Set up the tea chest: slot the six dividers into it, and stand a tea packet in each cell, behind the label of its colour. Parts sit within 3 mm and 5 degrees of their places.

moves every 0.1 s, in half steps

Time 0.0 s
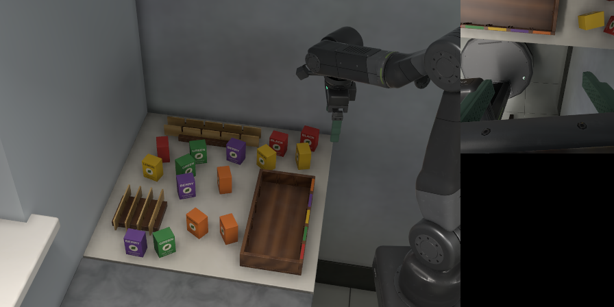C542 R560772579500600500503500600110e600672507

R500500497
B501495497
B505484488
R500500503 B510468478
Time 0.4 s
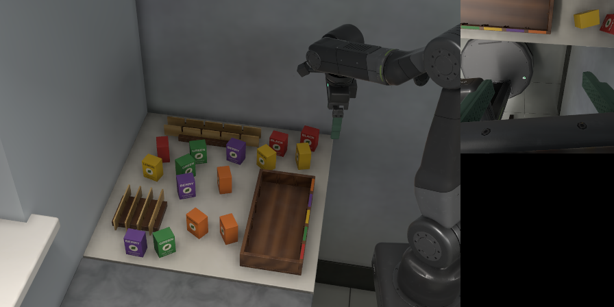C542 R560772582500600500505500600110e599672510

B513455469
B515448465
B515448464
B514454467
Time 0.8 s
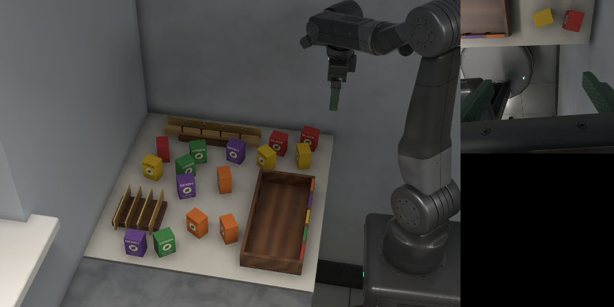C542 R565772613500600500516500599110e596672534

B510466475
B506481486
hold
hold
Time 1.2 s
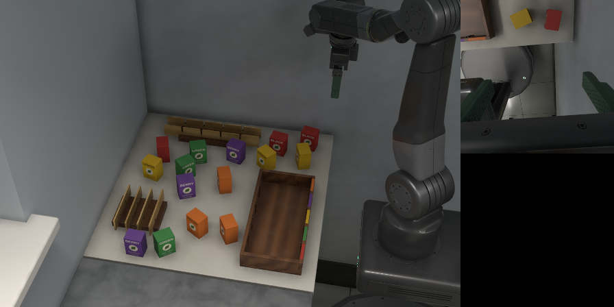C542 R567772622500600500519500598110e596672545

hold
hold
hold
hold
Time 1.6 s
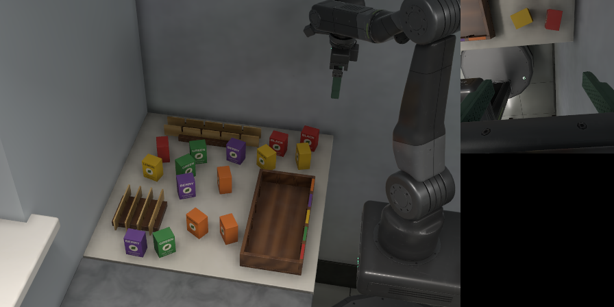C542 R567772622500600500519500598110e596672545

hold
R472512504500500500460
R443526511500500500460
R419540517500500500460
R408544518500500500460
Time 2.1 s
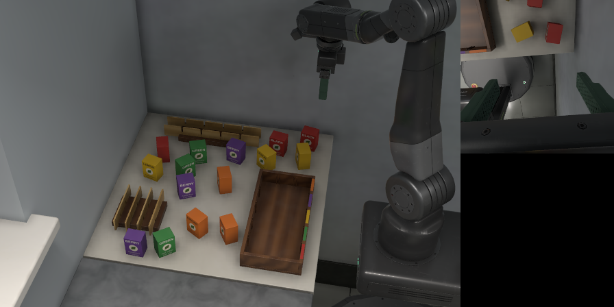C542 R557777625500600500519500598085e590673551

R402546520500500500460
R402546520501500502460
R402546520501500502474
R403546519
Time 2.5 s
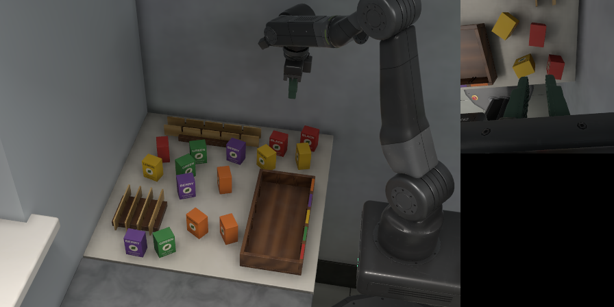C542 R536787630500600500519500598020e576679562

R402546520
R402546520501502502500
R402546520
R405546520
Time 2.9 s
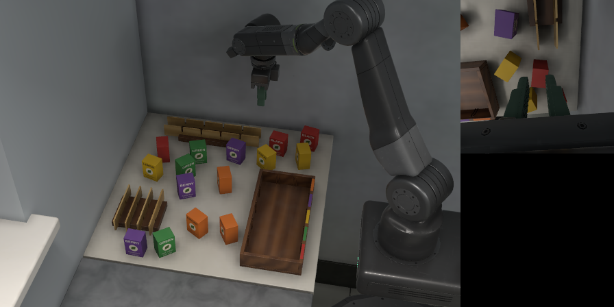C542 R515797634501600500520500598020e560689570

R405544520
R406546519
R412550517
R423554514
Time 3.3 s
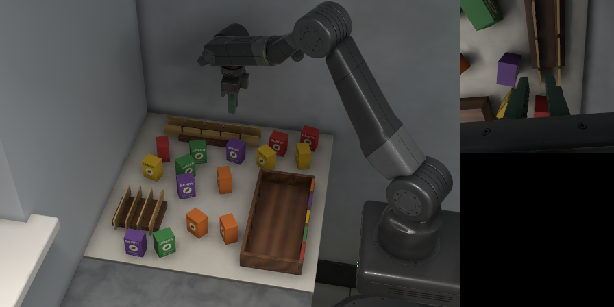C542 R495808639501600500520500598020e546702577

R443554511
R463554508
R482544503
R493532500
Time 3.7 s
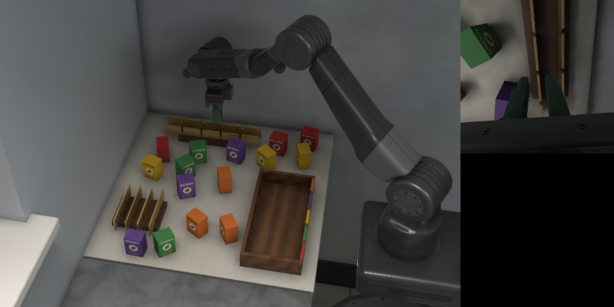C542 R486818641501600500520500598020e537712581

R499514498
R502504499
hold
hold
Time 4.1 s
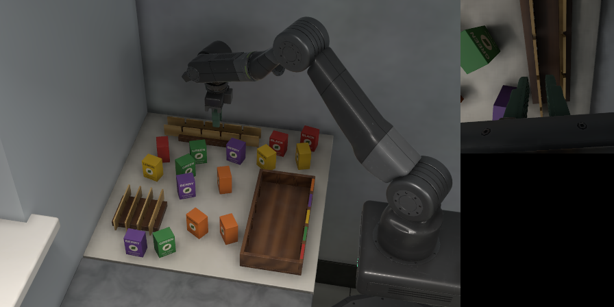C542 R486822641500600500520500598020e537713582

hold
hold
R503496498
R502494496
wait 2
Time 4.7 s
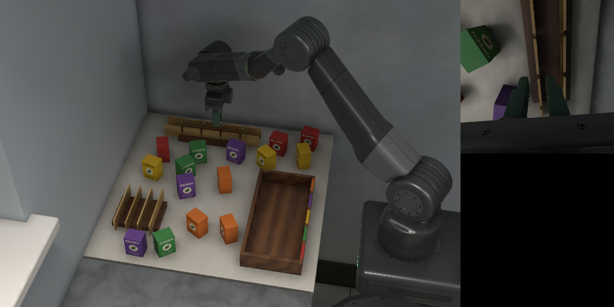C542 R486821641500600500520500598020e537713581

hold
R496510501
R488522501
R480536503
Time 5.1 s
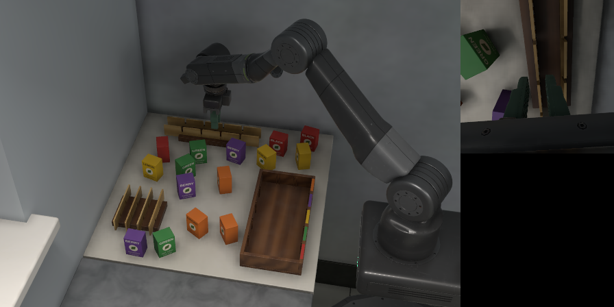C542 R485824642500600500520500598020e536715582

R477544503
R484546502
R494540499
R499530498
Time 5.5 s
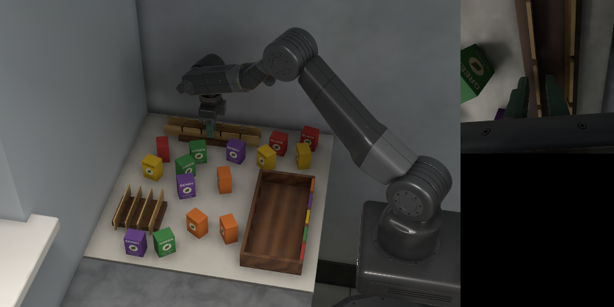C542 R481834642500600500520500598020e531722584

R500522497
hold
hold
hold
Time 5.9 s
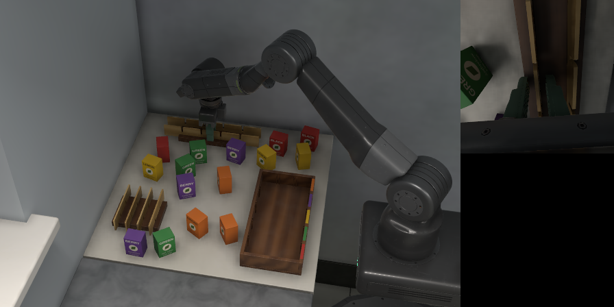C542 R481836642500600500520500598020e530724585

R502498499500500500480
hold
hold
hold
hold
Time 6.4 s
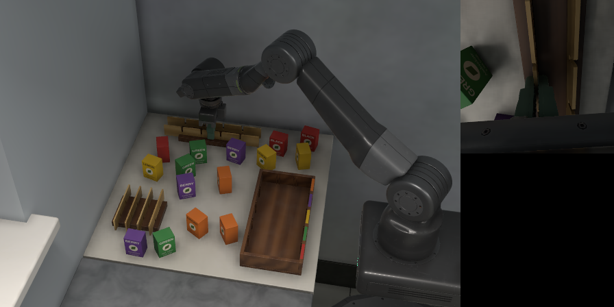C542 R481836642500600500520500598003e530724585

hold
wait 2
R500470497
R502440496500502500500
R511416481500508500500
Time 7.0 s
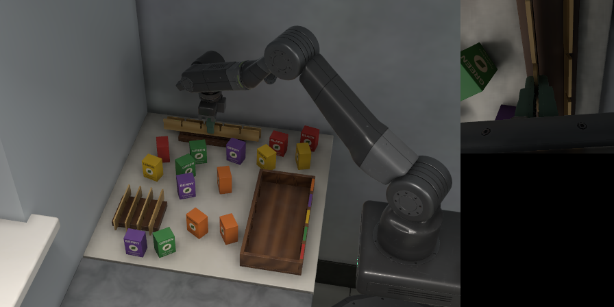C542 R481828642500600500521500598003e532721584

R525416463500518500500
R538434438500530500500
R550462421500540500500
R556482412500546500500
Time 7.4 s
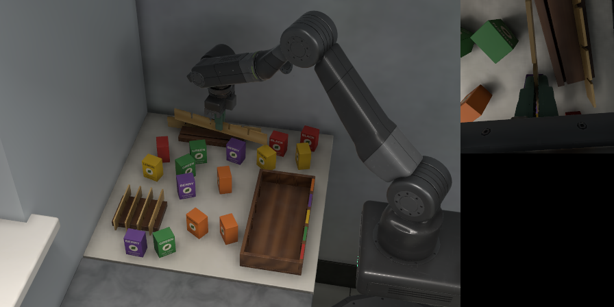C542 R490817628500600501544500590003e540705575

R558492408499548498500
R558498408499548498500
R558498408500546500500
R559498409500546500500
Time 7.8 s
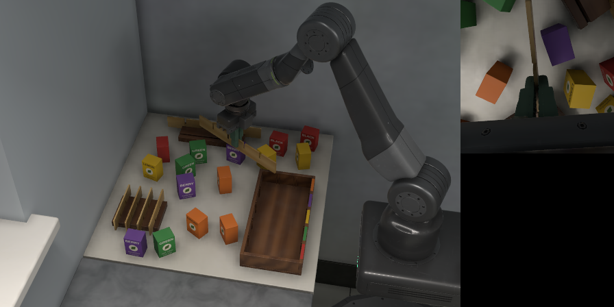C542 R500817611500600501569500572003e547694564

R558498408499548498500
R558498408499548498500
R558498408500548500500
R559498409498546501500
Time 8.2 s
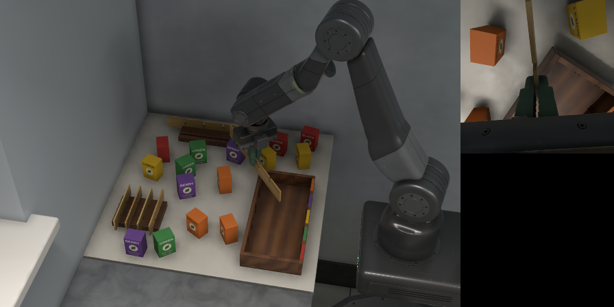C542 R513817589500600501592500540003e555686553

R557498410498546501500
R557498410500548500500
R558500408499548498500
R557502410497546500500
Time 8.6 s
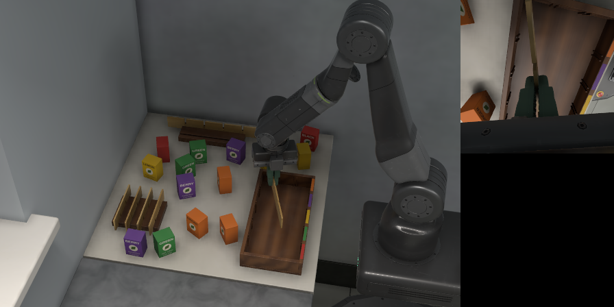C542 R525817570500600500600500506003e563680543

R554506416498544501500
R545516430500536500500
R534528449499528498500
R518530471499516498500
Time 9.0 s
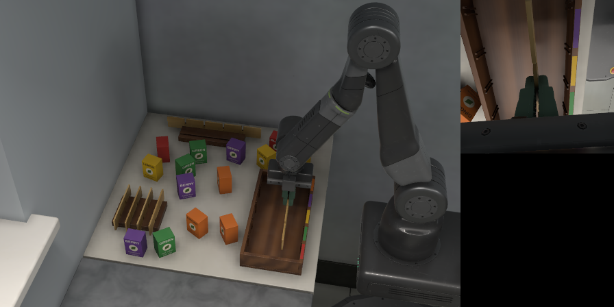C542 R533821557501600500598499482003e565678536

R507526487498508501500
R505514496
R503504500500500500500
hold
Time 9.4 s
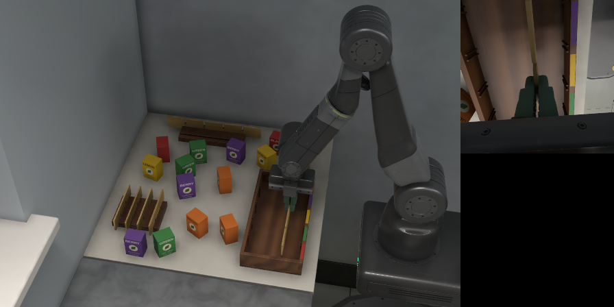C542 R534824556500600500598500480003e562679535

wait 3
R500500500
R498502501
hold
hold
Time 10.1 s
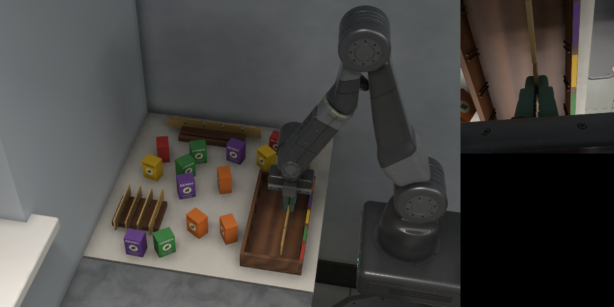C542 R533824556500600500598500480003e561680536

hold
R503502500503500500500
R501504502504500499500
R501508502
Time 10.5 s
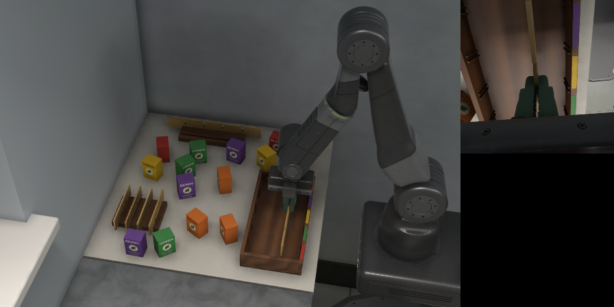C542 R534824556500600501598500480003e561680535

R503510500
R502508499
R500504497
R500504497
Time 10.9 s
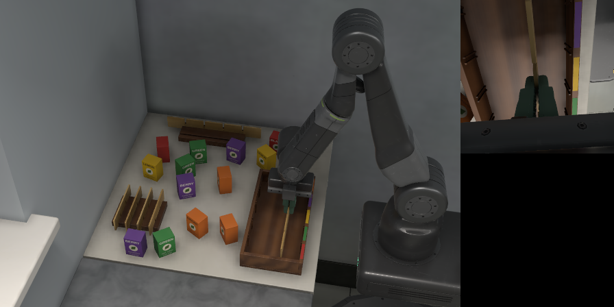C542 R534826556501600502598500480003e558681535

R502506499498500501500
R501508502
R501508502496500501500
hold
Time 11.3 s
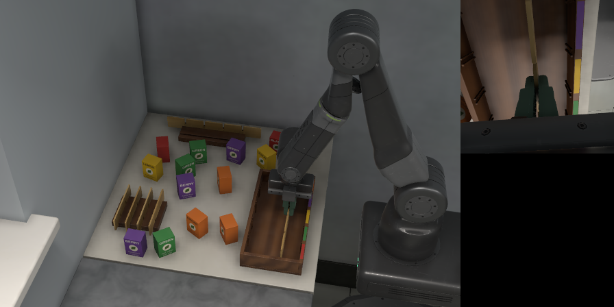C542 R534828556500600499598500480003e557682536

hold
hold
R502510499
R502522499
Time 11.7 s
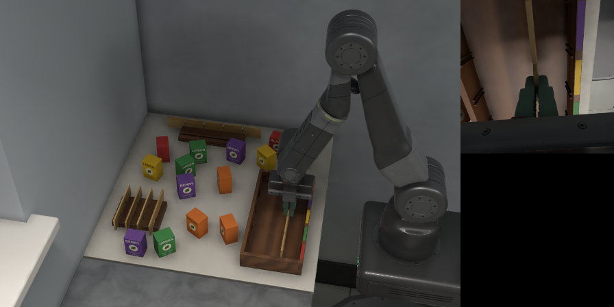C542 R534829556500600499598500480003e555683537

R500530500
R501530502
R503524500
R502516499
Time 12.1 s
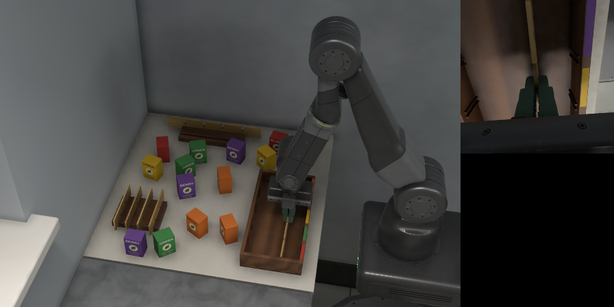C542 R534835556500600499598500480003e548687538

hold
R500502500500500500517
hold
hold
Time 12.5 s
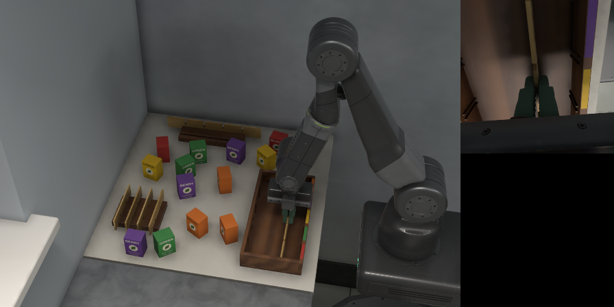C542 R534836556500600499598500480015e547688538

hold
hold
hold
R502468499
R500436503501502502500
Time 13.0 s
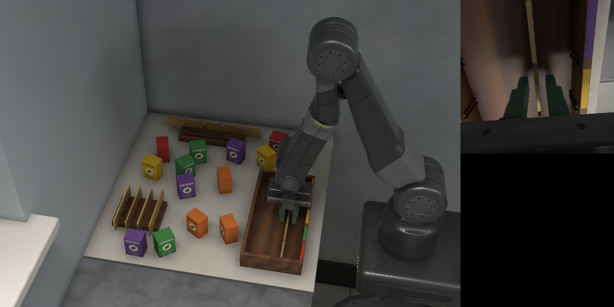C542 R533834556500600499598499480020e549686538

R490416520501510502500
R477418543500520500500
R461444568499532498500
R450476586499540498500
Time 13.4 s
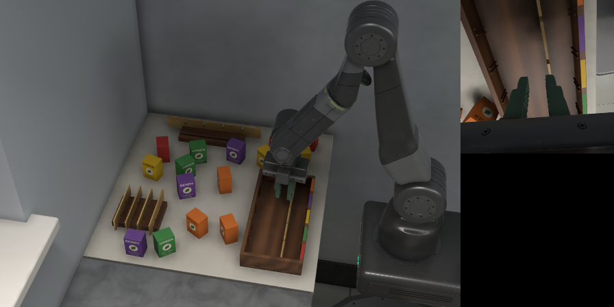C542 R529818565500600499594500467020e565678539

R442496595502544499500
R442500598502546499500
R443500597502546499500
R443500597501546502500
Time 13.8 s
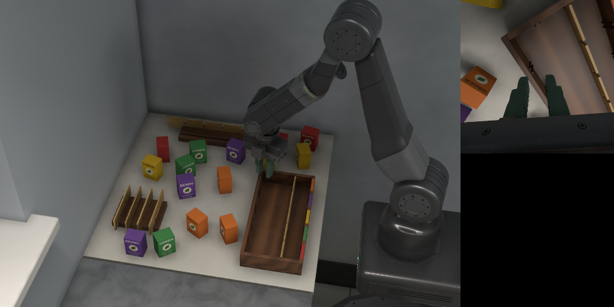C542 R517818585501600499578499438020e557684550

R443500597501544502500
R445500595501544502500
R445500595502546499500
R445498595502546499500
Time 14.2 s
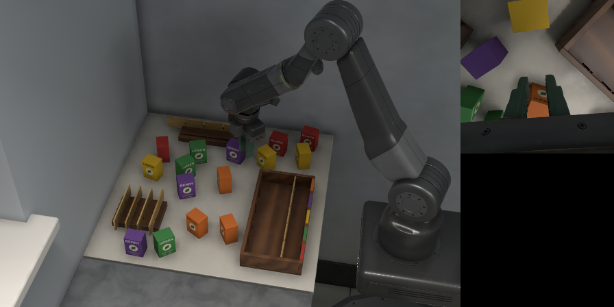C542 R505818606500600499553499415020e549692562

R445498595503546500500
R444498594501544502500
R444498594501544502500
R443500597501546502500
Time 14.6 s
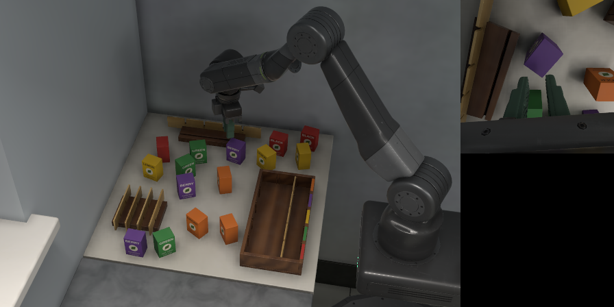C542 R494818624500600499527499404020e542702573

R445500595503546500500
R445500593503544500500
R451504581501538502500
R460510569501532502500
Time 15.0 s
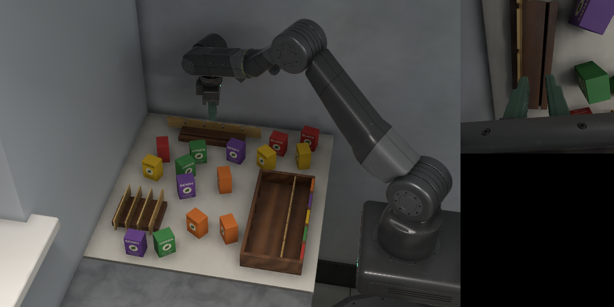C542 R481818647500600500491500400020e535717584

R474514545500522500500
R486516521500512500500
R495510506
hold
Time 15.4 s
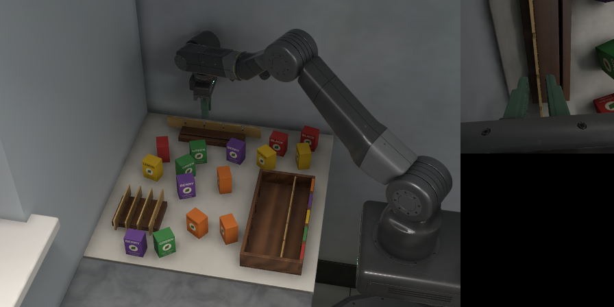C542 R477822653501600499480499402020e532726588

hold
hold
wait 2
R502496496
hold
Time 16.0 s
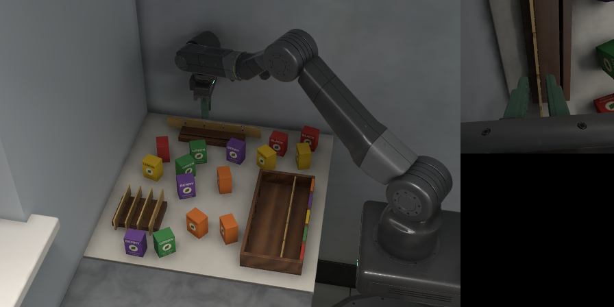C542 R477821653500600499480500402020e532726588

hold
hold
R509508495
R518522494
R525534493
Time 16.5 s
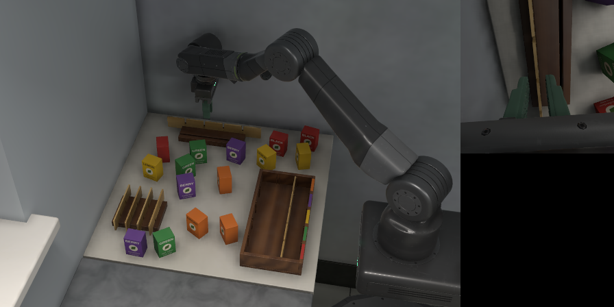C542 R479824653500600499480500402020e532725588

R527542492
R521544494
R510540497
R503532498
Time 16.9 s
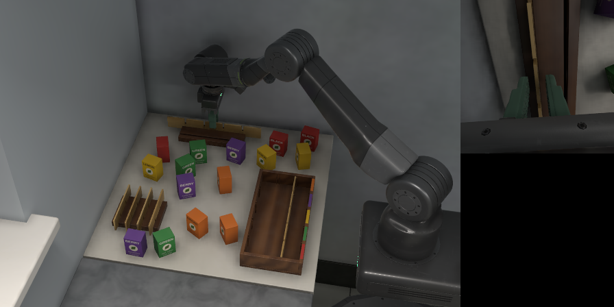C542 R483833652500600499480499402020e532727590

R500522497
R502510496
hold
R502498499
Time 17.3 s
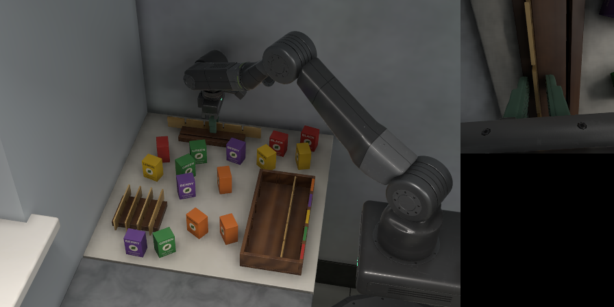C542 R483836652500600499480500402020e532728590

R500496500501500502480
R502498499
hold
hold
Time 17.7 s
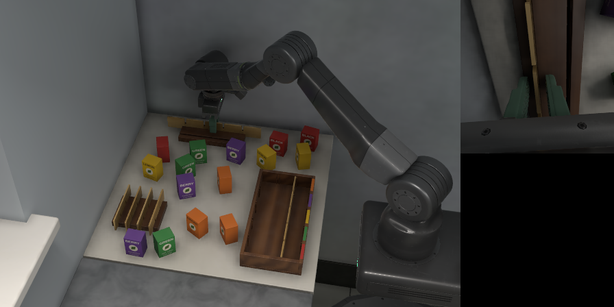C542 R483836652500600500480500402012e532728590

hold
hold
hold
hold
R500468497
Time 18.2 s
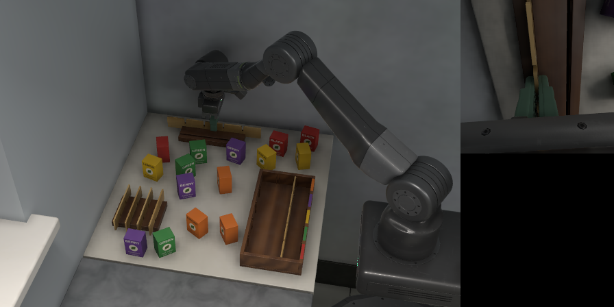C542 R483836652500600500480500402003e532728590

R502438496
R508416481500492500500
R520418460500482500500
R529434432500468500500
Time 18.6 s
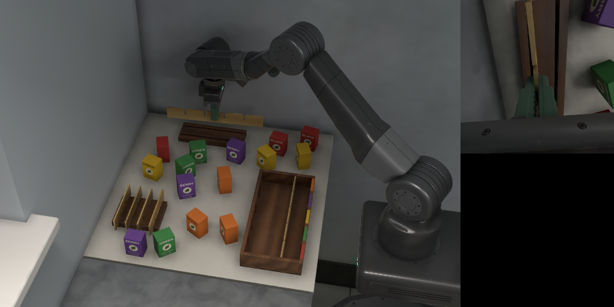C542 R485822648499600500486500401003e536717585

R537460414499460498500
R542482404499454498500
R543492401500452500500
R544496400500452500500
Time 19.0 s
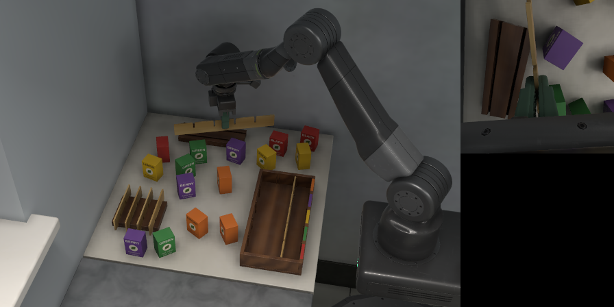C542 R492817632500600500514500401003e542702574

R544498400500454500500
R543498401500454500500
R543498401499452498500
R544498400499452498500
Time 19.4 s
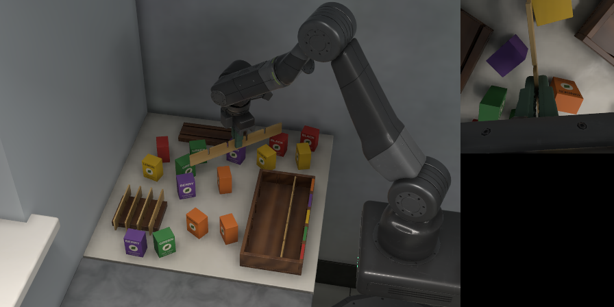C542 R501817608500600500551500414003e548692562

R544498400500454500500
R544498400500454500500
R543498401499452498500
R543498401499452498500
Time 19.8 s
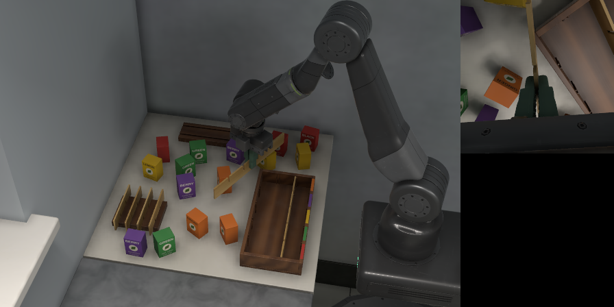C542 R510817587500600501578500437003e554685550

R544498403498454501500
R542502404498454501500
R540506408499456498500
R533518424499464498500
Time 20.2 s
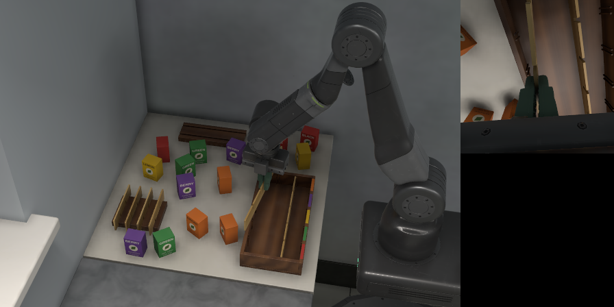C542 R519817567500600501594500467003e560680540

R526526445498474501500
R516530468498484501500
R509526485
R504516495
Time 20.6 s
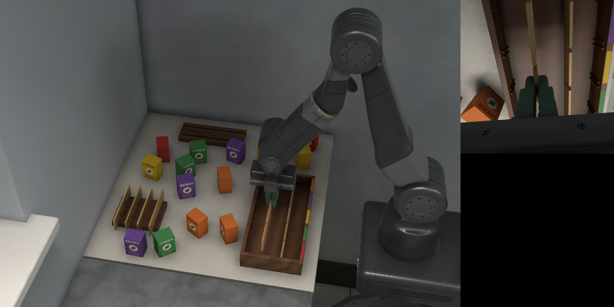C542 R522823559500600500598500480003e557682537

R502504499500500500500
hold
hold
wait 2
R501500502
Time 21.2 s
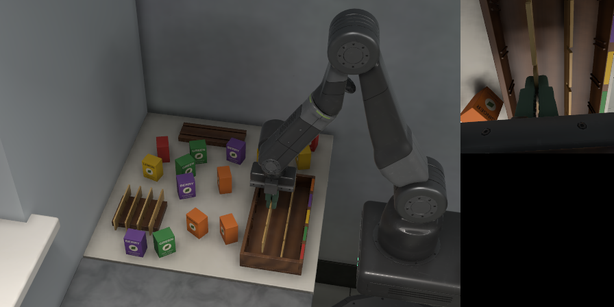C542 R522824558500600500598500480003e557682537

R500500503
hold
hold
hold
R503502500502500499500
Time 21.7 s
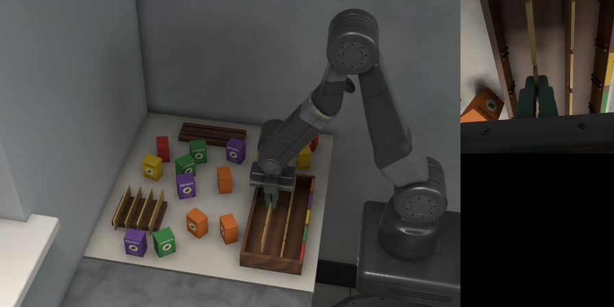C542 R522824559500600500598500480003e556682537

R502506503504500499500
R501508502
R502508499
R502508499
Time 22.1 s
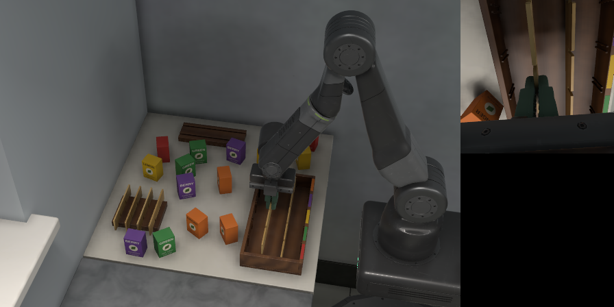C542 R522826559500600502598500480003e555683537

R500506497
R500504497
R500504500497500500500
R501508502
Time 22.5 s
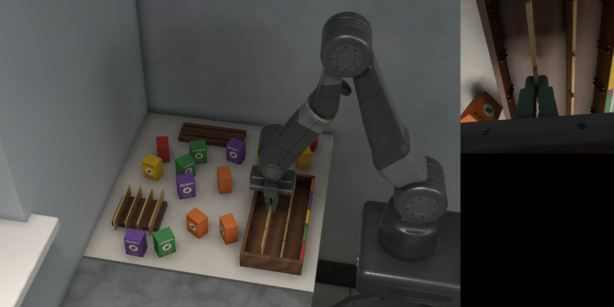C542 R522827559500600502598500480003e553684537

R501508502498500501500
R502504499498500501500
R502500499
hold
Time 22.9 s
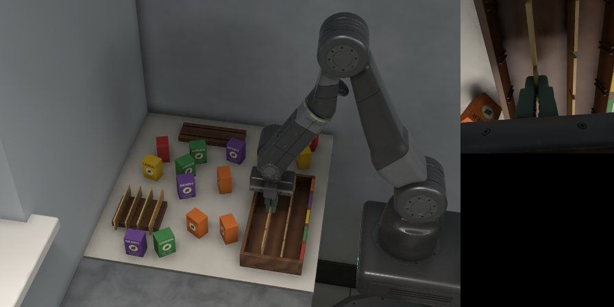C542 R522828559500600500598500480003e552685538

hold
R500510500
R503522500
R503530500
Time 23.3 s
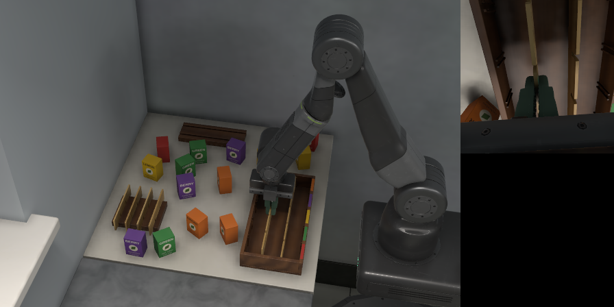C542 R522831559500600500598500480003e549686538

R502532499
R500524500
R500514500
R502506499
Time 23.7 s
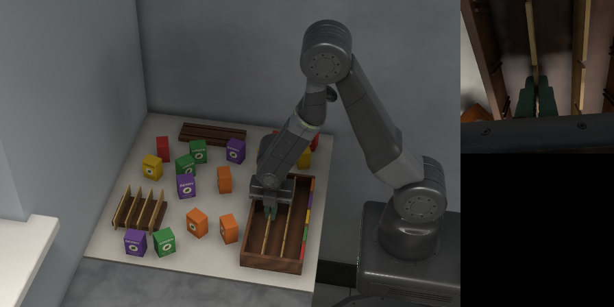C542 R522836559500600500598500480003e544690539

R502502499500500500517
hold
hold
hold
hold
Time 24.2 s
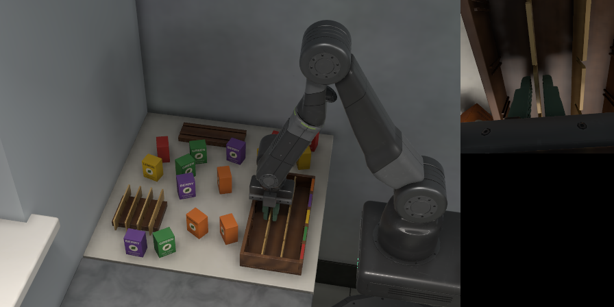C542 R522836559500600500598500480020e544690539

hold
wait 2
R503468500
R498434501
R484412499
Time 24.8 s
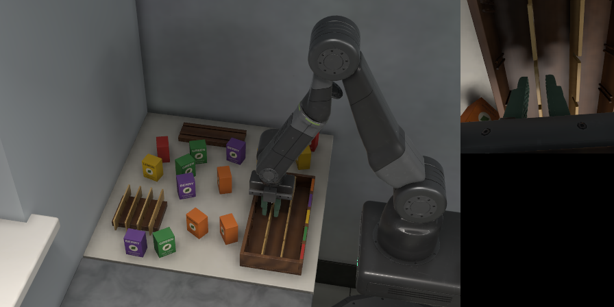C542 R522830559500600500598500480020e550685538

R462416499
R429446499
R402480500
R386498499
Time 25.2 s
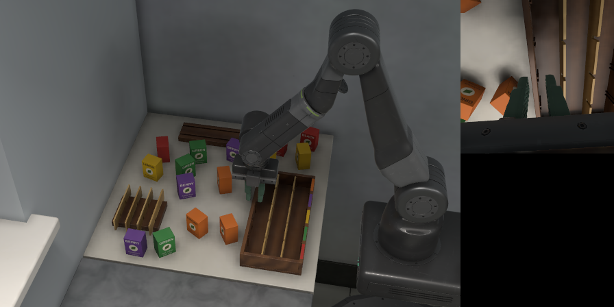C542 R508818559500600500598500480020e555683536

R383500499
R386500499
R386500499
R387500501
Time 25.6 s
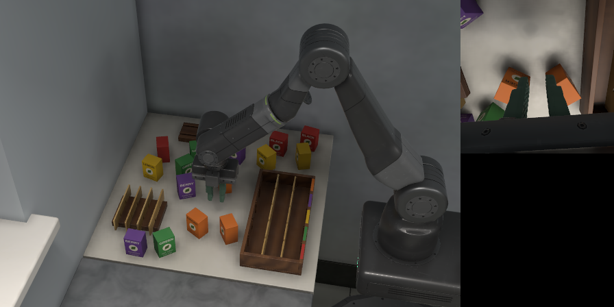C542 R486818559501600500598499480020e541691536

R389498500
R389498500501498502500
R389500500
R399506500
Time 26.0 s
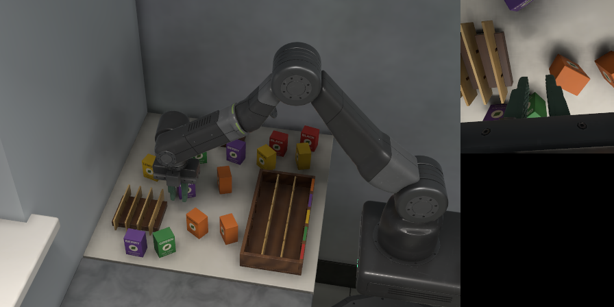C542 R459818560501600500598499481020e528703536

R413510499
R442514500
R467516500
R488510501
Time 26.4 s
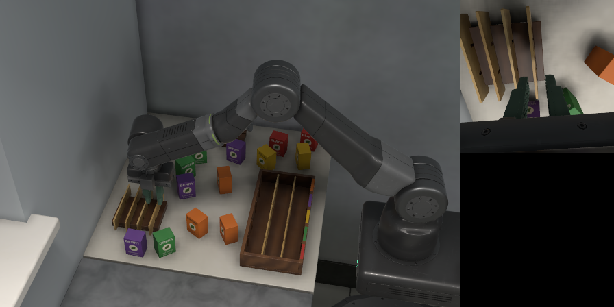C542 R445821560501600500598499481020e520713537

hold
hold
hold
hold
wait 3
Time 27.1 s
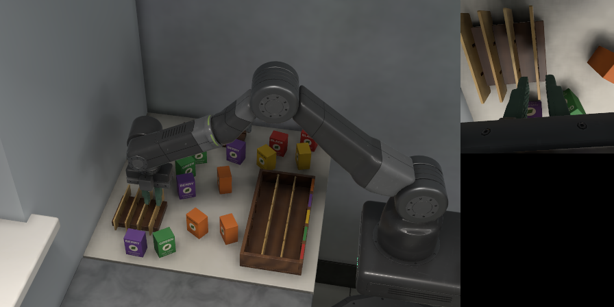C542 R445822560500600500598500481020e519713537

R502510503
R503524508
R503538510
R503544510
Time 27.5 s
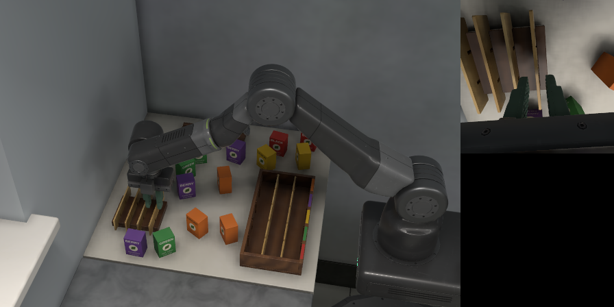C542 R445828562500600500598500481020e518715538

R503544508
R504540502
R503532500
R503520500
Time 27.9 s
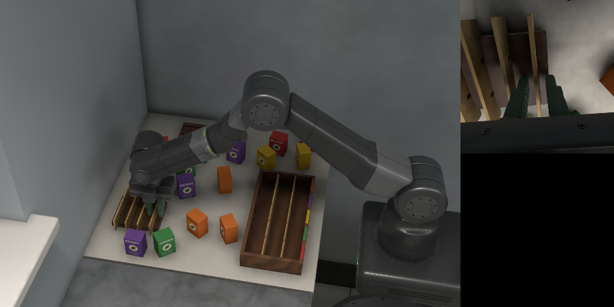C542 R445836562500600500598500481020e515720538

R501510502
R502502499
hold
R502498499500500500480
hold
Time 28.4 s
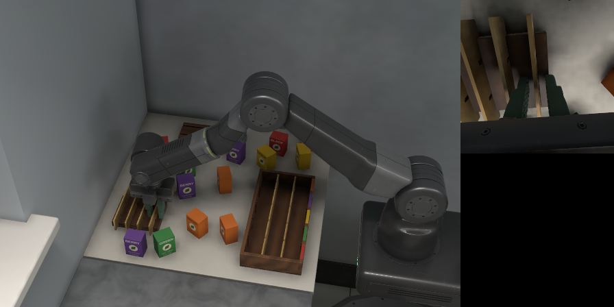C542 R445836562500600500598500481020e514721538

hold
hold
hold
hold
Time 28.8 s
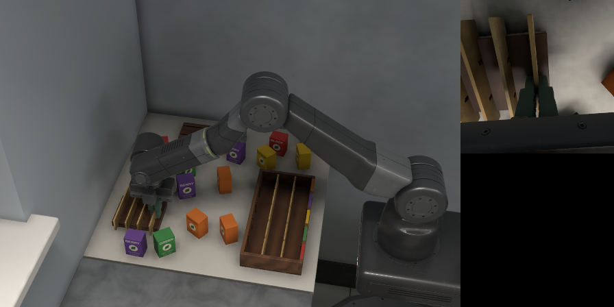C542 R445837562500600500598500481003e514721538

hold
hold
R503466500
R506432498
R525412493498488501500
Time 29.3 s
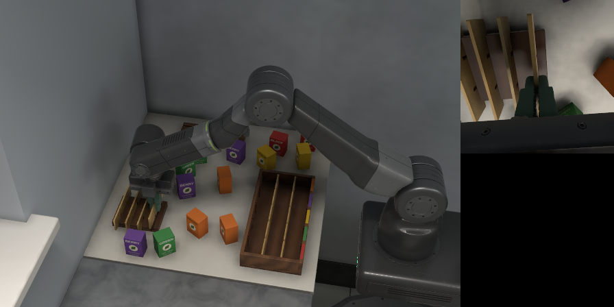C542 R446828562500600500598500482003e517717538

R551416484500474500500
R579438475500458500500
R598466467500448500500
R608488467500442500500
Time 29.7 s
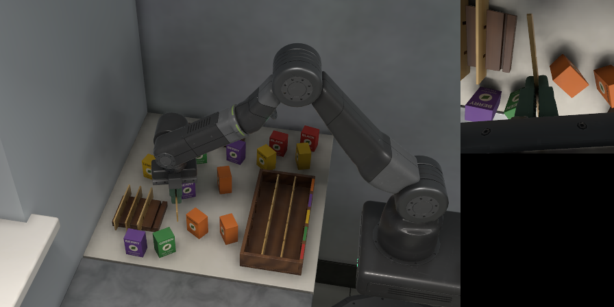C542 R463817556499600500599501514003e530701535

R610496466502442499500
R612498465500442497500
R612498465499440498500
R610498466499440498500
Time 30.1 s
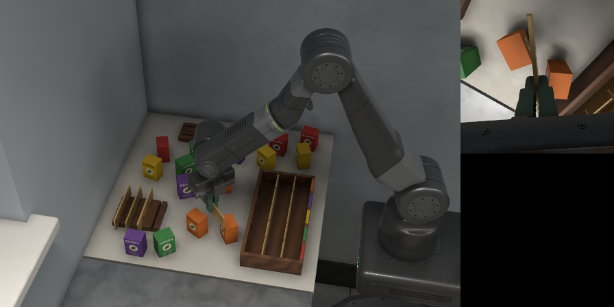C542 R486817549499600500583501555003e543690531

R610500466500442500500
R610500466500442500500
R612498465500442500500
R609498464500442497500
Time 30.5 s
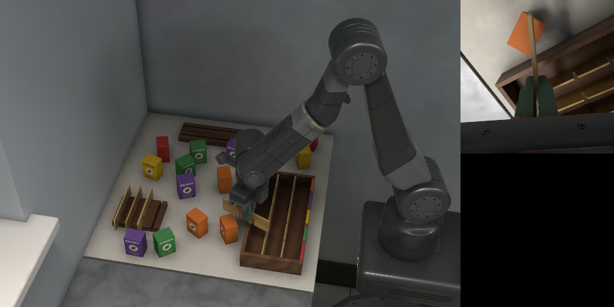C542 R509817541499600500552500585003e557681527

R606502467500444497500
R591514470500452500500
R571522478500462500500
R543528487499478498500
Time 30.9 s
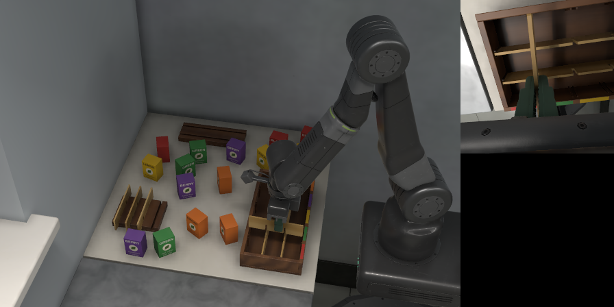C542 R527820535500600501522500598003e565678524

R521526494499490498500
R507516500
R503506500
hold
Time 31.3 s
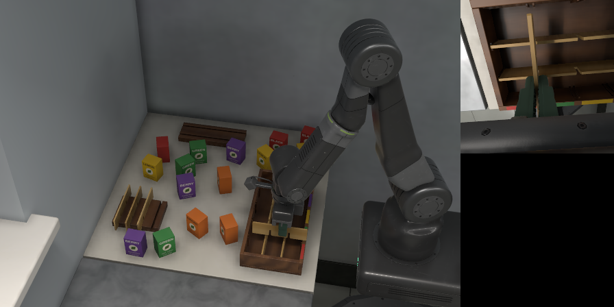C542 R528823535500600500520500598003e562679523

hold
R493504500499500496500
R488508501498500491500
R488512501
R491510502
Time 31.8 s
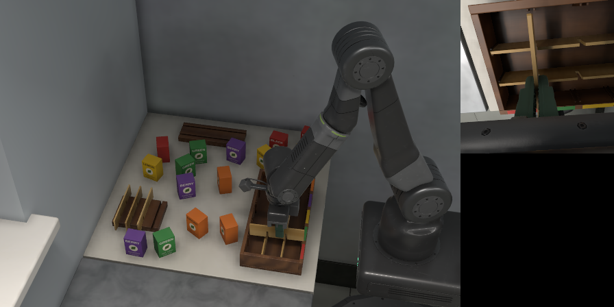C542 R526825535504600499520500598003e558681523

R494508502500500500500
R497506502
R500504500500500503500
R502504499501500504500
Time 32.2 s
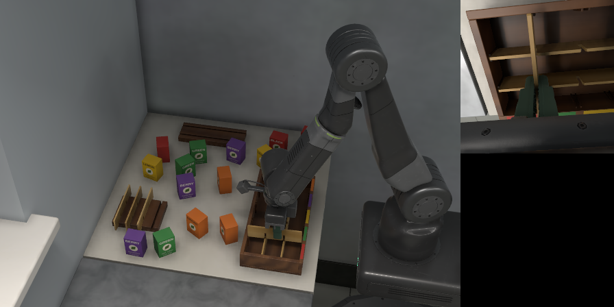C542 R525826535504600499520500598003e556682523

R503506500502500506500
R503508500500500507500
R503506500
hold
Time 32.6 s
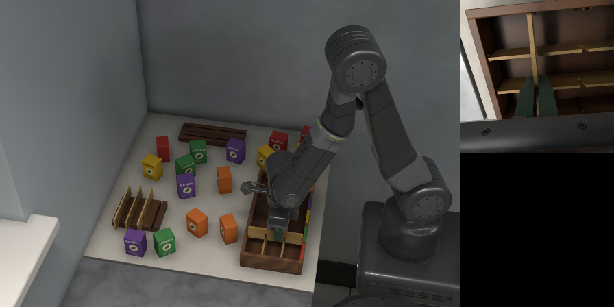C542 R526828535500600500520500598003e555683523

hold
hold
R500510500
R500522500
R503530500
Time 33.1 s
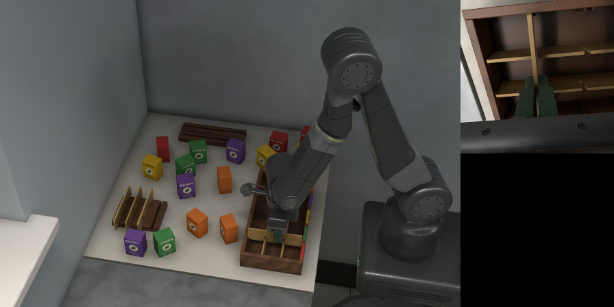C542 R525830535500600500520500598003e552684522

R503530500
R503524500
R500516500
R500508500
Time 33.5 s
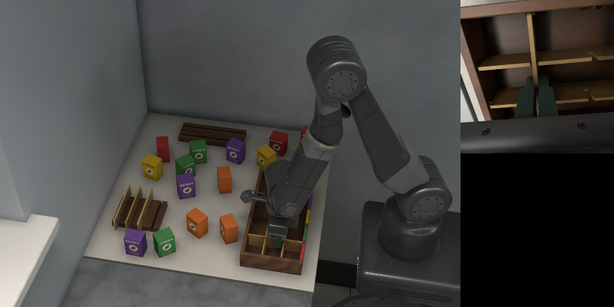C542 R525836535500600500520500598003e546688521

R500502500500500500517
R503500500
hold
hold
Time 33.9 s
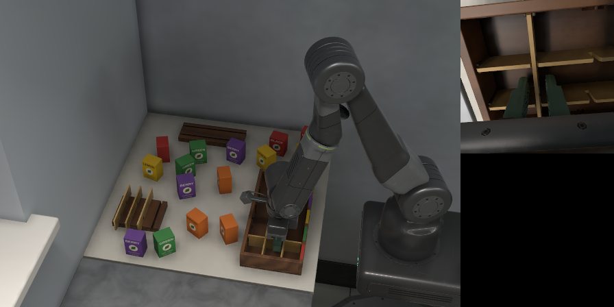C542 R526836535500600500520500598020e546688521

hold
hold
R500470500
R497440502500502500500
R480422507501510502500
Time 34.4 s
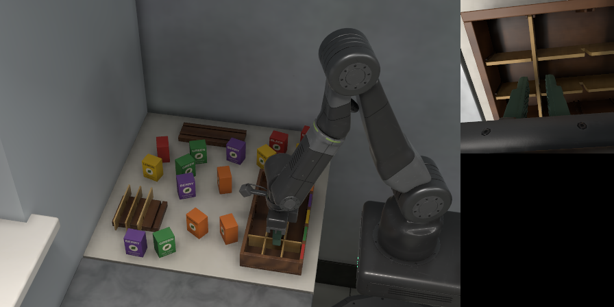C542 R525830535500600500521500598020e553684522

R459424512500522500500
R432442520500536500500
R411468526500546500500
R401488528500550500500
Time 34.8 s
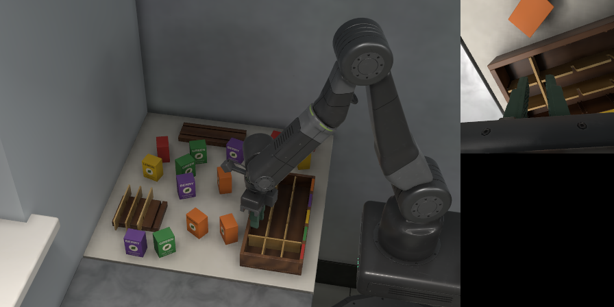C542 R512818539499600500543500590020e559681526

R399498530500550500500
R399500530500550500500
R399500530500552500500
R399500530500552500500
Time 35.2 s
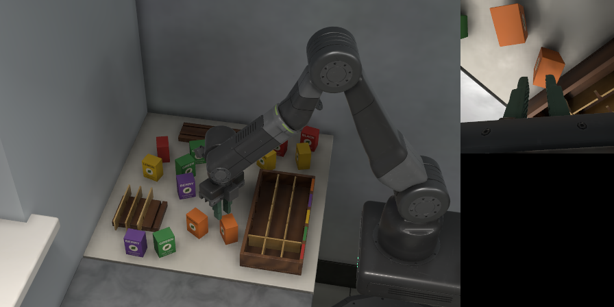C542 R487818546500600500577500564020e546687529

R401500528501552502500
R401498528501550502500
R401498528501550502500
R399498530500550500500
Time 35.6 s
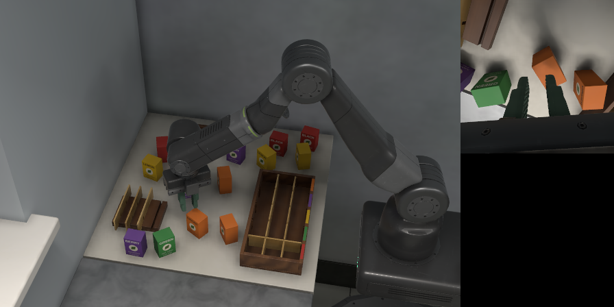C542 R466818553501600500595499531020e534697532

R398500528500550500500
R401500528500550503500
R405502528500550503500
R417504523501544502500
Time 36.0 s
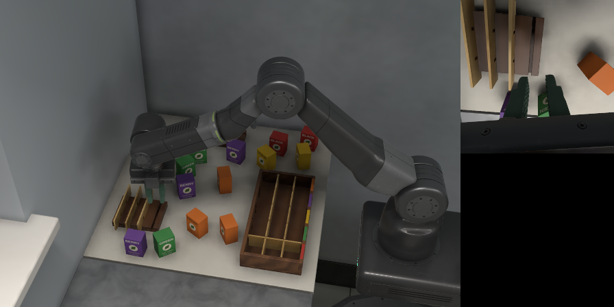C542 R445818559501600500600499495020e522710536

R433510518501534502500
R459514512501522502500
R480516507
R494510502498504501500
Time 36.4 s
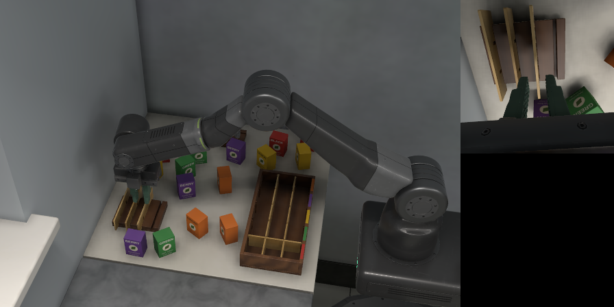C542 R437821561500600500598500481020e515719537

hold
hold
hold
R502510503
R503524508
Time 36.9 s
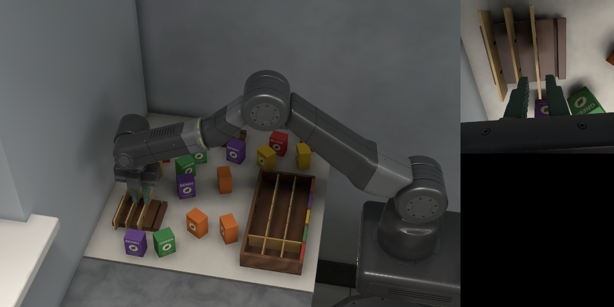C542 R437822562500600500598500481020e515720538

R504538512
R506544511
R505544506
R502540503
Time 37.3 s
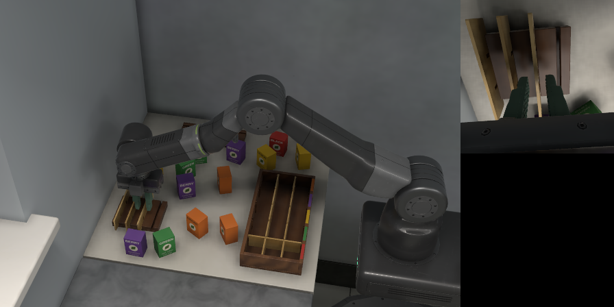C542 R437831564500600499598500481020e512724539

R501530502
R501520502
R503510500
hold
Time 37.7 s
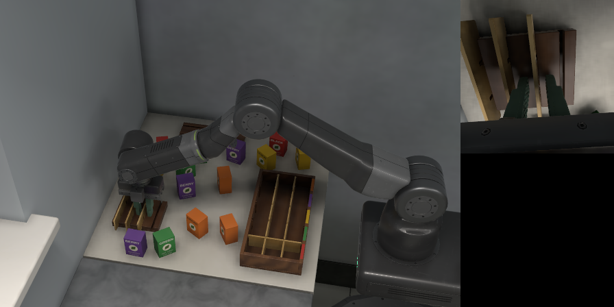C542 R437836564500600499598500481020e511727540

R502498499
R502498499501500502480
hold
R500498500
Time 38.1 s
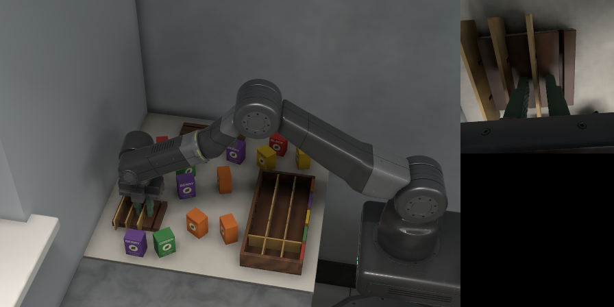C542 R437837564500600500598500481020e511726539

hold
hold
hold
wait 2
R503468500
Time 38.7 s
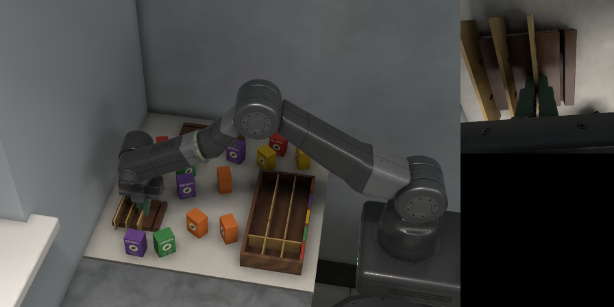C542 R437836564500600500598500481003e511726539

R506436498500498500500
R525414496500490500500
R548418493500478500500
R575436490500464500500
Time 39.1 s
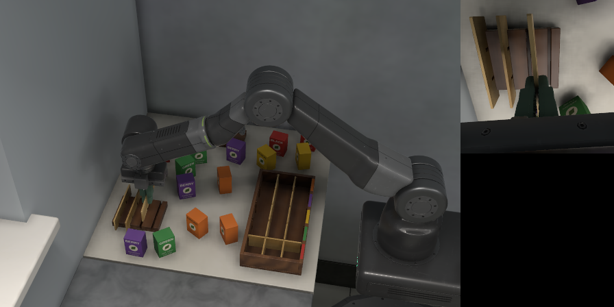C542 R442821563499600500599501488003e518715538

R596462487500454497500
R607484485500450497500
R611496483499448498500
R611498483500448500500
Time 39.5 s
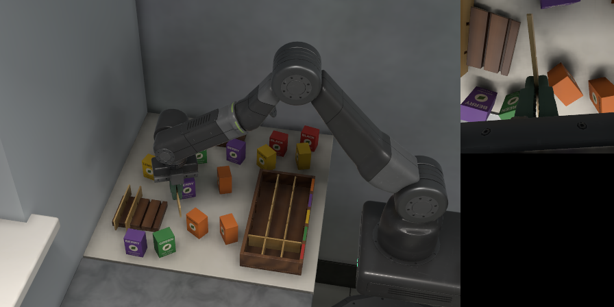C542 R463817560500600500597500524003e532699537

R611498483500448500500
R612498485502448499500
R612500485500448497500
R610498486499448498500
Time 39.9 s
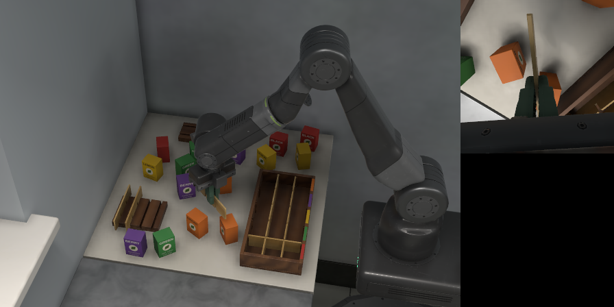C542 R487817556500600500581500559003e545689534

R610498486500448500500
R612498485500448500500
R611498483500448497500
R606500484500450497500
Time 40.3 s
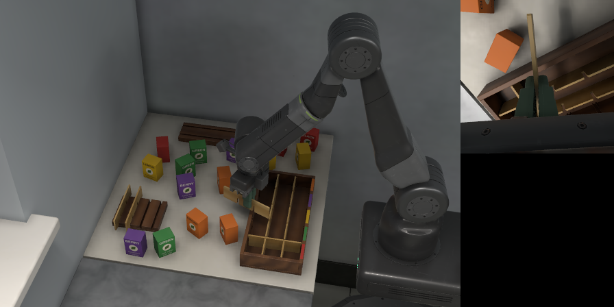C542 R510817553500600500552500585003e558681533

R605504485500452500500
R590514486500458500500
R570524489500466500500
R541528494499480498500
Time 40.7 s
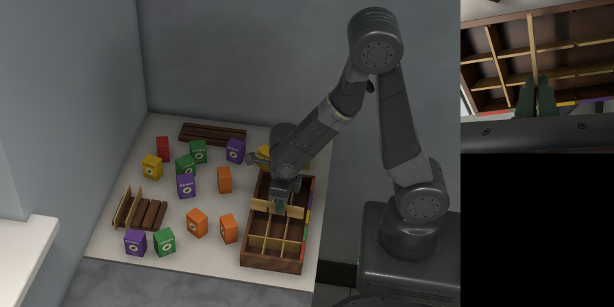C542 R529820550499600500524500597003e565678531

R519524498499492498500
R507514500500498500500
hold
hold
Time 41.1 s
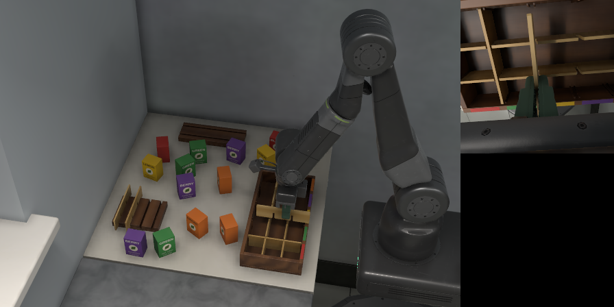C542 R531823549500600500520500598003e562679531

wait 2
R500500500
R498502501
hold
R500500500
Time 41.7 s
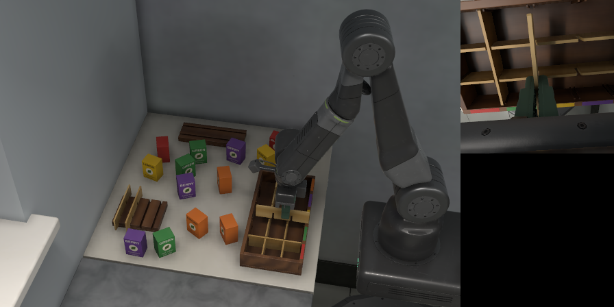C542 R531823549500600500520500598003e562679531

hold
hold
R494504499499500496500
R488508501498500491500
R488512501498500491500
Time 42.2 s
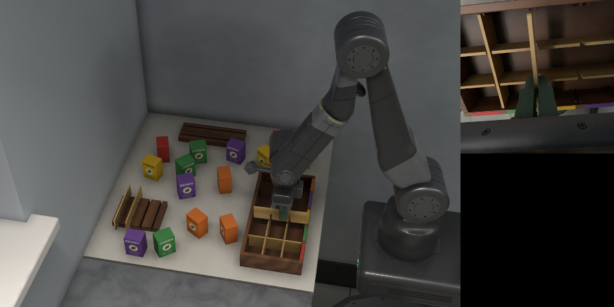C542 R529825549504600499520500598003e559680532

R491510502
R496508501
R498506501
R498504501501500502500
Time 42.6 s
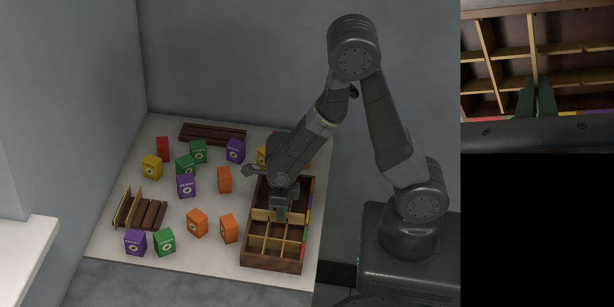C542 R528826550505600499520500598003e556682532

R500504500502500506500
R500508500502500509500
R502508499500500507500
hold
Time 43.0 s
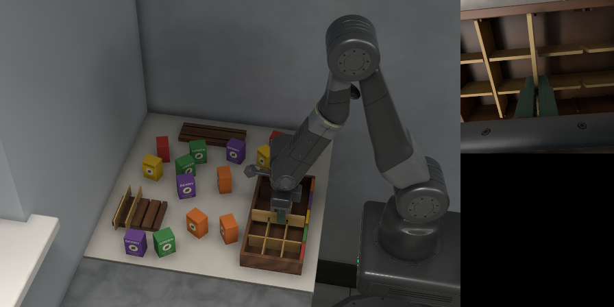C542 R528828550500600500520500598003e555682532

R500502500
hold
hold
R500510500
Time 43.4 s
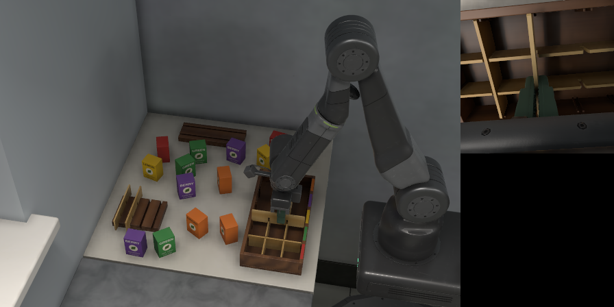C542 R528828550500600500520500598003e555683532

R500522500
R500530500
R500532500
R500526500
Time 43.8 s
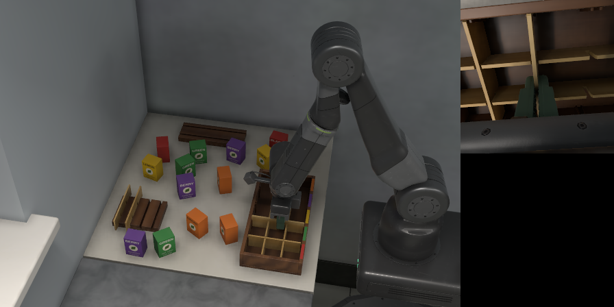C542 R528835550500600500520500598003e548686532

R502516499
R503506500
R503502500500500500517
hold
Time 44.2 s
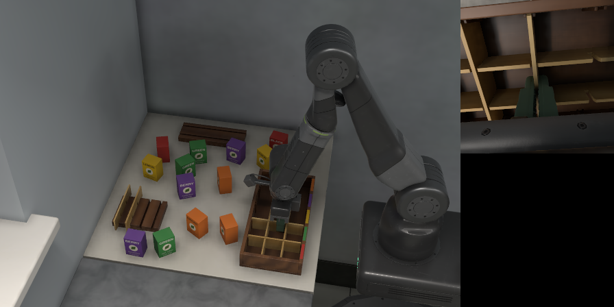C542 R528836550500600500520500598003e546688532

R502500499
hold
R500500500
hold
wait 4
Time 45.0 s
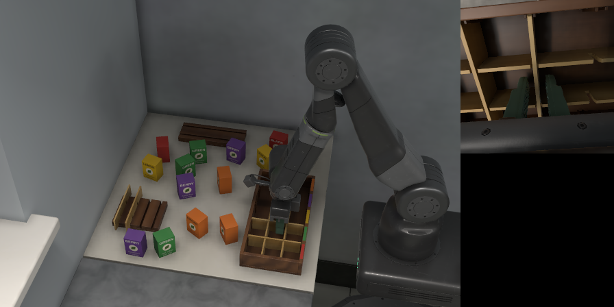C542 R528836550500600500520500598020e545688532

R504498499
hold
hold
hold
R501468502
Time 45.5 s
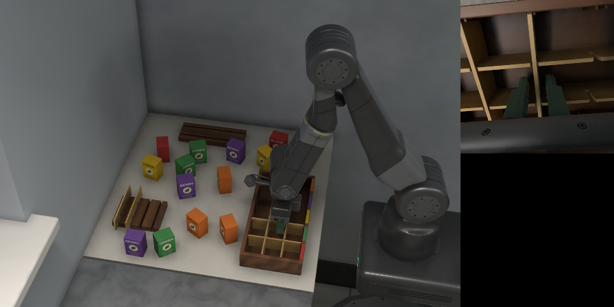C542 R528836550500600500520500598020e546688532

R496436501500502500500
R474420502501512502500
R446424506500524500500
R419446509500536500500
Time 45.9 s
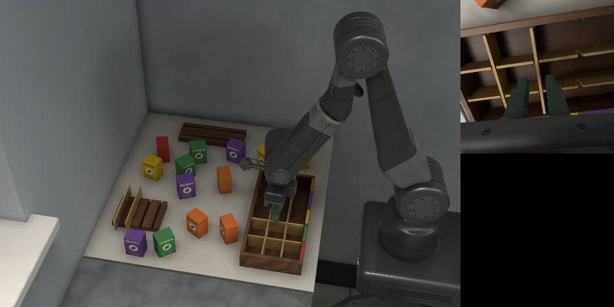C542 R523821550500600500528500596020e560680532

R399472512500546500500
R391492513500550500500
R389498513500550500500
R390500514500550500500
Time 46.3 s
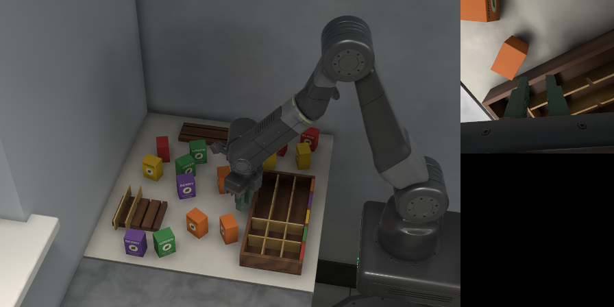C542 R500818553500600500560500580020e551685533

R390500514500550500500
R391500513501550502500
R390498511501550502500
R391498513500550503500
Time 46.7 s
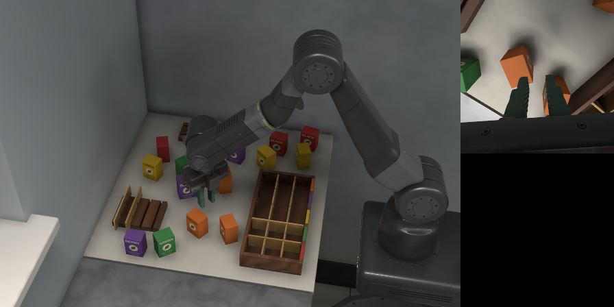C542 R480818556501600500582499557020e538694535

R390498514500550503500
R390500514500550500500
R391500513500550500500
R391500513500550503500
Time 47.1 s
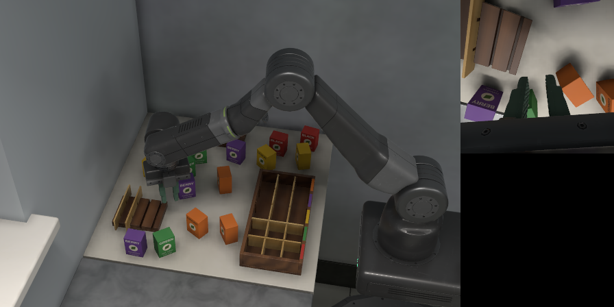C542 R453818560501600500598499518020e525706536

R394500513500548503500
R406504512501542502500
R423510509501534502500
R450514503501524502500
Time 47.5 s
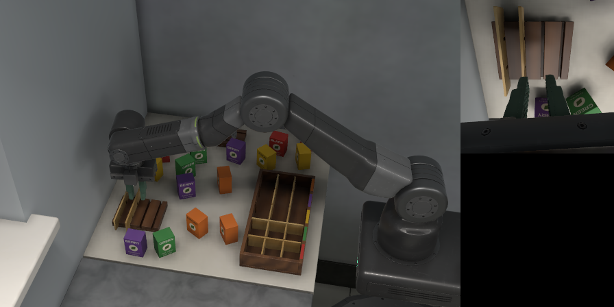C542 R433819562501600500599499487020e513722538

R474516502500514503500
R488510501
hold
hold
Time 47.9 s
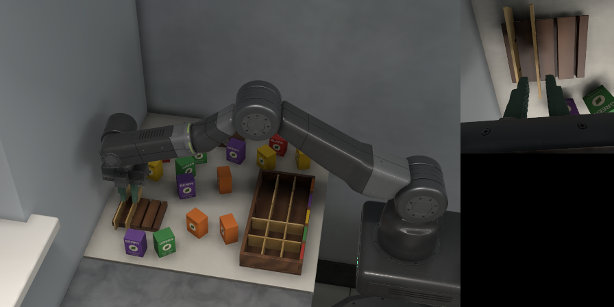C542 R429822563500600500598500481020e511727538

hold
hold
R502510503
R503524508
R506538511
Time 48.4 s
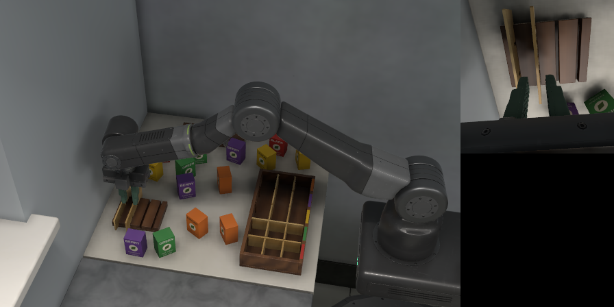C542 R429825564500600500598500481020e510728539

R507544512
R505546509
R504540505
R501528502500500500500
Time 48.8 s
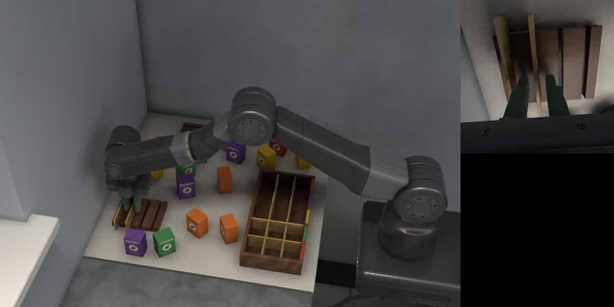C542 R429834565500600500598500481020e508732540

R503520500
R500510500
hold
hold
R503498500500500500480
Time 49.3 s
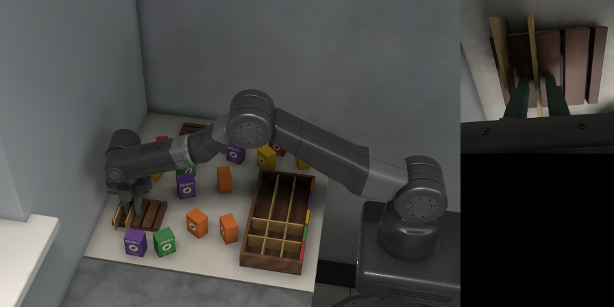C542 R429837565500600500598500481020e507734540

hold
hold
hold
hold
hold
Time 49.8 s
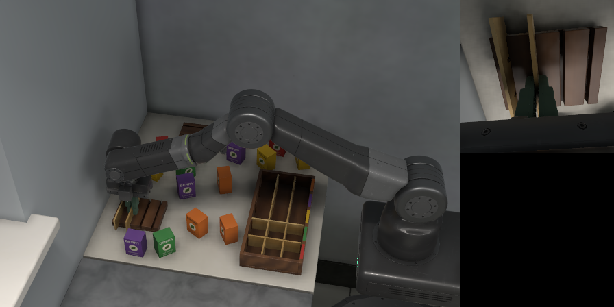C542 R429837565500600500598500481003e507734540

R502470499
R504438499500498500500
R523416500500490500500
R547418499500482500500
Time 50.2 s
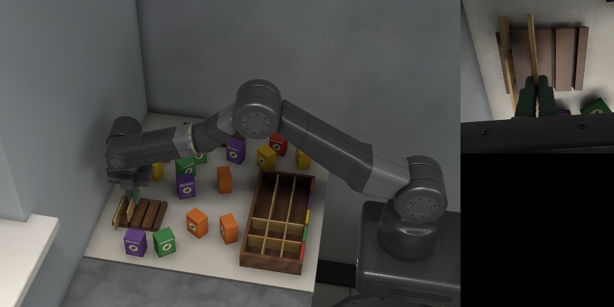C542 R431826565500600500599500484003e511727540

R576436500500470500500
R596460500500460500500
R607482501500454497500
R608494500500454497500
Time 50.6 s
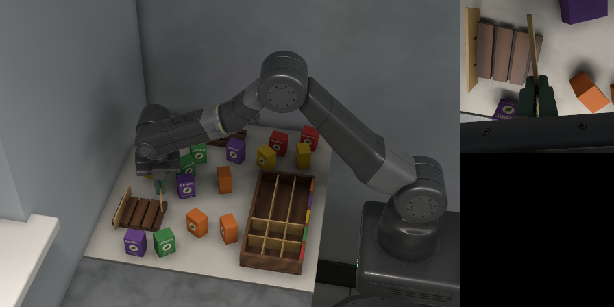C542 R452817565500600500599500515003e524708539

R610500499500454500500
R610498499500454500500
R611496500500454500500
R610498499500454497500
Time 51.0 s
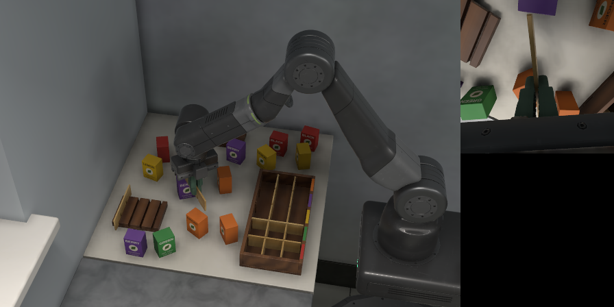C542 R475817565499600500588501548003e536695539

R610500499500454497500
R608500500500454500500
R610498501500454500500
R611498500499452498500
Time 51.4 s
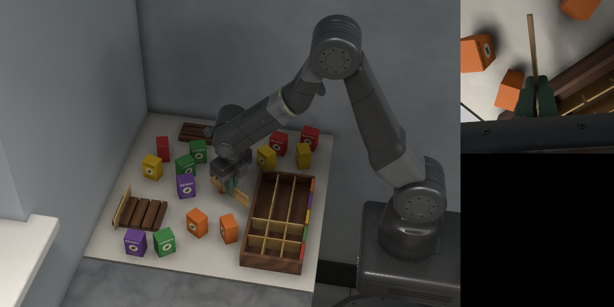C542 R498817565499600500567500575003e549687539

R610498499500452497500
R608498500502454499500
R607500498500456500500
R603504499500456500500
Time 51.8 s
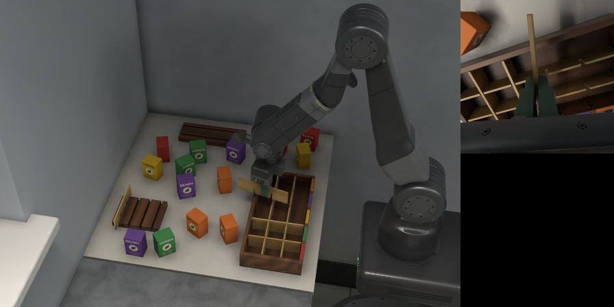C542 R521817564500600500538500593003e561680538

R588514500500462500500
R568522500502472499500
R540528500500484497500
R520526500499492498500
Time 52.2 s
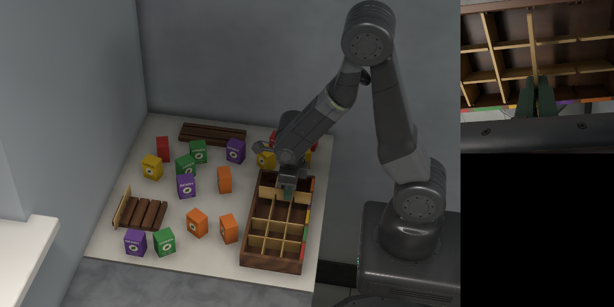C542 R533822564500600500520500598003e564679539

R507516500500496500500
hold
hold
hold
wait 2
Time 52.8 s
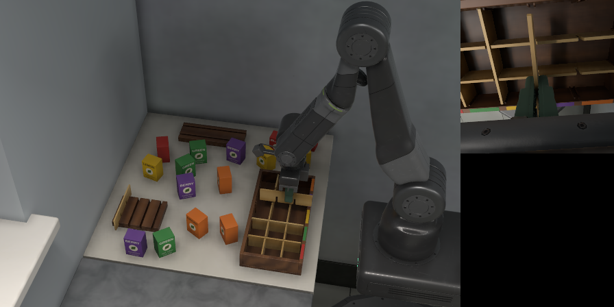C542 R534823564500600500519500598003e562680540

R493504500499502496500
R488508501498502491500
R488512501498500491500
R491510502
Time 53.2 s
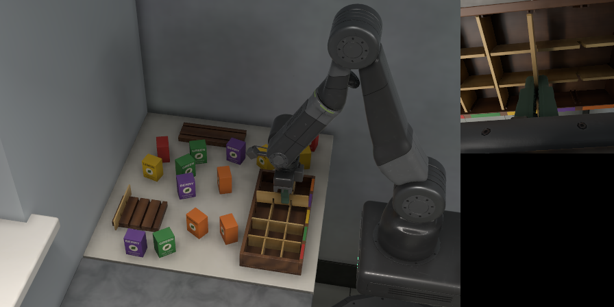C542 R532825564505600499520500598003e558682541

R496508501
R497506500
R500504500500500503500
R500504500502500506500
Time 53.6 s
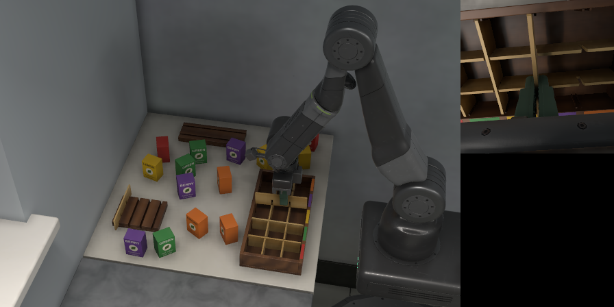C542 R531827564505600499520500598003e556683541

R503506500500500507500
R502508499500500507500
R503506500
R502502499
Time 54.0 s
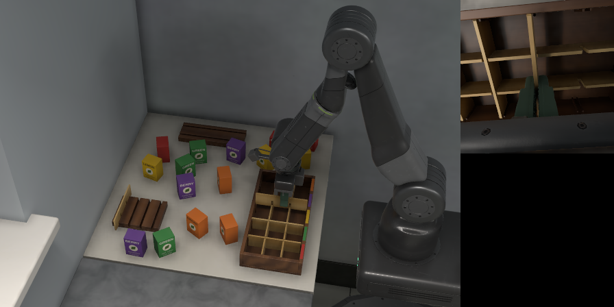C542 R531828564500600500520500598003e555683542

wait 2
R502510499
R502522499
R500530500
R500530500
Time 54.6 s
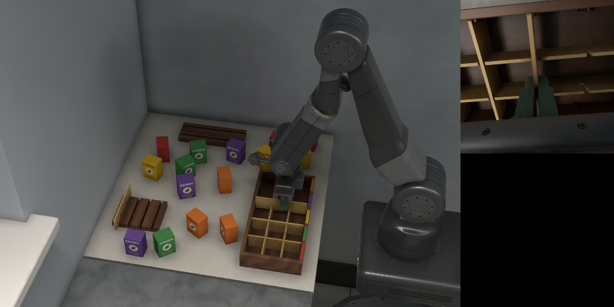C542 R531832564500600500520500598003e551686543

R502524499
R502516499
hold
R502502499500500500517
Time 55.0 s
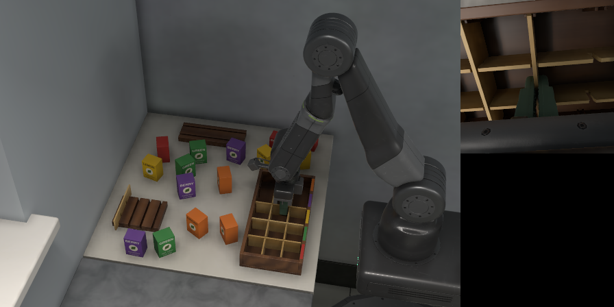C542 R531836564500600500520500598003e547689544

hold
hold
hold
hold
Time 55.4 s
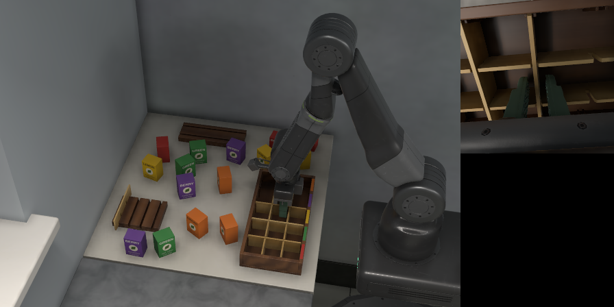C542 R531836564500600500520500598020e547689544

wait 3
R501468502
R497434500500502500500
R474418500501512502500
R446424499500522500500
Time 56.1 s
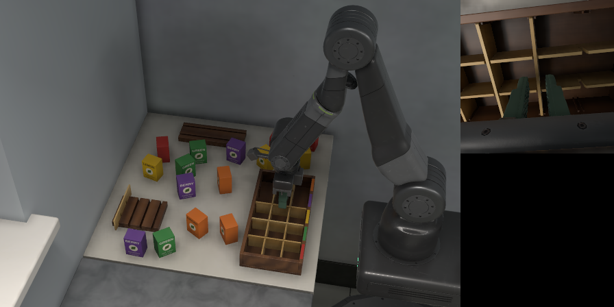C542 R529825564500600500523500597020e558682541

R420448498500532500500
R409472497500538500500
R405490498500538500500
R403498499500538500500
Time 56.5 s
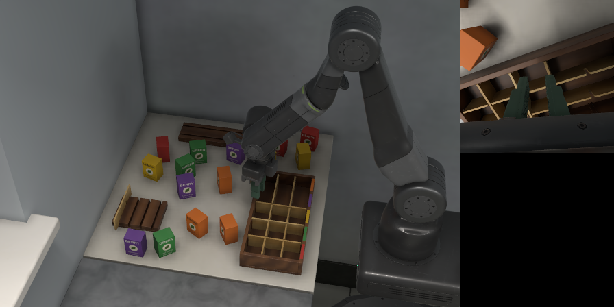C542 R511818564500600500547500588020e556682539

R403500499500540500500
R406500499500540500500
R406500499500540500500
R405500498500538503500
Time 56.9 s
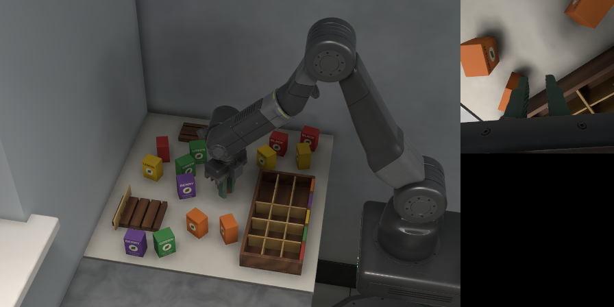C542 R490818564501600500571499571020e545689539

R405498498500538503500
R406498499501540502500
R406500499500540500500
R406500499500538500500
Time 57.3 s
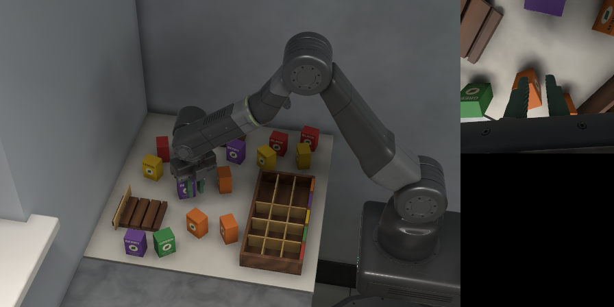C542 R469818564501600500588499547020e534698539

R406498499500538503500
R405498498500538503500
R405498498501540502500
R405500498500540500500
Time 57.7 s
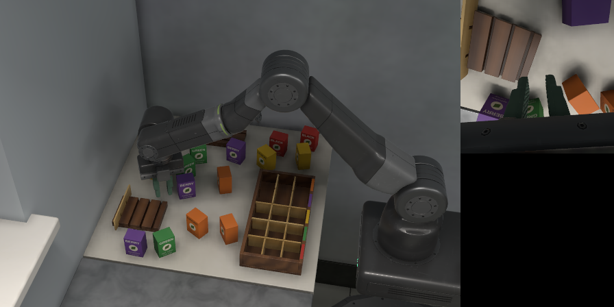C542 R449818564500600500598499520020e523709539

R406500499500538500500
R407500501500538503500
R413504499500536503500
R423510499501532502500
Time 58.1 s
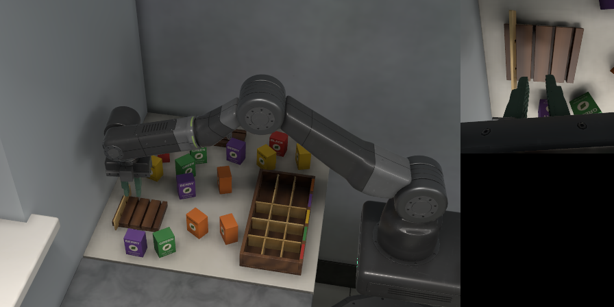C542 R431818564500600500600500495020e511726539

R446516499501522502500
R472518499501512502500
hold
R500502500498502501500
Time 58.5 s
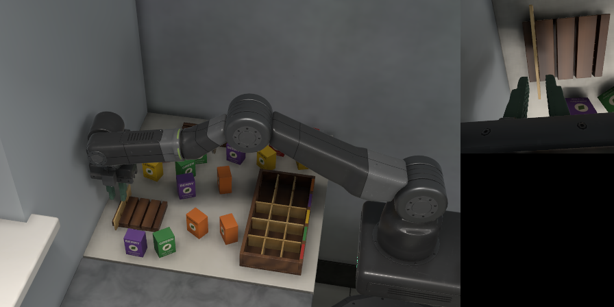C542 R421822564500600501598500481020e506736539

hold
hold
R502510503
R502524506
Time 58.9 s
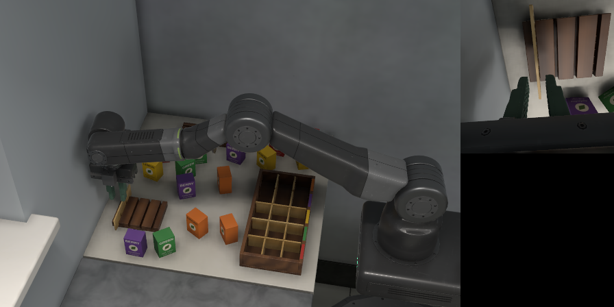C542 R421822565500600500598500480020e506736539

R503538510
R504544512
R505546509
R504540505
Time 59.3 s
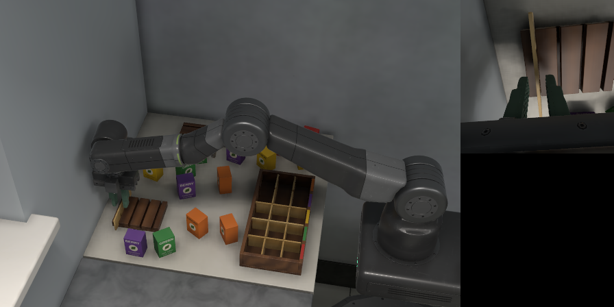C542 R421831567500600500598500480020e505741541

R503530500
R503520500
hold
R501502502
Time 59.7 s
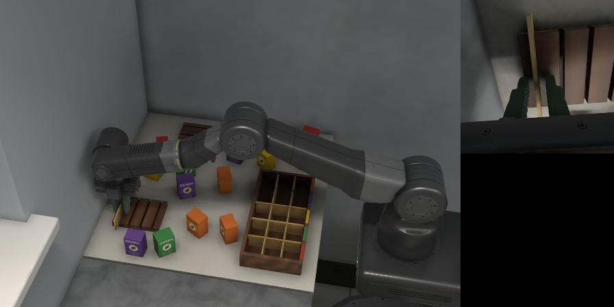C542 R421836567500600500598500480020e504743541

R501498502500500500480
R502498499
R502498499
hold
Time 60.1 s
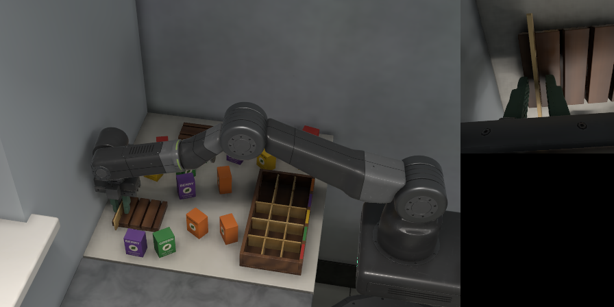C542 R421836567500600500598500480015e504743541

hold
hold
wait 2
R503468500
R506438501500498500500
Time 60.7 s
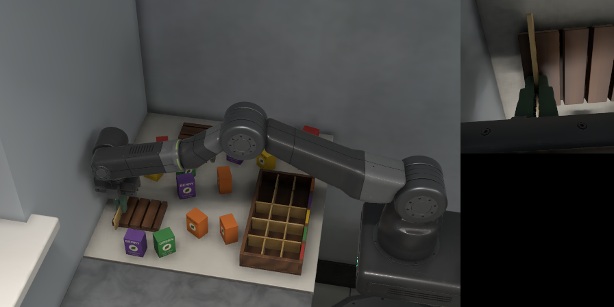C542 R421835567500600500598500480003e504742541

R524416502501492502500
R546418505500482500500
R572434508500472500500
R589462510499466498500
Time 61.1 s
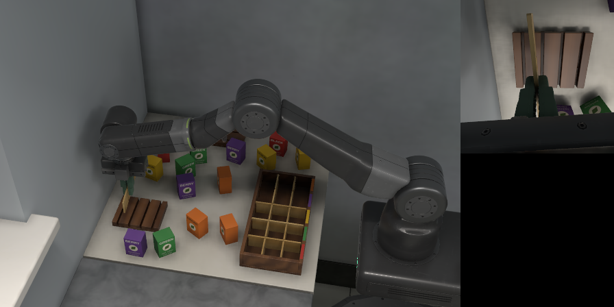C542 R428820568499600500599501490003e512725541

R599484510500464497500
R599494510502464499500
R599498510500462500500
R597498511500462500500
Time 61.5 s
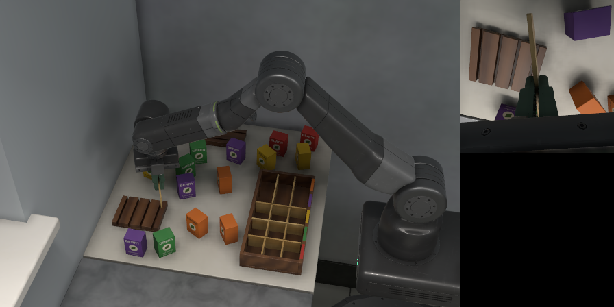C542 R451817570499600500598500520003e524708542

R597498511499464498500
R596498510500464497500
R596498510502462499500
R599498510500462500500
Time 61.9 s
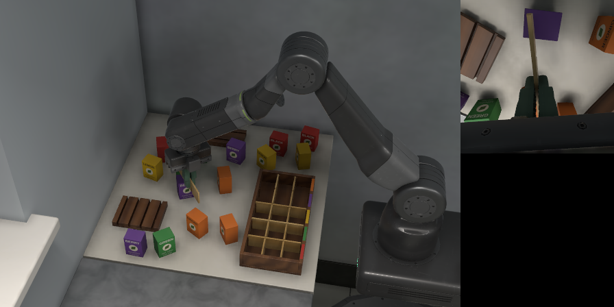C542 R468817572500600500590500543003e535697543

R599498510500462500500
R597498511500464500500
R597498511499464498500
R596498510500462497500
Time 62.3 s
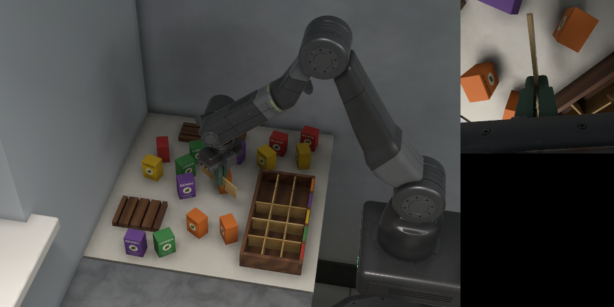C542 R489817574499600500575501566003e546689544

R596498510502462499500
R597498508500464500500
R599498510500464500500
R597500511500462500500
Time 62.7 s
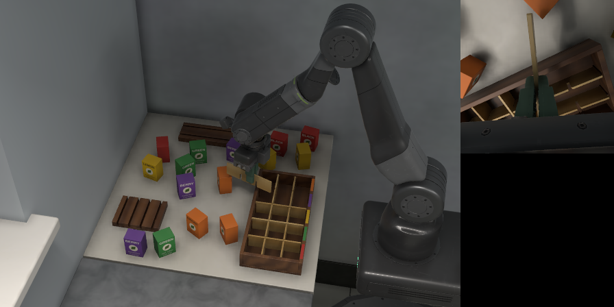C542 R512817576500600500551500586003e556683545

R597502511502462499500
R596504510502464499500
R583512507500470500500
R568522506499476498500
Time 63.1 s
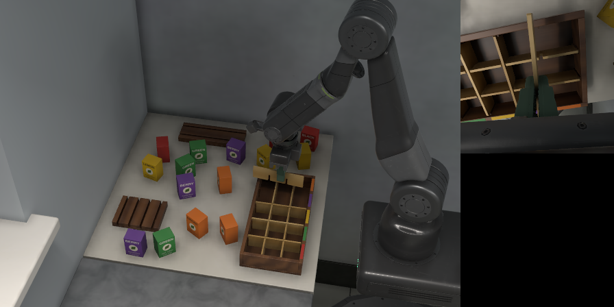C542 R529818578499600500530500595003e565679546

R541528504500484497500
R518526501502492499500
R507514500
R503504500
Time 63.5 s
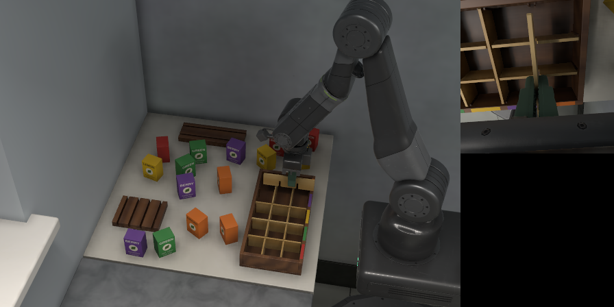C542 R537823578500600500520500598003e563681549

hold
hold
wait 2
R493504500499500496500
R487508503498500491500
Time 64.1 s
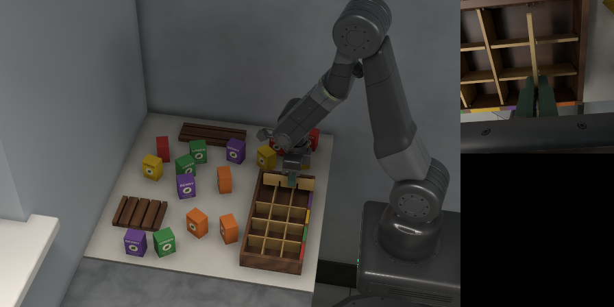C542 R537823579501600500520500598003e562681549

R487512503
R493510500
R497508500499500498500
R497506500
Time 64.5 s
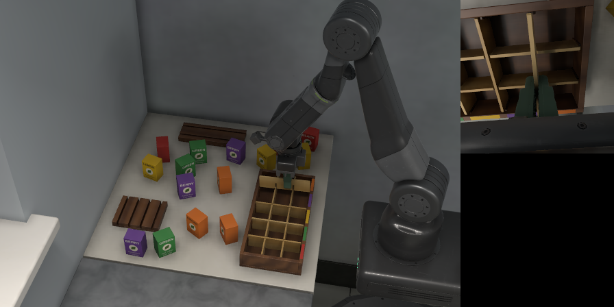C542 R534826579505600499520500598003e558684550

R500506500501500502500
R502504499502500506500
R502506499502500509500
R502506499
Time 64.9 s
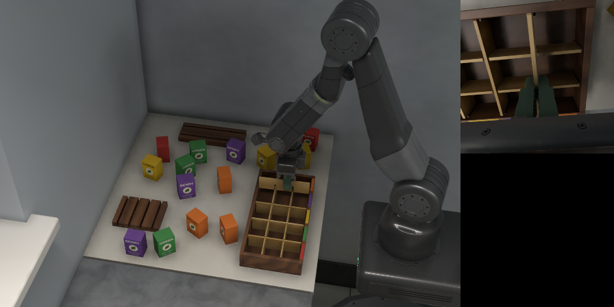C542 R534827579502600499520500598003e557684551

R502504499501500504500
R502502499
hold
hold
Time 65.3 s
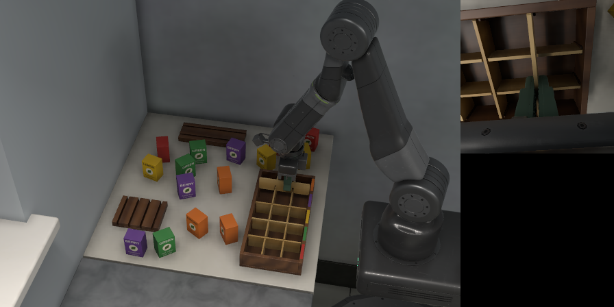C542 R534828579500600500520500598003e557684551

R502510499
R502522499
R502530499
R502530499
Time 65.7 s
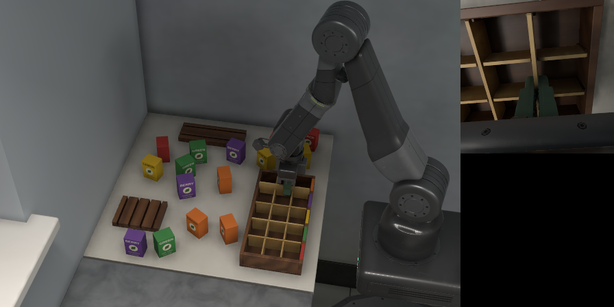C542 R534833579500600500520500598003e553687553

R502524499
R502516499
hold
R500502500500500500517
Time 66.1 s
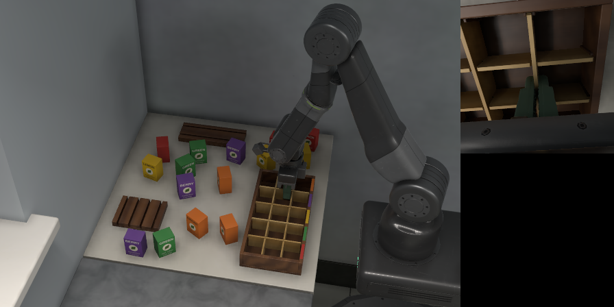C542 R534836579500600500520500598003e549689554

R500500500
hold
hold
hold
hold
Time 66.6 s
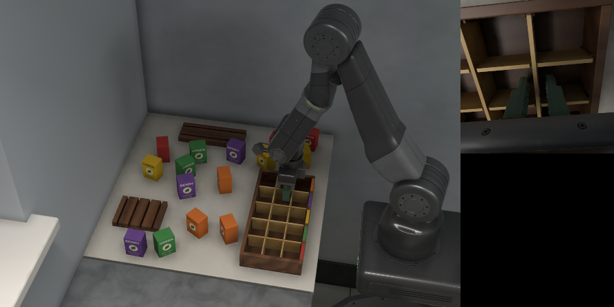C542 R534836579500600500520500598020e549690555

R502468499
R498436497500498500500
R485416484500492500500
R466420468500486500500
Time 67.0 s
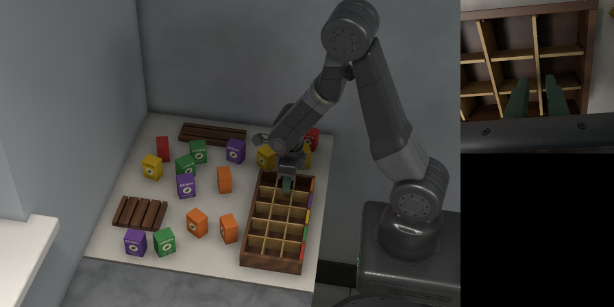C542 R534828579500600500519500598020e559683549

R441444452500478500500
R422474439500470500540
R414494430500466500540
R415498429500466500540
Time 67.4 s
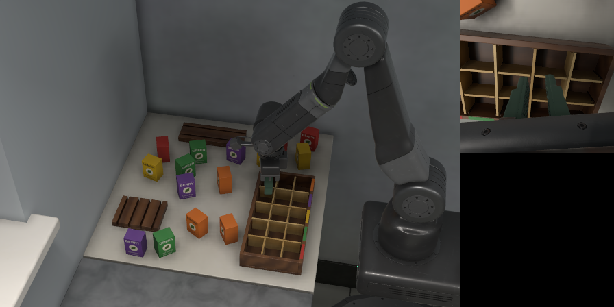C542 R518818566500600500498500600020e560681540

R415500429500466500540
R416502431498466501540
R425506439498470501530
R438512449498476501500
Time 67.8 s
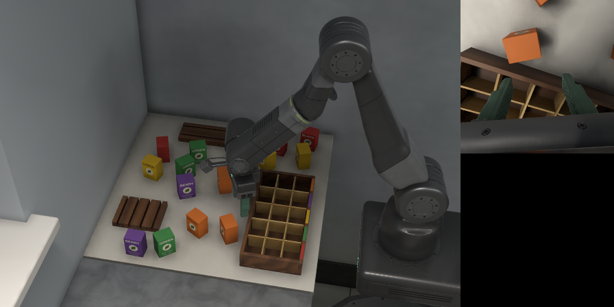C542 R500818552500600500474500597060e551685532

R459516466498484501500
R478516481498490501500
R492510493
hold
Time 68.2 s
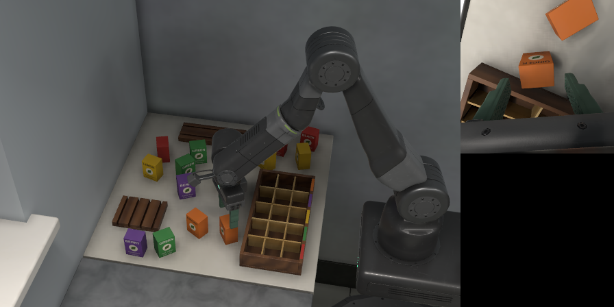C542 R494821547500600500466500594067e546688530

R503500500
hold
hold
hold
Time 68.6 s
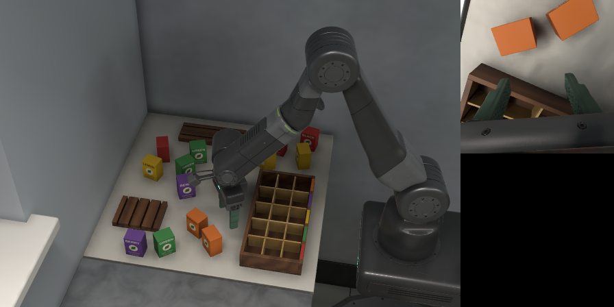C542 R494822547500600500466500594067e546688530

R491484489500496500492
R477472477500490500500
R461482462500482500500
R453502453500480500500
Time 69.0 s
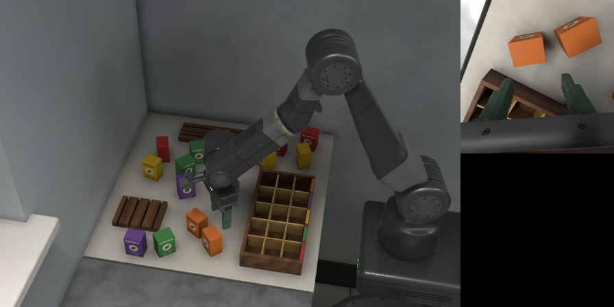C542 R488818542500600500458500591059e546688528

R462516461500484500500
R479518479500490500500
R492510493
R500502497
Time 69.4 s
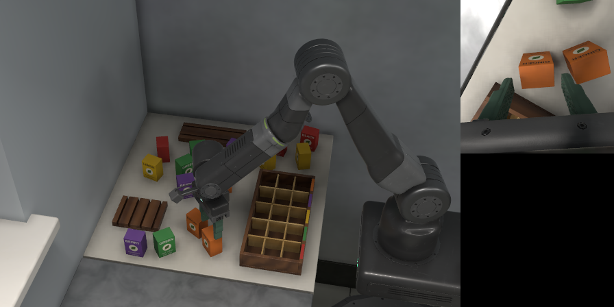C542 R483821537500600500452500588059e541691525

hold
hold
R501518502
R501536502
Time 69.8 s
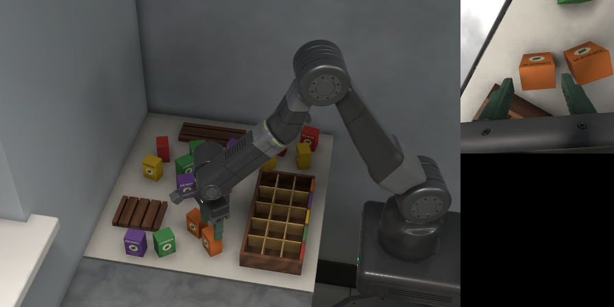C542 R483824537500600500452500588059e540692525

R503542500
R503534500500500500486
R502520499
R500508500
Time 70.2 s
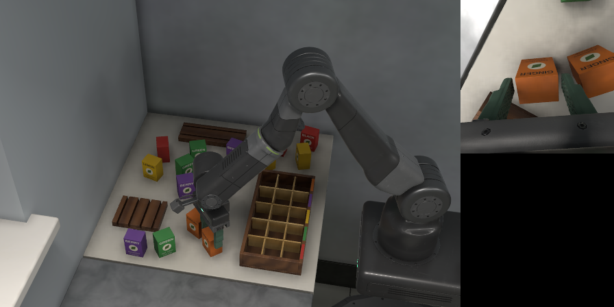C542 R483830537500600500452500588059e535696524

hold
hold
hold
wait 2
R503466500
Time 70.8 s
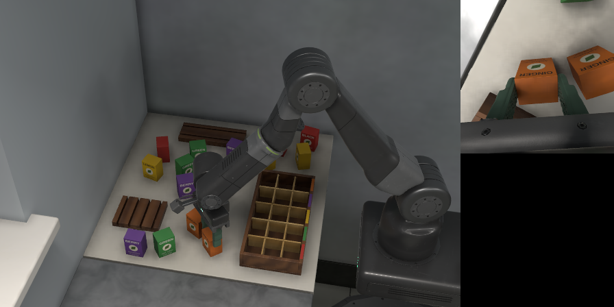C542 R483830537500600500452500588046e535696524

R505432504
R520410513501504502500
R536410528500512500500
R560428545500520500500
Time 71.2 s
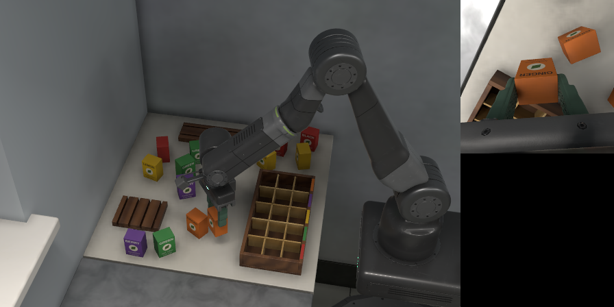C542 R488812541500600500457500590046e548687526

R579454560500526500500
R588478569500528500500
R590492572499528498500
R593498572500530497500
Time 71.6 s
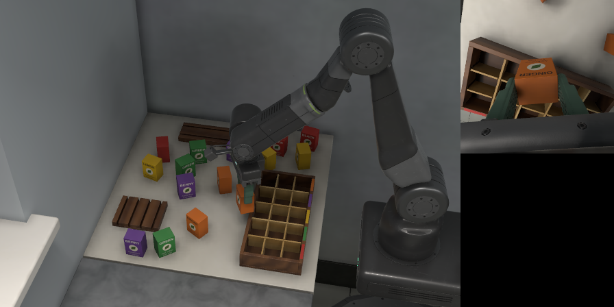C542 R507808555500600499477501597046e562679533

R593500572502530499500
R592500570502530499500
R592500570500530500500
R592500570502530499500
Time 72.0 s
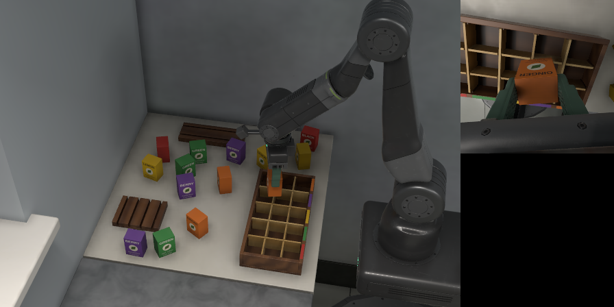C542 R527808570500600499499501600046e572676538

R591500569502528499500
R582502563502526499500
R571508556502524499500
R550514539502516499500
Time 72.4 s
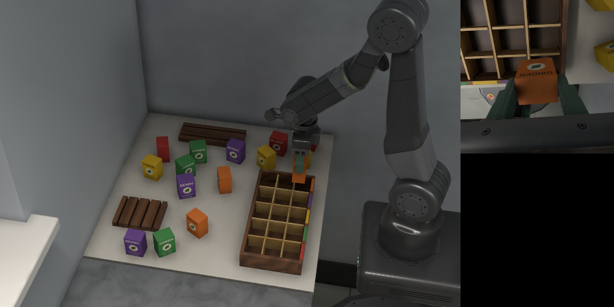C542 R543809583500600499517501598046e578674543

R527514522502508499500
R512510509
hold
hold
hold
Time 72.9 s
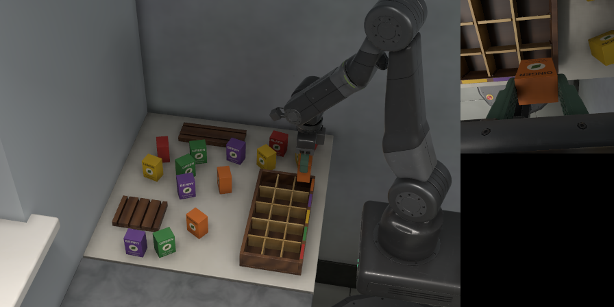C542 R545811585500600500519500598046e578675546

hold
hold
R499500498
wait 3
R502518499
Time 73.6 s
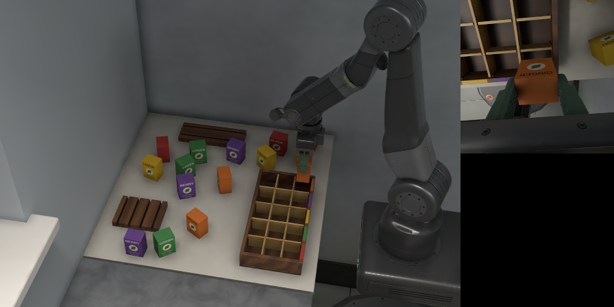C542 R545811585500600500519500598046e578675546

R502538499
R500554500
R500560500
R502554499
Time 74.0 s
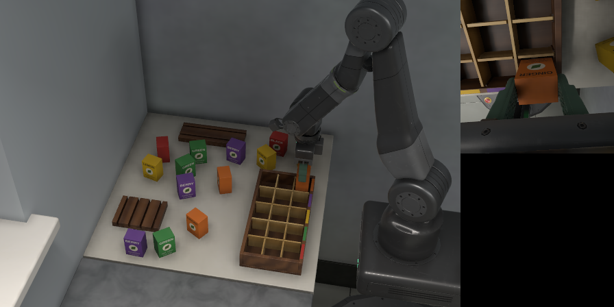C542 R545821585501600500519500598046e568679552

R502542499
R502526499
R502514499
R502506499
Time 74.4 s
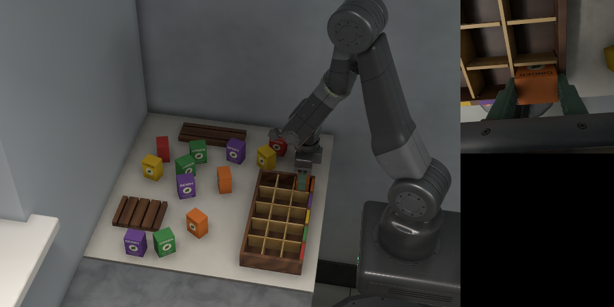C542 R545828585501600500519500598046e561683556

R502502499500502500503
hold
hold
hold
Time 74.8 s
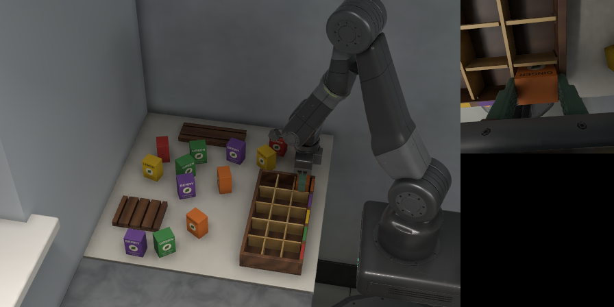C542 R545828585501600500520500598046e561683556

hold
hold
hold
R502472499
R497446502500496500500
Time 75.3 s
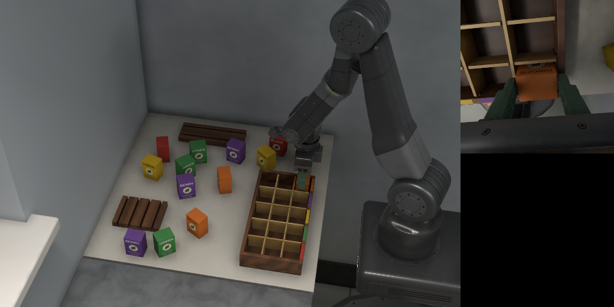C542 R545827585501600500520500598049e563682555

R478444527501476502500
R456462554500454500500
R441480574500442500500
R437492579500438500518
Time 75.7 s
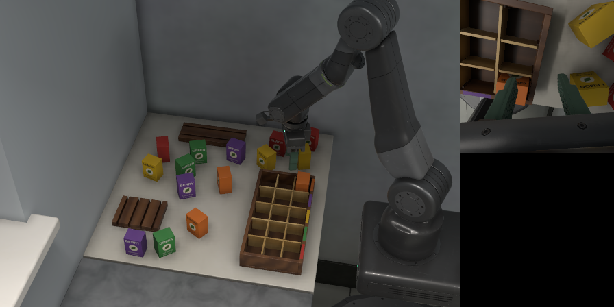C542 R536818597500600500486500599049e566681555

R439500578500438500500
R441502574500440500500
R450506563501448502500
R462510549501458502500
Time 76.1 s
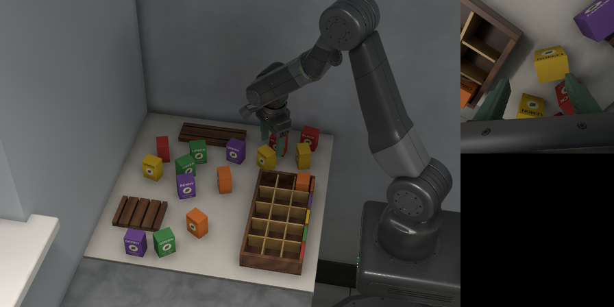C542 R525818610500600500451500587067e559687564

R478514530501474502500
R488516514501486502500
R495510504
hold
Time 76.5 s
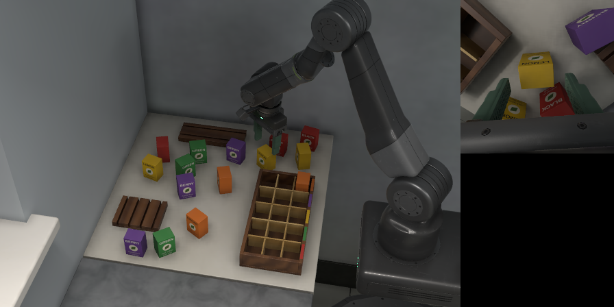C542 R521822615500600500440500580067e555691568

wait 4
R503498498
hold
hold
hold
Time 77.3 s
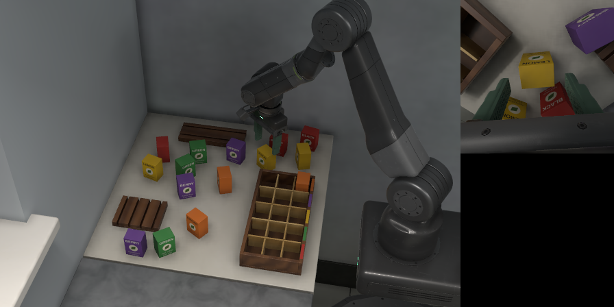C542 R522821615500600500440500580067e556690568

R500516497
R500536497
R502540499
R502532499500500500477
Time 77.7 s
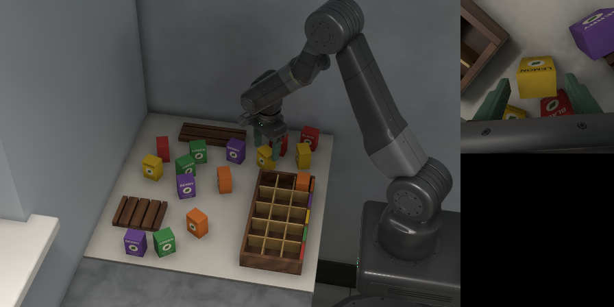C542 R522828615500600500440500580067e552693570

R502518499
R502508499
R502502499
hold
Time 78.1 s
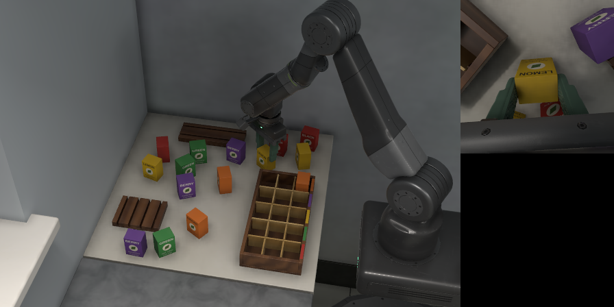C542 R521830615500600500440500580046e551695572

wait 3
R500470497
R502440496
R506416485500504500500
R511410469500512500500
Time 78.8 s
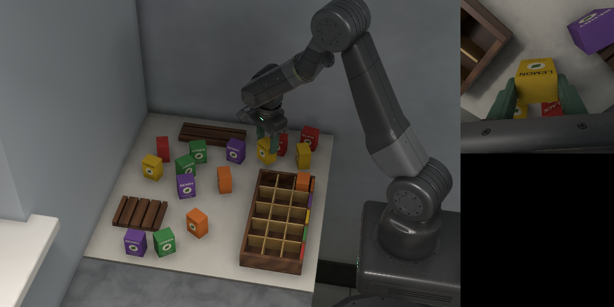C542 R522820614500600500441500581046e557689567

R517424444500522500500
R524448423500530500500
R527472411500536500500
R529488410500536500500
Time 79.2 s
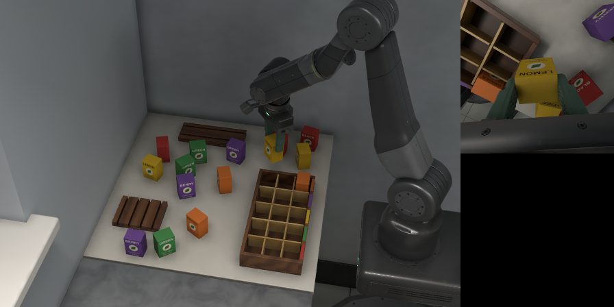C542 R526808599499600500458499591046e567680553

R529496410499536498500
R529498410500536500500
R529498410498536501500
R529500410498536501500
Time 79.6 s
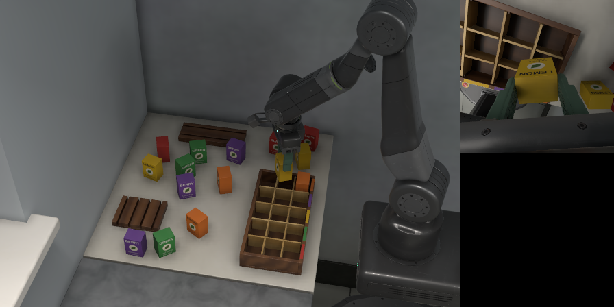C542 R532808580500600501484499599046e574675543

R529500412500536500500
R529500412499536498500
R526504419497534500500
R522508430498528501500
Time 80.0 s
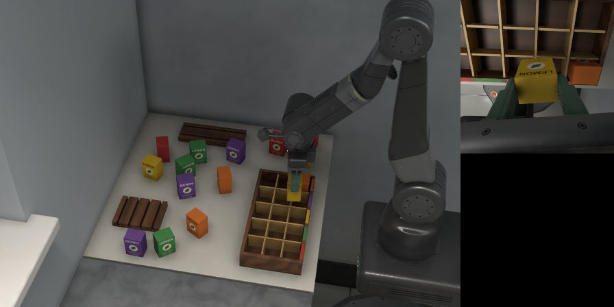C542 R537808564500600501507499600046e582673535

R515512453498520501500
R509514473
R504510489499504498500
hold
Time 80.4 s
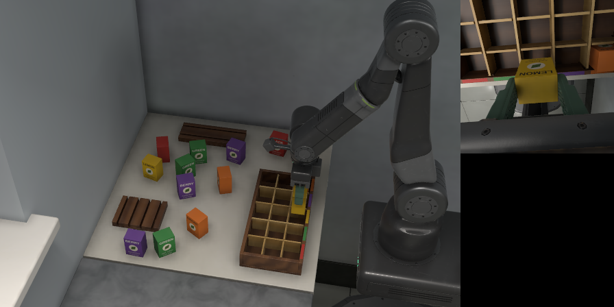C542 R540811555500600500519500598046e582673532

hold
hold
hold
R498500501
hold
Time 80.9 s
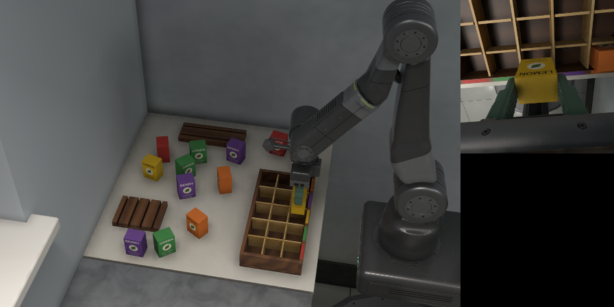C542 R539811555500600500520500598046e581673532

hold
R500500500
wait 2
R502520499
R502540499
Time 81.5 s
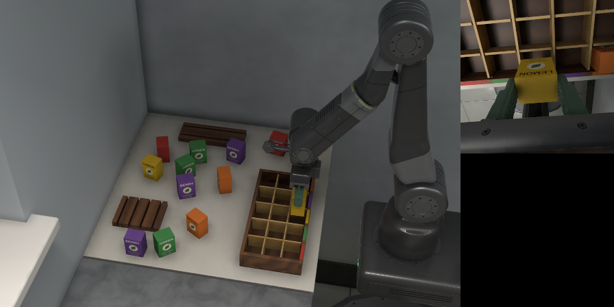C542 R540814555500600500520500598046e579673533

R500556500
R500560500
R501554502
R503542500
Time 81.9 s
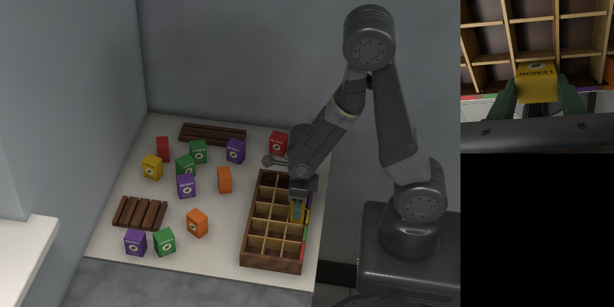C542 R539825555500600500520500598046e563679535

R502526499
R500514500
R500506500
R500502500501500502503
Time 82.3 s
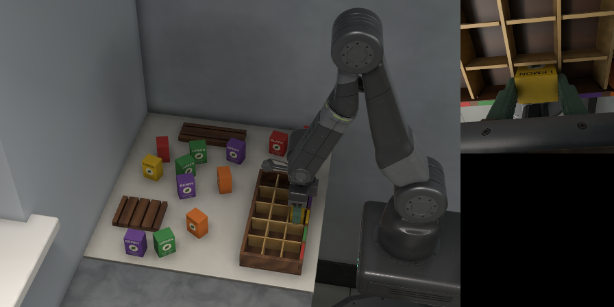C542 R539828555500600500520500598046e558681536

hold
hold
hold
hold
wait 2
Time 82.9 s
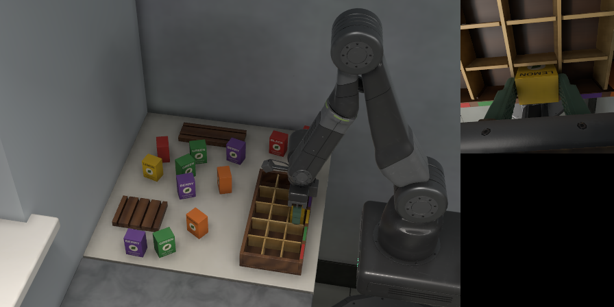C542 R539828555500600501520499598049e558681536

R502472499
R497448502
R474446522498494501500
R445462543499488498500
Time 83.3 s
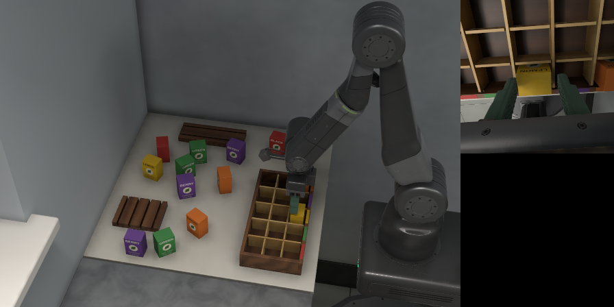C542 R536819558499600500517500599049e567677535

R426480557499484498500
R421492561500484500518
R419498562500484500500
R419500562500482500500
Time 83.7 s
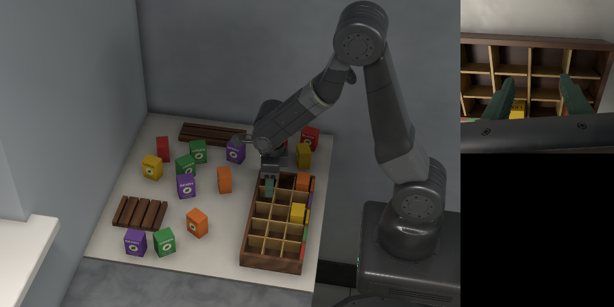C542 R519818571500600499505501600065e561680542

R421500561501482502500
R421500561503482500500
R421500561503484500500
R421502558500484500500
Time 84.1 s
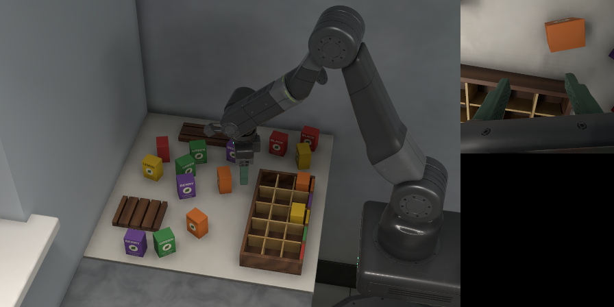C542 R501818585500600500492500600067e550687549

R433506551500486500500
R446510541501488502500
R465514527501492502500
R483516513501496502500
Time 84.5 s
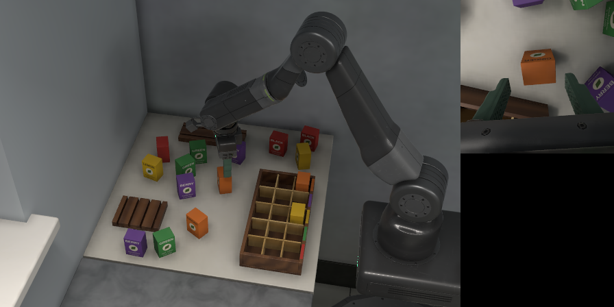C542 R491821593501600500484500599067e542694554

R494510505
hold
hold
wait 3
R502498496
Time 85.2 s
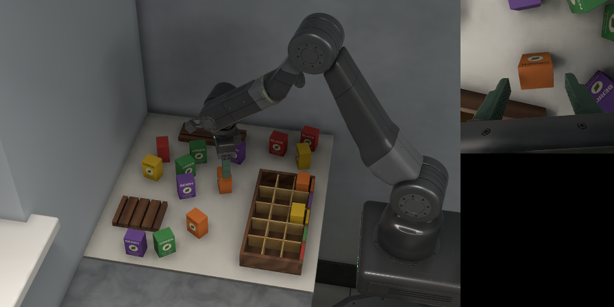C542 R491822593500600500484500599067e541695555

hold
R502496499
hold
hold
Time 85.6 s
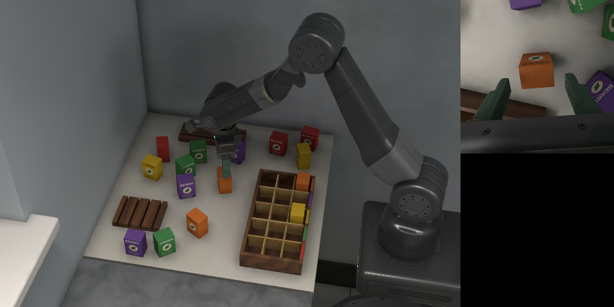C542 R491821593500600500484500599067e541695555

R502518499
R502538499
R502542499
R503532498500500500477
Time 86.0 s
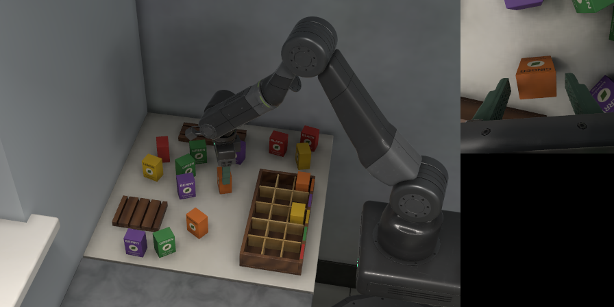C542 R491828593500600500484500599067e538698556

R503518498
R502508499
R502502499
hold
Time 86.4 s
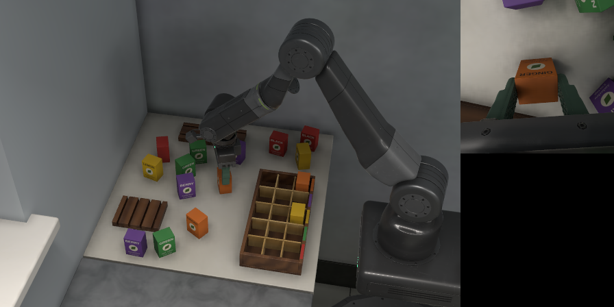C542 R491830593500600500484500599047e537699557

hold
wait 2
R502472499
R503444500
R513420497500502500500
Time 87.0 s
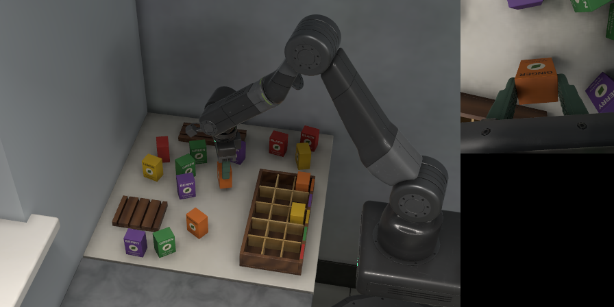C542 R491823593500600500484500599046e540696556

R529414495500506500500
R554424491500514500500
R577444489500520500500
R593468486500522500500
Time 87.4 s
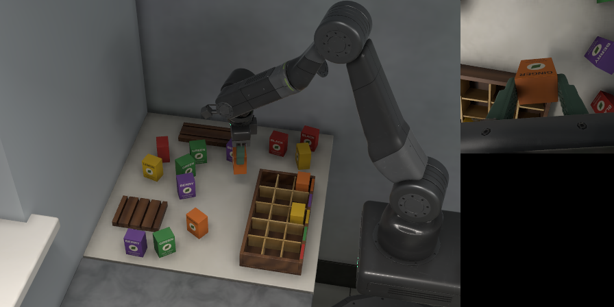C542 R504809591500600500495500600046e554686551

R599484487500524500500
R600496486499524498500
R599500487499524498500
R587504489500520500500
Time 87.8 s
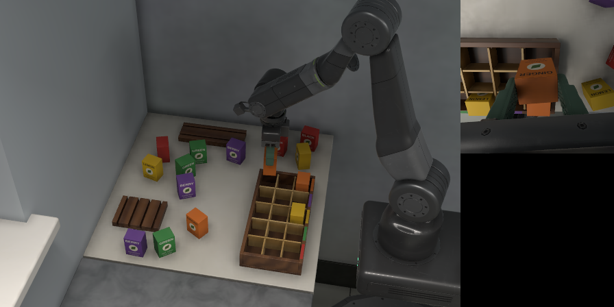C542 R524808588500600500512500599046e567679548

R573508489500516500500
R550512492500512500500
R526512495
R510508497500502497500
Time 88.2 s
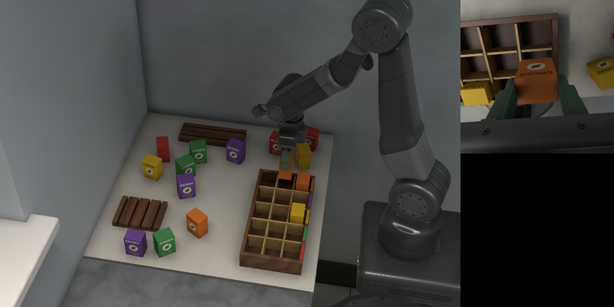C542 R533810587499600500519500598046e572677547

hold
hold
hold
R500518500
R501538502
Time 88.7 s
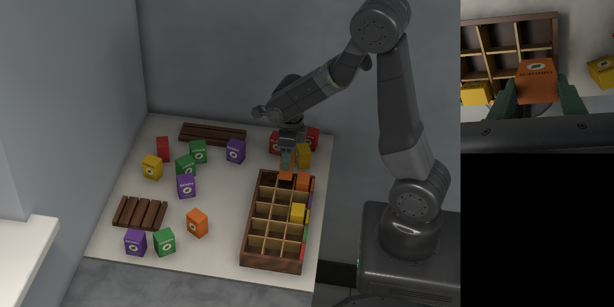C542 R533812587500600500519500598046e570678548

R501556502
R502560499
R500554497
R500540497
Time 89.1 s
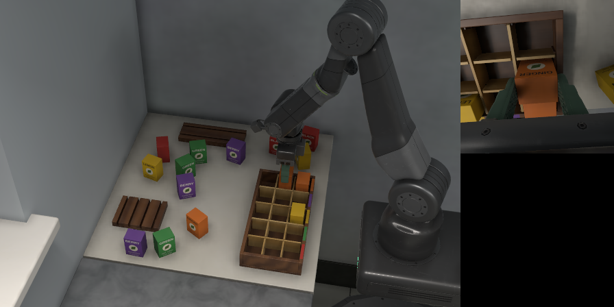C542 R533824587501600500519500598046e560683554

R502526499
R502514499
R502506499
R502502499501500502503
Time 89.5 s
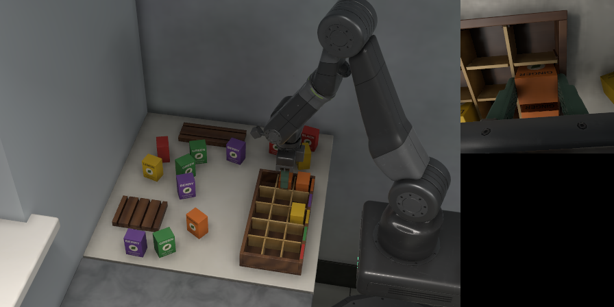C542 R533828587501600500519500598046e556686556

hold
hold
hold
hold
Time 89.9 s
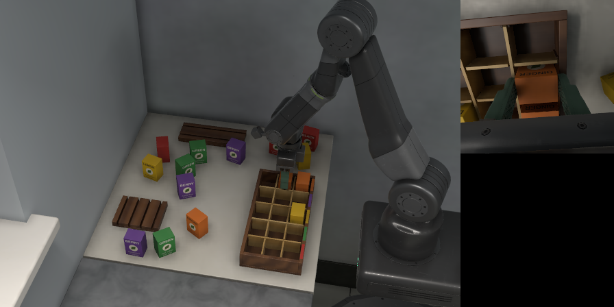C542 R533828587500600500519500598049e556686556

hold
R500468500
R505440506500498500500
R522444539500488500500
R539466574500478500500
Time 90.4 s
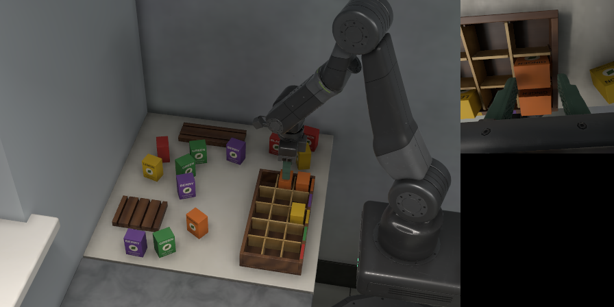C542 R534821588500600500518500598049e564681554

R546486596500472500500
R548496599500472500518
R546504589500474500500
R539510574502478499500
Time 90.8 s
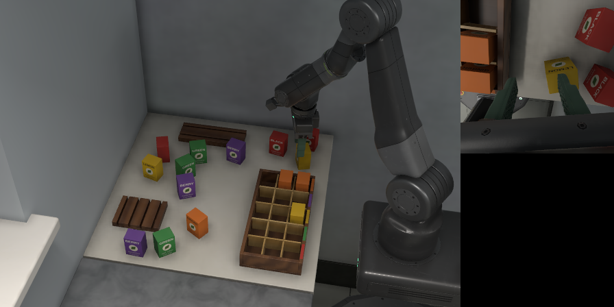C542 R545818610499600499496501600052e569683564

R525516549502484499500
R512518526502490499500
R505512509
hold
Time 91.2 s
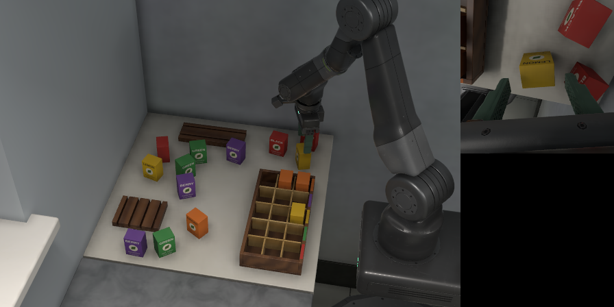C542 R549821617500600500488500599067e569685570

hold
hold
R502518499
R502536499
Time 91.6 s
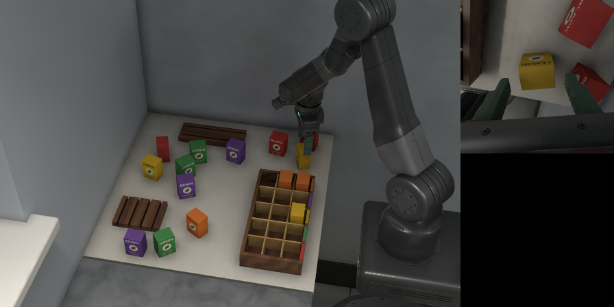C542 R549823617500600500488500599067e568686571

R500540500
R500532497500500500477
R500520497
R500508497
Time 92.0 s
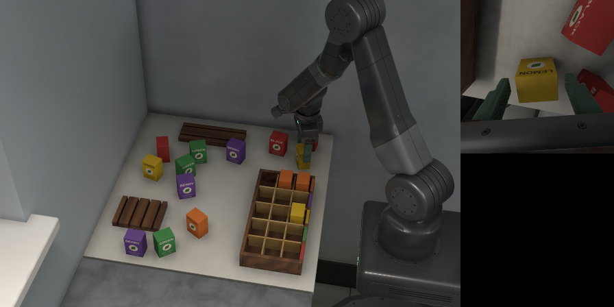C542 R549830617500600500488500599067e564690576

hold
R502500499
hold
hold
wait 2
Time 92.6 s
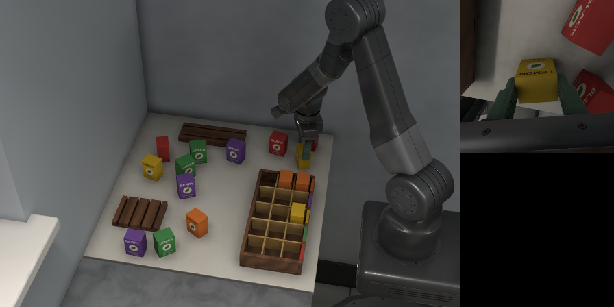C542 R549830617500600500488500599046e564690576

R500468497
R499436496
R494412479500502500500
R488410459500506500500
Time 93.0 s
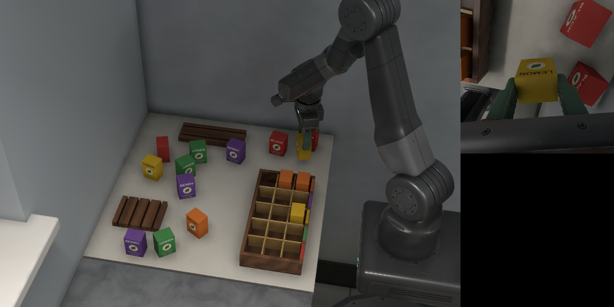C542 R548817615500600500489500599046e569684568

R479426433500510500500
R472452411500514500500
R466476397500516500500
R465490393500516500500
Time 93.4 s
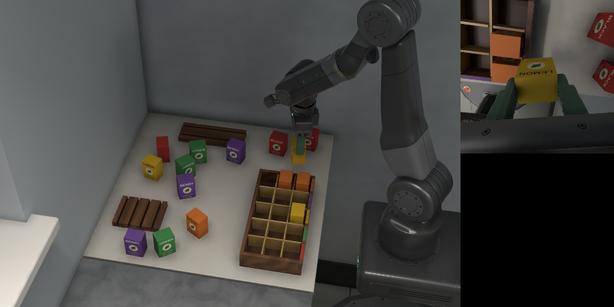C542 R541808596500600501499499600046e576677552

R465498393498516501500
R465500393498516501500
R463500392498516501500
R465502393498516501500
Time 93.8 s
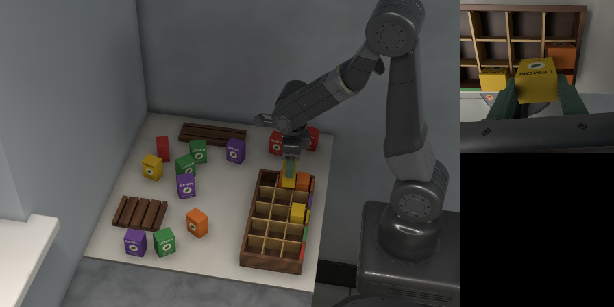C542 R533808574500600501511499599046e577675541

R468504403498514501500
R472508418498512501500
R480514442497508500500
R489516466497506500500
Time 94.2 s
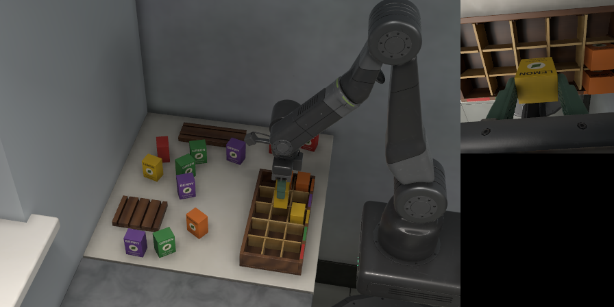C542 R528810558500600500519500598046e575675534

R496510485
R499504496
hold
hold
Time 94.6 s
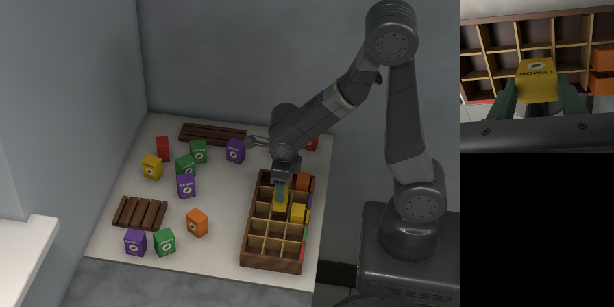C542 R528811557500600500520500598046e573675534

hold
hold
hold
R500500500
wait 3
R501520502
R501540502
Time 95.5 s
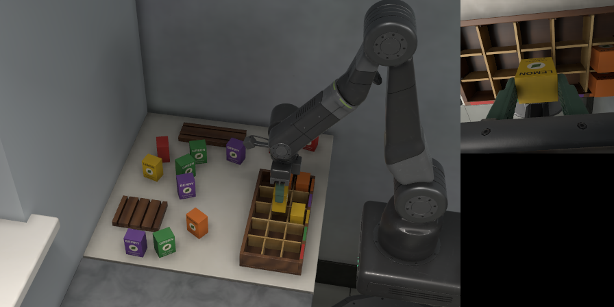C542 R528812558500600500520500598046e571676534

R500554500
R502558499
R502554499
R503542500
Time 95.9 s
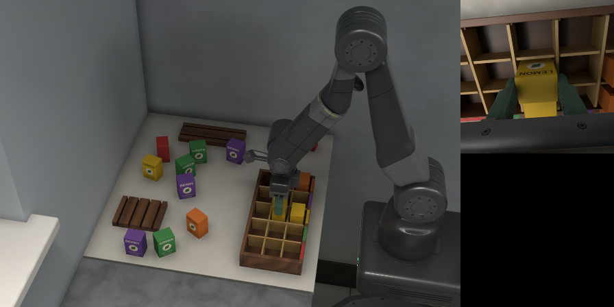C542 R528824558500600500520500598046e559681536

R503526500
R502514499
R500506500
R500502500500500500503
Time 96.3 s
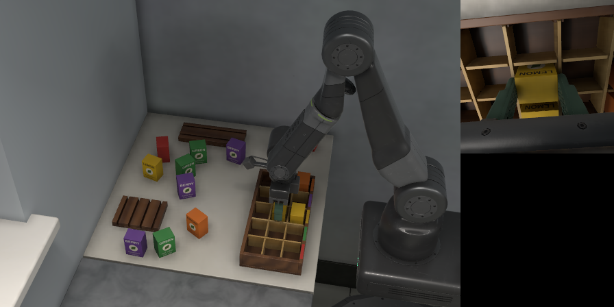C542 R528828558500600500520500598046e554683537

hold
hold
hold
hold
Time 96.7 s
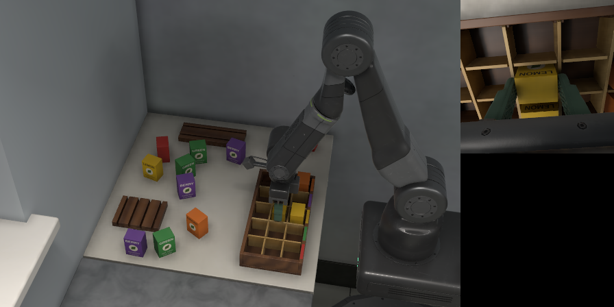C542 R528828558500600500520500598049e554683537

R502500499
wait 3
R501468502
R499440508
R485444542501506502500
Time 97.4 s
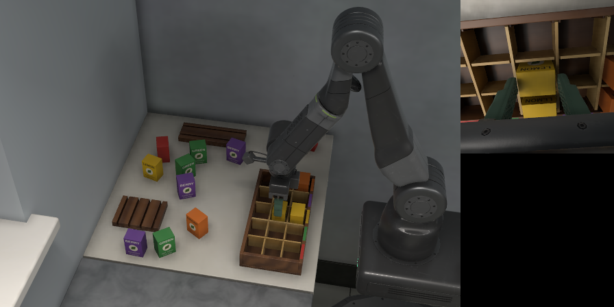C542 R527822558500600500520500598049e561680536

R465468580500510500500
R454486601500512500500
R454494604502514499506
R455498603502514499500
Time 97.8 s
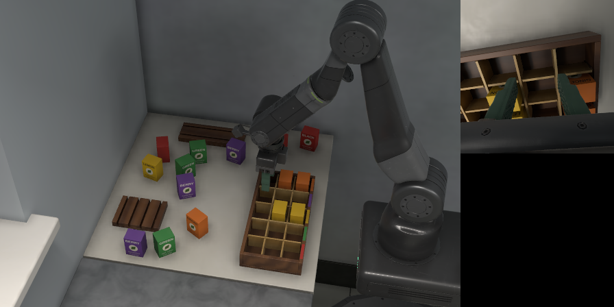C542 R520818575500600499527501596049e559682546

R455500603500514500500
R455500603501514502500
R455500603503512500500
R455500603502512499500
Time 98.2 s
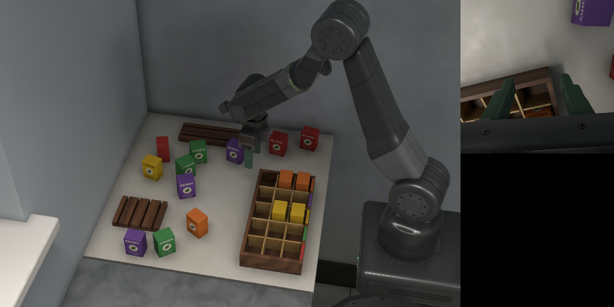C542 R510818600500600500537500593055e552688558

R457500601500514500500
R461504590501512502500
R467510576501510502500
R476514551
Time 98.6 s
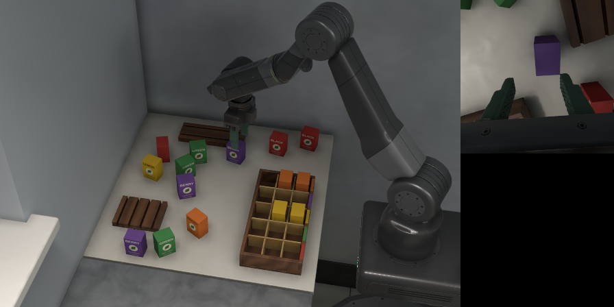C542 R501819619500600499545501589055e546697569

R488516530503504500500
R496510511
hold
hold
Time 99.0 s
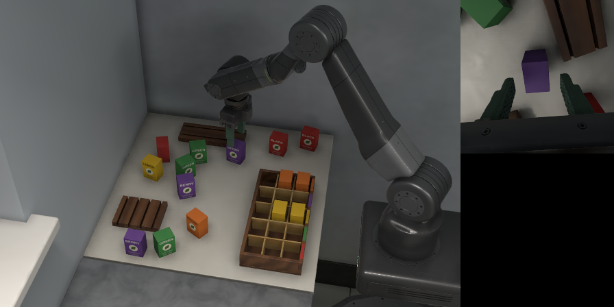C542 R499822623500600500547500588055e544700572

hold
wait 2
R502496496
hold
R502498496
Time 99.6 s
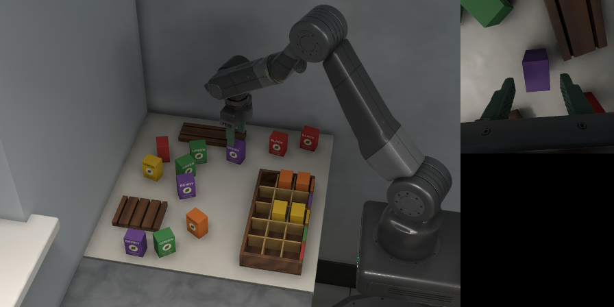C542 R500821623500600500547500588055e544700572

hold
hold
R500518497
R502536496
R503540498
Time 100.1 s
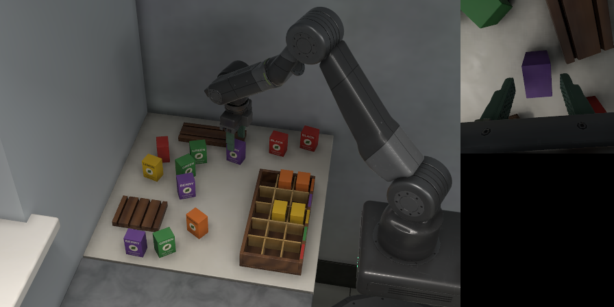C542 R500827623500600500547500588055e543702573

R502532499500500500477
R502518499
R502508499
hold
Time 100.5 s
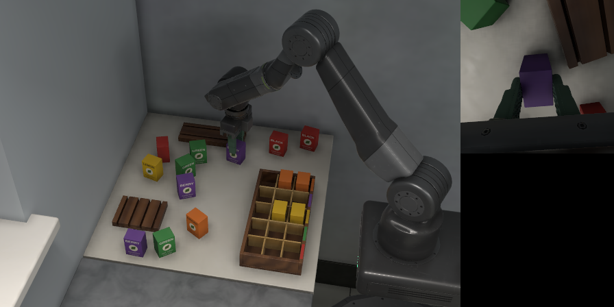C542 R500830623500600500547500588034e541704574

hold
R500500497
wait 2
R502470499
R502438496
R510412487500508500500
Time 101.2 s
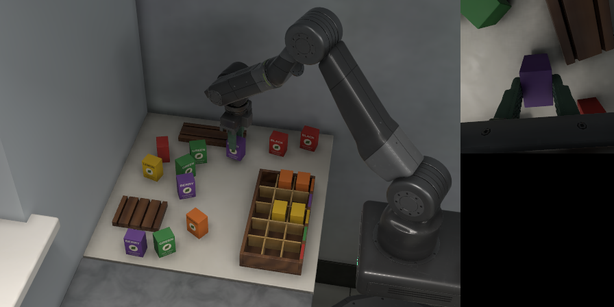C542 R500824623500600500547500588034e543701572

R520408474500516500500
R539424452500532500500
R556448432500546500500
R566472422500554500500
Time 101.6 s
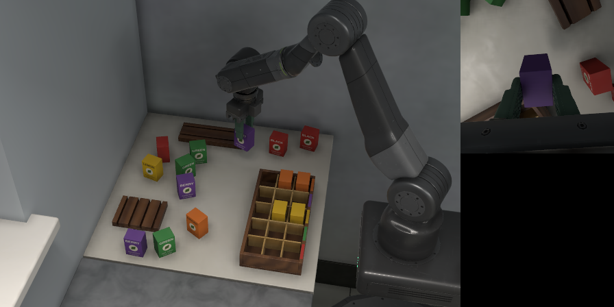C542 R507809614500600500565500576034e554689562

R568488418500556500500
R568498415500558500500
R571500415498558501500
R571498415498558501500
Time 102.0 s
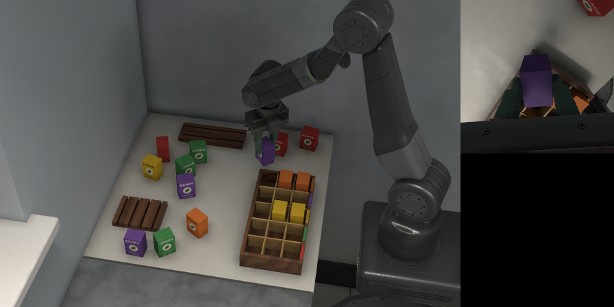C542 R519808598500600501588500547034e565680552

R569498416499558498500
R568498418499558498500
R566500422500556500500
R558504430500548500500
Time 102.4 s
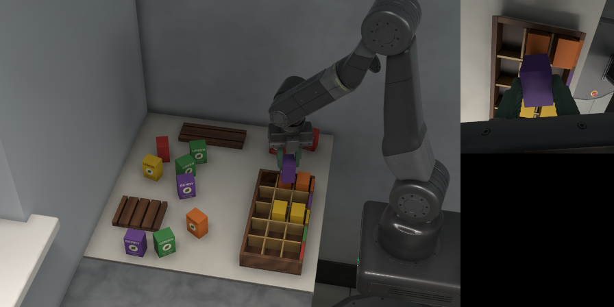C542 R535808578500600501600500501034e577675542

R547508443499538498500
R530512464497526500500
R517514479498514501500
R508510491500506500500
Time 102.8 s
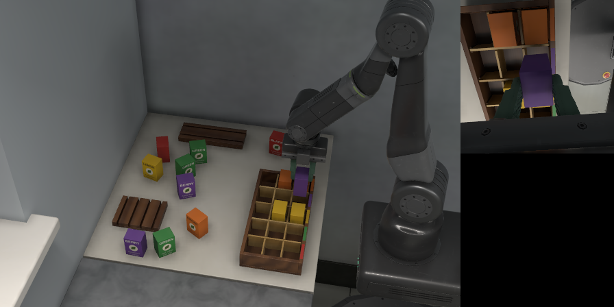C542 R542810570500600500598500481034e581673538

hold
hold
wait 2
R498500501
R498502501
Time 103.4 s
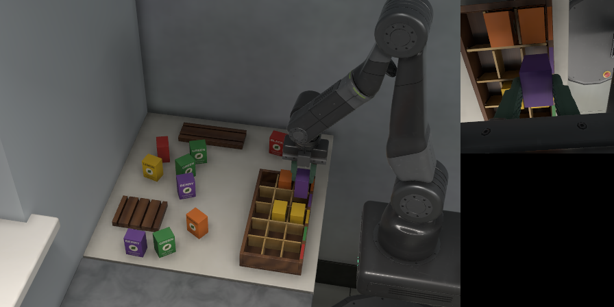C542 R543811570500600500598500480034e580673538

hold
hold
hold
R502518499
R502540499
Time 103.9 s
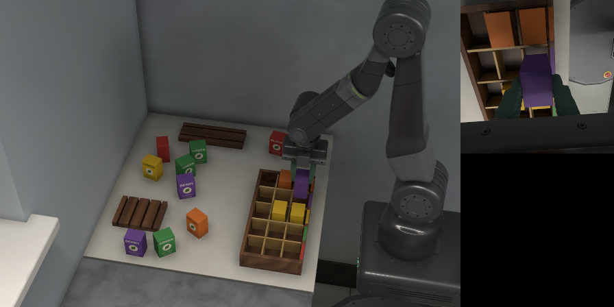C542 R543812570500600500598500480034e578674539

R502556499
R500560500
R500552500
R502542499
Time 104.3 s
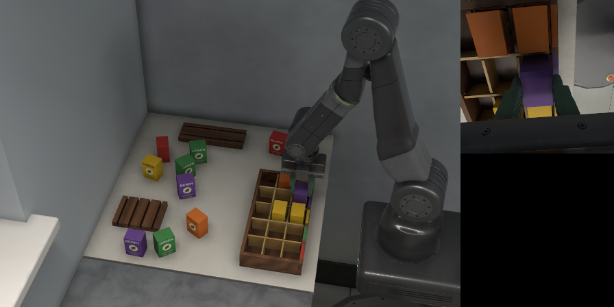C542 R542824570500600500598500480034e564679544

R502526499
R502514499
R500506500
R502504499500500500503
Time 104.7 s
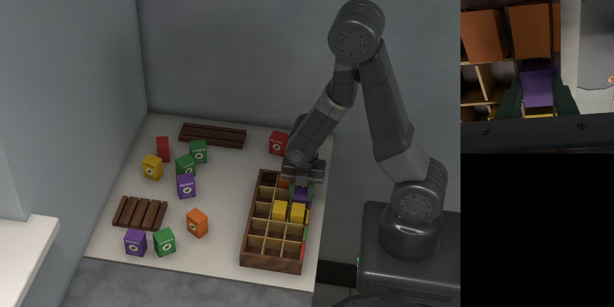C542 R543828570500600500598500480034e559682546

hold
hold
hold
hold
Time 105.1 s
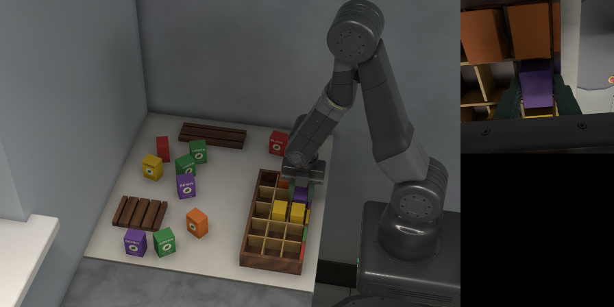C542 R543829570500600500598500480037e559682546

hold
R500466500
R493440498500498500500
R464444490500484500500
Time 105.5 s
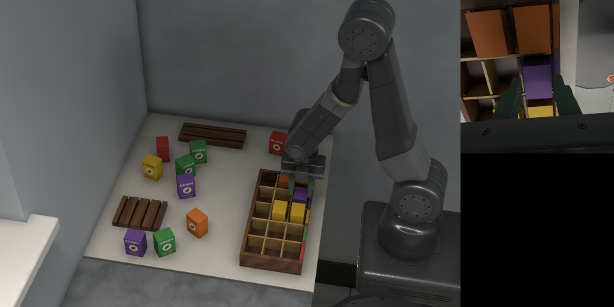C542 R542822570500600500598500481037e566678543

R430466481500470500500
R409484477500462500500
R406494476500462500518
R408498475500462500500
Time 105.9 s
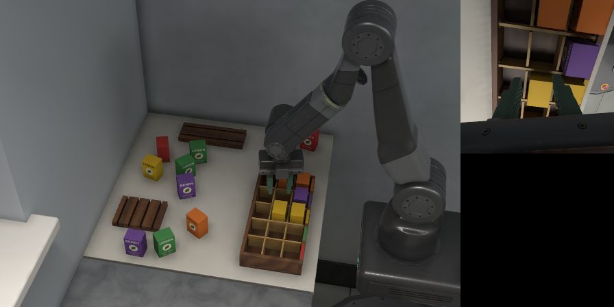C542 R527818566500600501600500502037e563679539

R408500475498462501500
R408500475498462501500
R408500475500462500500
R408498475500460500500
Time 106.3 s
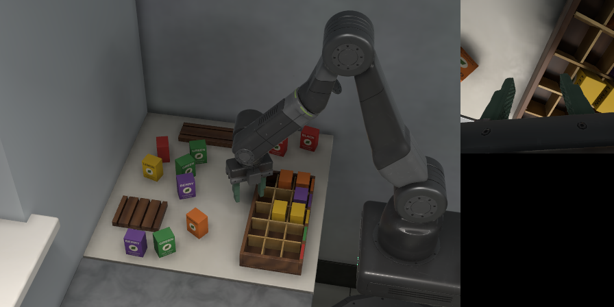C542 R507818561500600500595500530055e553684537

R409500477498460501500
R410500476498462501500
R410500476500464503500
R416504476501466502500
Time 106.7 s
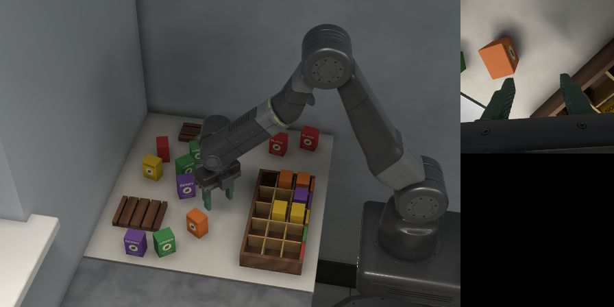C542 R485818555500600500581500559055e543690534

R427510481500468500500
R451516485498478501500
R474516492498488501500
R492510499
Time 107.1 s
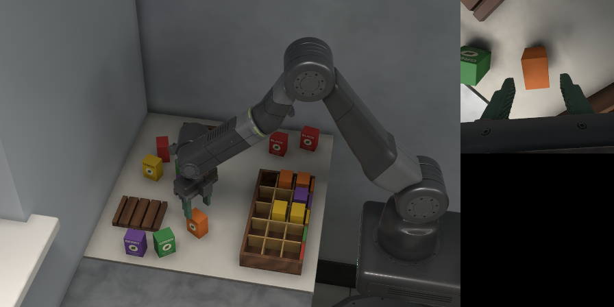C542 R473821552501600500570500572055e535696533

hold
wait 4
R503498500
hold
hold
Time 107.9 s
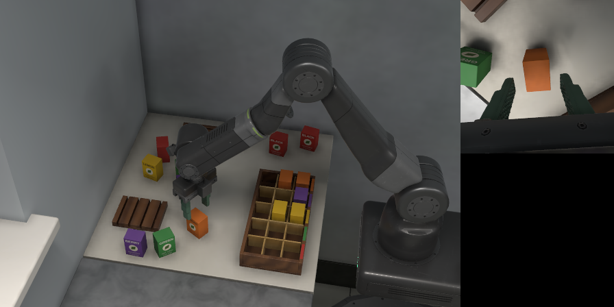C542 R473822552500600500570500572055e535696533

R503518500
R503536500
R503540500
R500532500501500502477
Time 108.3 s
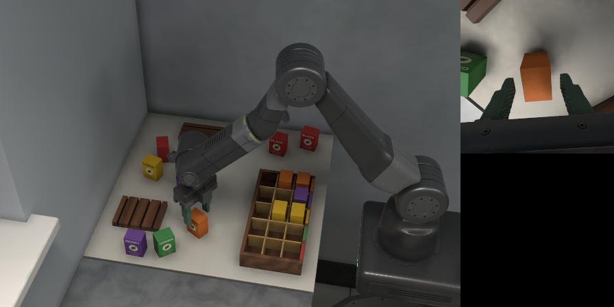C542 R473828553500600500570500572055e531699533

R502520499
R502508499
hold
hold
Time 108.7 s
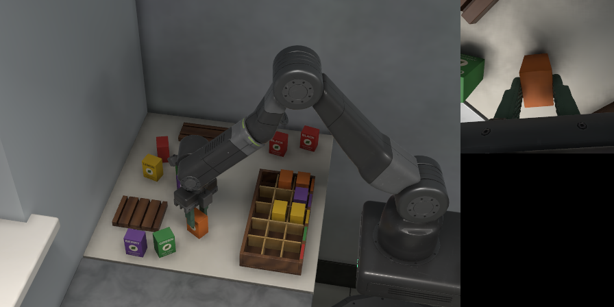C542 R473830552500600500570500572034e530701533

hold
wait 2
R501468502
R504434502
R516410511500508500500
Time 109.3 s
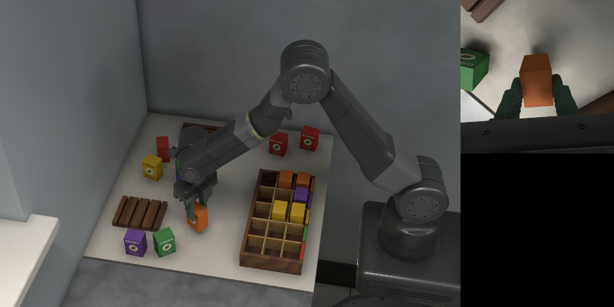C542 R473824553500600500570500572034e534697533

R530408522500518500500
R553426543500532500500
R574452557500542500500
R586478565500550500500
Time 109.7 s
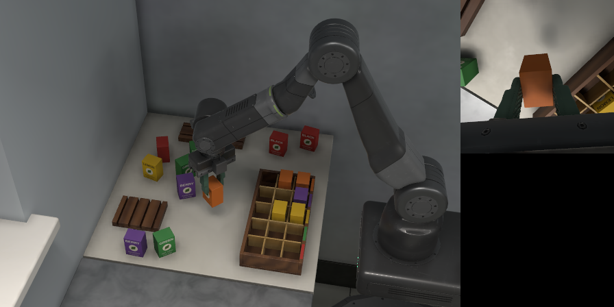C542 R486808562499600500586500551034e547687536

R588492566500552500500
R590498567500552500500
R590498567502552499500
R590500567502552499500
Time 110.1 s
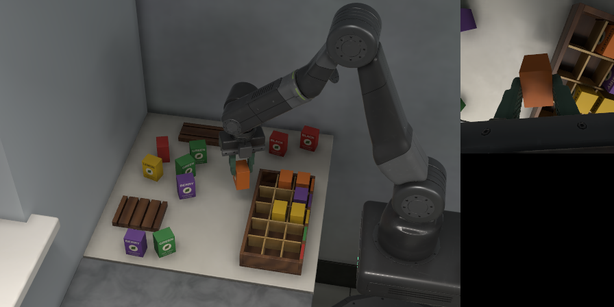C542 R505808577500600500599500515034e558682542

R587500564500550500500
R578504559500546500500
R564506547502538499500
R543512530502524499500
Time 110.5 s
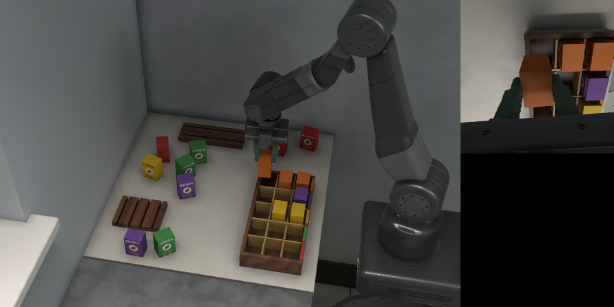C542 R519809587500600500599500486034e565680548

R525514516502512499500
R510510507500506500500
R503502500500502500500
R502498499
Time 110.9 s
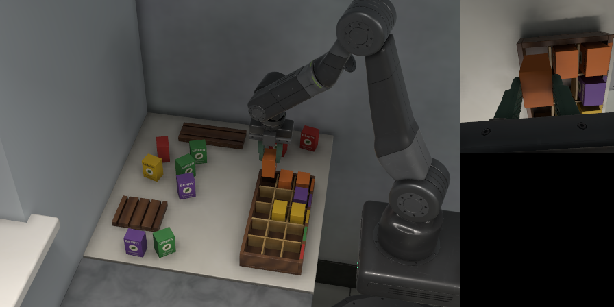C542 R522811589500600500598500480034e565680550

hold
R502502499
R502520499
R502538499
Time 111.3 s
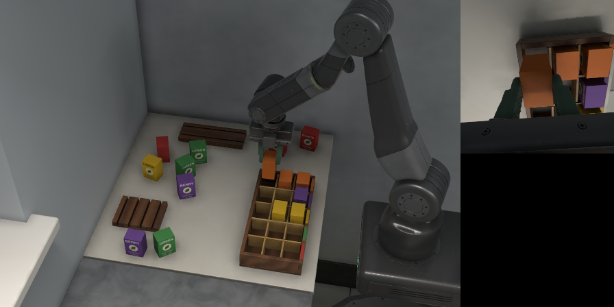C542 R522814589500600500598500480034e563681550

R500554500
R500558500
R502552499
R502542499
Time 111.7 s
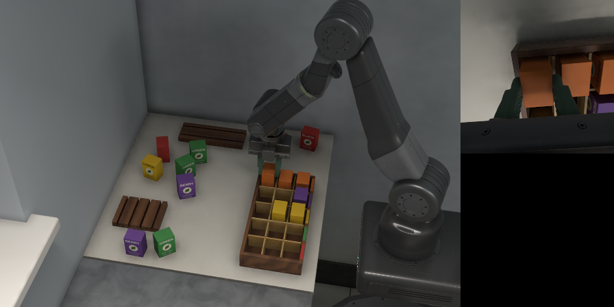C542 R522825589500600500598500480034e555686555

R502528499
R502514499
R502504499
R502502499500500500503
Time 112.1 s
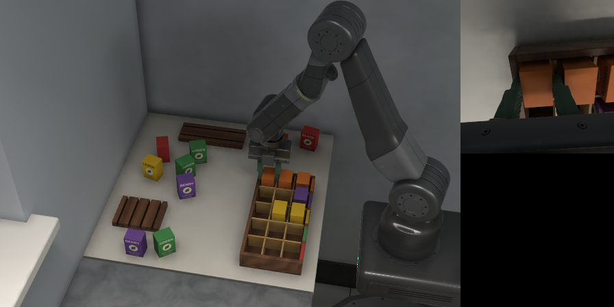C542 R522828589500600500598500480034e551688556

hold
hold
hold
hold
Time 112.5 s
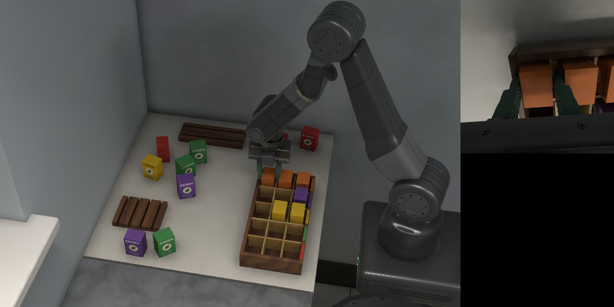C542 R522829589500600500598500480037e551689556

hold
R502470499
R504442505
R511442537500506500500
R517462575500510500500
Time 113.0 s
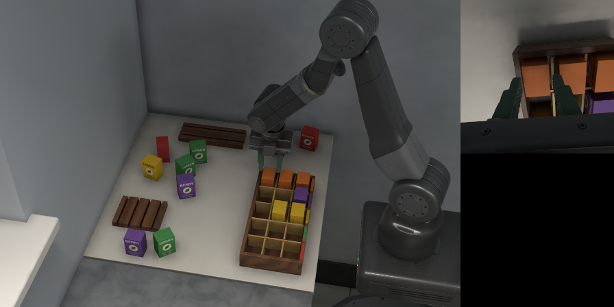C542 R523820592500600500598500479037e558684555

R520482598500514500500
R524492603500514500530
R524498603500514500500
R522500601502514499500
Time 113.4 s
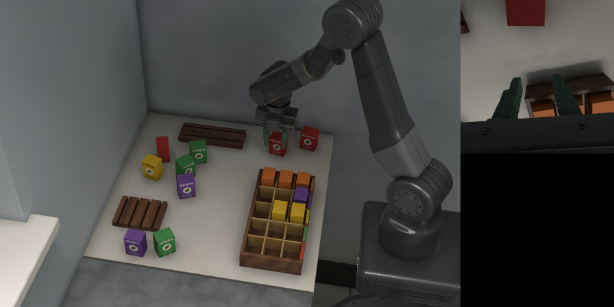C542 R528818614500600500595500469037e561687566

R521506590502512499500
R519512574500510500500
R512514549501508502500
R507516525
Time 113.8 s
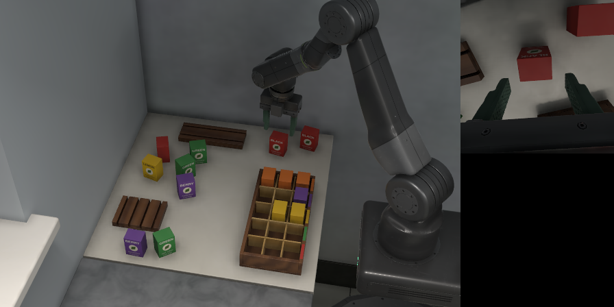C542 R531820630500600499592500462067e560692576

R502508509
R501502502502500499500
hold
hold
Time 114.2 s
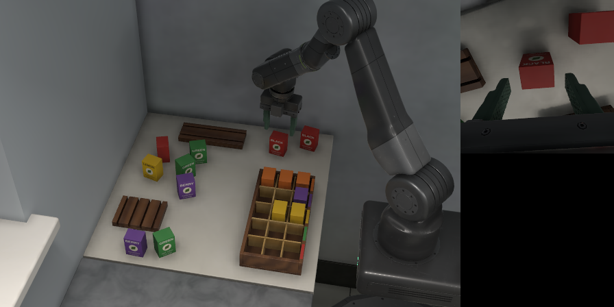C542 R532821631500600500592500461067e560693577

hold
hold
R500498497
hold
hold
R500498497
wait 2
R502518496
R502536496
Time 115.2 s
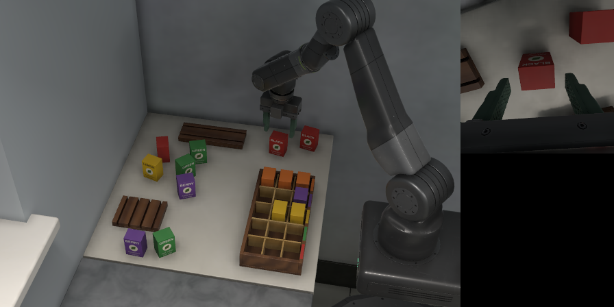C542 R531824631500600500592500461067e559694578

R500540497
R502532499500500500477
R502520499
hold
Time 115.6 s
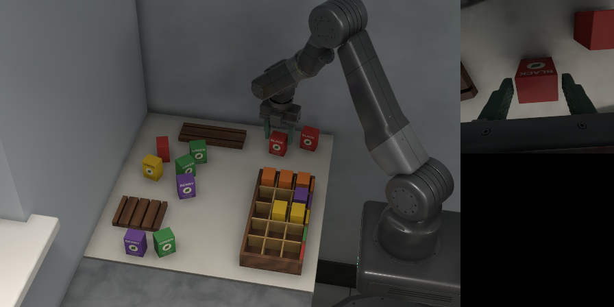C542 R531830631500600500592500461049e556697581

R500500497
hold
hold
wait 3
R502468499
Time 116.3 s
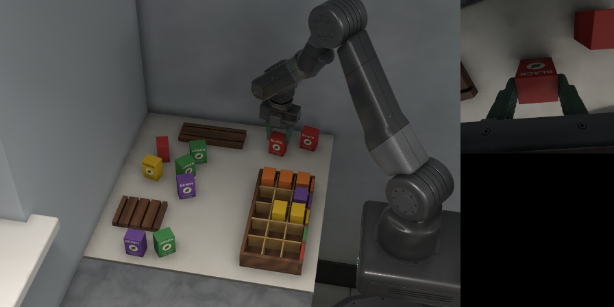C542 R531830631500600500592500461046e556697581

R502436496
R502412483500492500500
R502410463500482500500
R503426435500470500500
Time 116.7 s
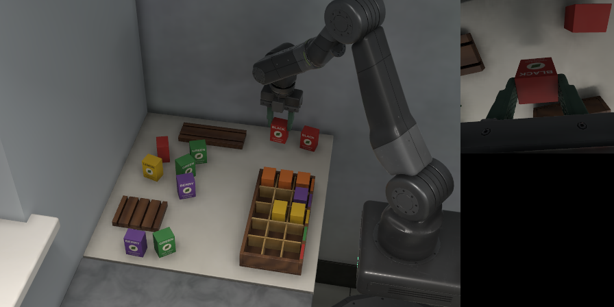C542 R531814628500600500594500467046e563689572

R504450411500458500500
R505474395500452500500
R504490391500448500500
R506498390500448500500
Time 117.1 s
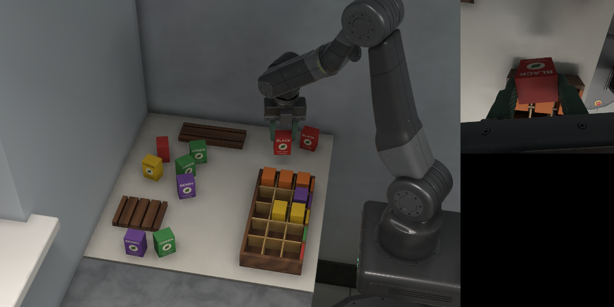C542 R532808604500600501600500505046e569680557

R506498390498448501500
R506498390497448500500
R504500391499446498500
R503500389500446500500
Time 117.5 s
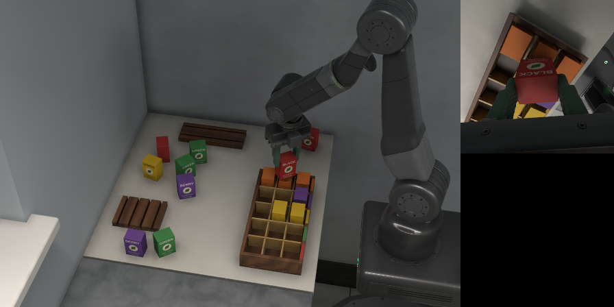C542 R533808581500600501590499543046e574676545

R505498388498448501500
R506498390498448501500
R504500391499448498500
R503500389499448498500
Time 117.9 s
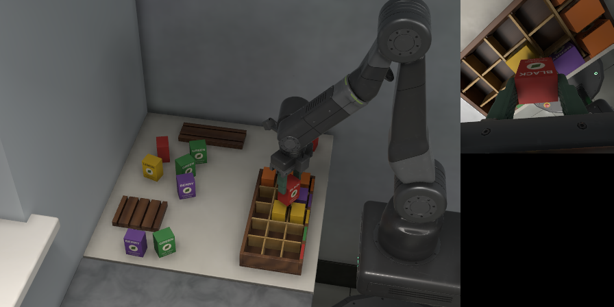C542 R533808558500600501567499574046e579673534

R503500389498448501500
R504500391498448501500
R502500395497448500500
R502504408497454500500
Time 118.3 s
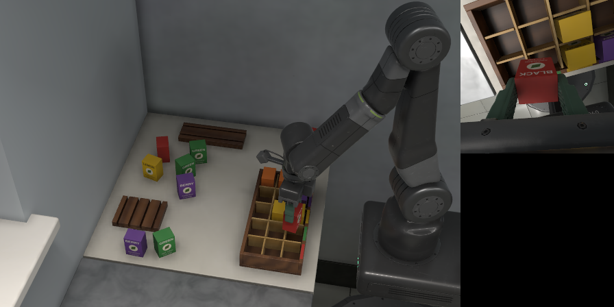C542 R534808535500600501535499594046e584672526

R501508423497464500500
R501512449497476500500
R501514472498488501500
R499510488498496501500
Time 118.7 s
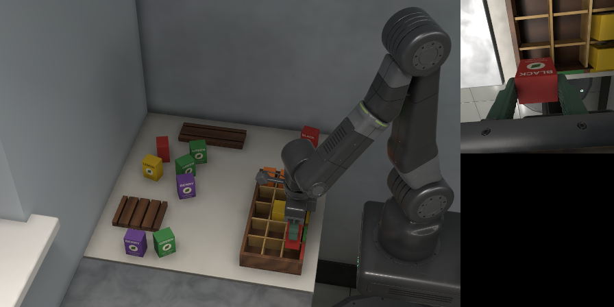C542 R534811526499600501520500598046e582673522

hold
hold
hold
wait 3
R500500503
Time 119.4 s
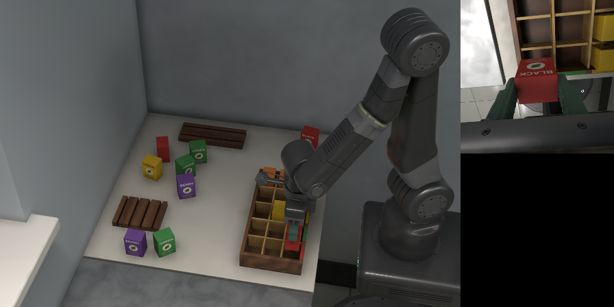C542 R534811525499600500520500598046e582673522

hold
hold
hold
R500520500
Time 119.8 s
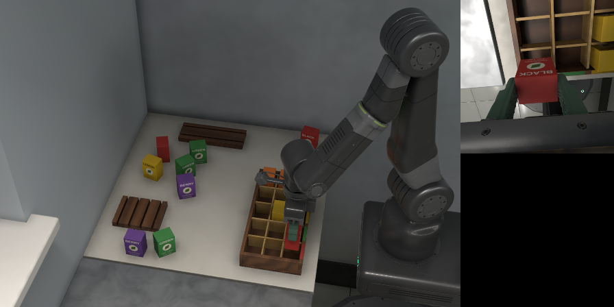C542 R534811526499600500520500598046e582673522

R501540502
R501556502
R501558502
R500554500
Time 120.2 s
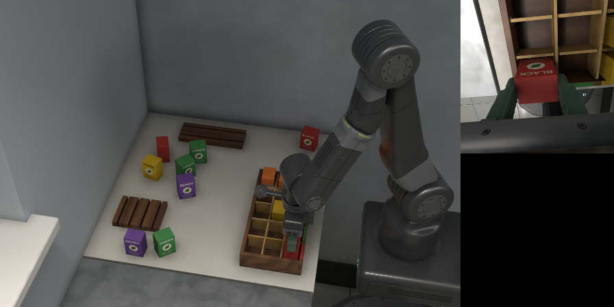C542 R534823526500600500520500598046e568677519

R500542500
R502526499
R503514500
R501506502
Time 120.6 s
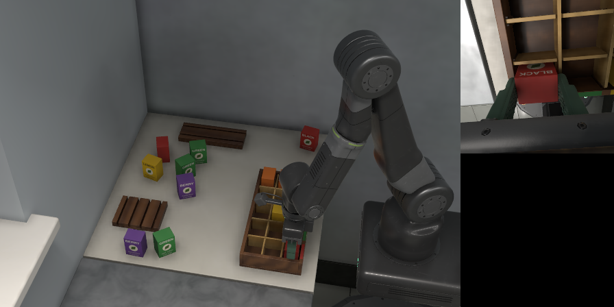C542 R534828526499600500520500598046e560681516

R501502502500500500503
R500500500
hold
hold
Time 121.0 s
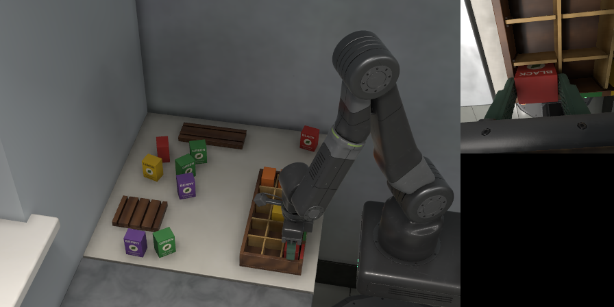C542 R534828526500600500520500598049e559681516

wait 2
R501470502
R503442508500502500500
R510444543500518500500
R515466579500536500500
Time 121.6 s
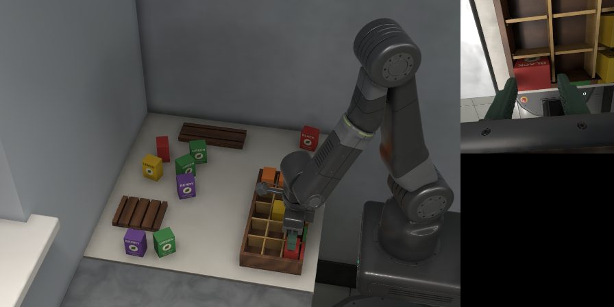C542 R534820529499600500525500597049e570676521

R518484602500548500500
R520494608500550500518
R521498610502550499500
R520500608502550499500
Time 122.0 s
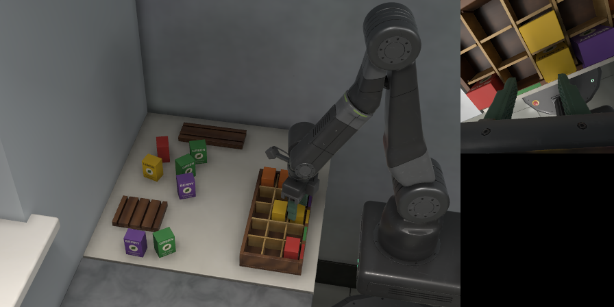C542 R538818551499600499557501582059e573675532

R520502608502550499500
R521502610502550499500
R520500611502550499500
R521500610503552500500
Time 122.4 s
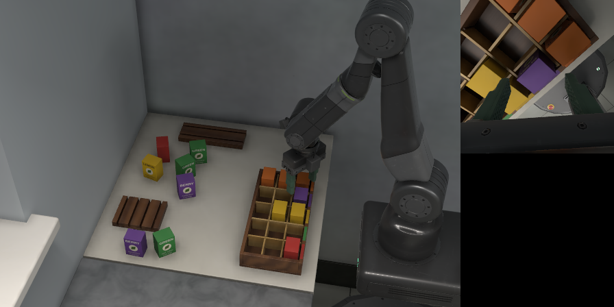C542 R542818571500600499580501560067e572676544

R521502610503552500500
R521500610502550499500
R520500608502550499500
R520500608502550499500
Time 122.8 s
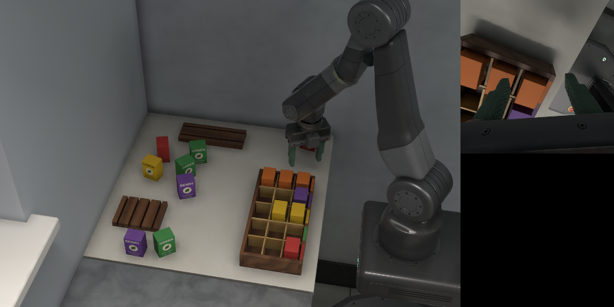C542 R547817597499600499597501523067e572679556

R520502608502550499500
R520502608502550499500
R520502608502550499500
R521502605502548499500
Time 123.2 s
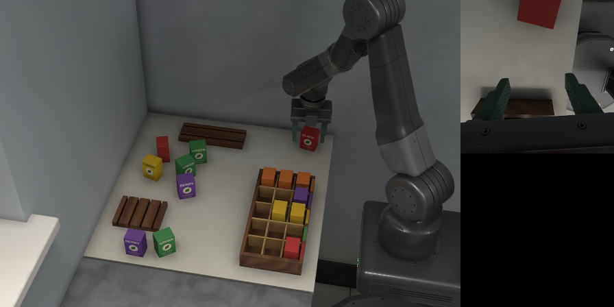C542 R551818617500600499600500491067e572684570

R518506592502542499500
R515510572502534499500
R510516545502524499500
R505516524503512500500
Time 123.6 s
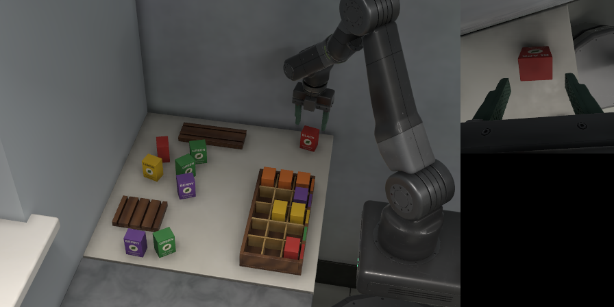C542 R555819635500600499593500463067e572689580

R502510509503504500500
hold
R502500499500500500500
hold
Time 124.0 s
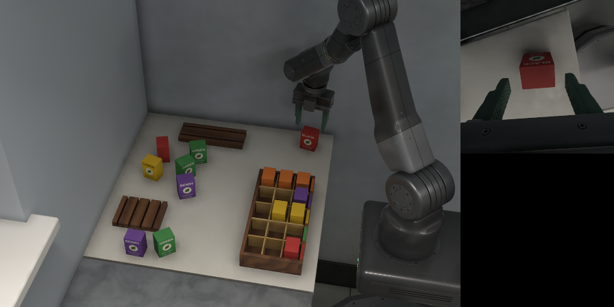C542 R555822637500600500592500460067e571690582

R500502497
R500518497
R500534497
R500538497
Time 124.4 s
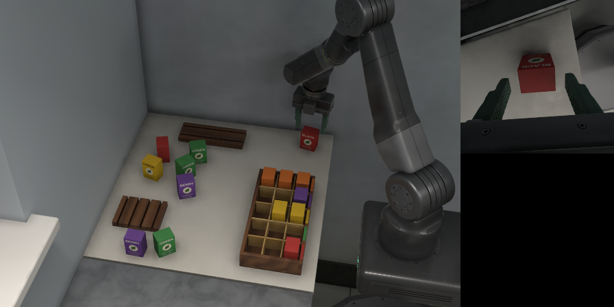C542 R555826637500600500592500460067e570692584

R500532497500500500477
R500520497
R502508499
R502502499
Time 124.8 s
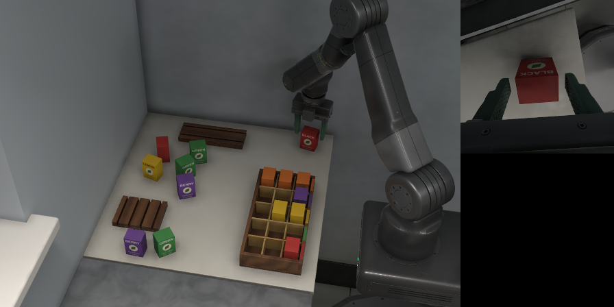C542 R555830637500600500592500460067e568695587

hold
hold
hold
hold
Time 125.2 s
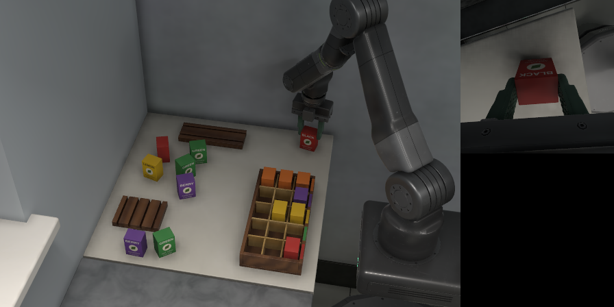C542 R555831637500600500592500460046e568695587

hold
hold
hold
R502496496
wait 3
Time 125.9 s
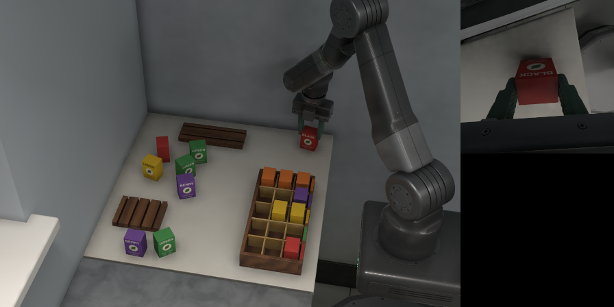C542 R555830637500600500592500460046e568695587

R500470497
R499440496
R498416484500494500500
R494410469500486500500
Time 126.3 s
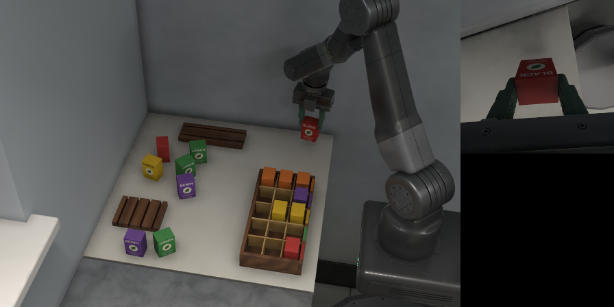C542 R555817635500600500593500462046e572689580

R483424442500474500500
R477448417500462500500
R471472404500456500500
R470488399500452500500
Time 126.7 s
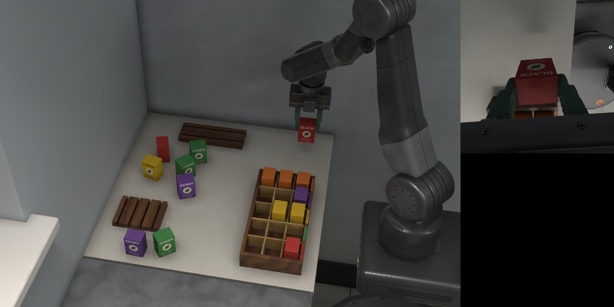C542 R550808620500600501599500485046e576680564

R471496396500452500500
R471498396498452501500
R471500396498452501500
R471500396498452501500
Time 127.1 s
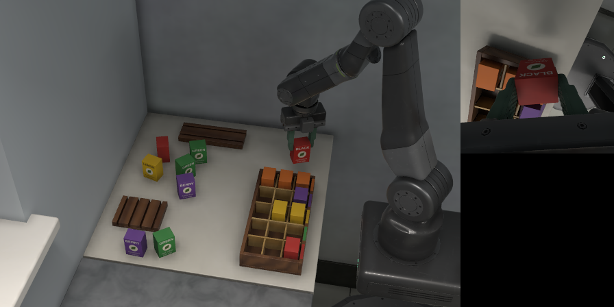C542 R543808596500600501597500525046e577676551

R471500396500452500500
R471500396500452500500
R471500396497452500500
R471498396497452500500
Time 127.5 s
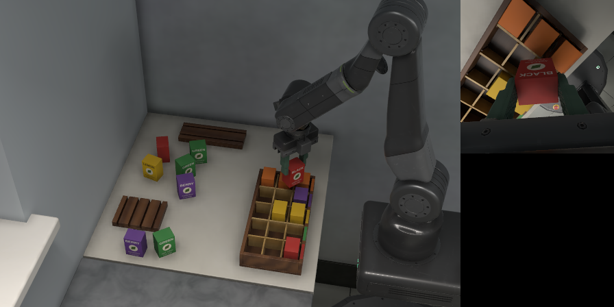C542 R537808577500600501585499553046e578674541

R469498398498452501500
R468500396498452501500
R468500396498452501500
R469500398498452501500
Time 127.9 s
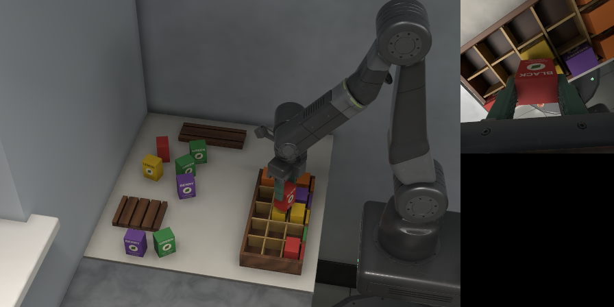C542 R529808552500600501557499582046e579673532

R469500398498452501500
R470502399497452500500
R474504411497458500500
R478508429498466501500
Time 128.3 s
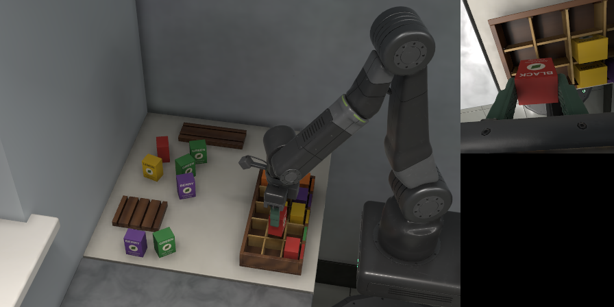C542 R524808533500600501528499596046e577674525

R485512454498478501500
R490514475498488501500
R497510490
hold
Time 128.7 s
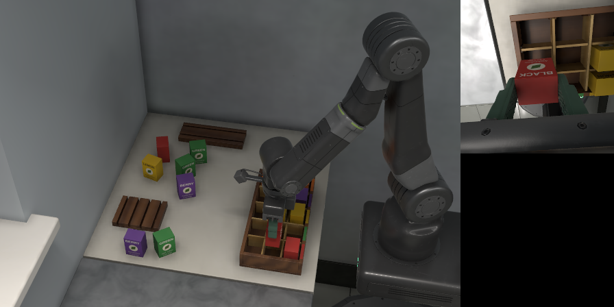C542 R522811528500600500520500598046e573675522

hold
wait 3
R500500503
hold
hold
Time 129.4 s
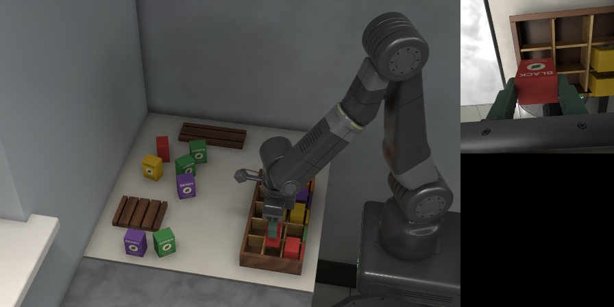C542 R522811528499600500520500598046e573675522

hold
R501518502
R501540502
R501556502
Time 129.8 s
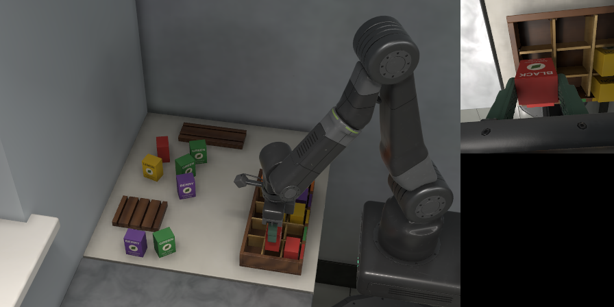C542 R522816528500600500520500598046e569677521

R501560502
R503554500500500500500
R502542499
R502526499
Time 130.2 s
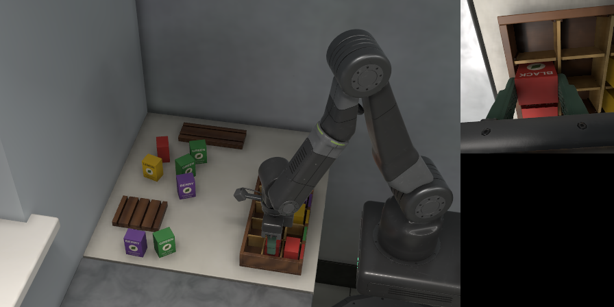C542 R522827528500600500520500598046e556682519

R501514502
R501506502
R501502502500500500503
hold
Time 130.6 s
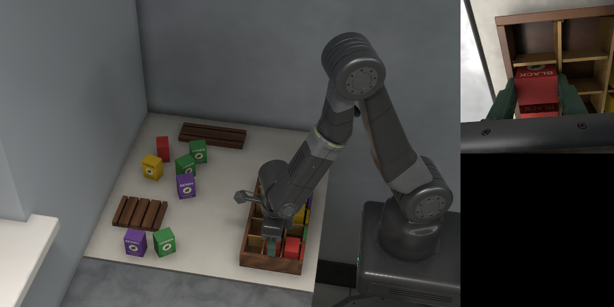C542 R522829528500600500520500598046e554684518

hold
hold
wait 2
R500468500
R496440505500498500500
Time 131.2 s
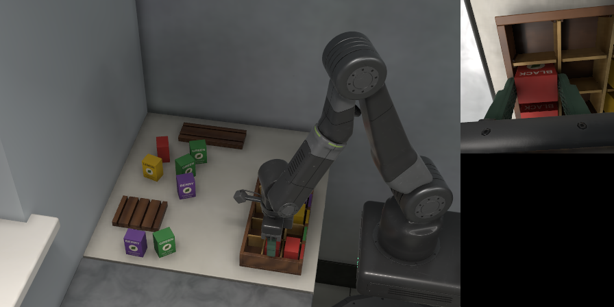C542 R521826528500600500520500598049e556682519

R472444532500492500500
R441466561500488500500
R421486578500484500500
R421494581500482500506
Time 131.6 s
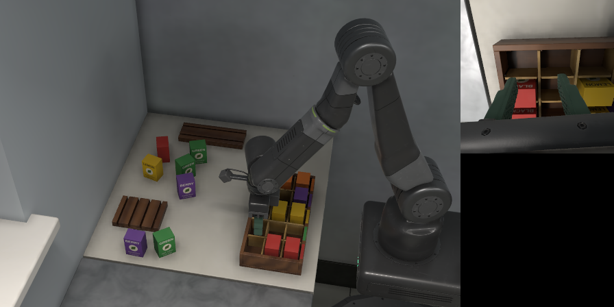C542 R511818539500600500512500599049e559681526

R421498581500482500500
R421500581502482499500
R423500580503484500500
R421500578501484502500
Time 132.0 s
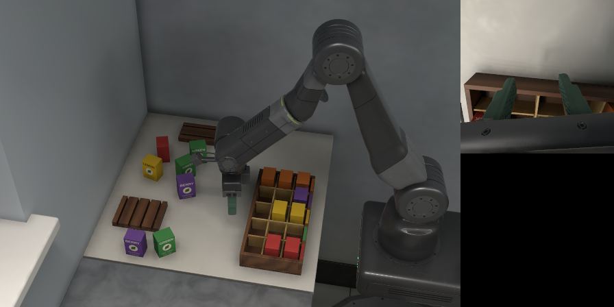C542 R494818556501600500499500600055e548687535

R421500578501482502500
R423500580501482502500
R423500580501484502500
R424500579501484502500
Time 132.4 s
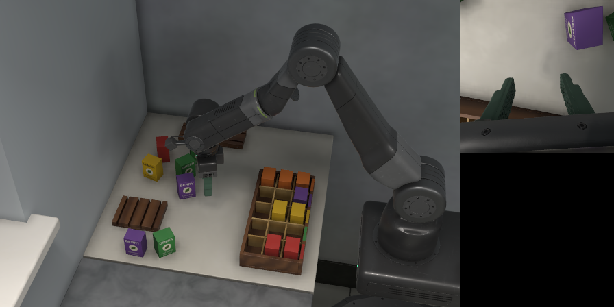C542 R480818571500600500488500599055e538695544

R431504571500484500500
R441510558500486500500
R462516539501492502500
R480516520501496502500
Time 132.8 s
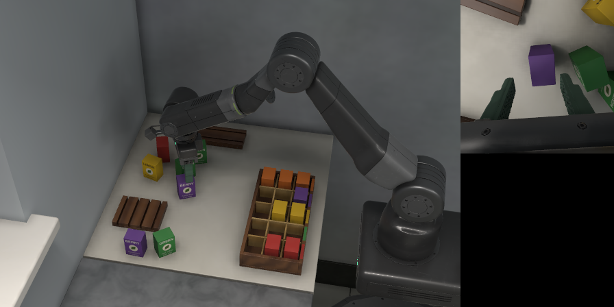C542 R466820586501600499477501597055e529705551

R493510508
hold
hold
R502498499
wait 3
R503498498
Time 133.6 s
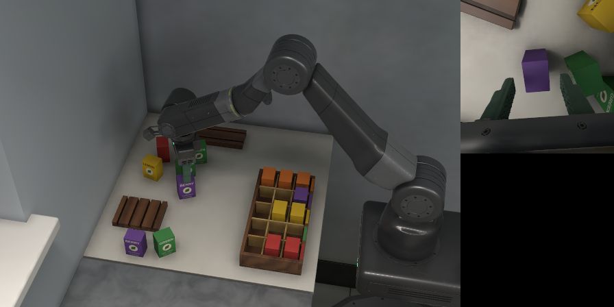C542 R464822587500600500476500597055e528706552

hold
hold
hold
R502516499
R502534499
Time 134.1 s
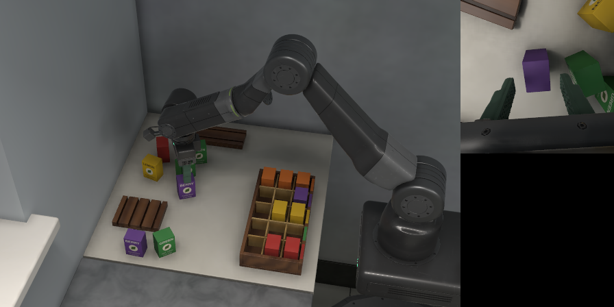C542 R464823587500600500476500597055e528706552

R502540499
R502532499500500500477
R502520499
R502510499
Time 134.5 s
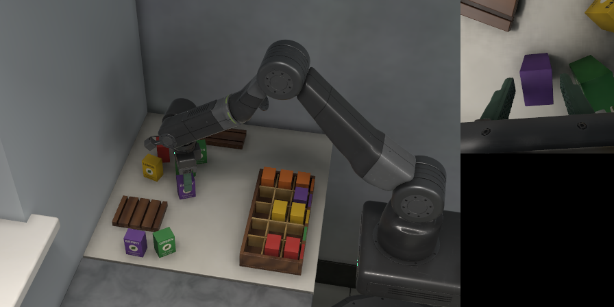C542 R464830587501600500476500597055e525710553

hold
hold
hold
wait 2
R502466499
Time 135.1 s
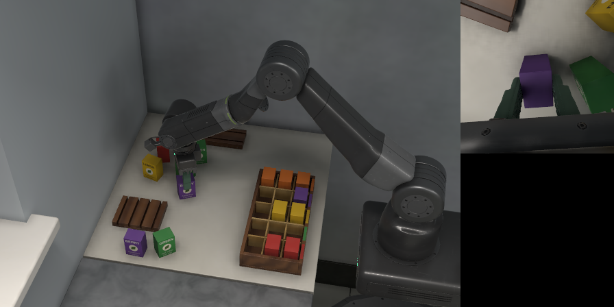C542 R464830587500600500476500597034e524710553

R504432499501498502500
R519406495501490502500
R541408491500482500500
R560428486500472500500
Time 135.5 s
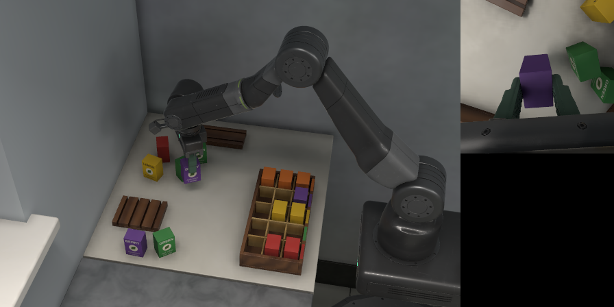C542 R468814586500600500470500595034e534700550

R575456483500464500500
R582478482499460498500
R584490481499460498500
R582498482500462500500
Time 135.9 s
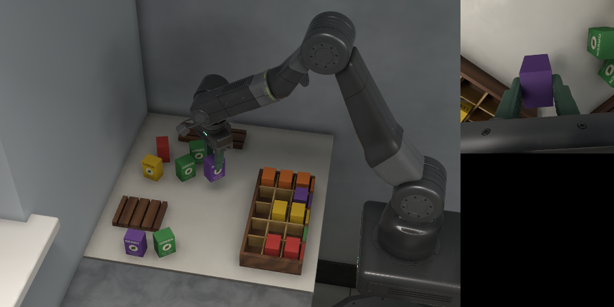C542 R484808582500600500444500583034e546690547

R582500482502462499500
R582498482502460499500
R584498481500460500500
R585498483500460500500
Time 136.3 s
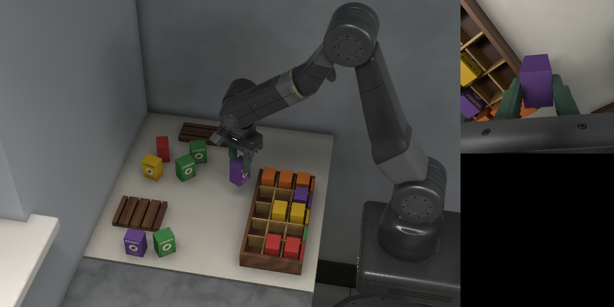C542 R504808578499600500421499561034e557683544

R582498482499462498500
R582500482499462498500
R582500482500460500500
R579502482502462499500
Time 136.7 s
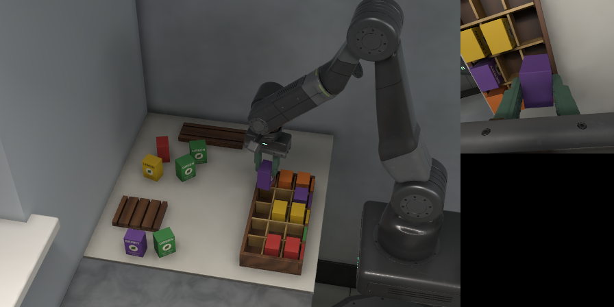C542 R521808574499600500406500535034e568678542

R573506484502466499500
R551512488500476500500
R531514494500486500500
R513510497
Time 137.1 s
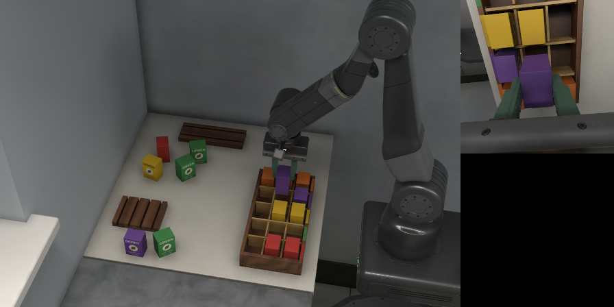C542 R531811572500600500402500520034e573676540

hold
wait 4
R500500500
hold
hold
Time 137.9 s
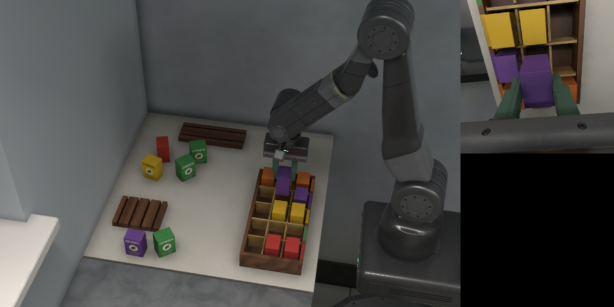C542 R531811572500600500402500520034e572676540

hold
R502520499500498500500
R502540499
R500556500
R500558500
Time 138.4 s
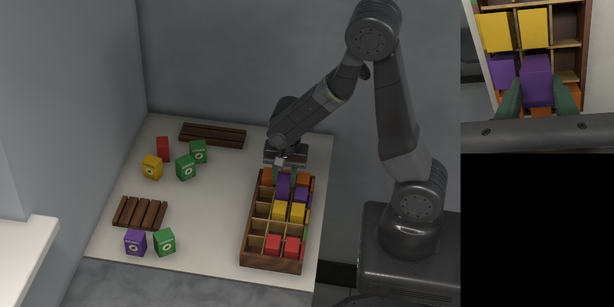C542 R531818572500600500402500519034e565679543

R500554500
R502542499
R502526499
R502514499
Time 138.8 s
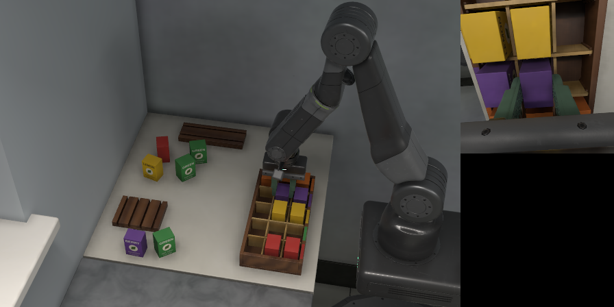C542 R531828572500600500402500520034e556684546

R502506499
R502502499500500500503
hold
hold
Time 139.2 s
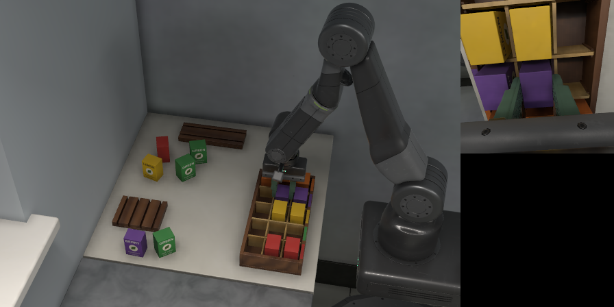C542 R531829572500600500402500520037e555684546

hold
hold
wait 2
R500472500
R495446496500502500500
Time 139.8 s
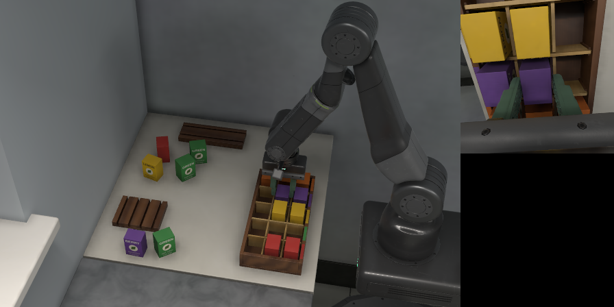C542 R530827572500600500402500520037e556683546

R467444483500512500500
R434462467500522500500
R413480459500530500500
R407492455500532500518
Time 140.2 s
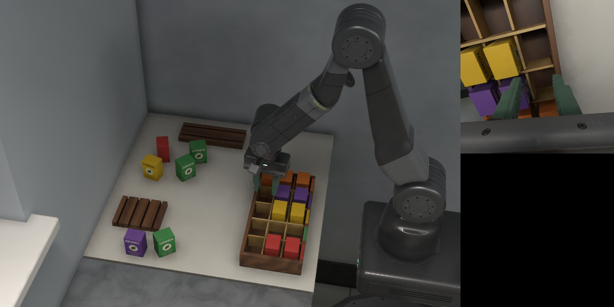C542 R516818566500600501407500536037e560681540

R406498454500532500500
R406498454498532501500
R407498455498532501500
R407498455498532501500
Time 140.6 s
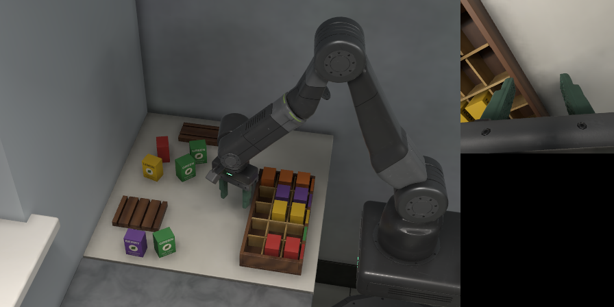C542 R496818556501600500418500557055e550686535

R406500454498532501500
R406500454500530503500
R407500455501530502500
R407498455500532500500
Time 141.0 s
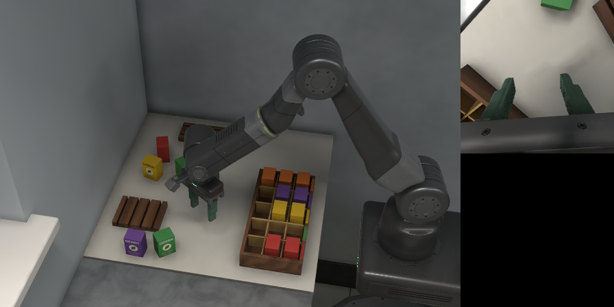C542 R475818547500600501433500575055e540692530

R406500456498532501500
R409502457498530501500
R421506463498526501500
R436510469500522503500
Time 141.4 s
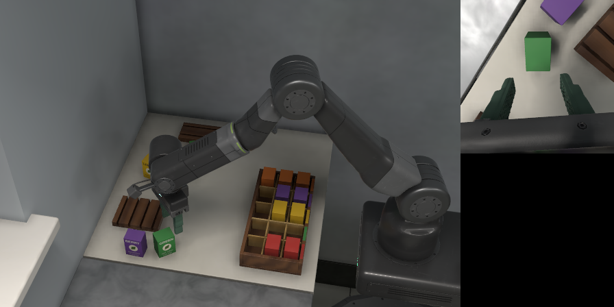C542 R457819538500600500450500587055e529702526

R460514480501516502500
R479514489500508500500
R492510496
hold
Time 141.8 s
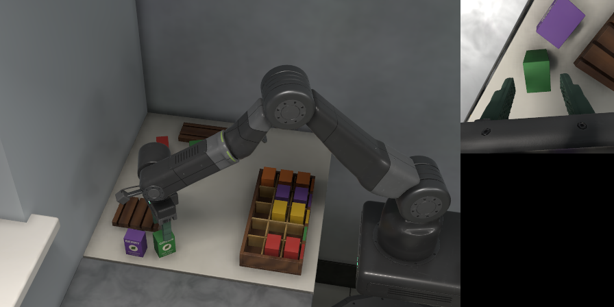C542 R452822536501600500455500590055e525706524

hold
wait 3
R503498500
R504496502
hold
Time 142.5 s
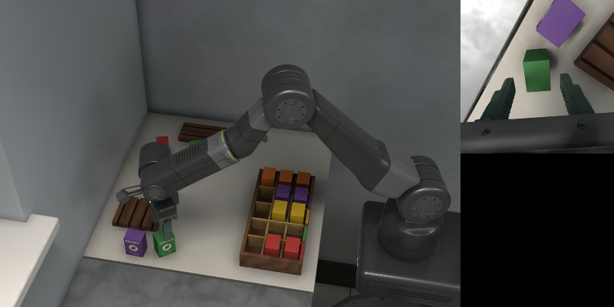C542 R452821536500600500455500589055e525706524

hold
hold
R503518500
R503536500
R503542500
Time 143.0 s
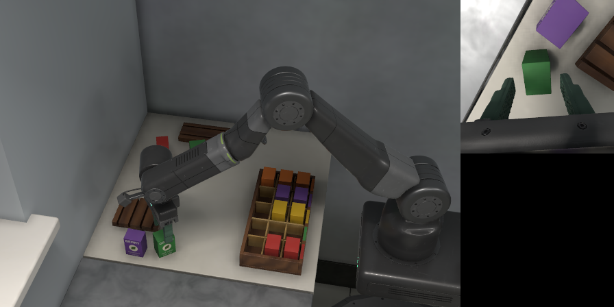C542 R453824536500600500455500589055e523708524

R500532500501500502477
R503520500
R501508502
R501500502
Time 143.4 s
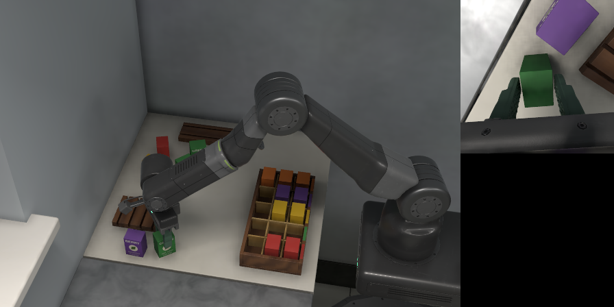C542 R452830536500600501455499589035e521710524

hold
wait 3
R503468500
R506436501
R518412501498496501500
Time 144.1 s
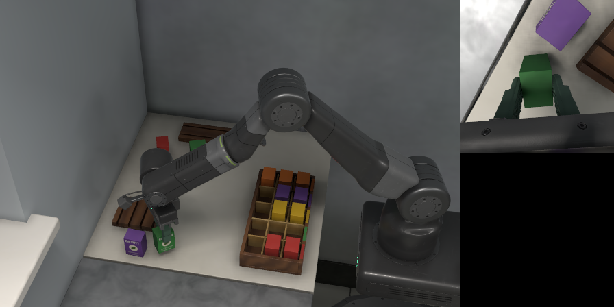C542 R452826536500600501455499589034e524707524

R538410504499488498500
R566426504500480500500
R590450506500472500500
R606474507500468500500
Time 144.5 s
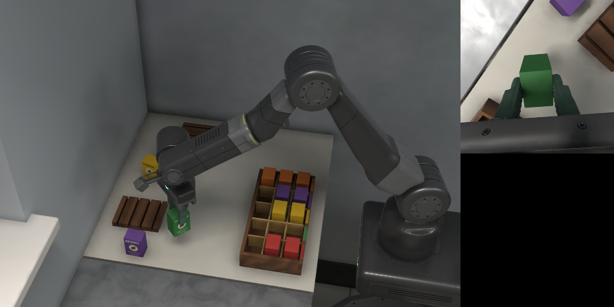C542 R465809537499600500443500582034e538694525

R609490507500466500500
R610496506499466498500
R612498507500466497500
R612498507502466499500
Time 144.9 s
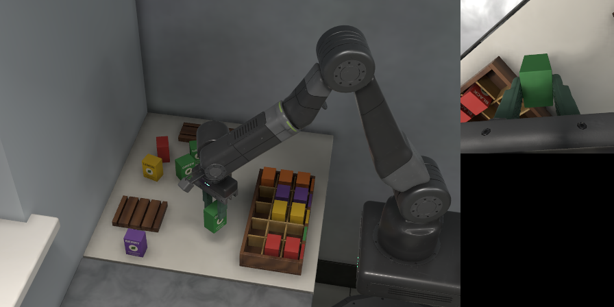C542 R489808538500600500425500566034e553684526

R612498507500466500500
R612498507500466500500
R612500507500466500500
R610500506500466497500
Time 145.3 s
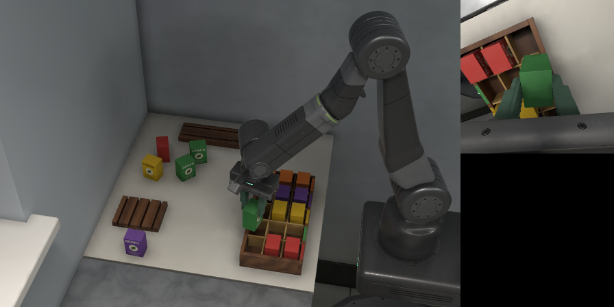C542 R509808539499600500412499547034e569677527

R609500507500468497500
R596504507500470500500
R582508505500474500500
R556512504502484499500
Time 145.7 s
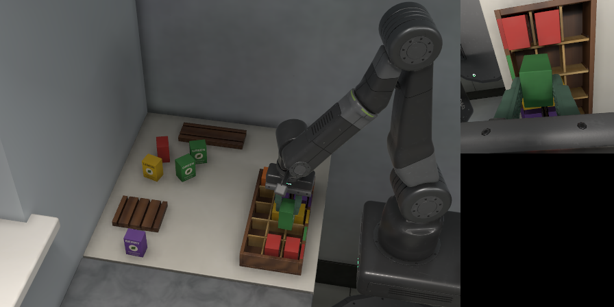C542 R533809540499600500403499524034e582673527

R532512503502492499500
R513508500499496498500
hold
R500500500
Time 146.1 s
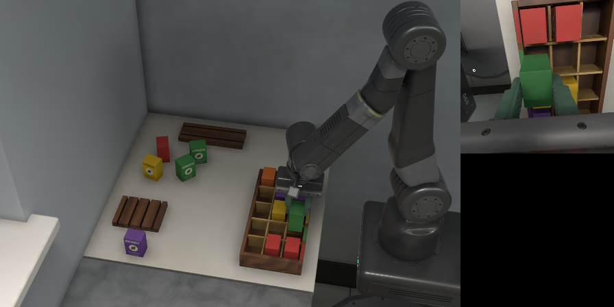C542 R537811541500600500402500520034e582673527

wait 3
R500500500
R500502500
hold
R500500500
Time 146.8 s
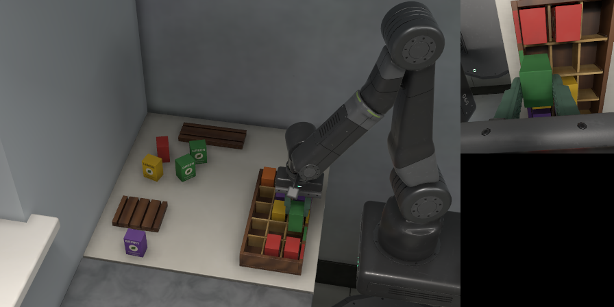C542 R537811541500600500402500520034e582673527

hold
hold
R500518500
R500540500
R500556500
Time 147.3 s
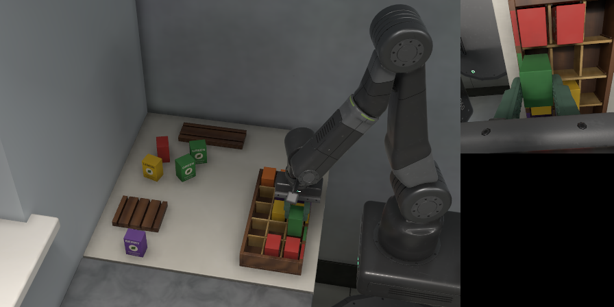C542 R536816541500600500402500520034e576674527

R500560500
R500552500
R502542499
R503526500
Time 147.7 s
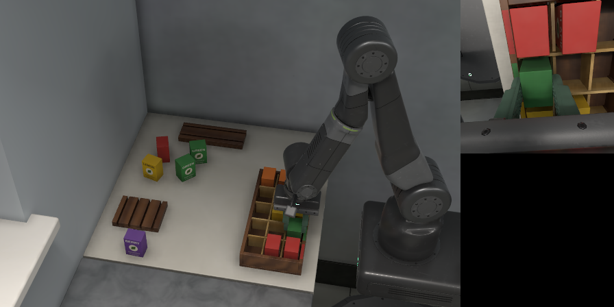C542 R536827540500600500402500520034e561680526

R503514500
R501506502
R500504500500500500503
hold
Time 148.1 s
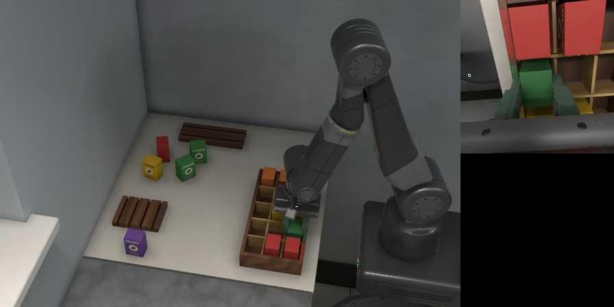C542 R536828541500600500402500520034e558681526

hold
hold
hold
hold
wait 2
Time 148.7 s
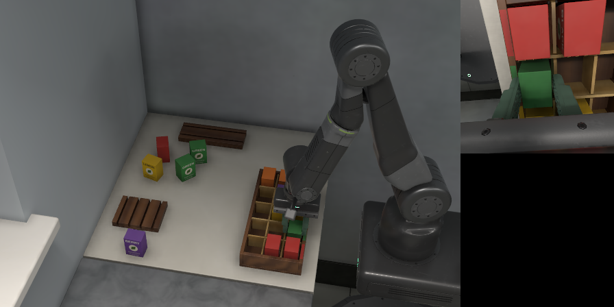C542 R536829541500600500402500520037e558681526

R503468500
R498440507500502500500
R474442535501514502500
R446466564500528500500
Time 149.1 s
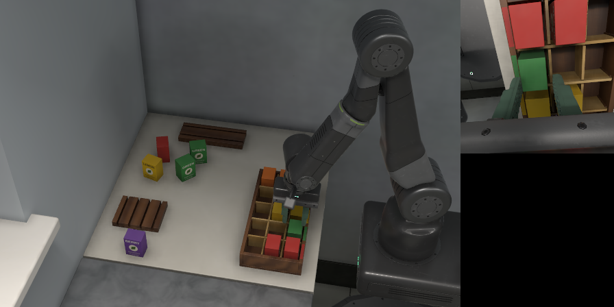C542 R534820543500600500403500524037e568677528

R432486582500536500500
R430494586500538500518
R430498586500538500500
R430500586502536499500
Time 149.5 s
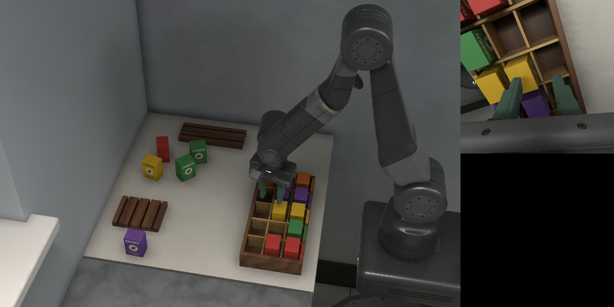C542 R520817561500600499413500549037e561680537

R430500586503536500500
R430500586501538502500
R430500586501538502500
R432500585502536499500
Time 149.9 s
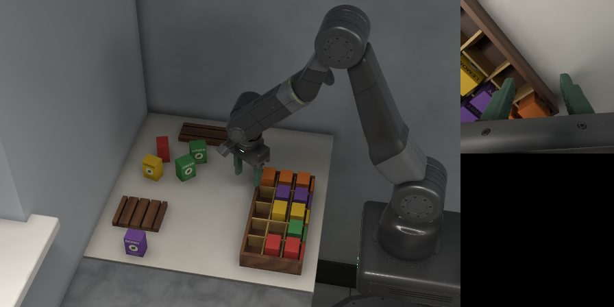C542 R507818578500600499427500568055e552686547

R432500585502536499500
R432500585501538502500
R432498585501538502500
R432498585501536502500
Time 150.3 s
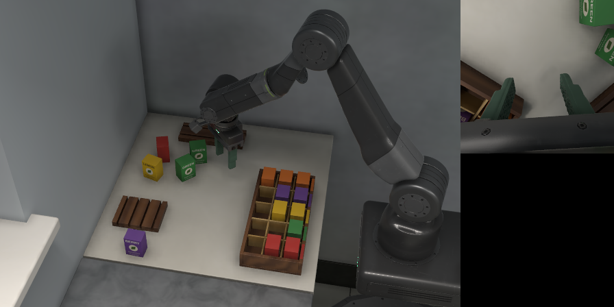C542 R492818596500600500448500586055e542695557

R431500584501536502500
R432500582501536502500
R441504574501532502500
R451510561501528502500
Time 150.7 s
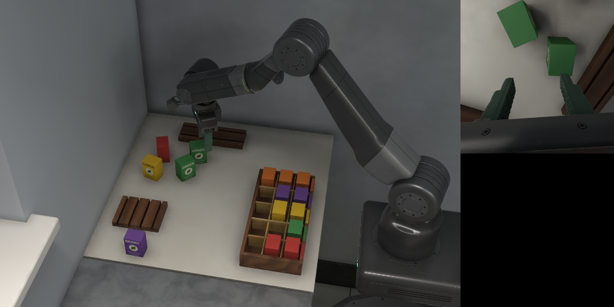C542 R476818616500600500475500597055e534706567

R468516540500518500500
R483516521500510500500
R493510508
hold
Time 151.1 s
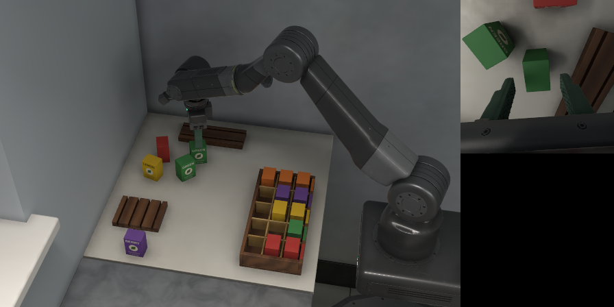C542 R471822623500600499485501599055e530713571

hold
hold
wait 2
R502496496
hold
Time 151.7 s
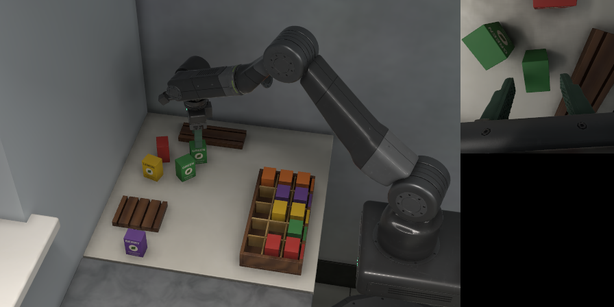C542 R471821622500600500484500599055e530713571

R502496496
hold
hold
R503518498
R503536498
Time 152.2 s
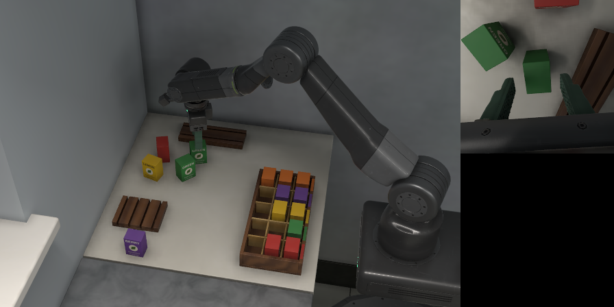C542 R472824622500600500484500599055e530713571

R503542498
R502532499501500502477
R502518499
R502506499
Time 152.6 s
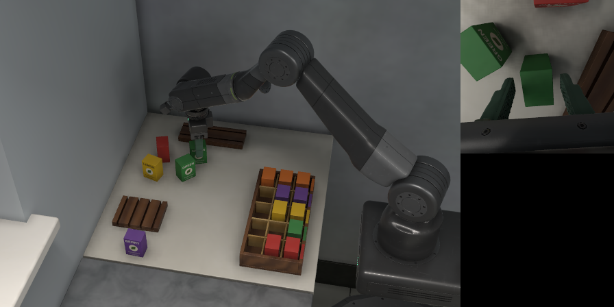C542 R472830622500600500484500599055e528716572

R502502499
hold
hold
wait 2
R500468497
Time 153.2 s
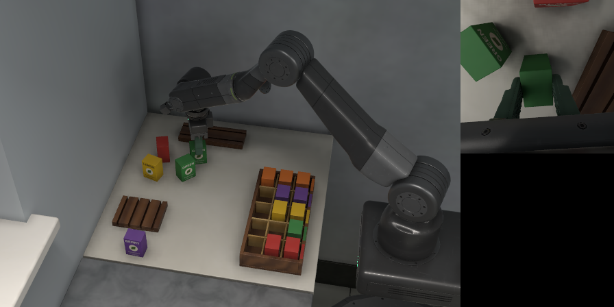C542 R472830622500600500484500599034e528717572

R502434496
R512408483500494500500
R526406465500484500500
R540424441500474500500
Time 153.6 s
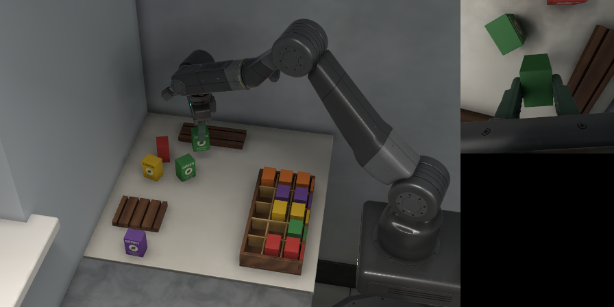C542 R475812617499600500477500597034e534706567

R553450421500466500500
R559476412499462498500
R562490410500462500500
R563498411500462500500
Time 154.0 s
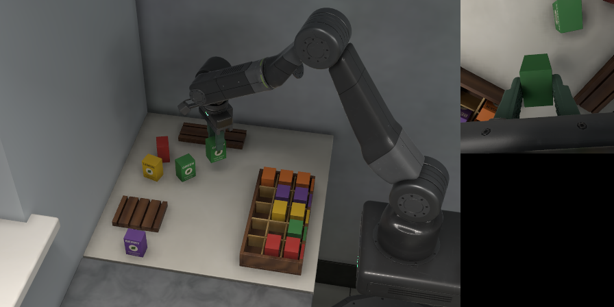C542 R487808599499600500451500587034e545693556

R563498411500462500500
R562498410499460498500
R562498410499460498500
R561498412500462500500
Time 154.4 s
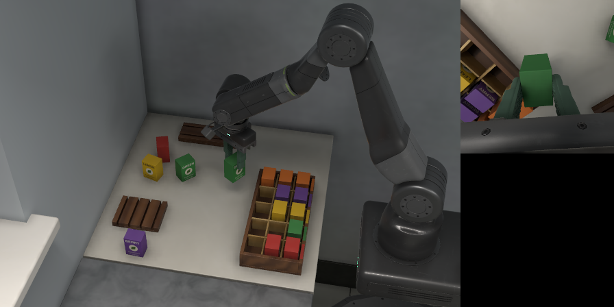C542 R500807580500600500428500570034e554684546

R561500412500462500500
R563500411500460500500
R563498411499460498500
R563498411499462498500
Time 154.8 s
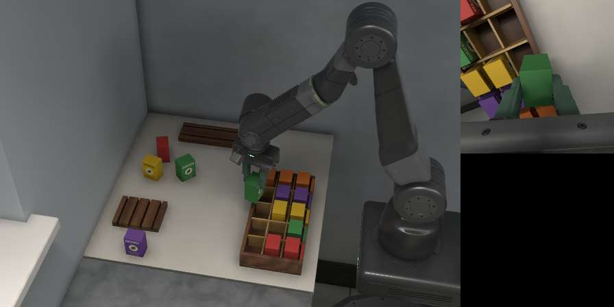C542 R513807561500600500411500546034e565678537

R561500412499462498500
R556504419498464501500
R548506431498470501500
R533512452499480498500
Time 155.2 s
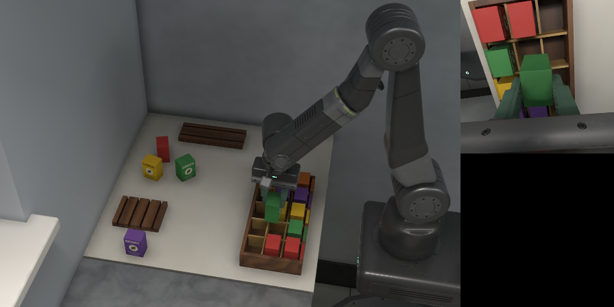C542 R522808546499600500403499525034e574675529

R519514473499488498500
R509510488
R503502498
hold
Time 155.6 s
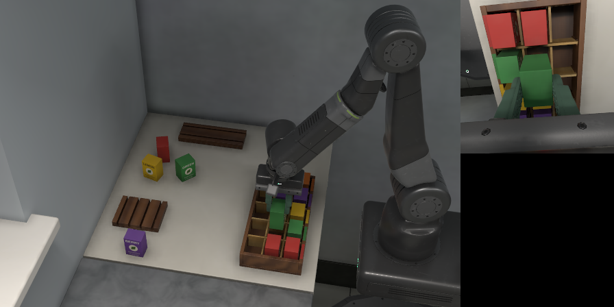C542 R525810542500600500402500520034e574675528

hold
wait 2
R501500502
R500502503
hold
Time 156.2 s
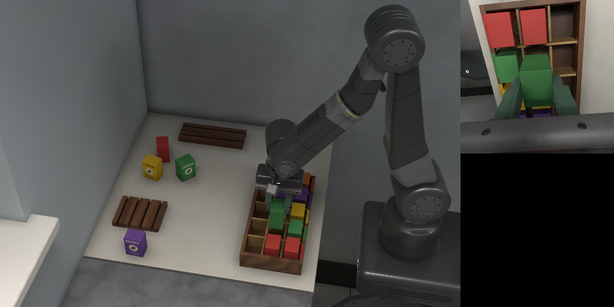C542 R525811543500600500402500520034e574675528

hold
hold
R500518500
R500540500
R500556500
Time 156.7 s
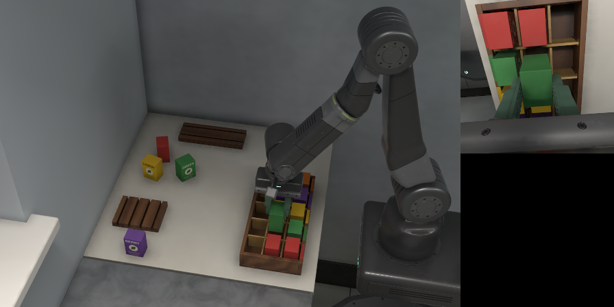C542 R525815543500600500402500520034e569676528

R501560502
R503554500
R503542500
R502526499
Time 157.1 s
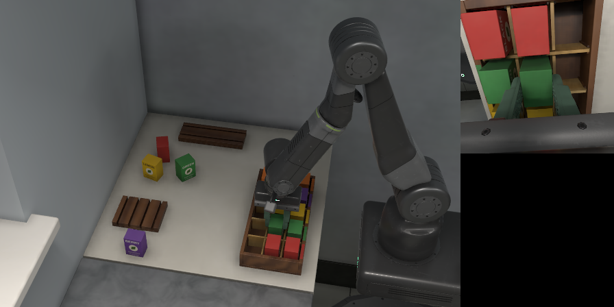C542 R525826543500600500402500520034e556682528

R502514499
R500506500
R501502502500500500503
hold
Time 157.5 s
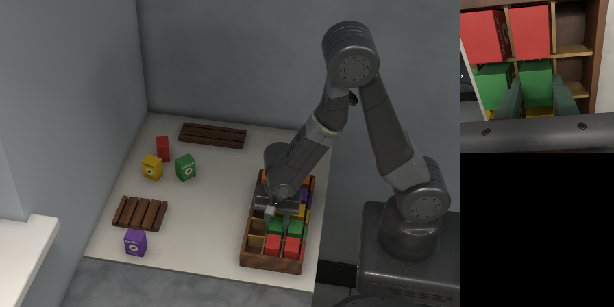C542 R525828543500600499402500520034e554683528

hold
hold
hold
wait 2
R502470499
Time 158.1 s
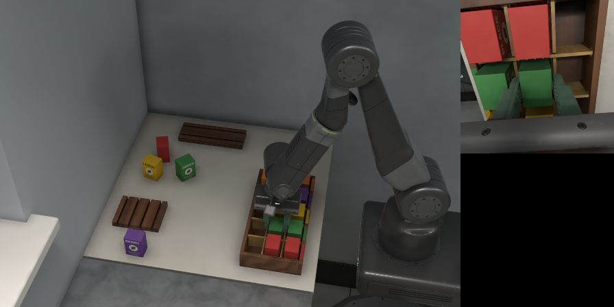C542 R525828543500600500402500520037e554683528

R498444504
R474444528501510502500
R444464555500520500500
R428484570500526500500
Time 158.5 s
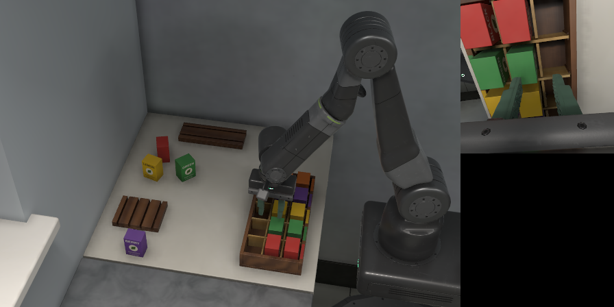C542 R519818549500600500404500527037e561680531

R426494575500528500518
R426498575500528500500
R425498576500528500500
R425500576501526502500
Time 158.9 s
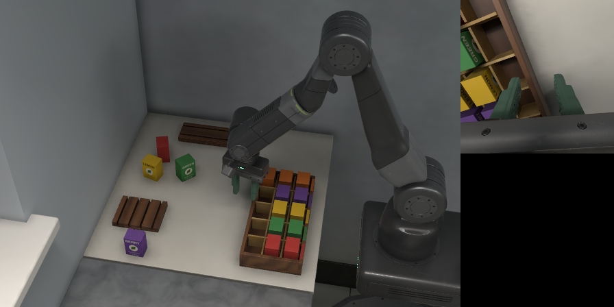C542 R503818565500600499411501546052e552685539

R426500575503526500500
R426500575502528499500
R426498575500528500500
R426498575501526502500
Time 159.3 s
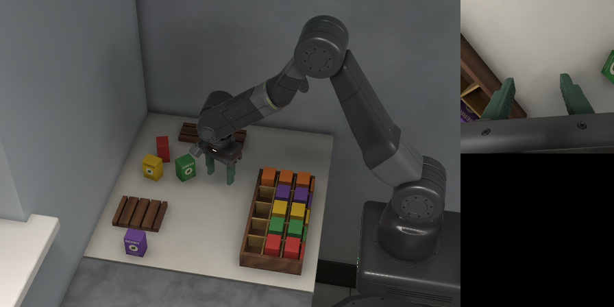C542 R487818581501600499422501563055e542693548

R428498573501526502500
R428500573501528502500
R429502572501528502500
R436506564501524502500
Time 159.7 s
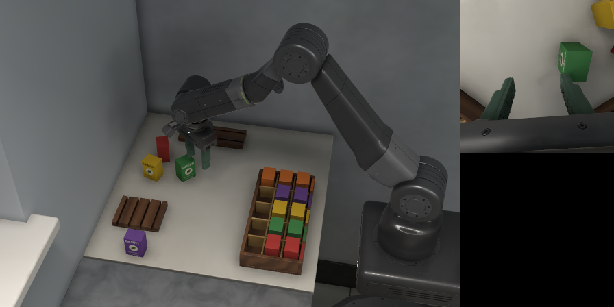C542 R471818597500600500436500577055e533703557

R446510551501518502500
R466514534500512500500
R483516518500506500500
R495510506
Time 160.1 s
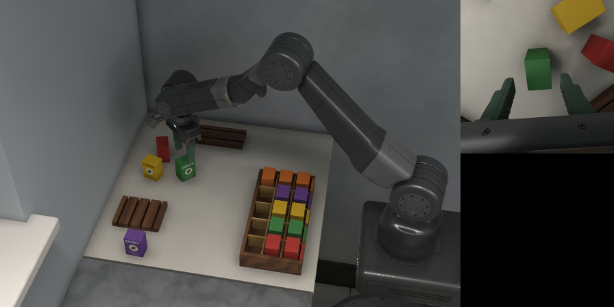C542 R463821606501600499444501583055e527711562

R500502500501502502500
hold
hold
hold
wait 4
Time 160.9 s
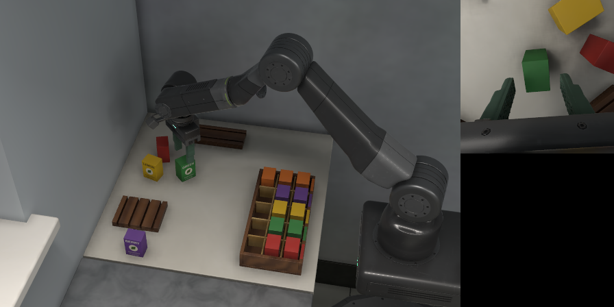C542 R463822606500600500445500584055e527712562

R503516498
R503534498
R502540499
R502532499500500500477
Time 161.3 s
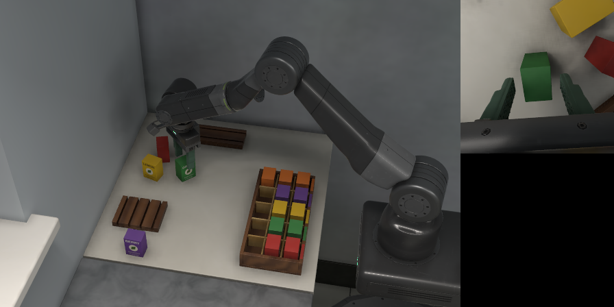C542 R463828606500600500445500584055e525714562

R502520499
R502508499
hold
hold
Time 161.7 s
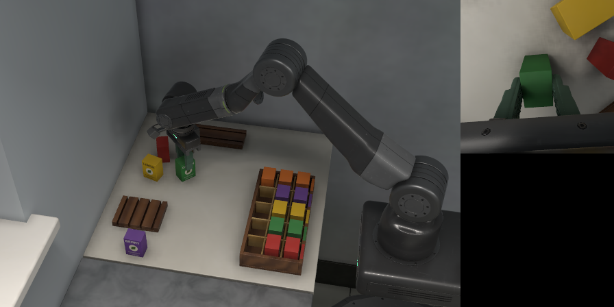C542 R463830606500600500445500584034e524716563

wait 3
R502472499
R503440498500498500500
R510416487500496500500
R520412474500492500500
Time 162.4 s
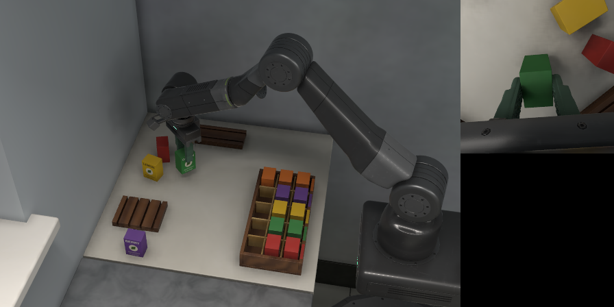C542 R464820605500600500444500583034e528710561

R537424454500484500500
R554446436500476500500
R564470426500472500500
R569486422500470500500
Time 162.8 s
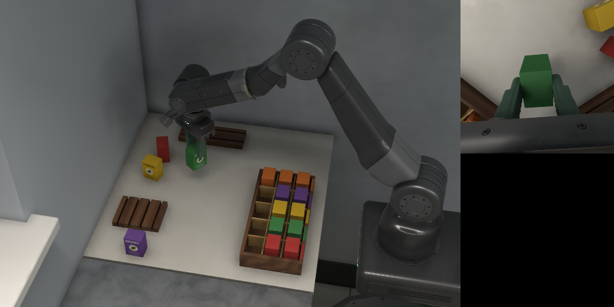C542 R474808593500600500432500573034e538696552

R569494419500470500500
R569498419500470500500
R569498419499470498500
R569498419499470498500
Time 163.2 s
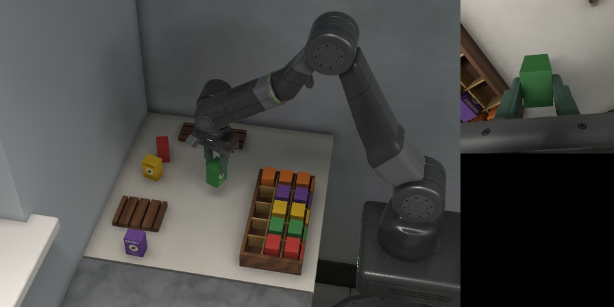C542 R486808578499600500419499558034e549687543

R569498419500470500500
R569500419500470500500
R567500420499470498500
R567500423499472498500
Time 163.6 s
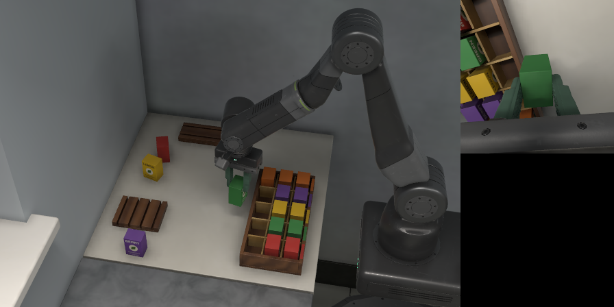C542 R502808558500600500407500536034e559680535

R560502431500474500500
R550508444500478500500
R534512462499486498500
R520512480497492500500
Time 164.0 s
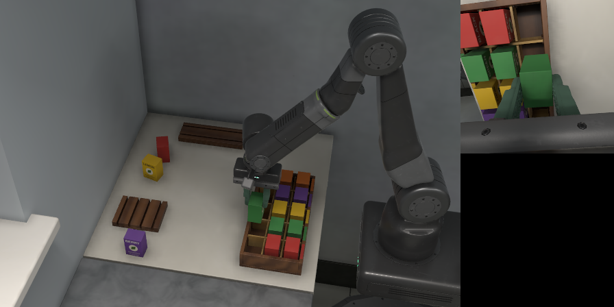C542 R512809546500600500402500521034e566677529

R508508491
hold
hold
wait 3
R501500502
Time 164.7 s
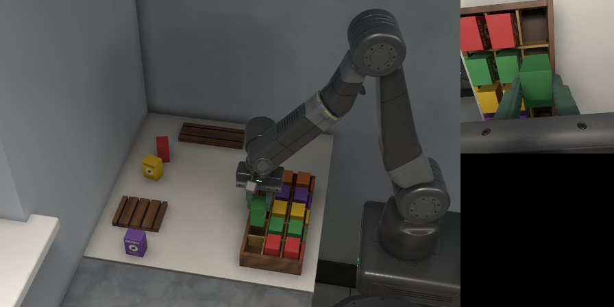C542 R513811545500600499402500520034e566678529

hold
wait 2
R501520502
R501542502
R498556501
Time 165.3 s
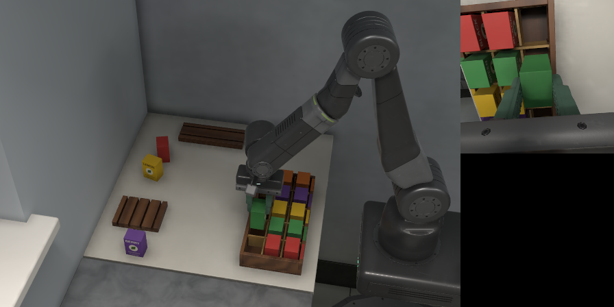C542 R513815545500600499402500520034e561679529

R500558500
R502554499
R502542499
R503526500
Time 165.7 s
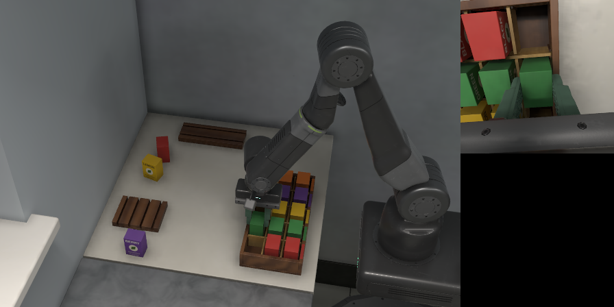C542 R513826545500600499402500520034e551685529

R501514502
R501506502
R500502500501500502503
hold
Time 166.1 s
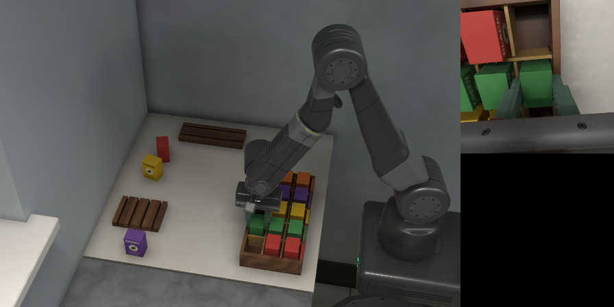C542 R513828545500600500402500520034e549686529

R500502500500500500500
hold
hold
hold
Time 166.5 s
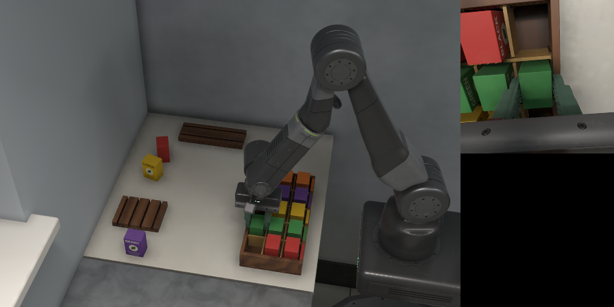C542 R513829545500600500402500520037e548686529

hold
hold
R503468500
R496442498
R461442495
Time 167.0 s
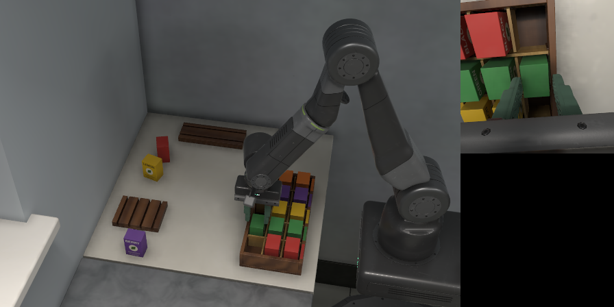C542 R512821545500600500402500520037e554683529

R421464490500502500500
R396482486
R392494485500502500530
R393498486500502500500
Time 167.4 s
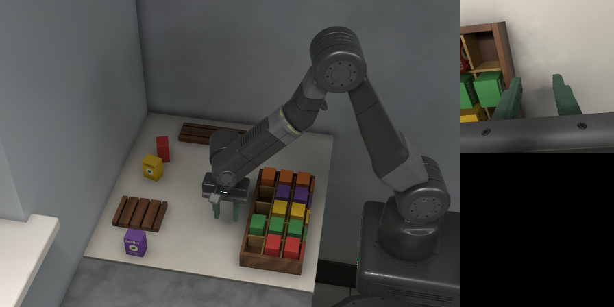C542 R490818543500600500402500521037e548686528

R393498486500502500500
R393498486
R393500486501502502500
R393500486
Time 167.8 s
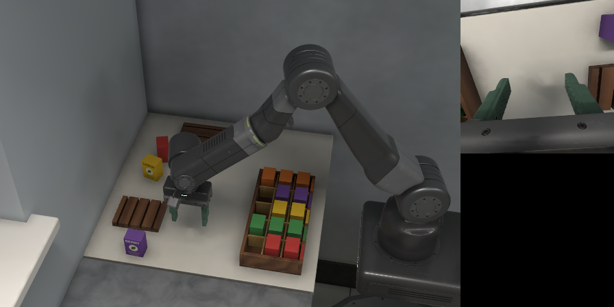C542 R467818540501600500403500523067e535696526

R393498486498502501500
R393500486498502501500
R396502486
R407506488501502502500
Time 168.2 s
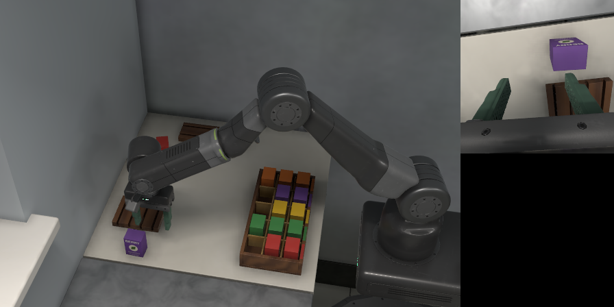C542 R444818537501600500403501524067e523708525

R424508490
R450514493
R472516496498502501500
R489510499
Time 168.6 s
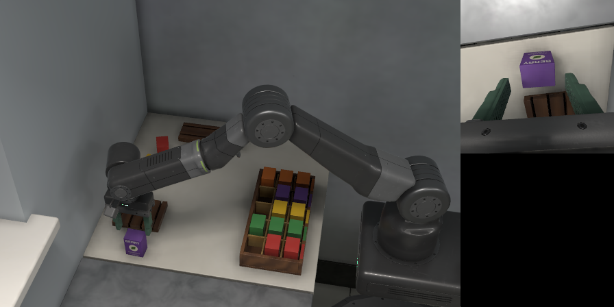C542 R434821536501600500403501525067e515719524

hold
hold
hold
hold
R503518500
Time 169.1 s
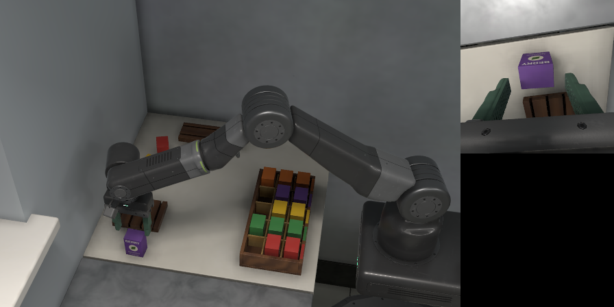C542 R434821536500600500403500525067e515719524

R503536500
R503542500
R503532500501500502477
R503518500
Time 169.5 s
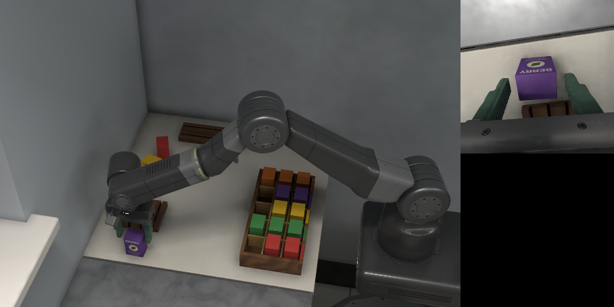C542 R434829536500600500403500525067e513723524

R503508500
hold
hold
R500500500
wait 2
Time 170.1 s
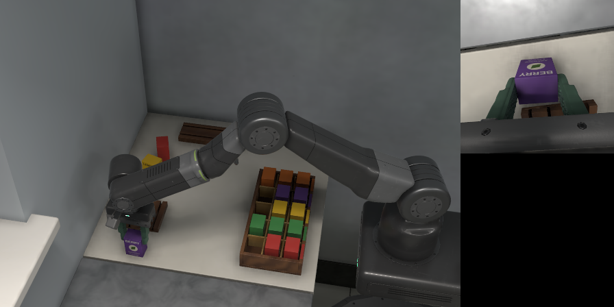C542 R434830536500600500403500525046e512723524

hold
R503470500
R504438502
R516412508500506500500
R532408516500516500500
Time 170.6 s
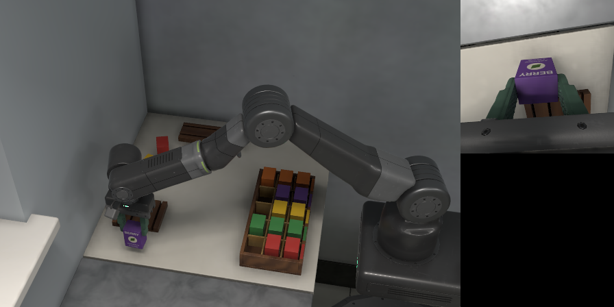C542 R435820536500600500404500527046e516717524

R558424526500530500500
R579448537500540500500
R593474545499546498500
R599488547499550498500
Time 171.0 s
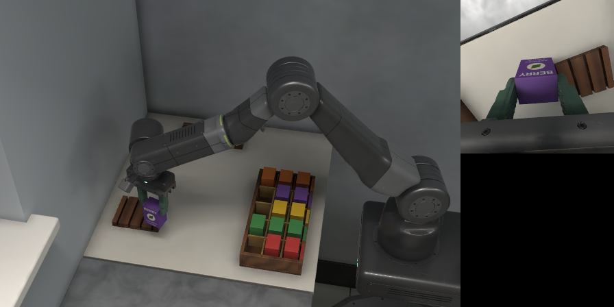C542 R450808543500600500414500551046e529702528

R601496546500552500500
R601498546500550500500
R599498547502550499500
R599498547500550497500
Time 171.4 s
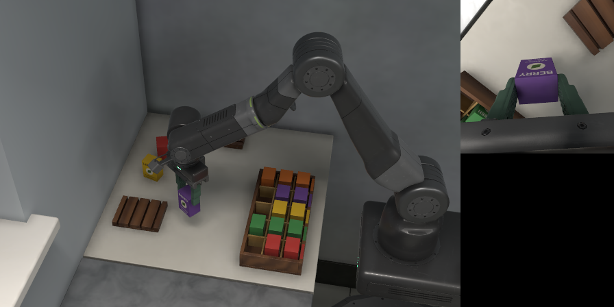C542 R471808553500600500439500579046e541691533

R599498547499550498500
R601500546500550500500
R601500546502552499500
R600498544502552499500
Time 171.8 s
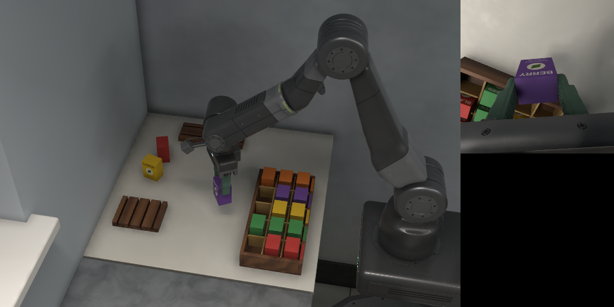C542 R492808563500600500473500596046e553684537

R598498546500550500500
R595500545500548500500
R585504538500542497500
R569508530500534497500
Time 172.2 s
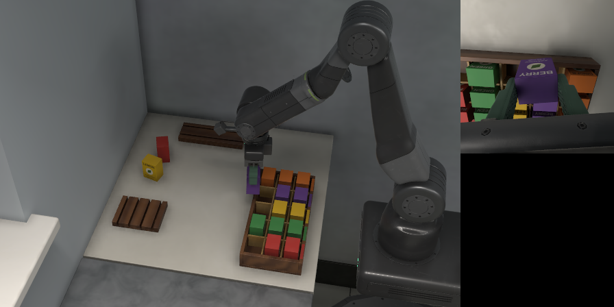C542 R512808572500600500508500600046e563679541

R546512520500524500500
R527512512500514500500
R511508504
hold
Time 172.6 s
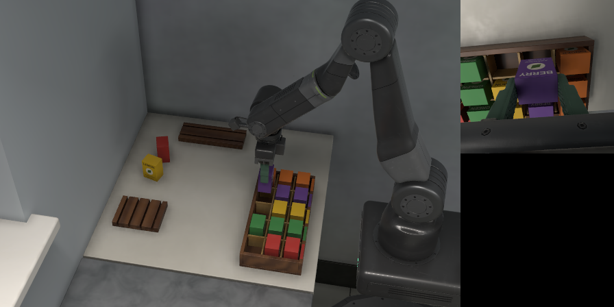C542 R519811575500600500520500598046e565679542

R502500499
hold
R502502499
R502518499
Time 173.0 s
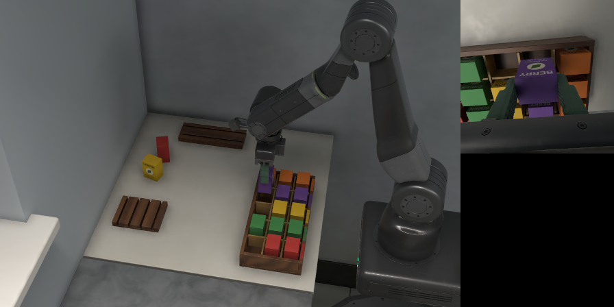C542 R519811575500600500520500598046e565679542

R502538499
R500552500
R502558499
R502554499
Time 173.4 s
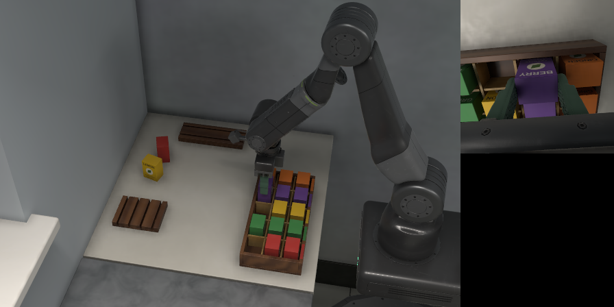C542 R519823575501600500520500598046e556683545

R502542499
R502526499
R502514499
R502506499
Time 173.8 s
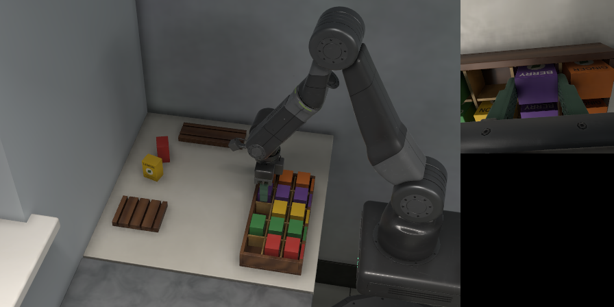C542 R519828575500600500520500598046e550687547

R501502502500500500503
hold
hold
R502500499
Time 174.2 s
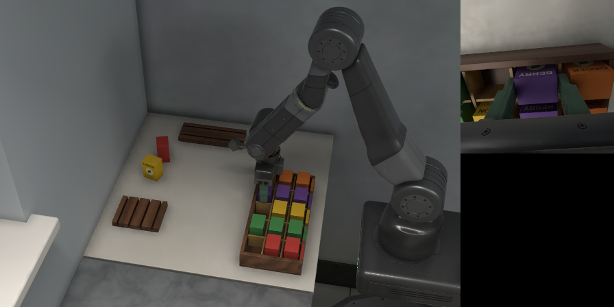C542 R519828575500600500520500598049e550687547

hold
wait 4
R502470499
R495444504
R469444522500496500500
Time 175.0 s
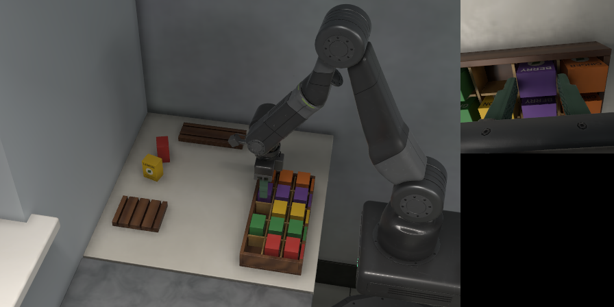C542 R518823575500600500520500598049e555684546

R436464544500492500500
R416482557500490500500
R412492560500490500518
R411498558500490500500
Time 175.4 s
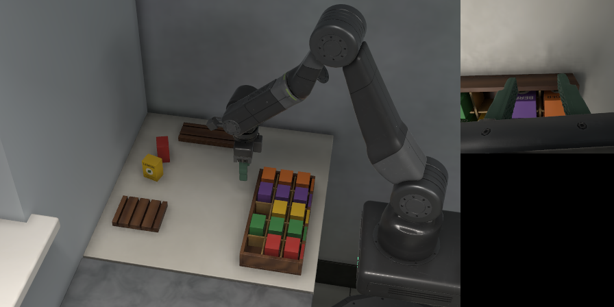C542 R503818586501600499513501599049e550688550

R414500559501490502500
R414500559501488502500
R412498560501488502500
R411498558501490502500
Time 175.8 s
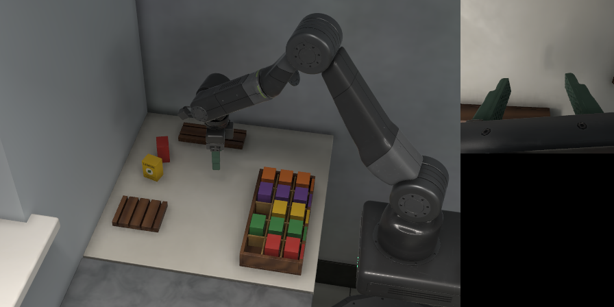C542 R484818599500600500505500600067e539698558

R413500557501490502500
R413500557501490502500
R412498560500490500500
R412498560500490500500
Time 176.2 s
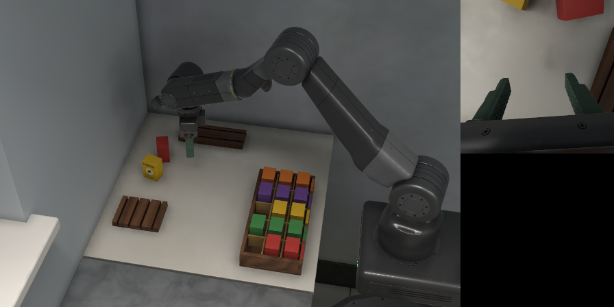C542 R467818610500600500498500600067e528711565

R416502557501490502500
R425506550501490502500
R436510542501492502500
R458514527
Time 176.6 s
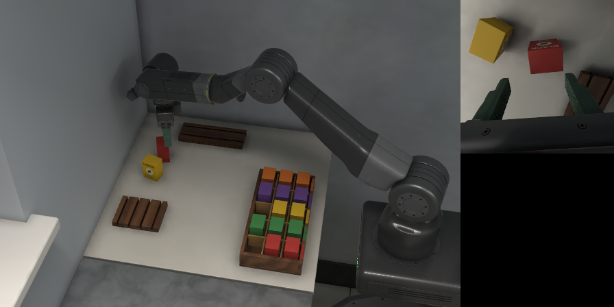C542 R450819622501600500491500600067e518729571

R478516514501498502500
R492508503
hold
R502498499
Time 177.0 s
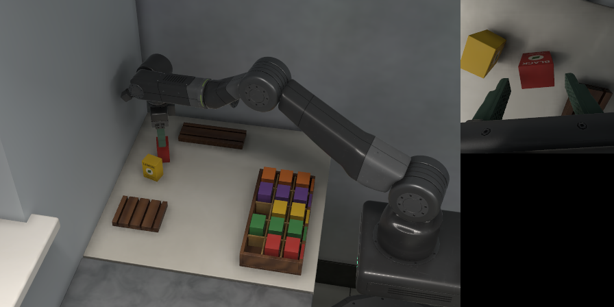C542 R446822625500600500489500599067e516735572

hold
R502502499
R500518497
R500534497
R502538499
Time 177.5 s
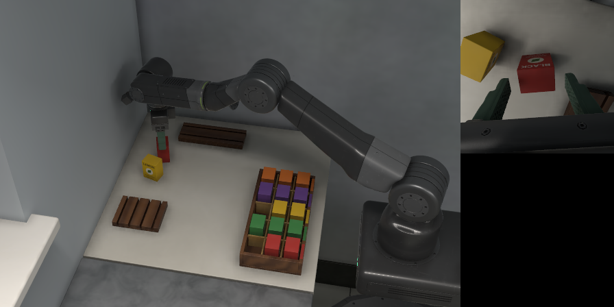C542 R445826625500600500489500599067e516737573

R502532499500498500477
R502520499
R502508499
hold
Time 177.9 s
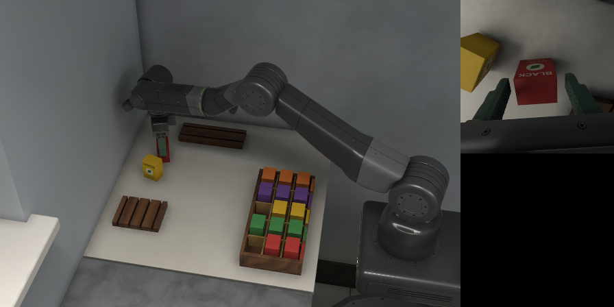C542 R445831626501600500489500599067e515739573

R503498498
hold
hold
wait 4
R502498496
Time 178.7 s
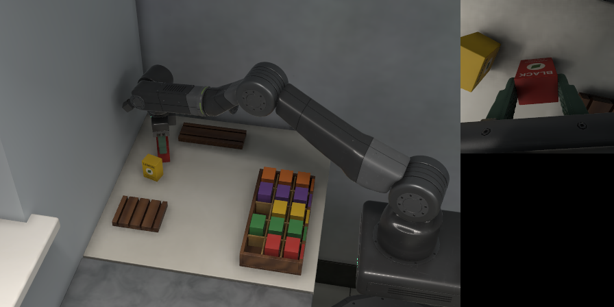C542 R446831625500600500489500599046e515739573

hold
hold
hold
R502464499
R504432495
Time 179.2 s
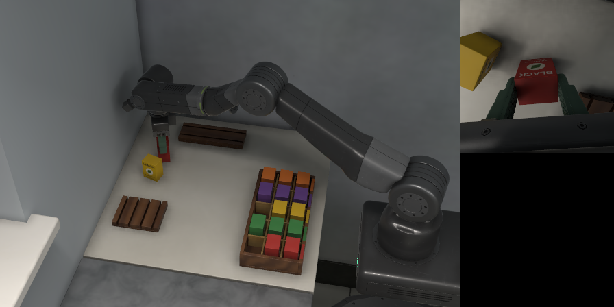C542 R446830625501600500489500599046e515738573

R514408482501502502500
R528410461500504500500
R544426436500506500500
R558452418500508500500
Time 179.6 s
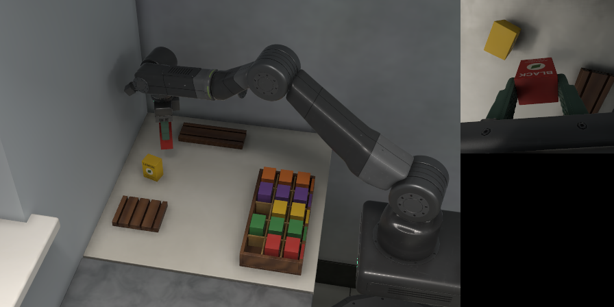C542 R449812620500600500491500600046e522720567

R565476407500508500500
R565490404499510498500
R566498406499510498500
R568498405500508500500
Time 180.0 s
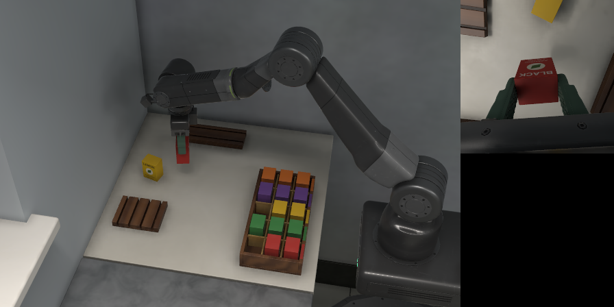C542 R464808598500600500498500600046e532703556

R568498405500508500500
R568496405499508498500
R566498406499510498500
R566498406499510498500
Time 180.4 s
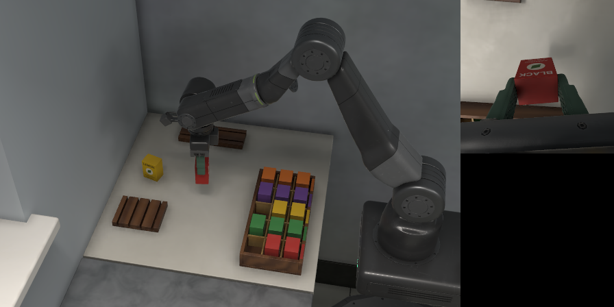C542 R478808578500600500505500600046e543691545

R568498405500508500500
R568498405500508500500
R566498406499508498500
R566498406499508498500
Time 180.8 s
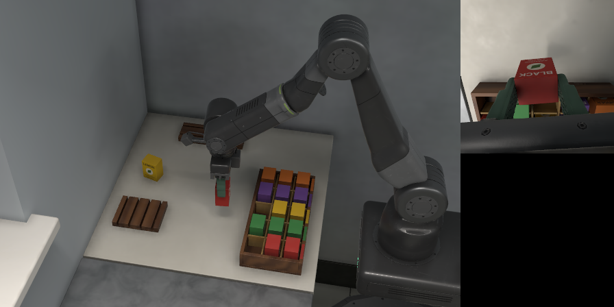C542 R492808557500600501511499599046e553684534

R566500406499510498500
R566500406500510500500
R561504415500508500500
R552506427497506500500
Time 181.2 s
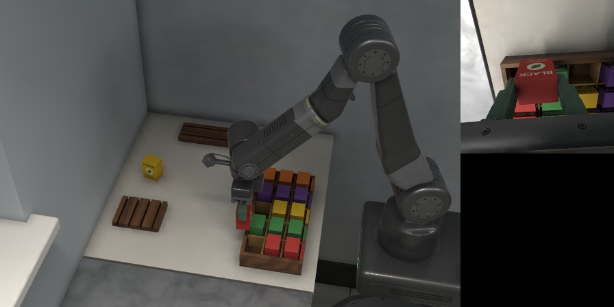C542 R505808538500600501518499598046e563679526

R537512449497504500500
R521514471
R511510489
hold
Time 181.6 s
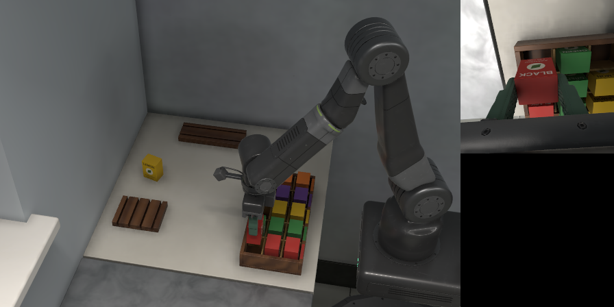C542 R510811530500600500519500598046e565678522

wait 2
R500498500
hold
R498498501
hold
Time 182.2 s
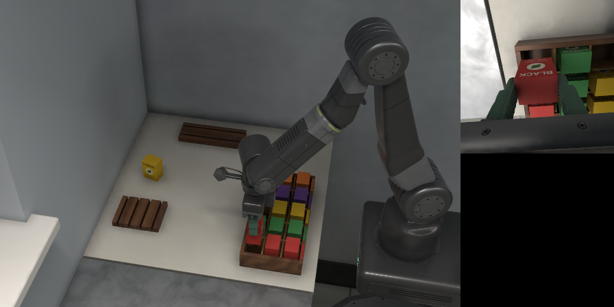C542 R510811530500600500519500598046e565678522

hold
hold
R501520502
R501540502
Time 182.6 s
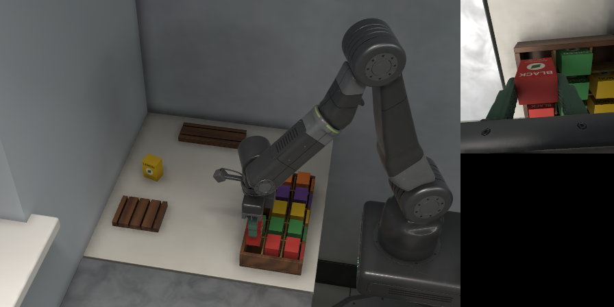C542 R510814530500600500519500598046e563679522

R501554502
R501558502
R503554500500502500500
R502542499
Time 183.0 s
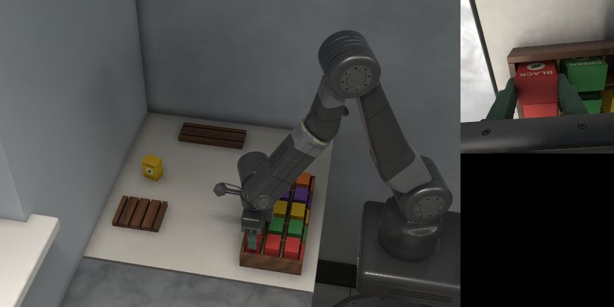C542 R510825531501600500520500598046e552684521

R502526499
R503514500
R501506502
R501502502500500500503
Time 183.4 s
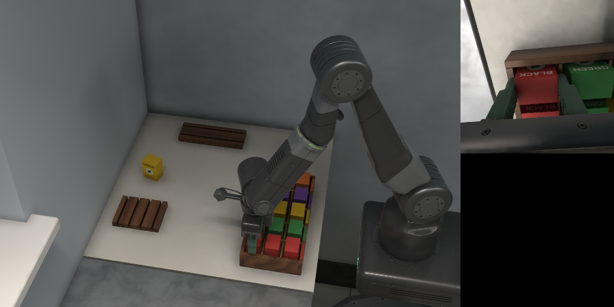C542 R510828530501600500520500598046e549687520

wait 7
R503500500
hold
R503500500
hold
hold
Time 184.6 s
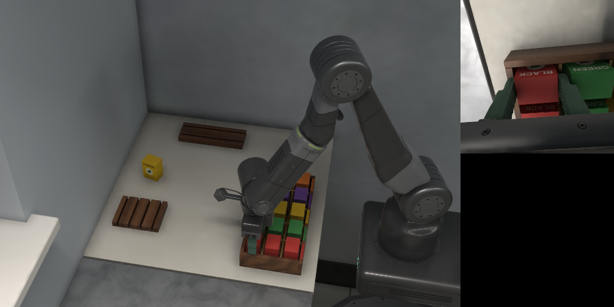C542 R510829531501600500520500598049e548687520

R503468500
R496442505
R472442532501502502500
R445464560500506500500
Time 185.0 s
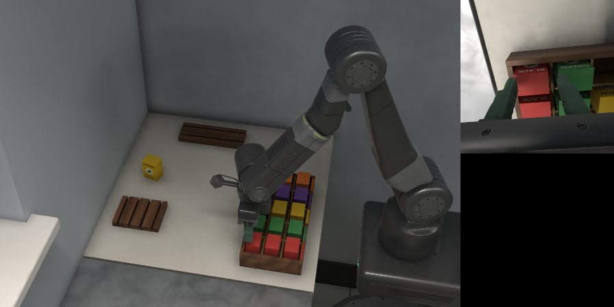C542 R506819535500600500521500598049e555683523

R429482575500510500500
R424494579500510500506
R425498580500508500500
R425498580500508500500
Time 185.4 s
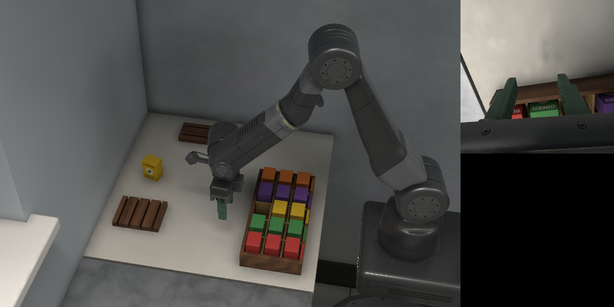C542 R490818552501600499528500596049e547687531

R425498580501508502500
R425500580501510502500
R427500579501510502500
R426498577501508502500
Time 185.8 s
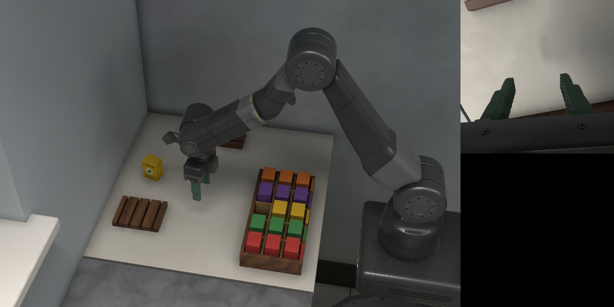C542 R476818567501600499534500594055e537695540

R426498577501508502500
R427500579501508502500
R427500579500510500500
R426498577500510500500
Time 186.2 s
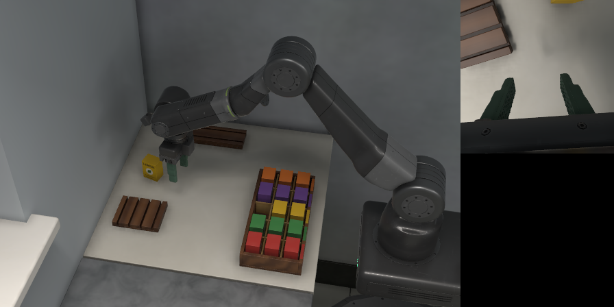C542 R458818586501600499540500591055e528706549

R424500579501508502500
R427502576501508502500
R435506570501508502500
R447510559501506502500
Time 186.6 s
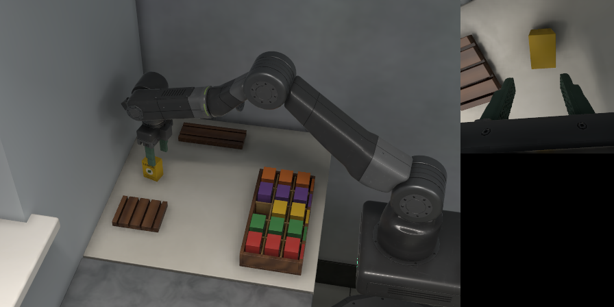C542 R443819602501600500546500589055e518721558

R464514538501504502500
R480516520
hold
R500502500
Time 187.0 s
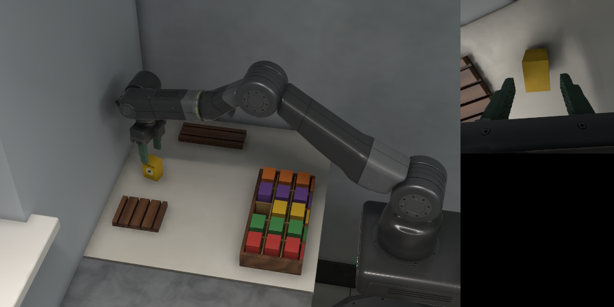C542 R439822606500600500547500588055e514730562

hold
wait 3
R500496497
hold
hold
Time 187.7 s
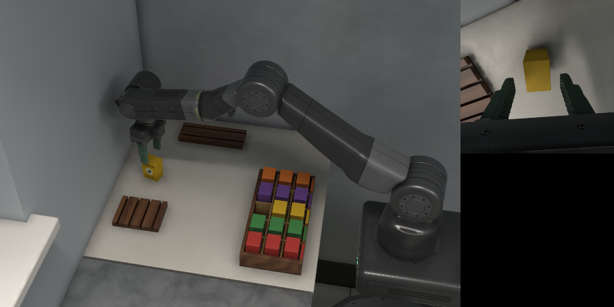C542 R439821606500600500547500588055e514730562

hold
R502518499500502500500
R502536499
R502542499
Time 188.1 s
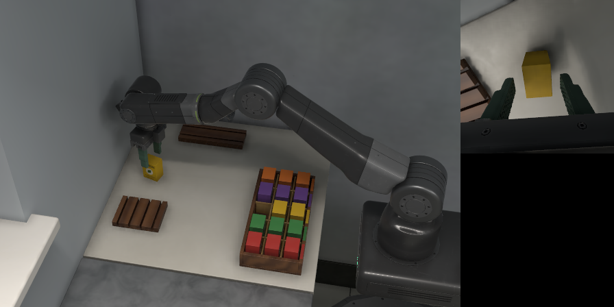C542 R439825606500600500547500588055e513732562

R502532499500500500477
R502520499
R502508499
hold
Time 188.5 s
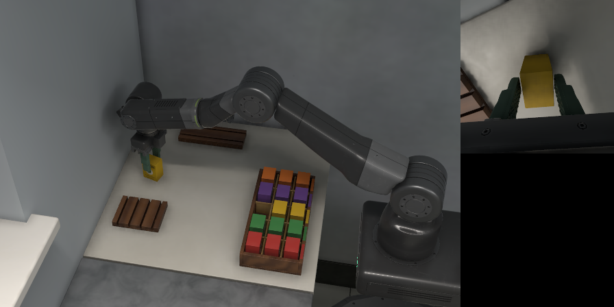C542 R439830606500600500547500588041e512734562

hold
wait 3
R502466499
R506432498
R520406490501508502500
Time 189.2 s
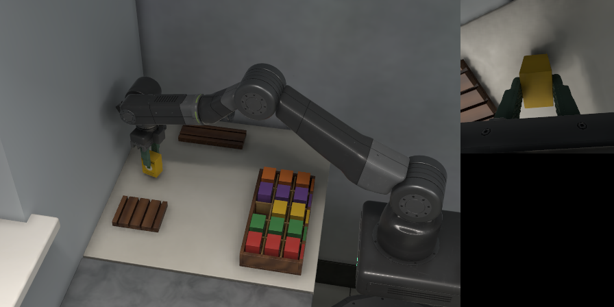C542 R439824606500600500547500588034e514730562

R539406478500518500500
R564426461500530500500
R585454450500540500500
R597478443499544498500
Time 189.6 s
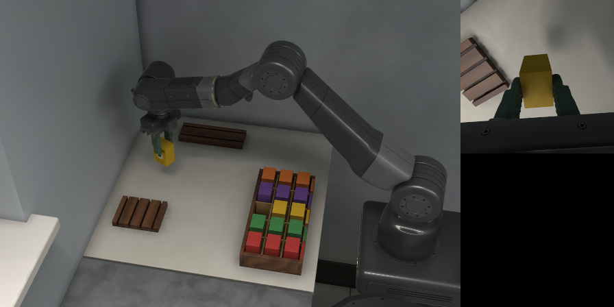C542 R452809598500600500564500577034e525711556

R600490440499546498500
R600498440499548498500
R600498440500548500500
R600498440500548500500
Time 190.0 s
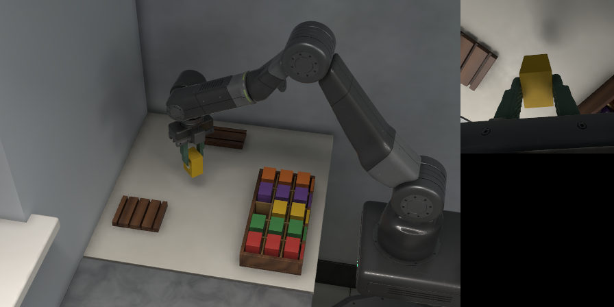C542 R473808586500600500587500550034e539695549

R600498440499546498500
R602498442499546498500
R602498442499548498500
R600498440500548500500
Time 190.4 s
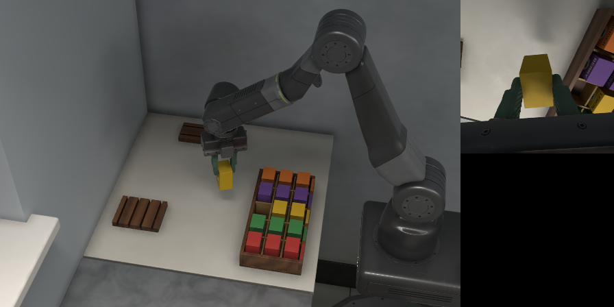C542 R494808573500600500599500517034e553685542

R599500442500546500500
R589504449499542498500
R575506457499536498500
R551512471499524498500
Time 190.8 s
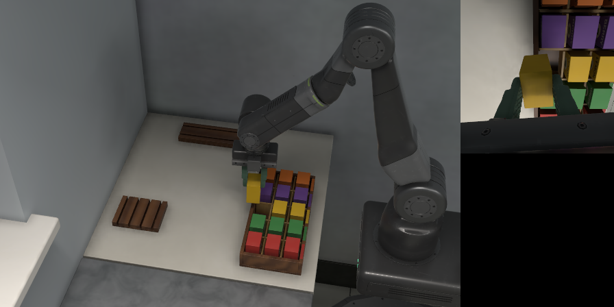C542 R511809563500600500599500489034e565678536

R529514482500514500500
R512510493
hold
hold
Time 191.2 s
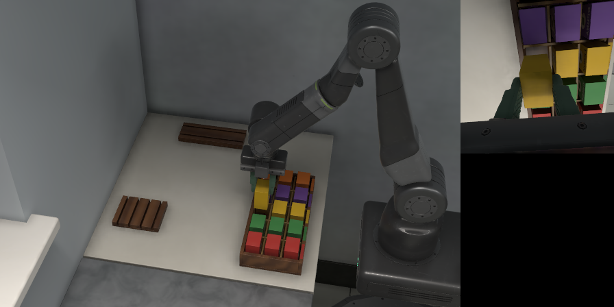C542 R516811560500600500598500480034e566678535

R502498499
R502502499
R502518499
R500538500
R500554500
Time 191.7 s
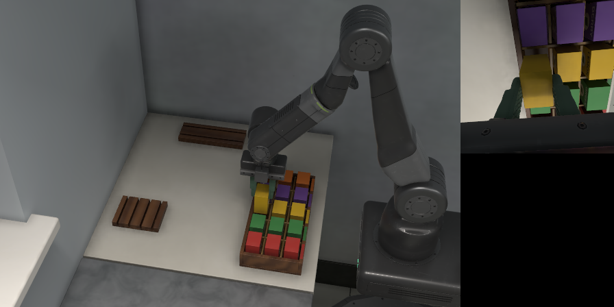C542 R516816560500600500598500480034e562679536

R500560500
R502554499500500500500
R502542499
R503526500
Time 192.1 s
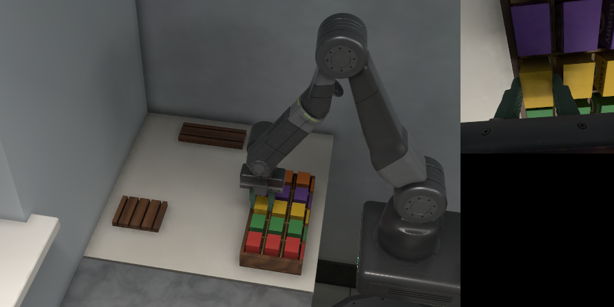C542 R516826560500600500598500480034e551685538

R503514500
R503506500
R502502499500500500503
hold
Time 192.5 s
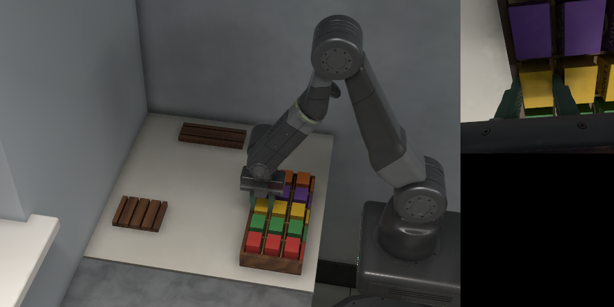C542 R516828560500600500598500480034e549686538

hold
hold
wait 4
R501500502
hold
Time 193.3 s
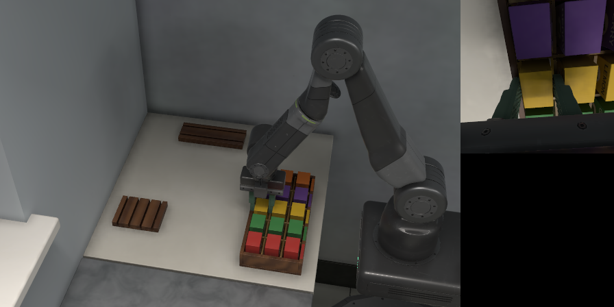C542 R516828560500600500598500480037e549686538

hold
hold
R502476499
R502448499
R501424494
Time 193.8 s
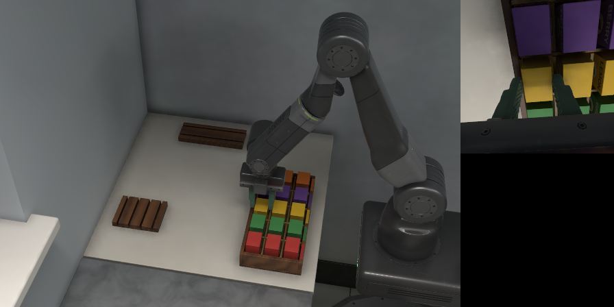C542 R516824560500600500598500480037e554683537

R500414487
R497414470
R492422453500500500540
R491438446500500500540
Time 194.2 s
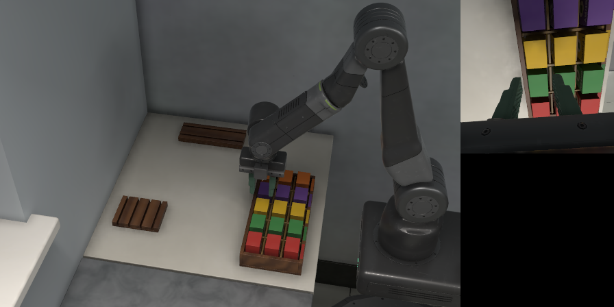C542 R515806554500600500598500480037e570676532

R491454449500500500540
R492470460500500500540
R496482475499500498540
R500492490
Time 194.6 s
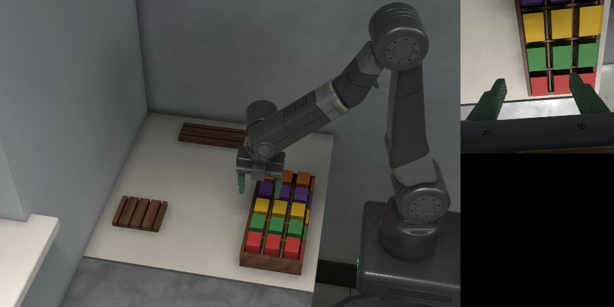C542 R513799546500600500598500480077e576674529

R500498497
hold
hold
hold
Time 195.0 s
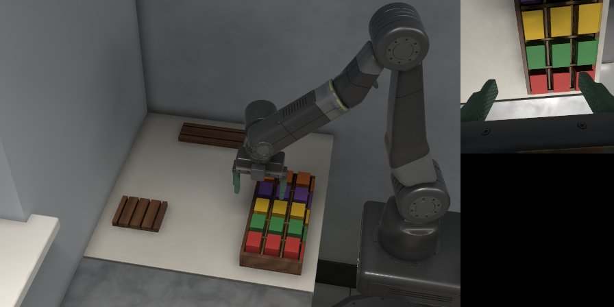C542 R513799545501600500598499480100e576674529

hold
hold
hold
hold
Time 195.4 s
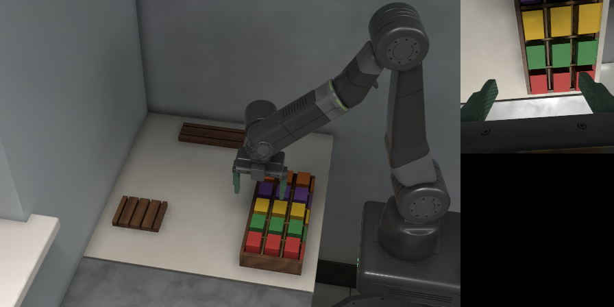C542 R513799545501600500598499480100e576674529

hold
hold
hold
hold
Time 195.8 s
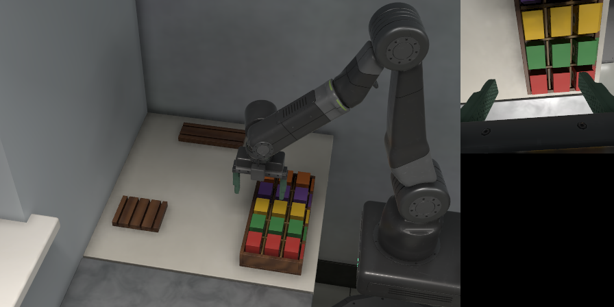C542 R513799545501600500598499480100e576674529

done
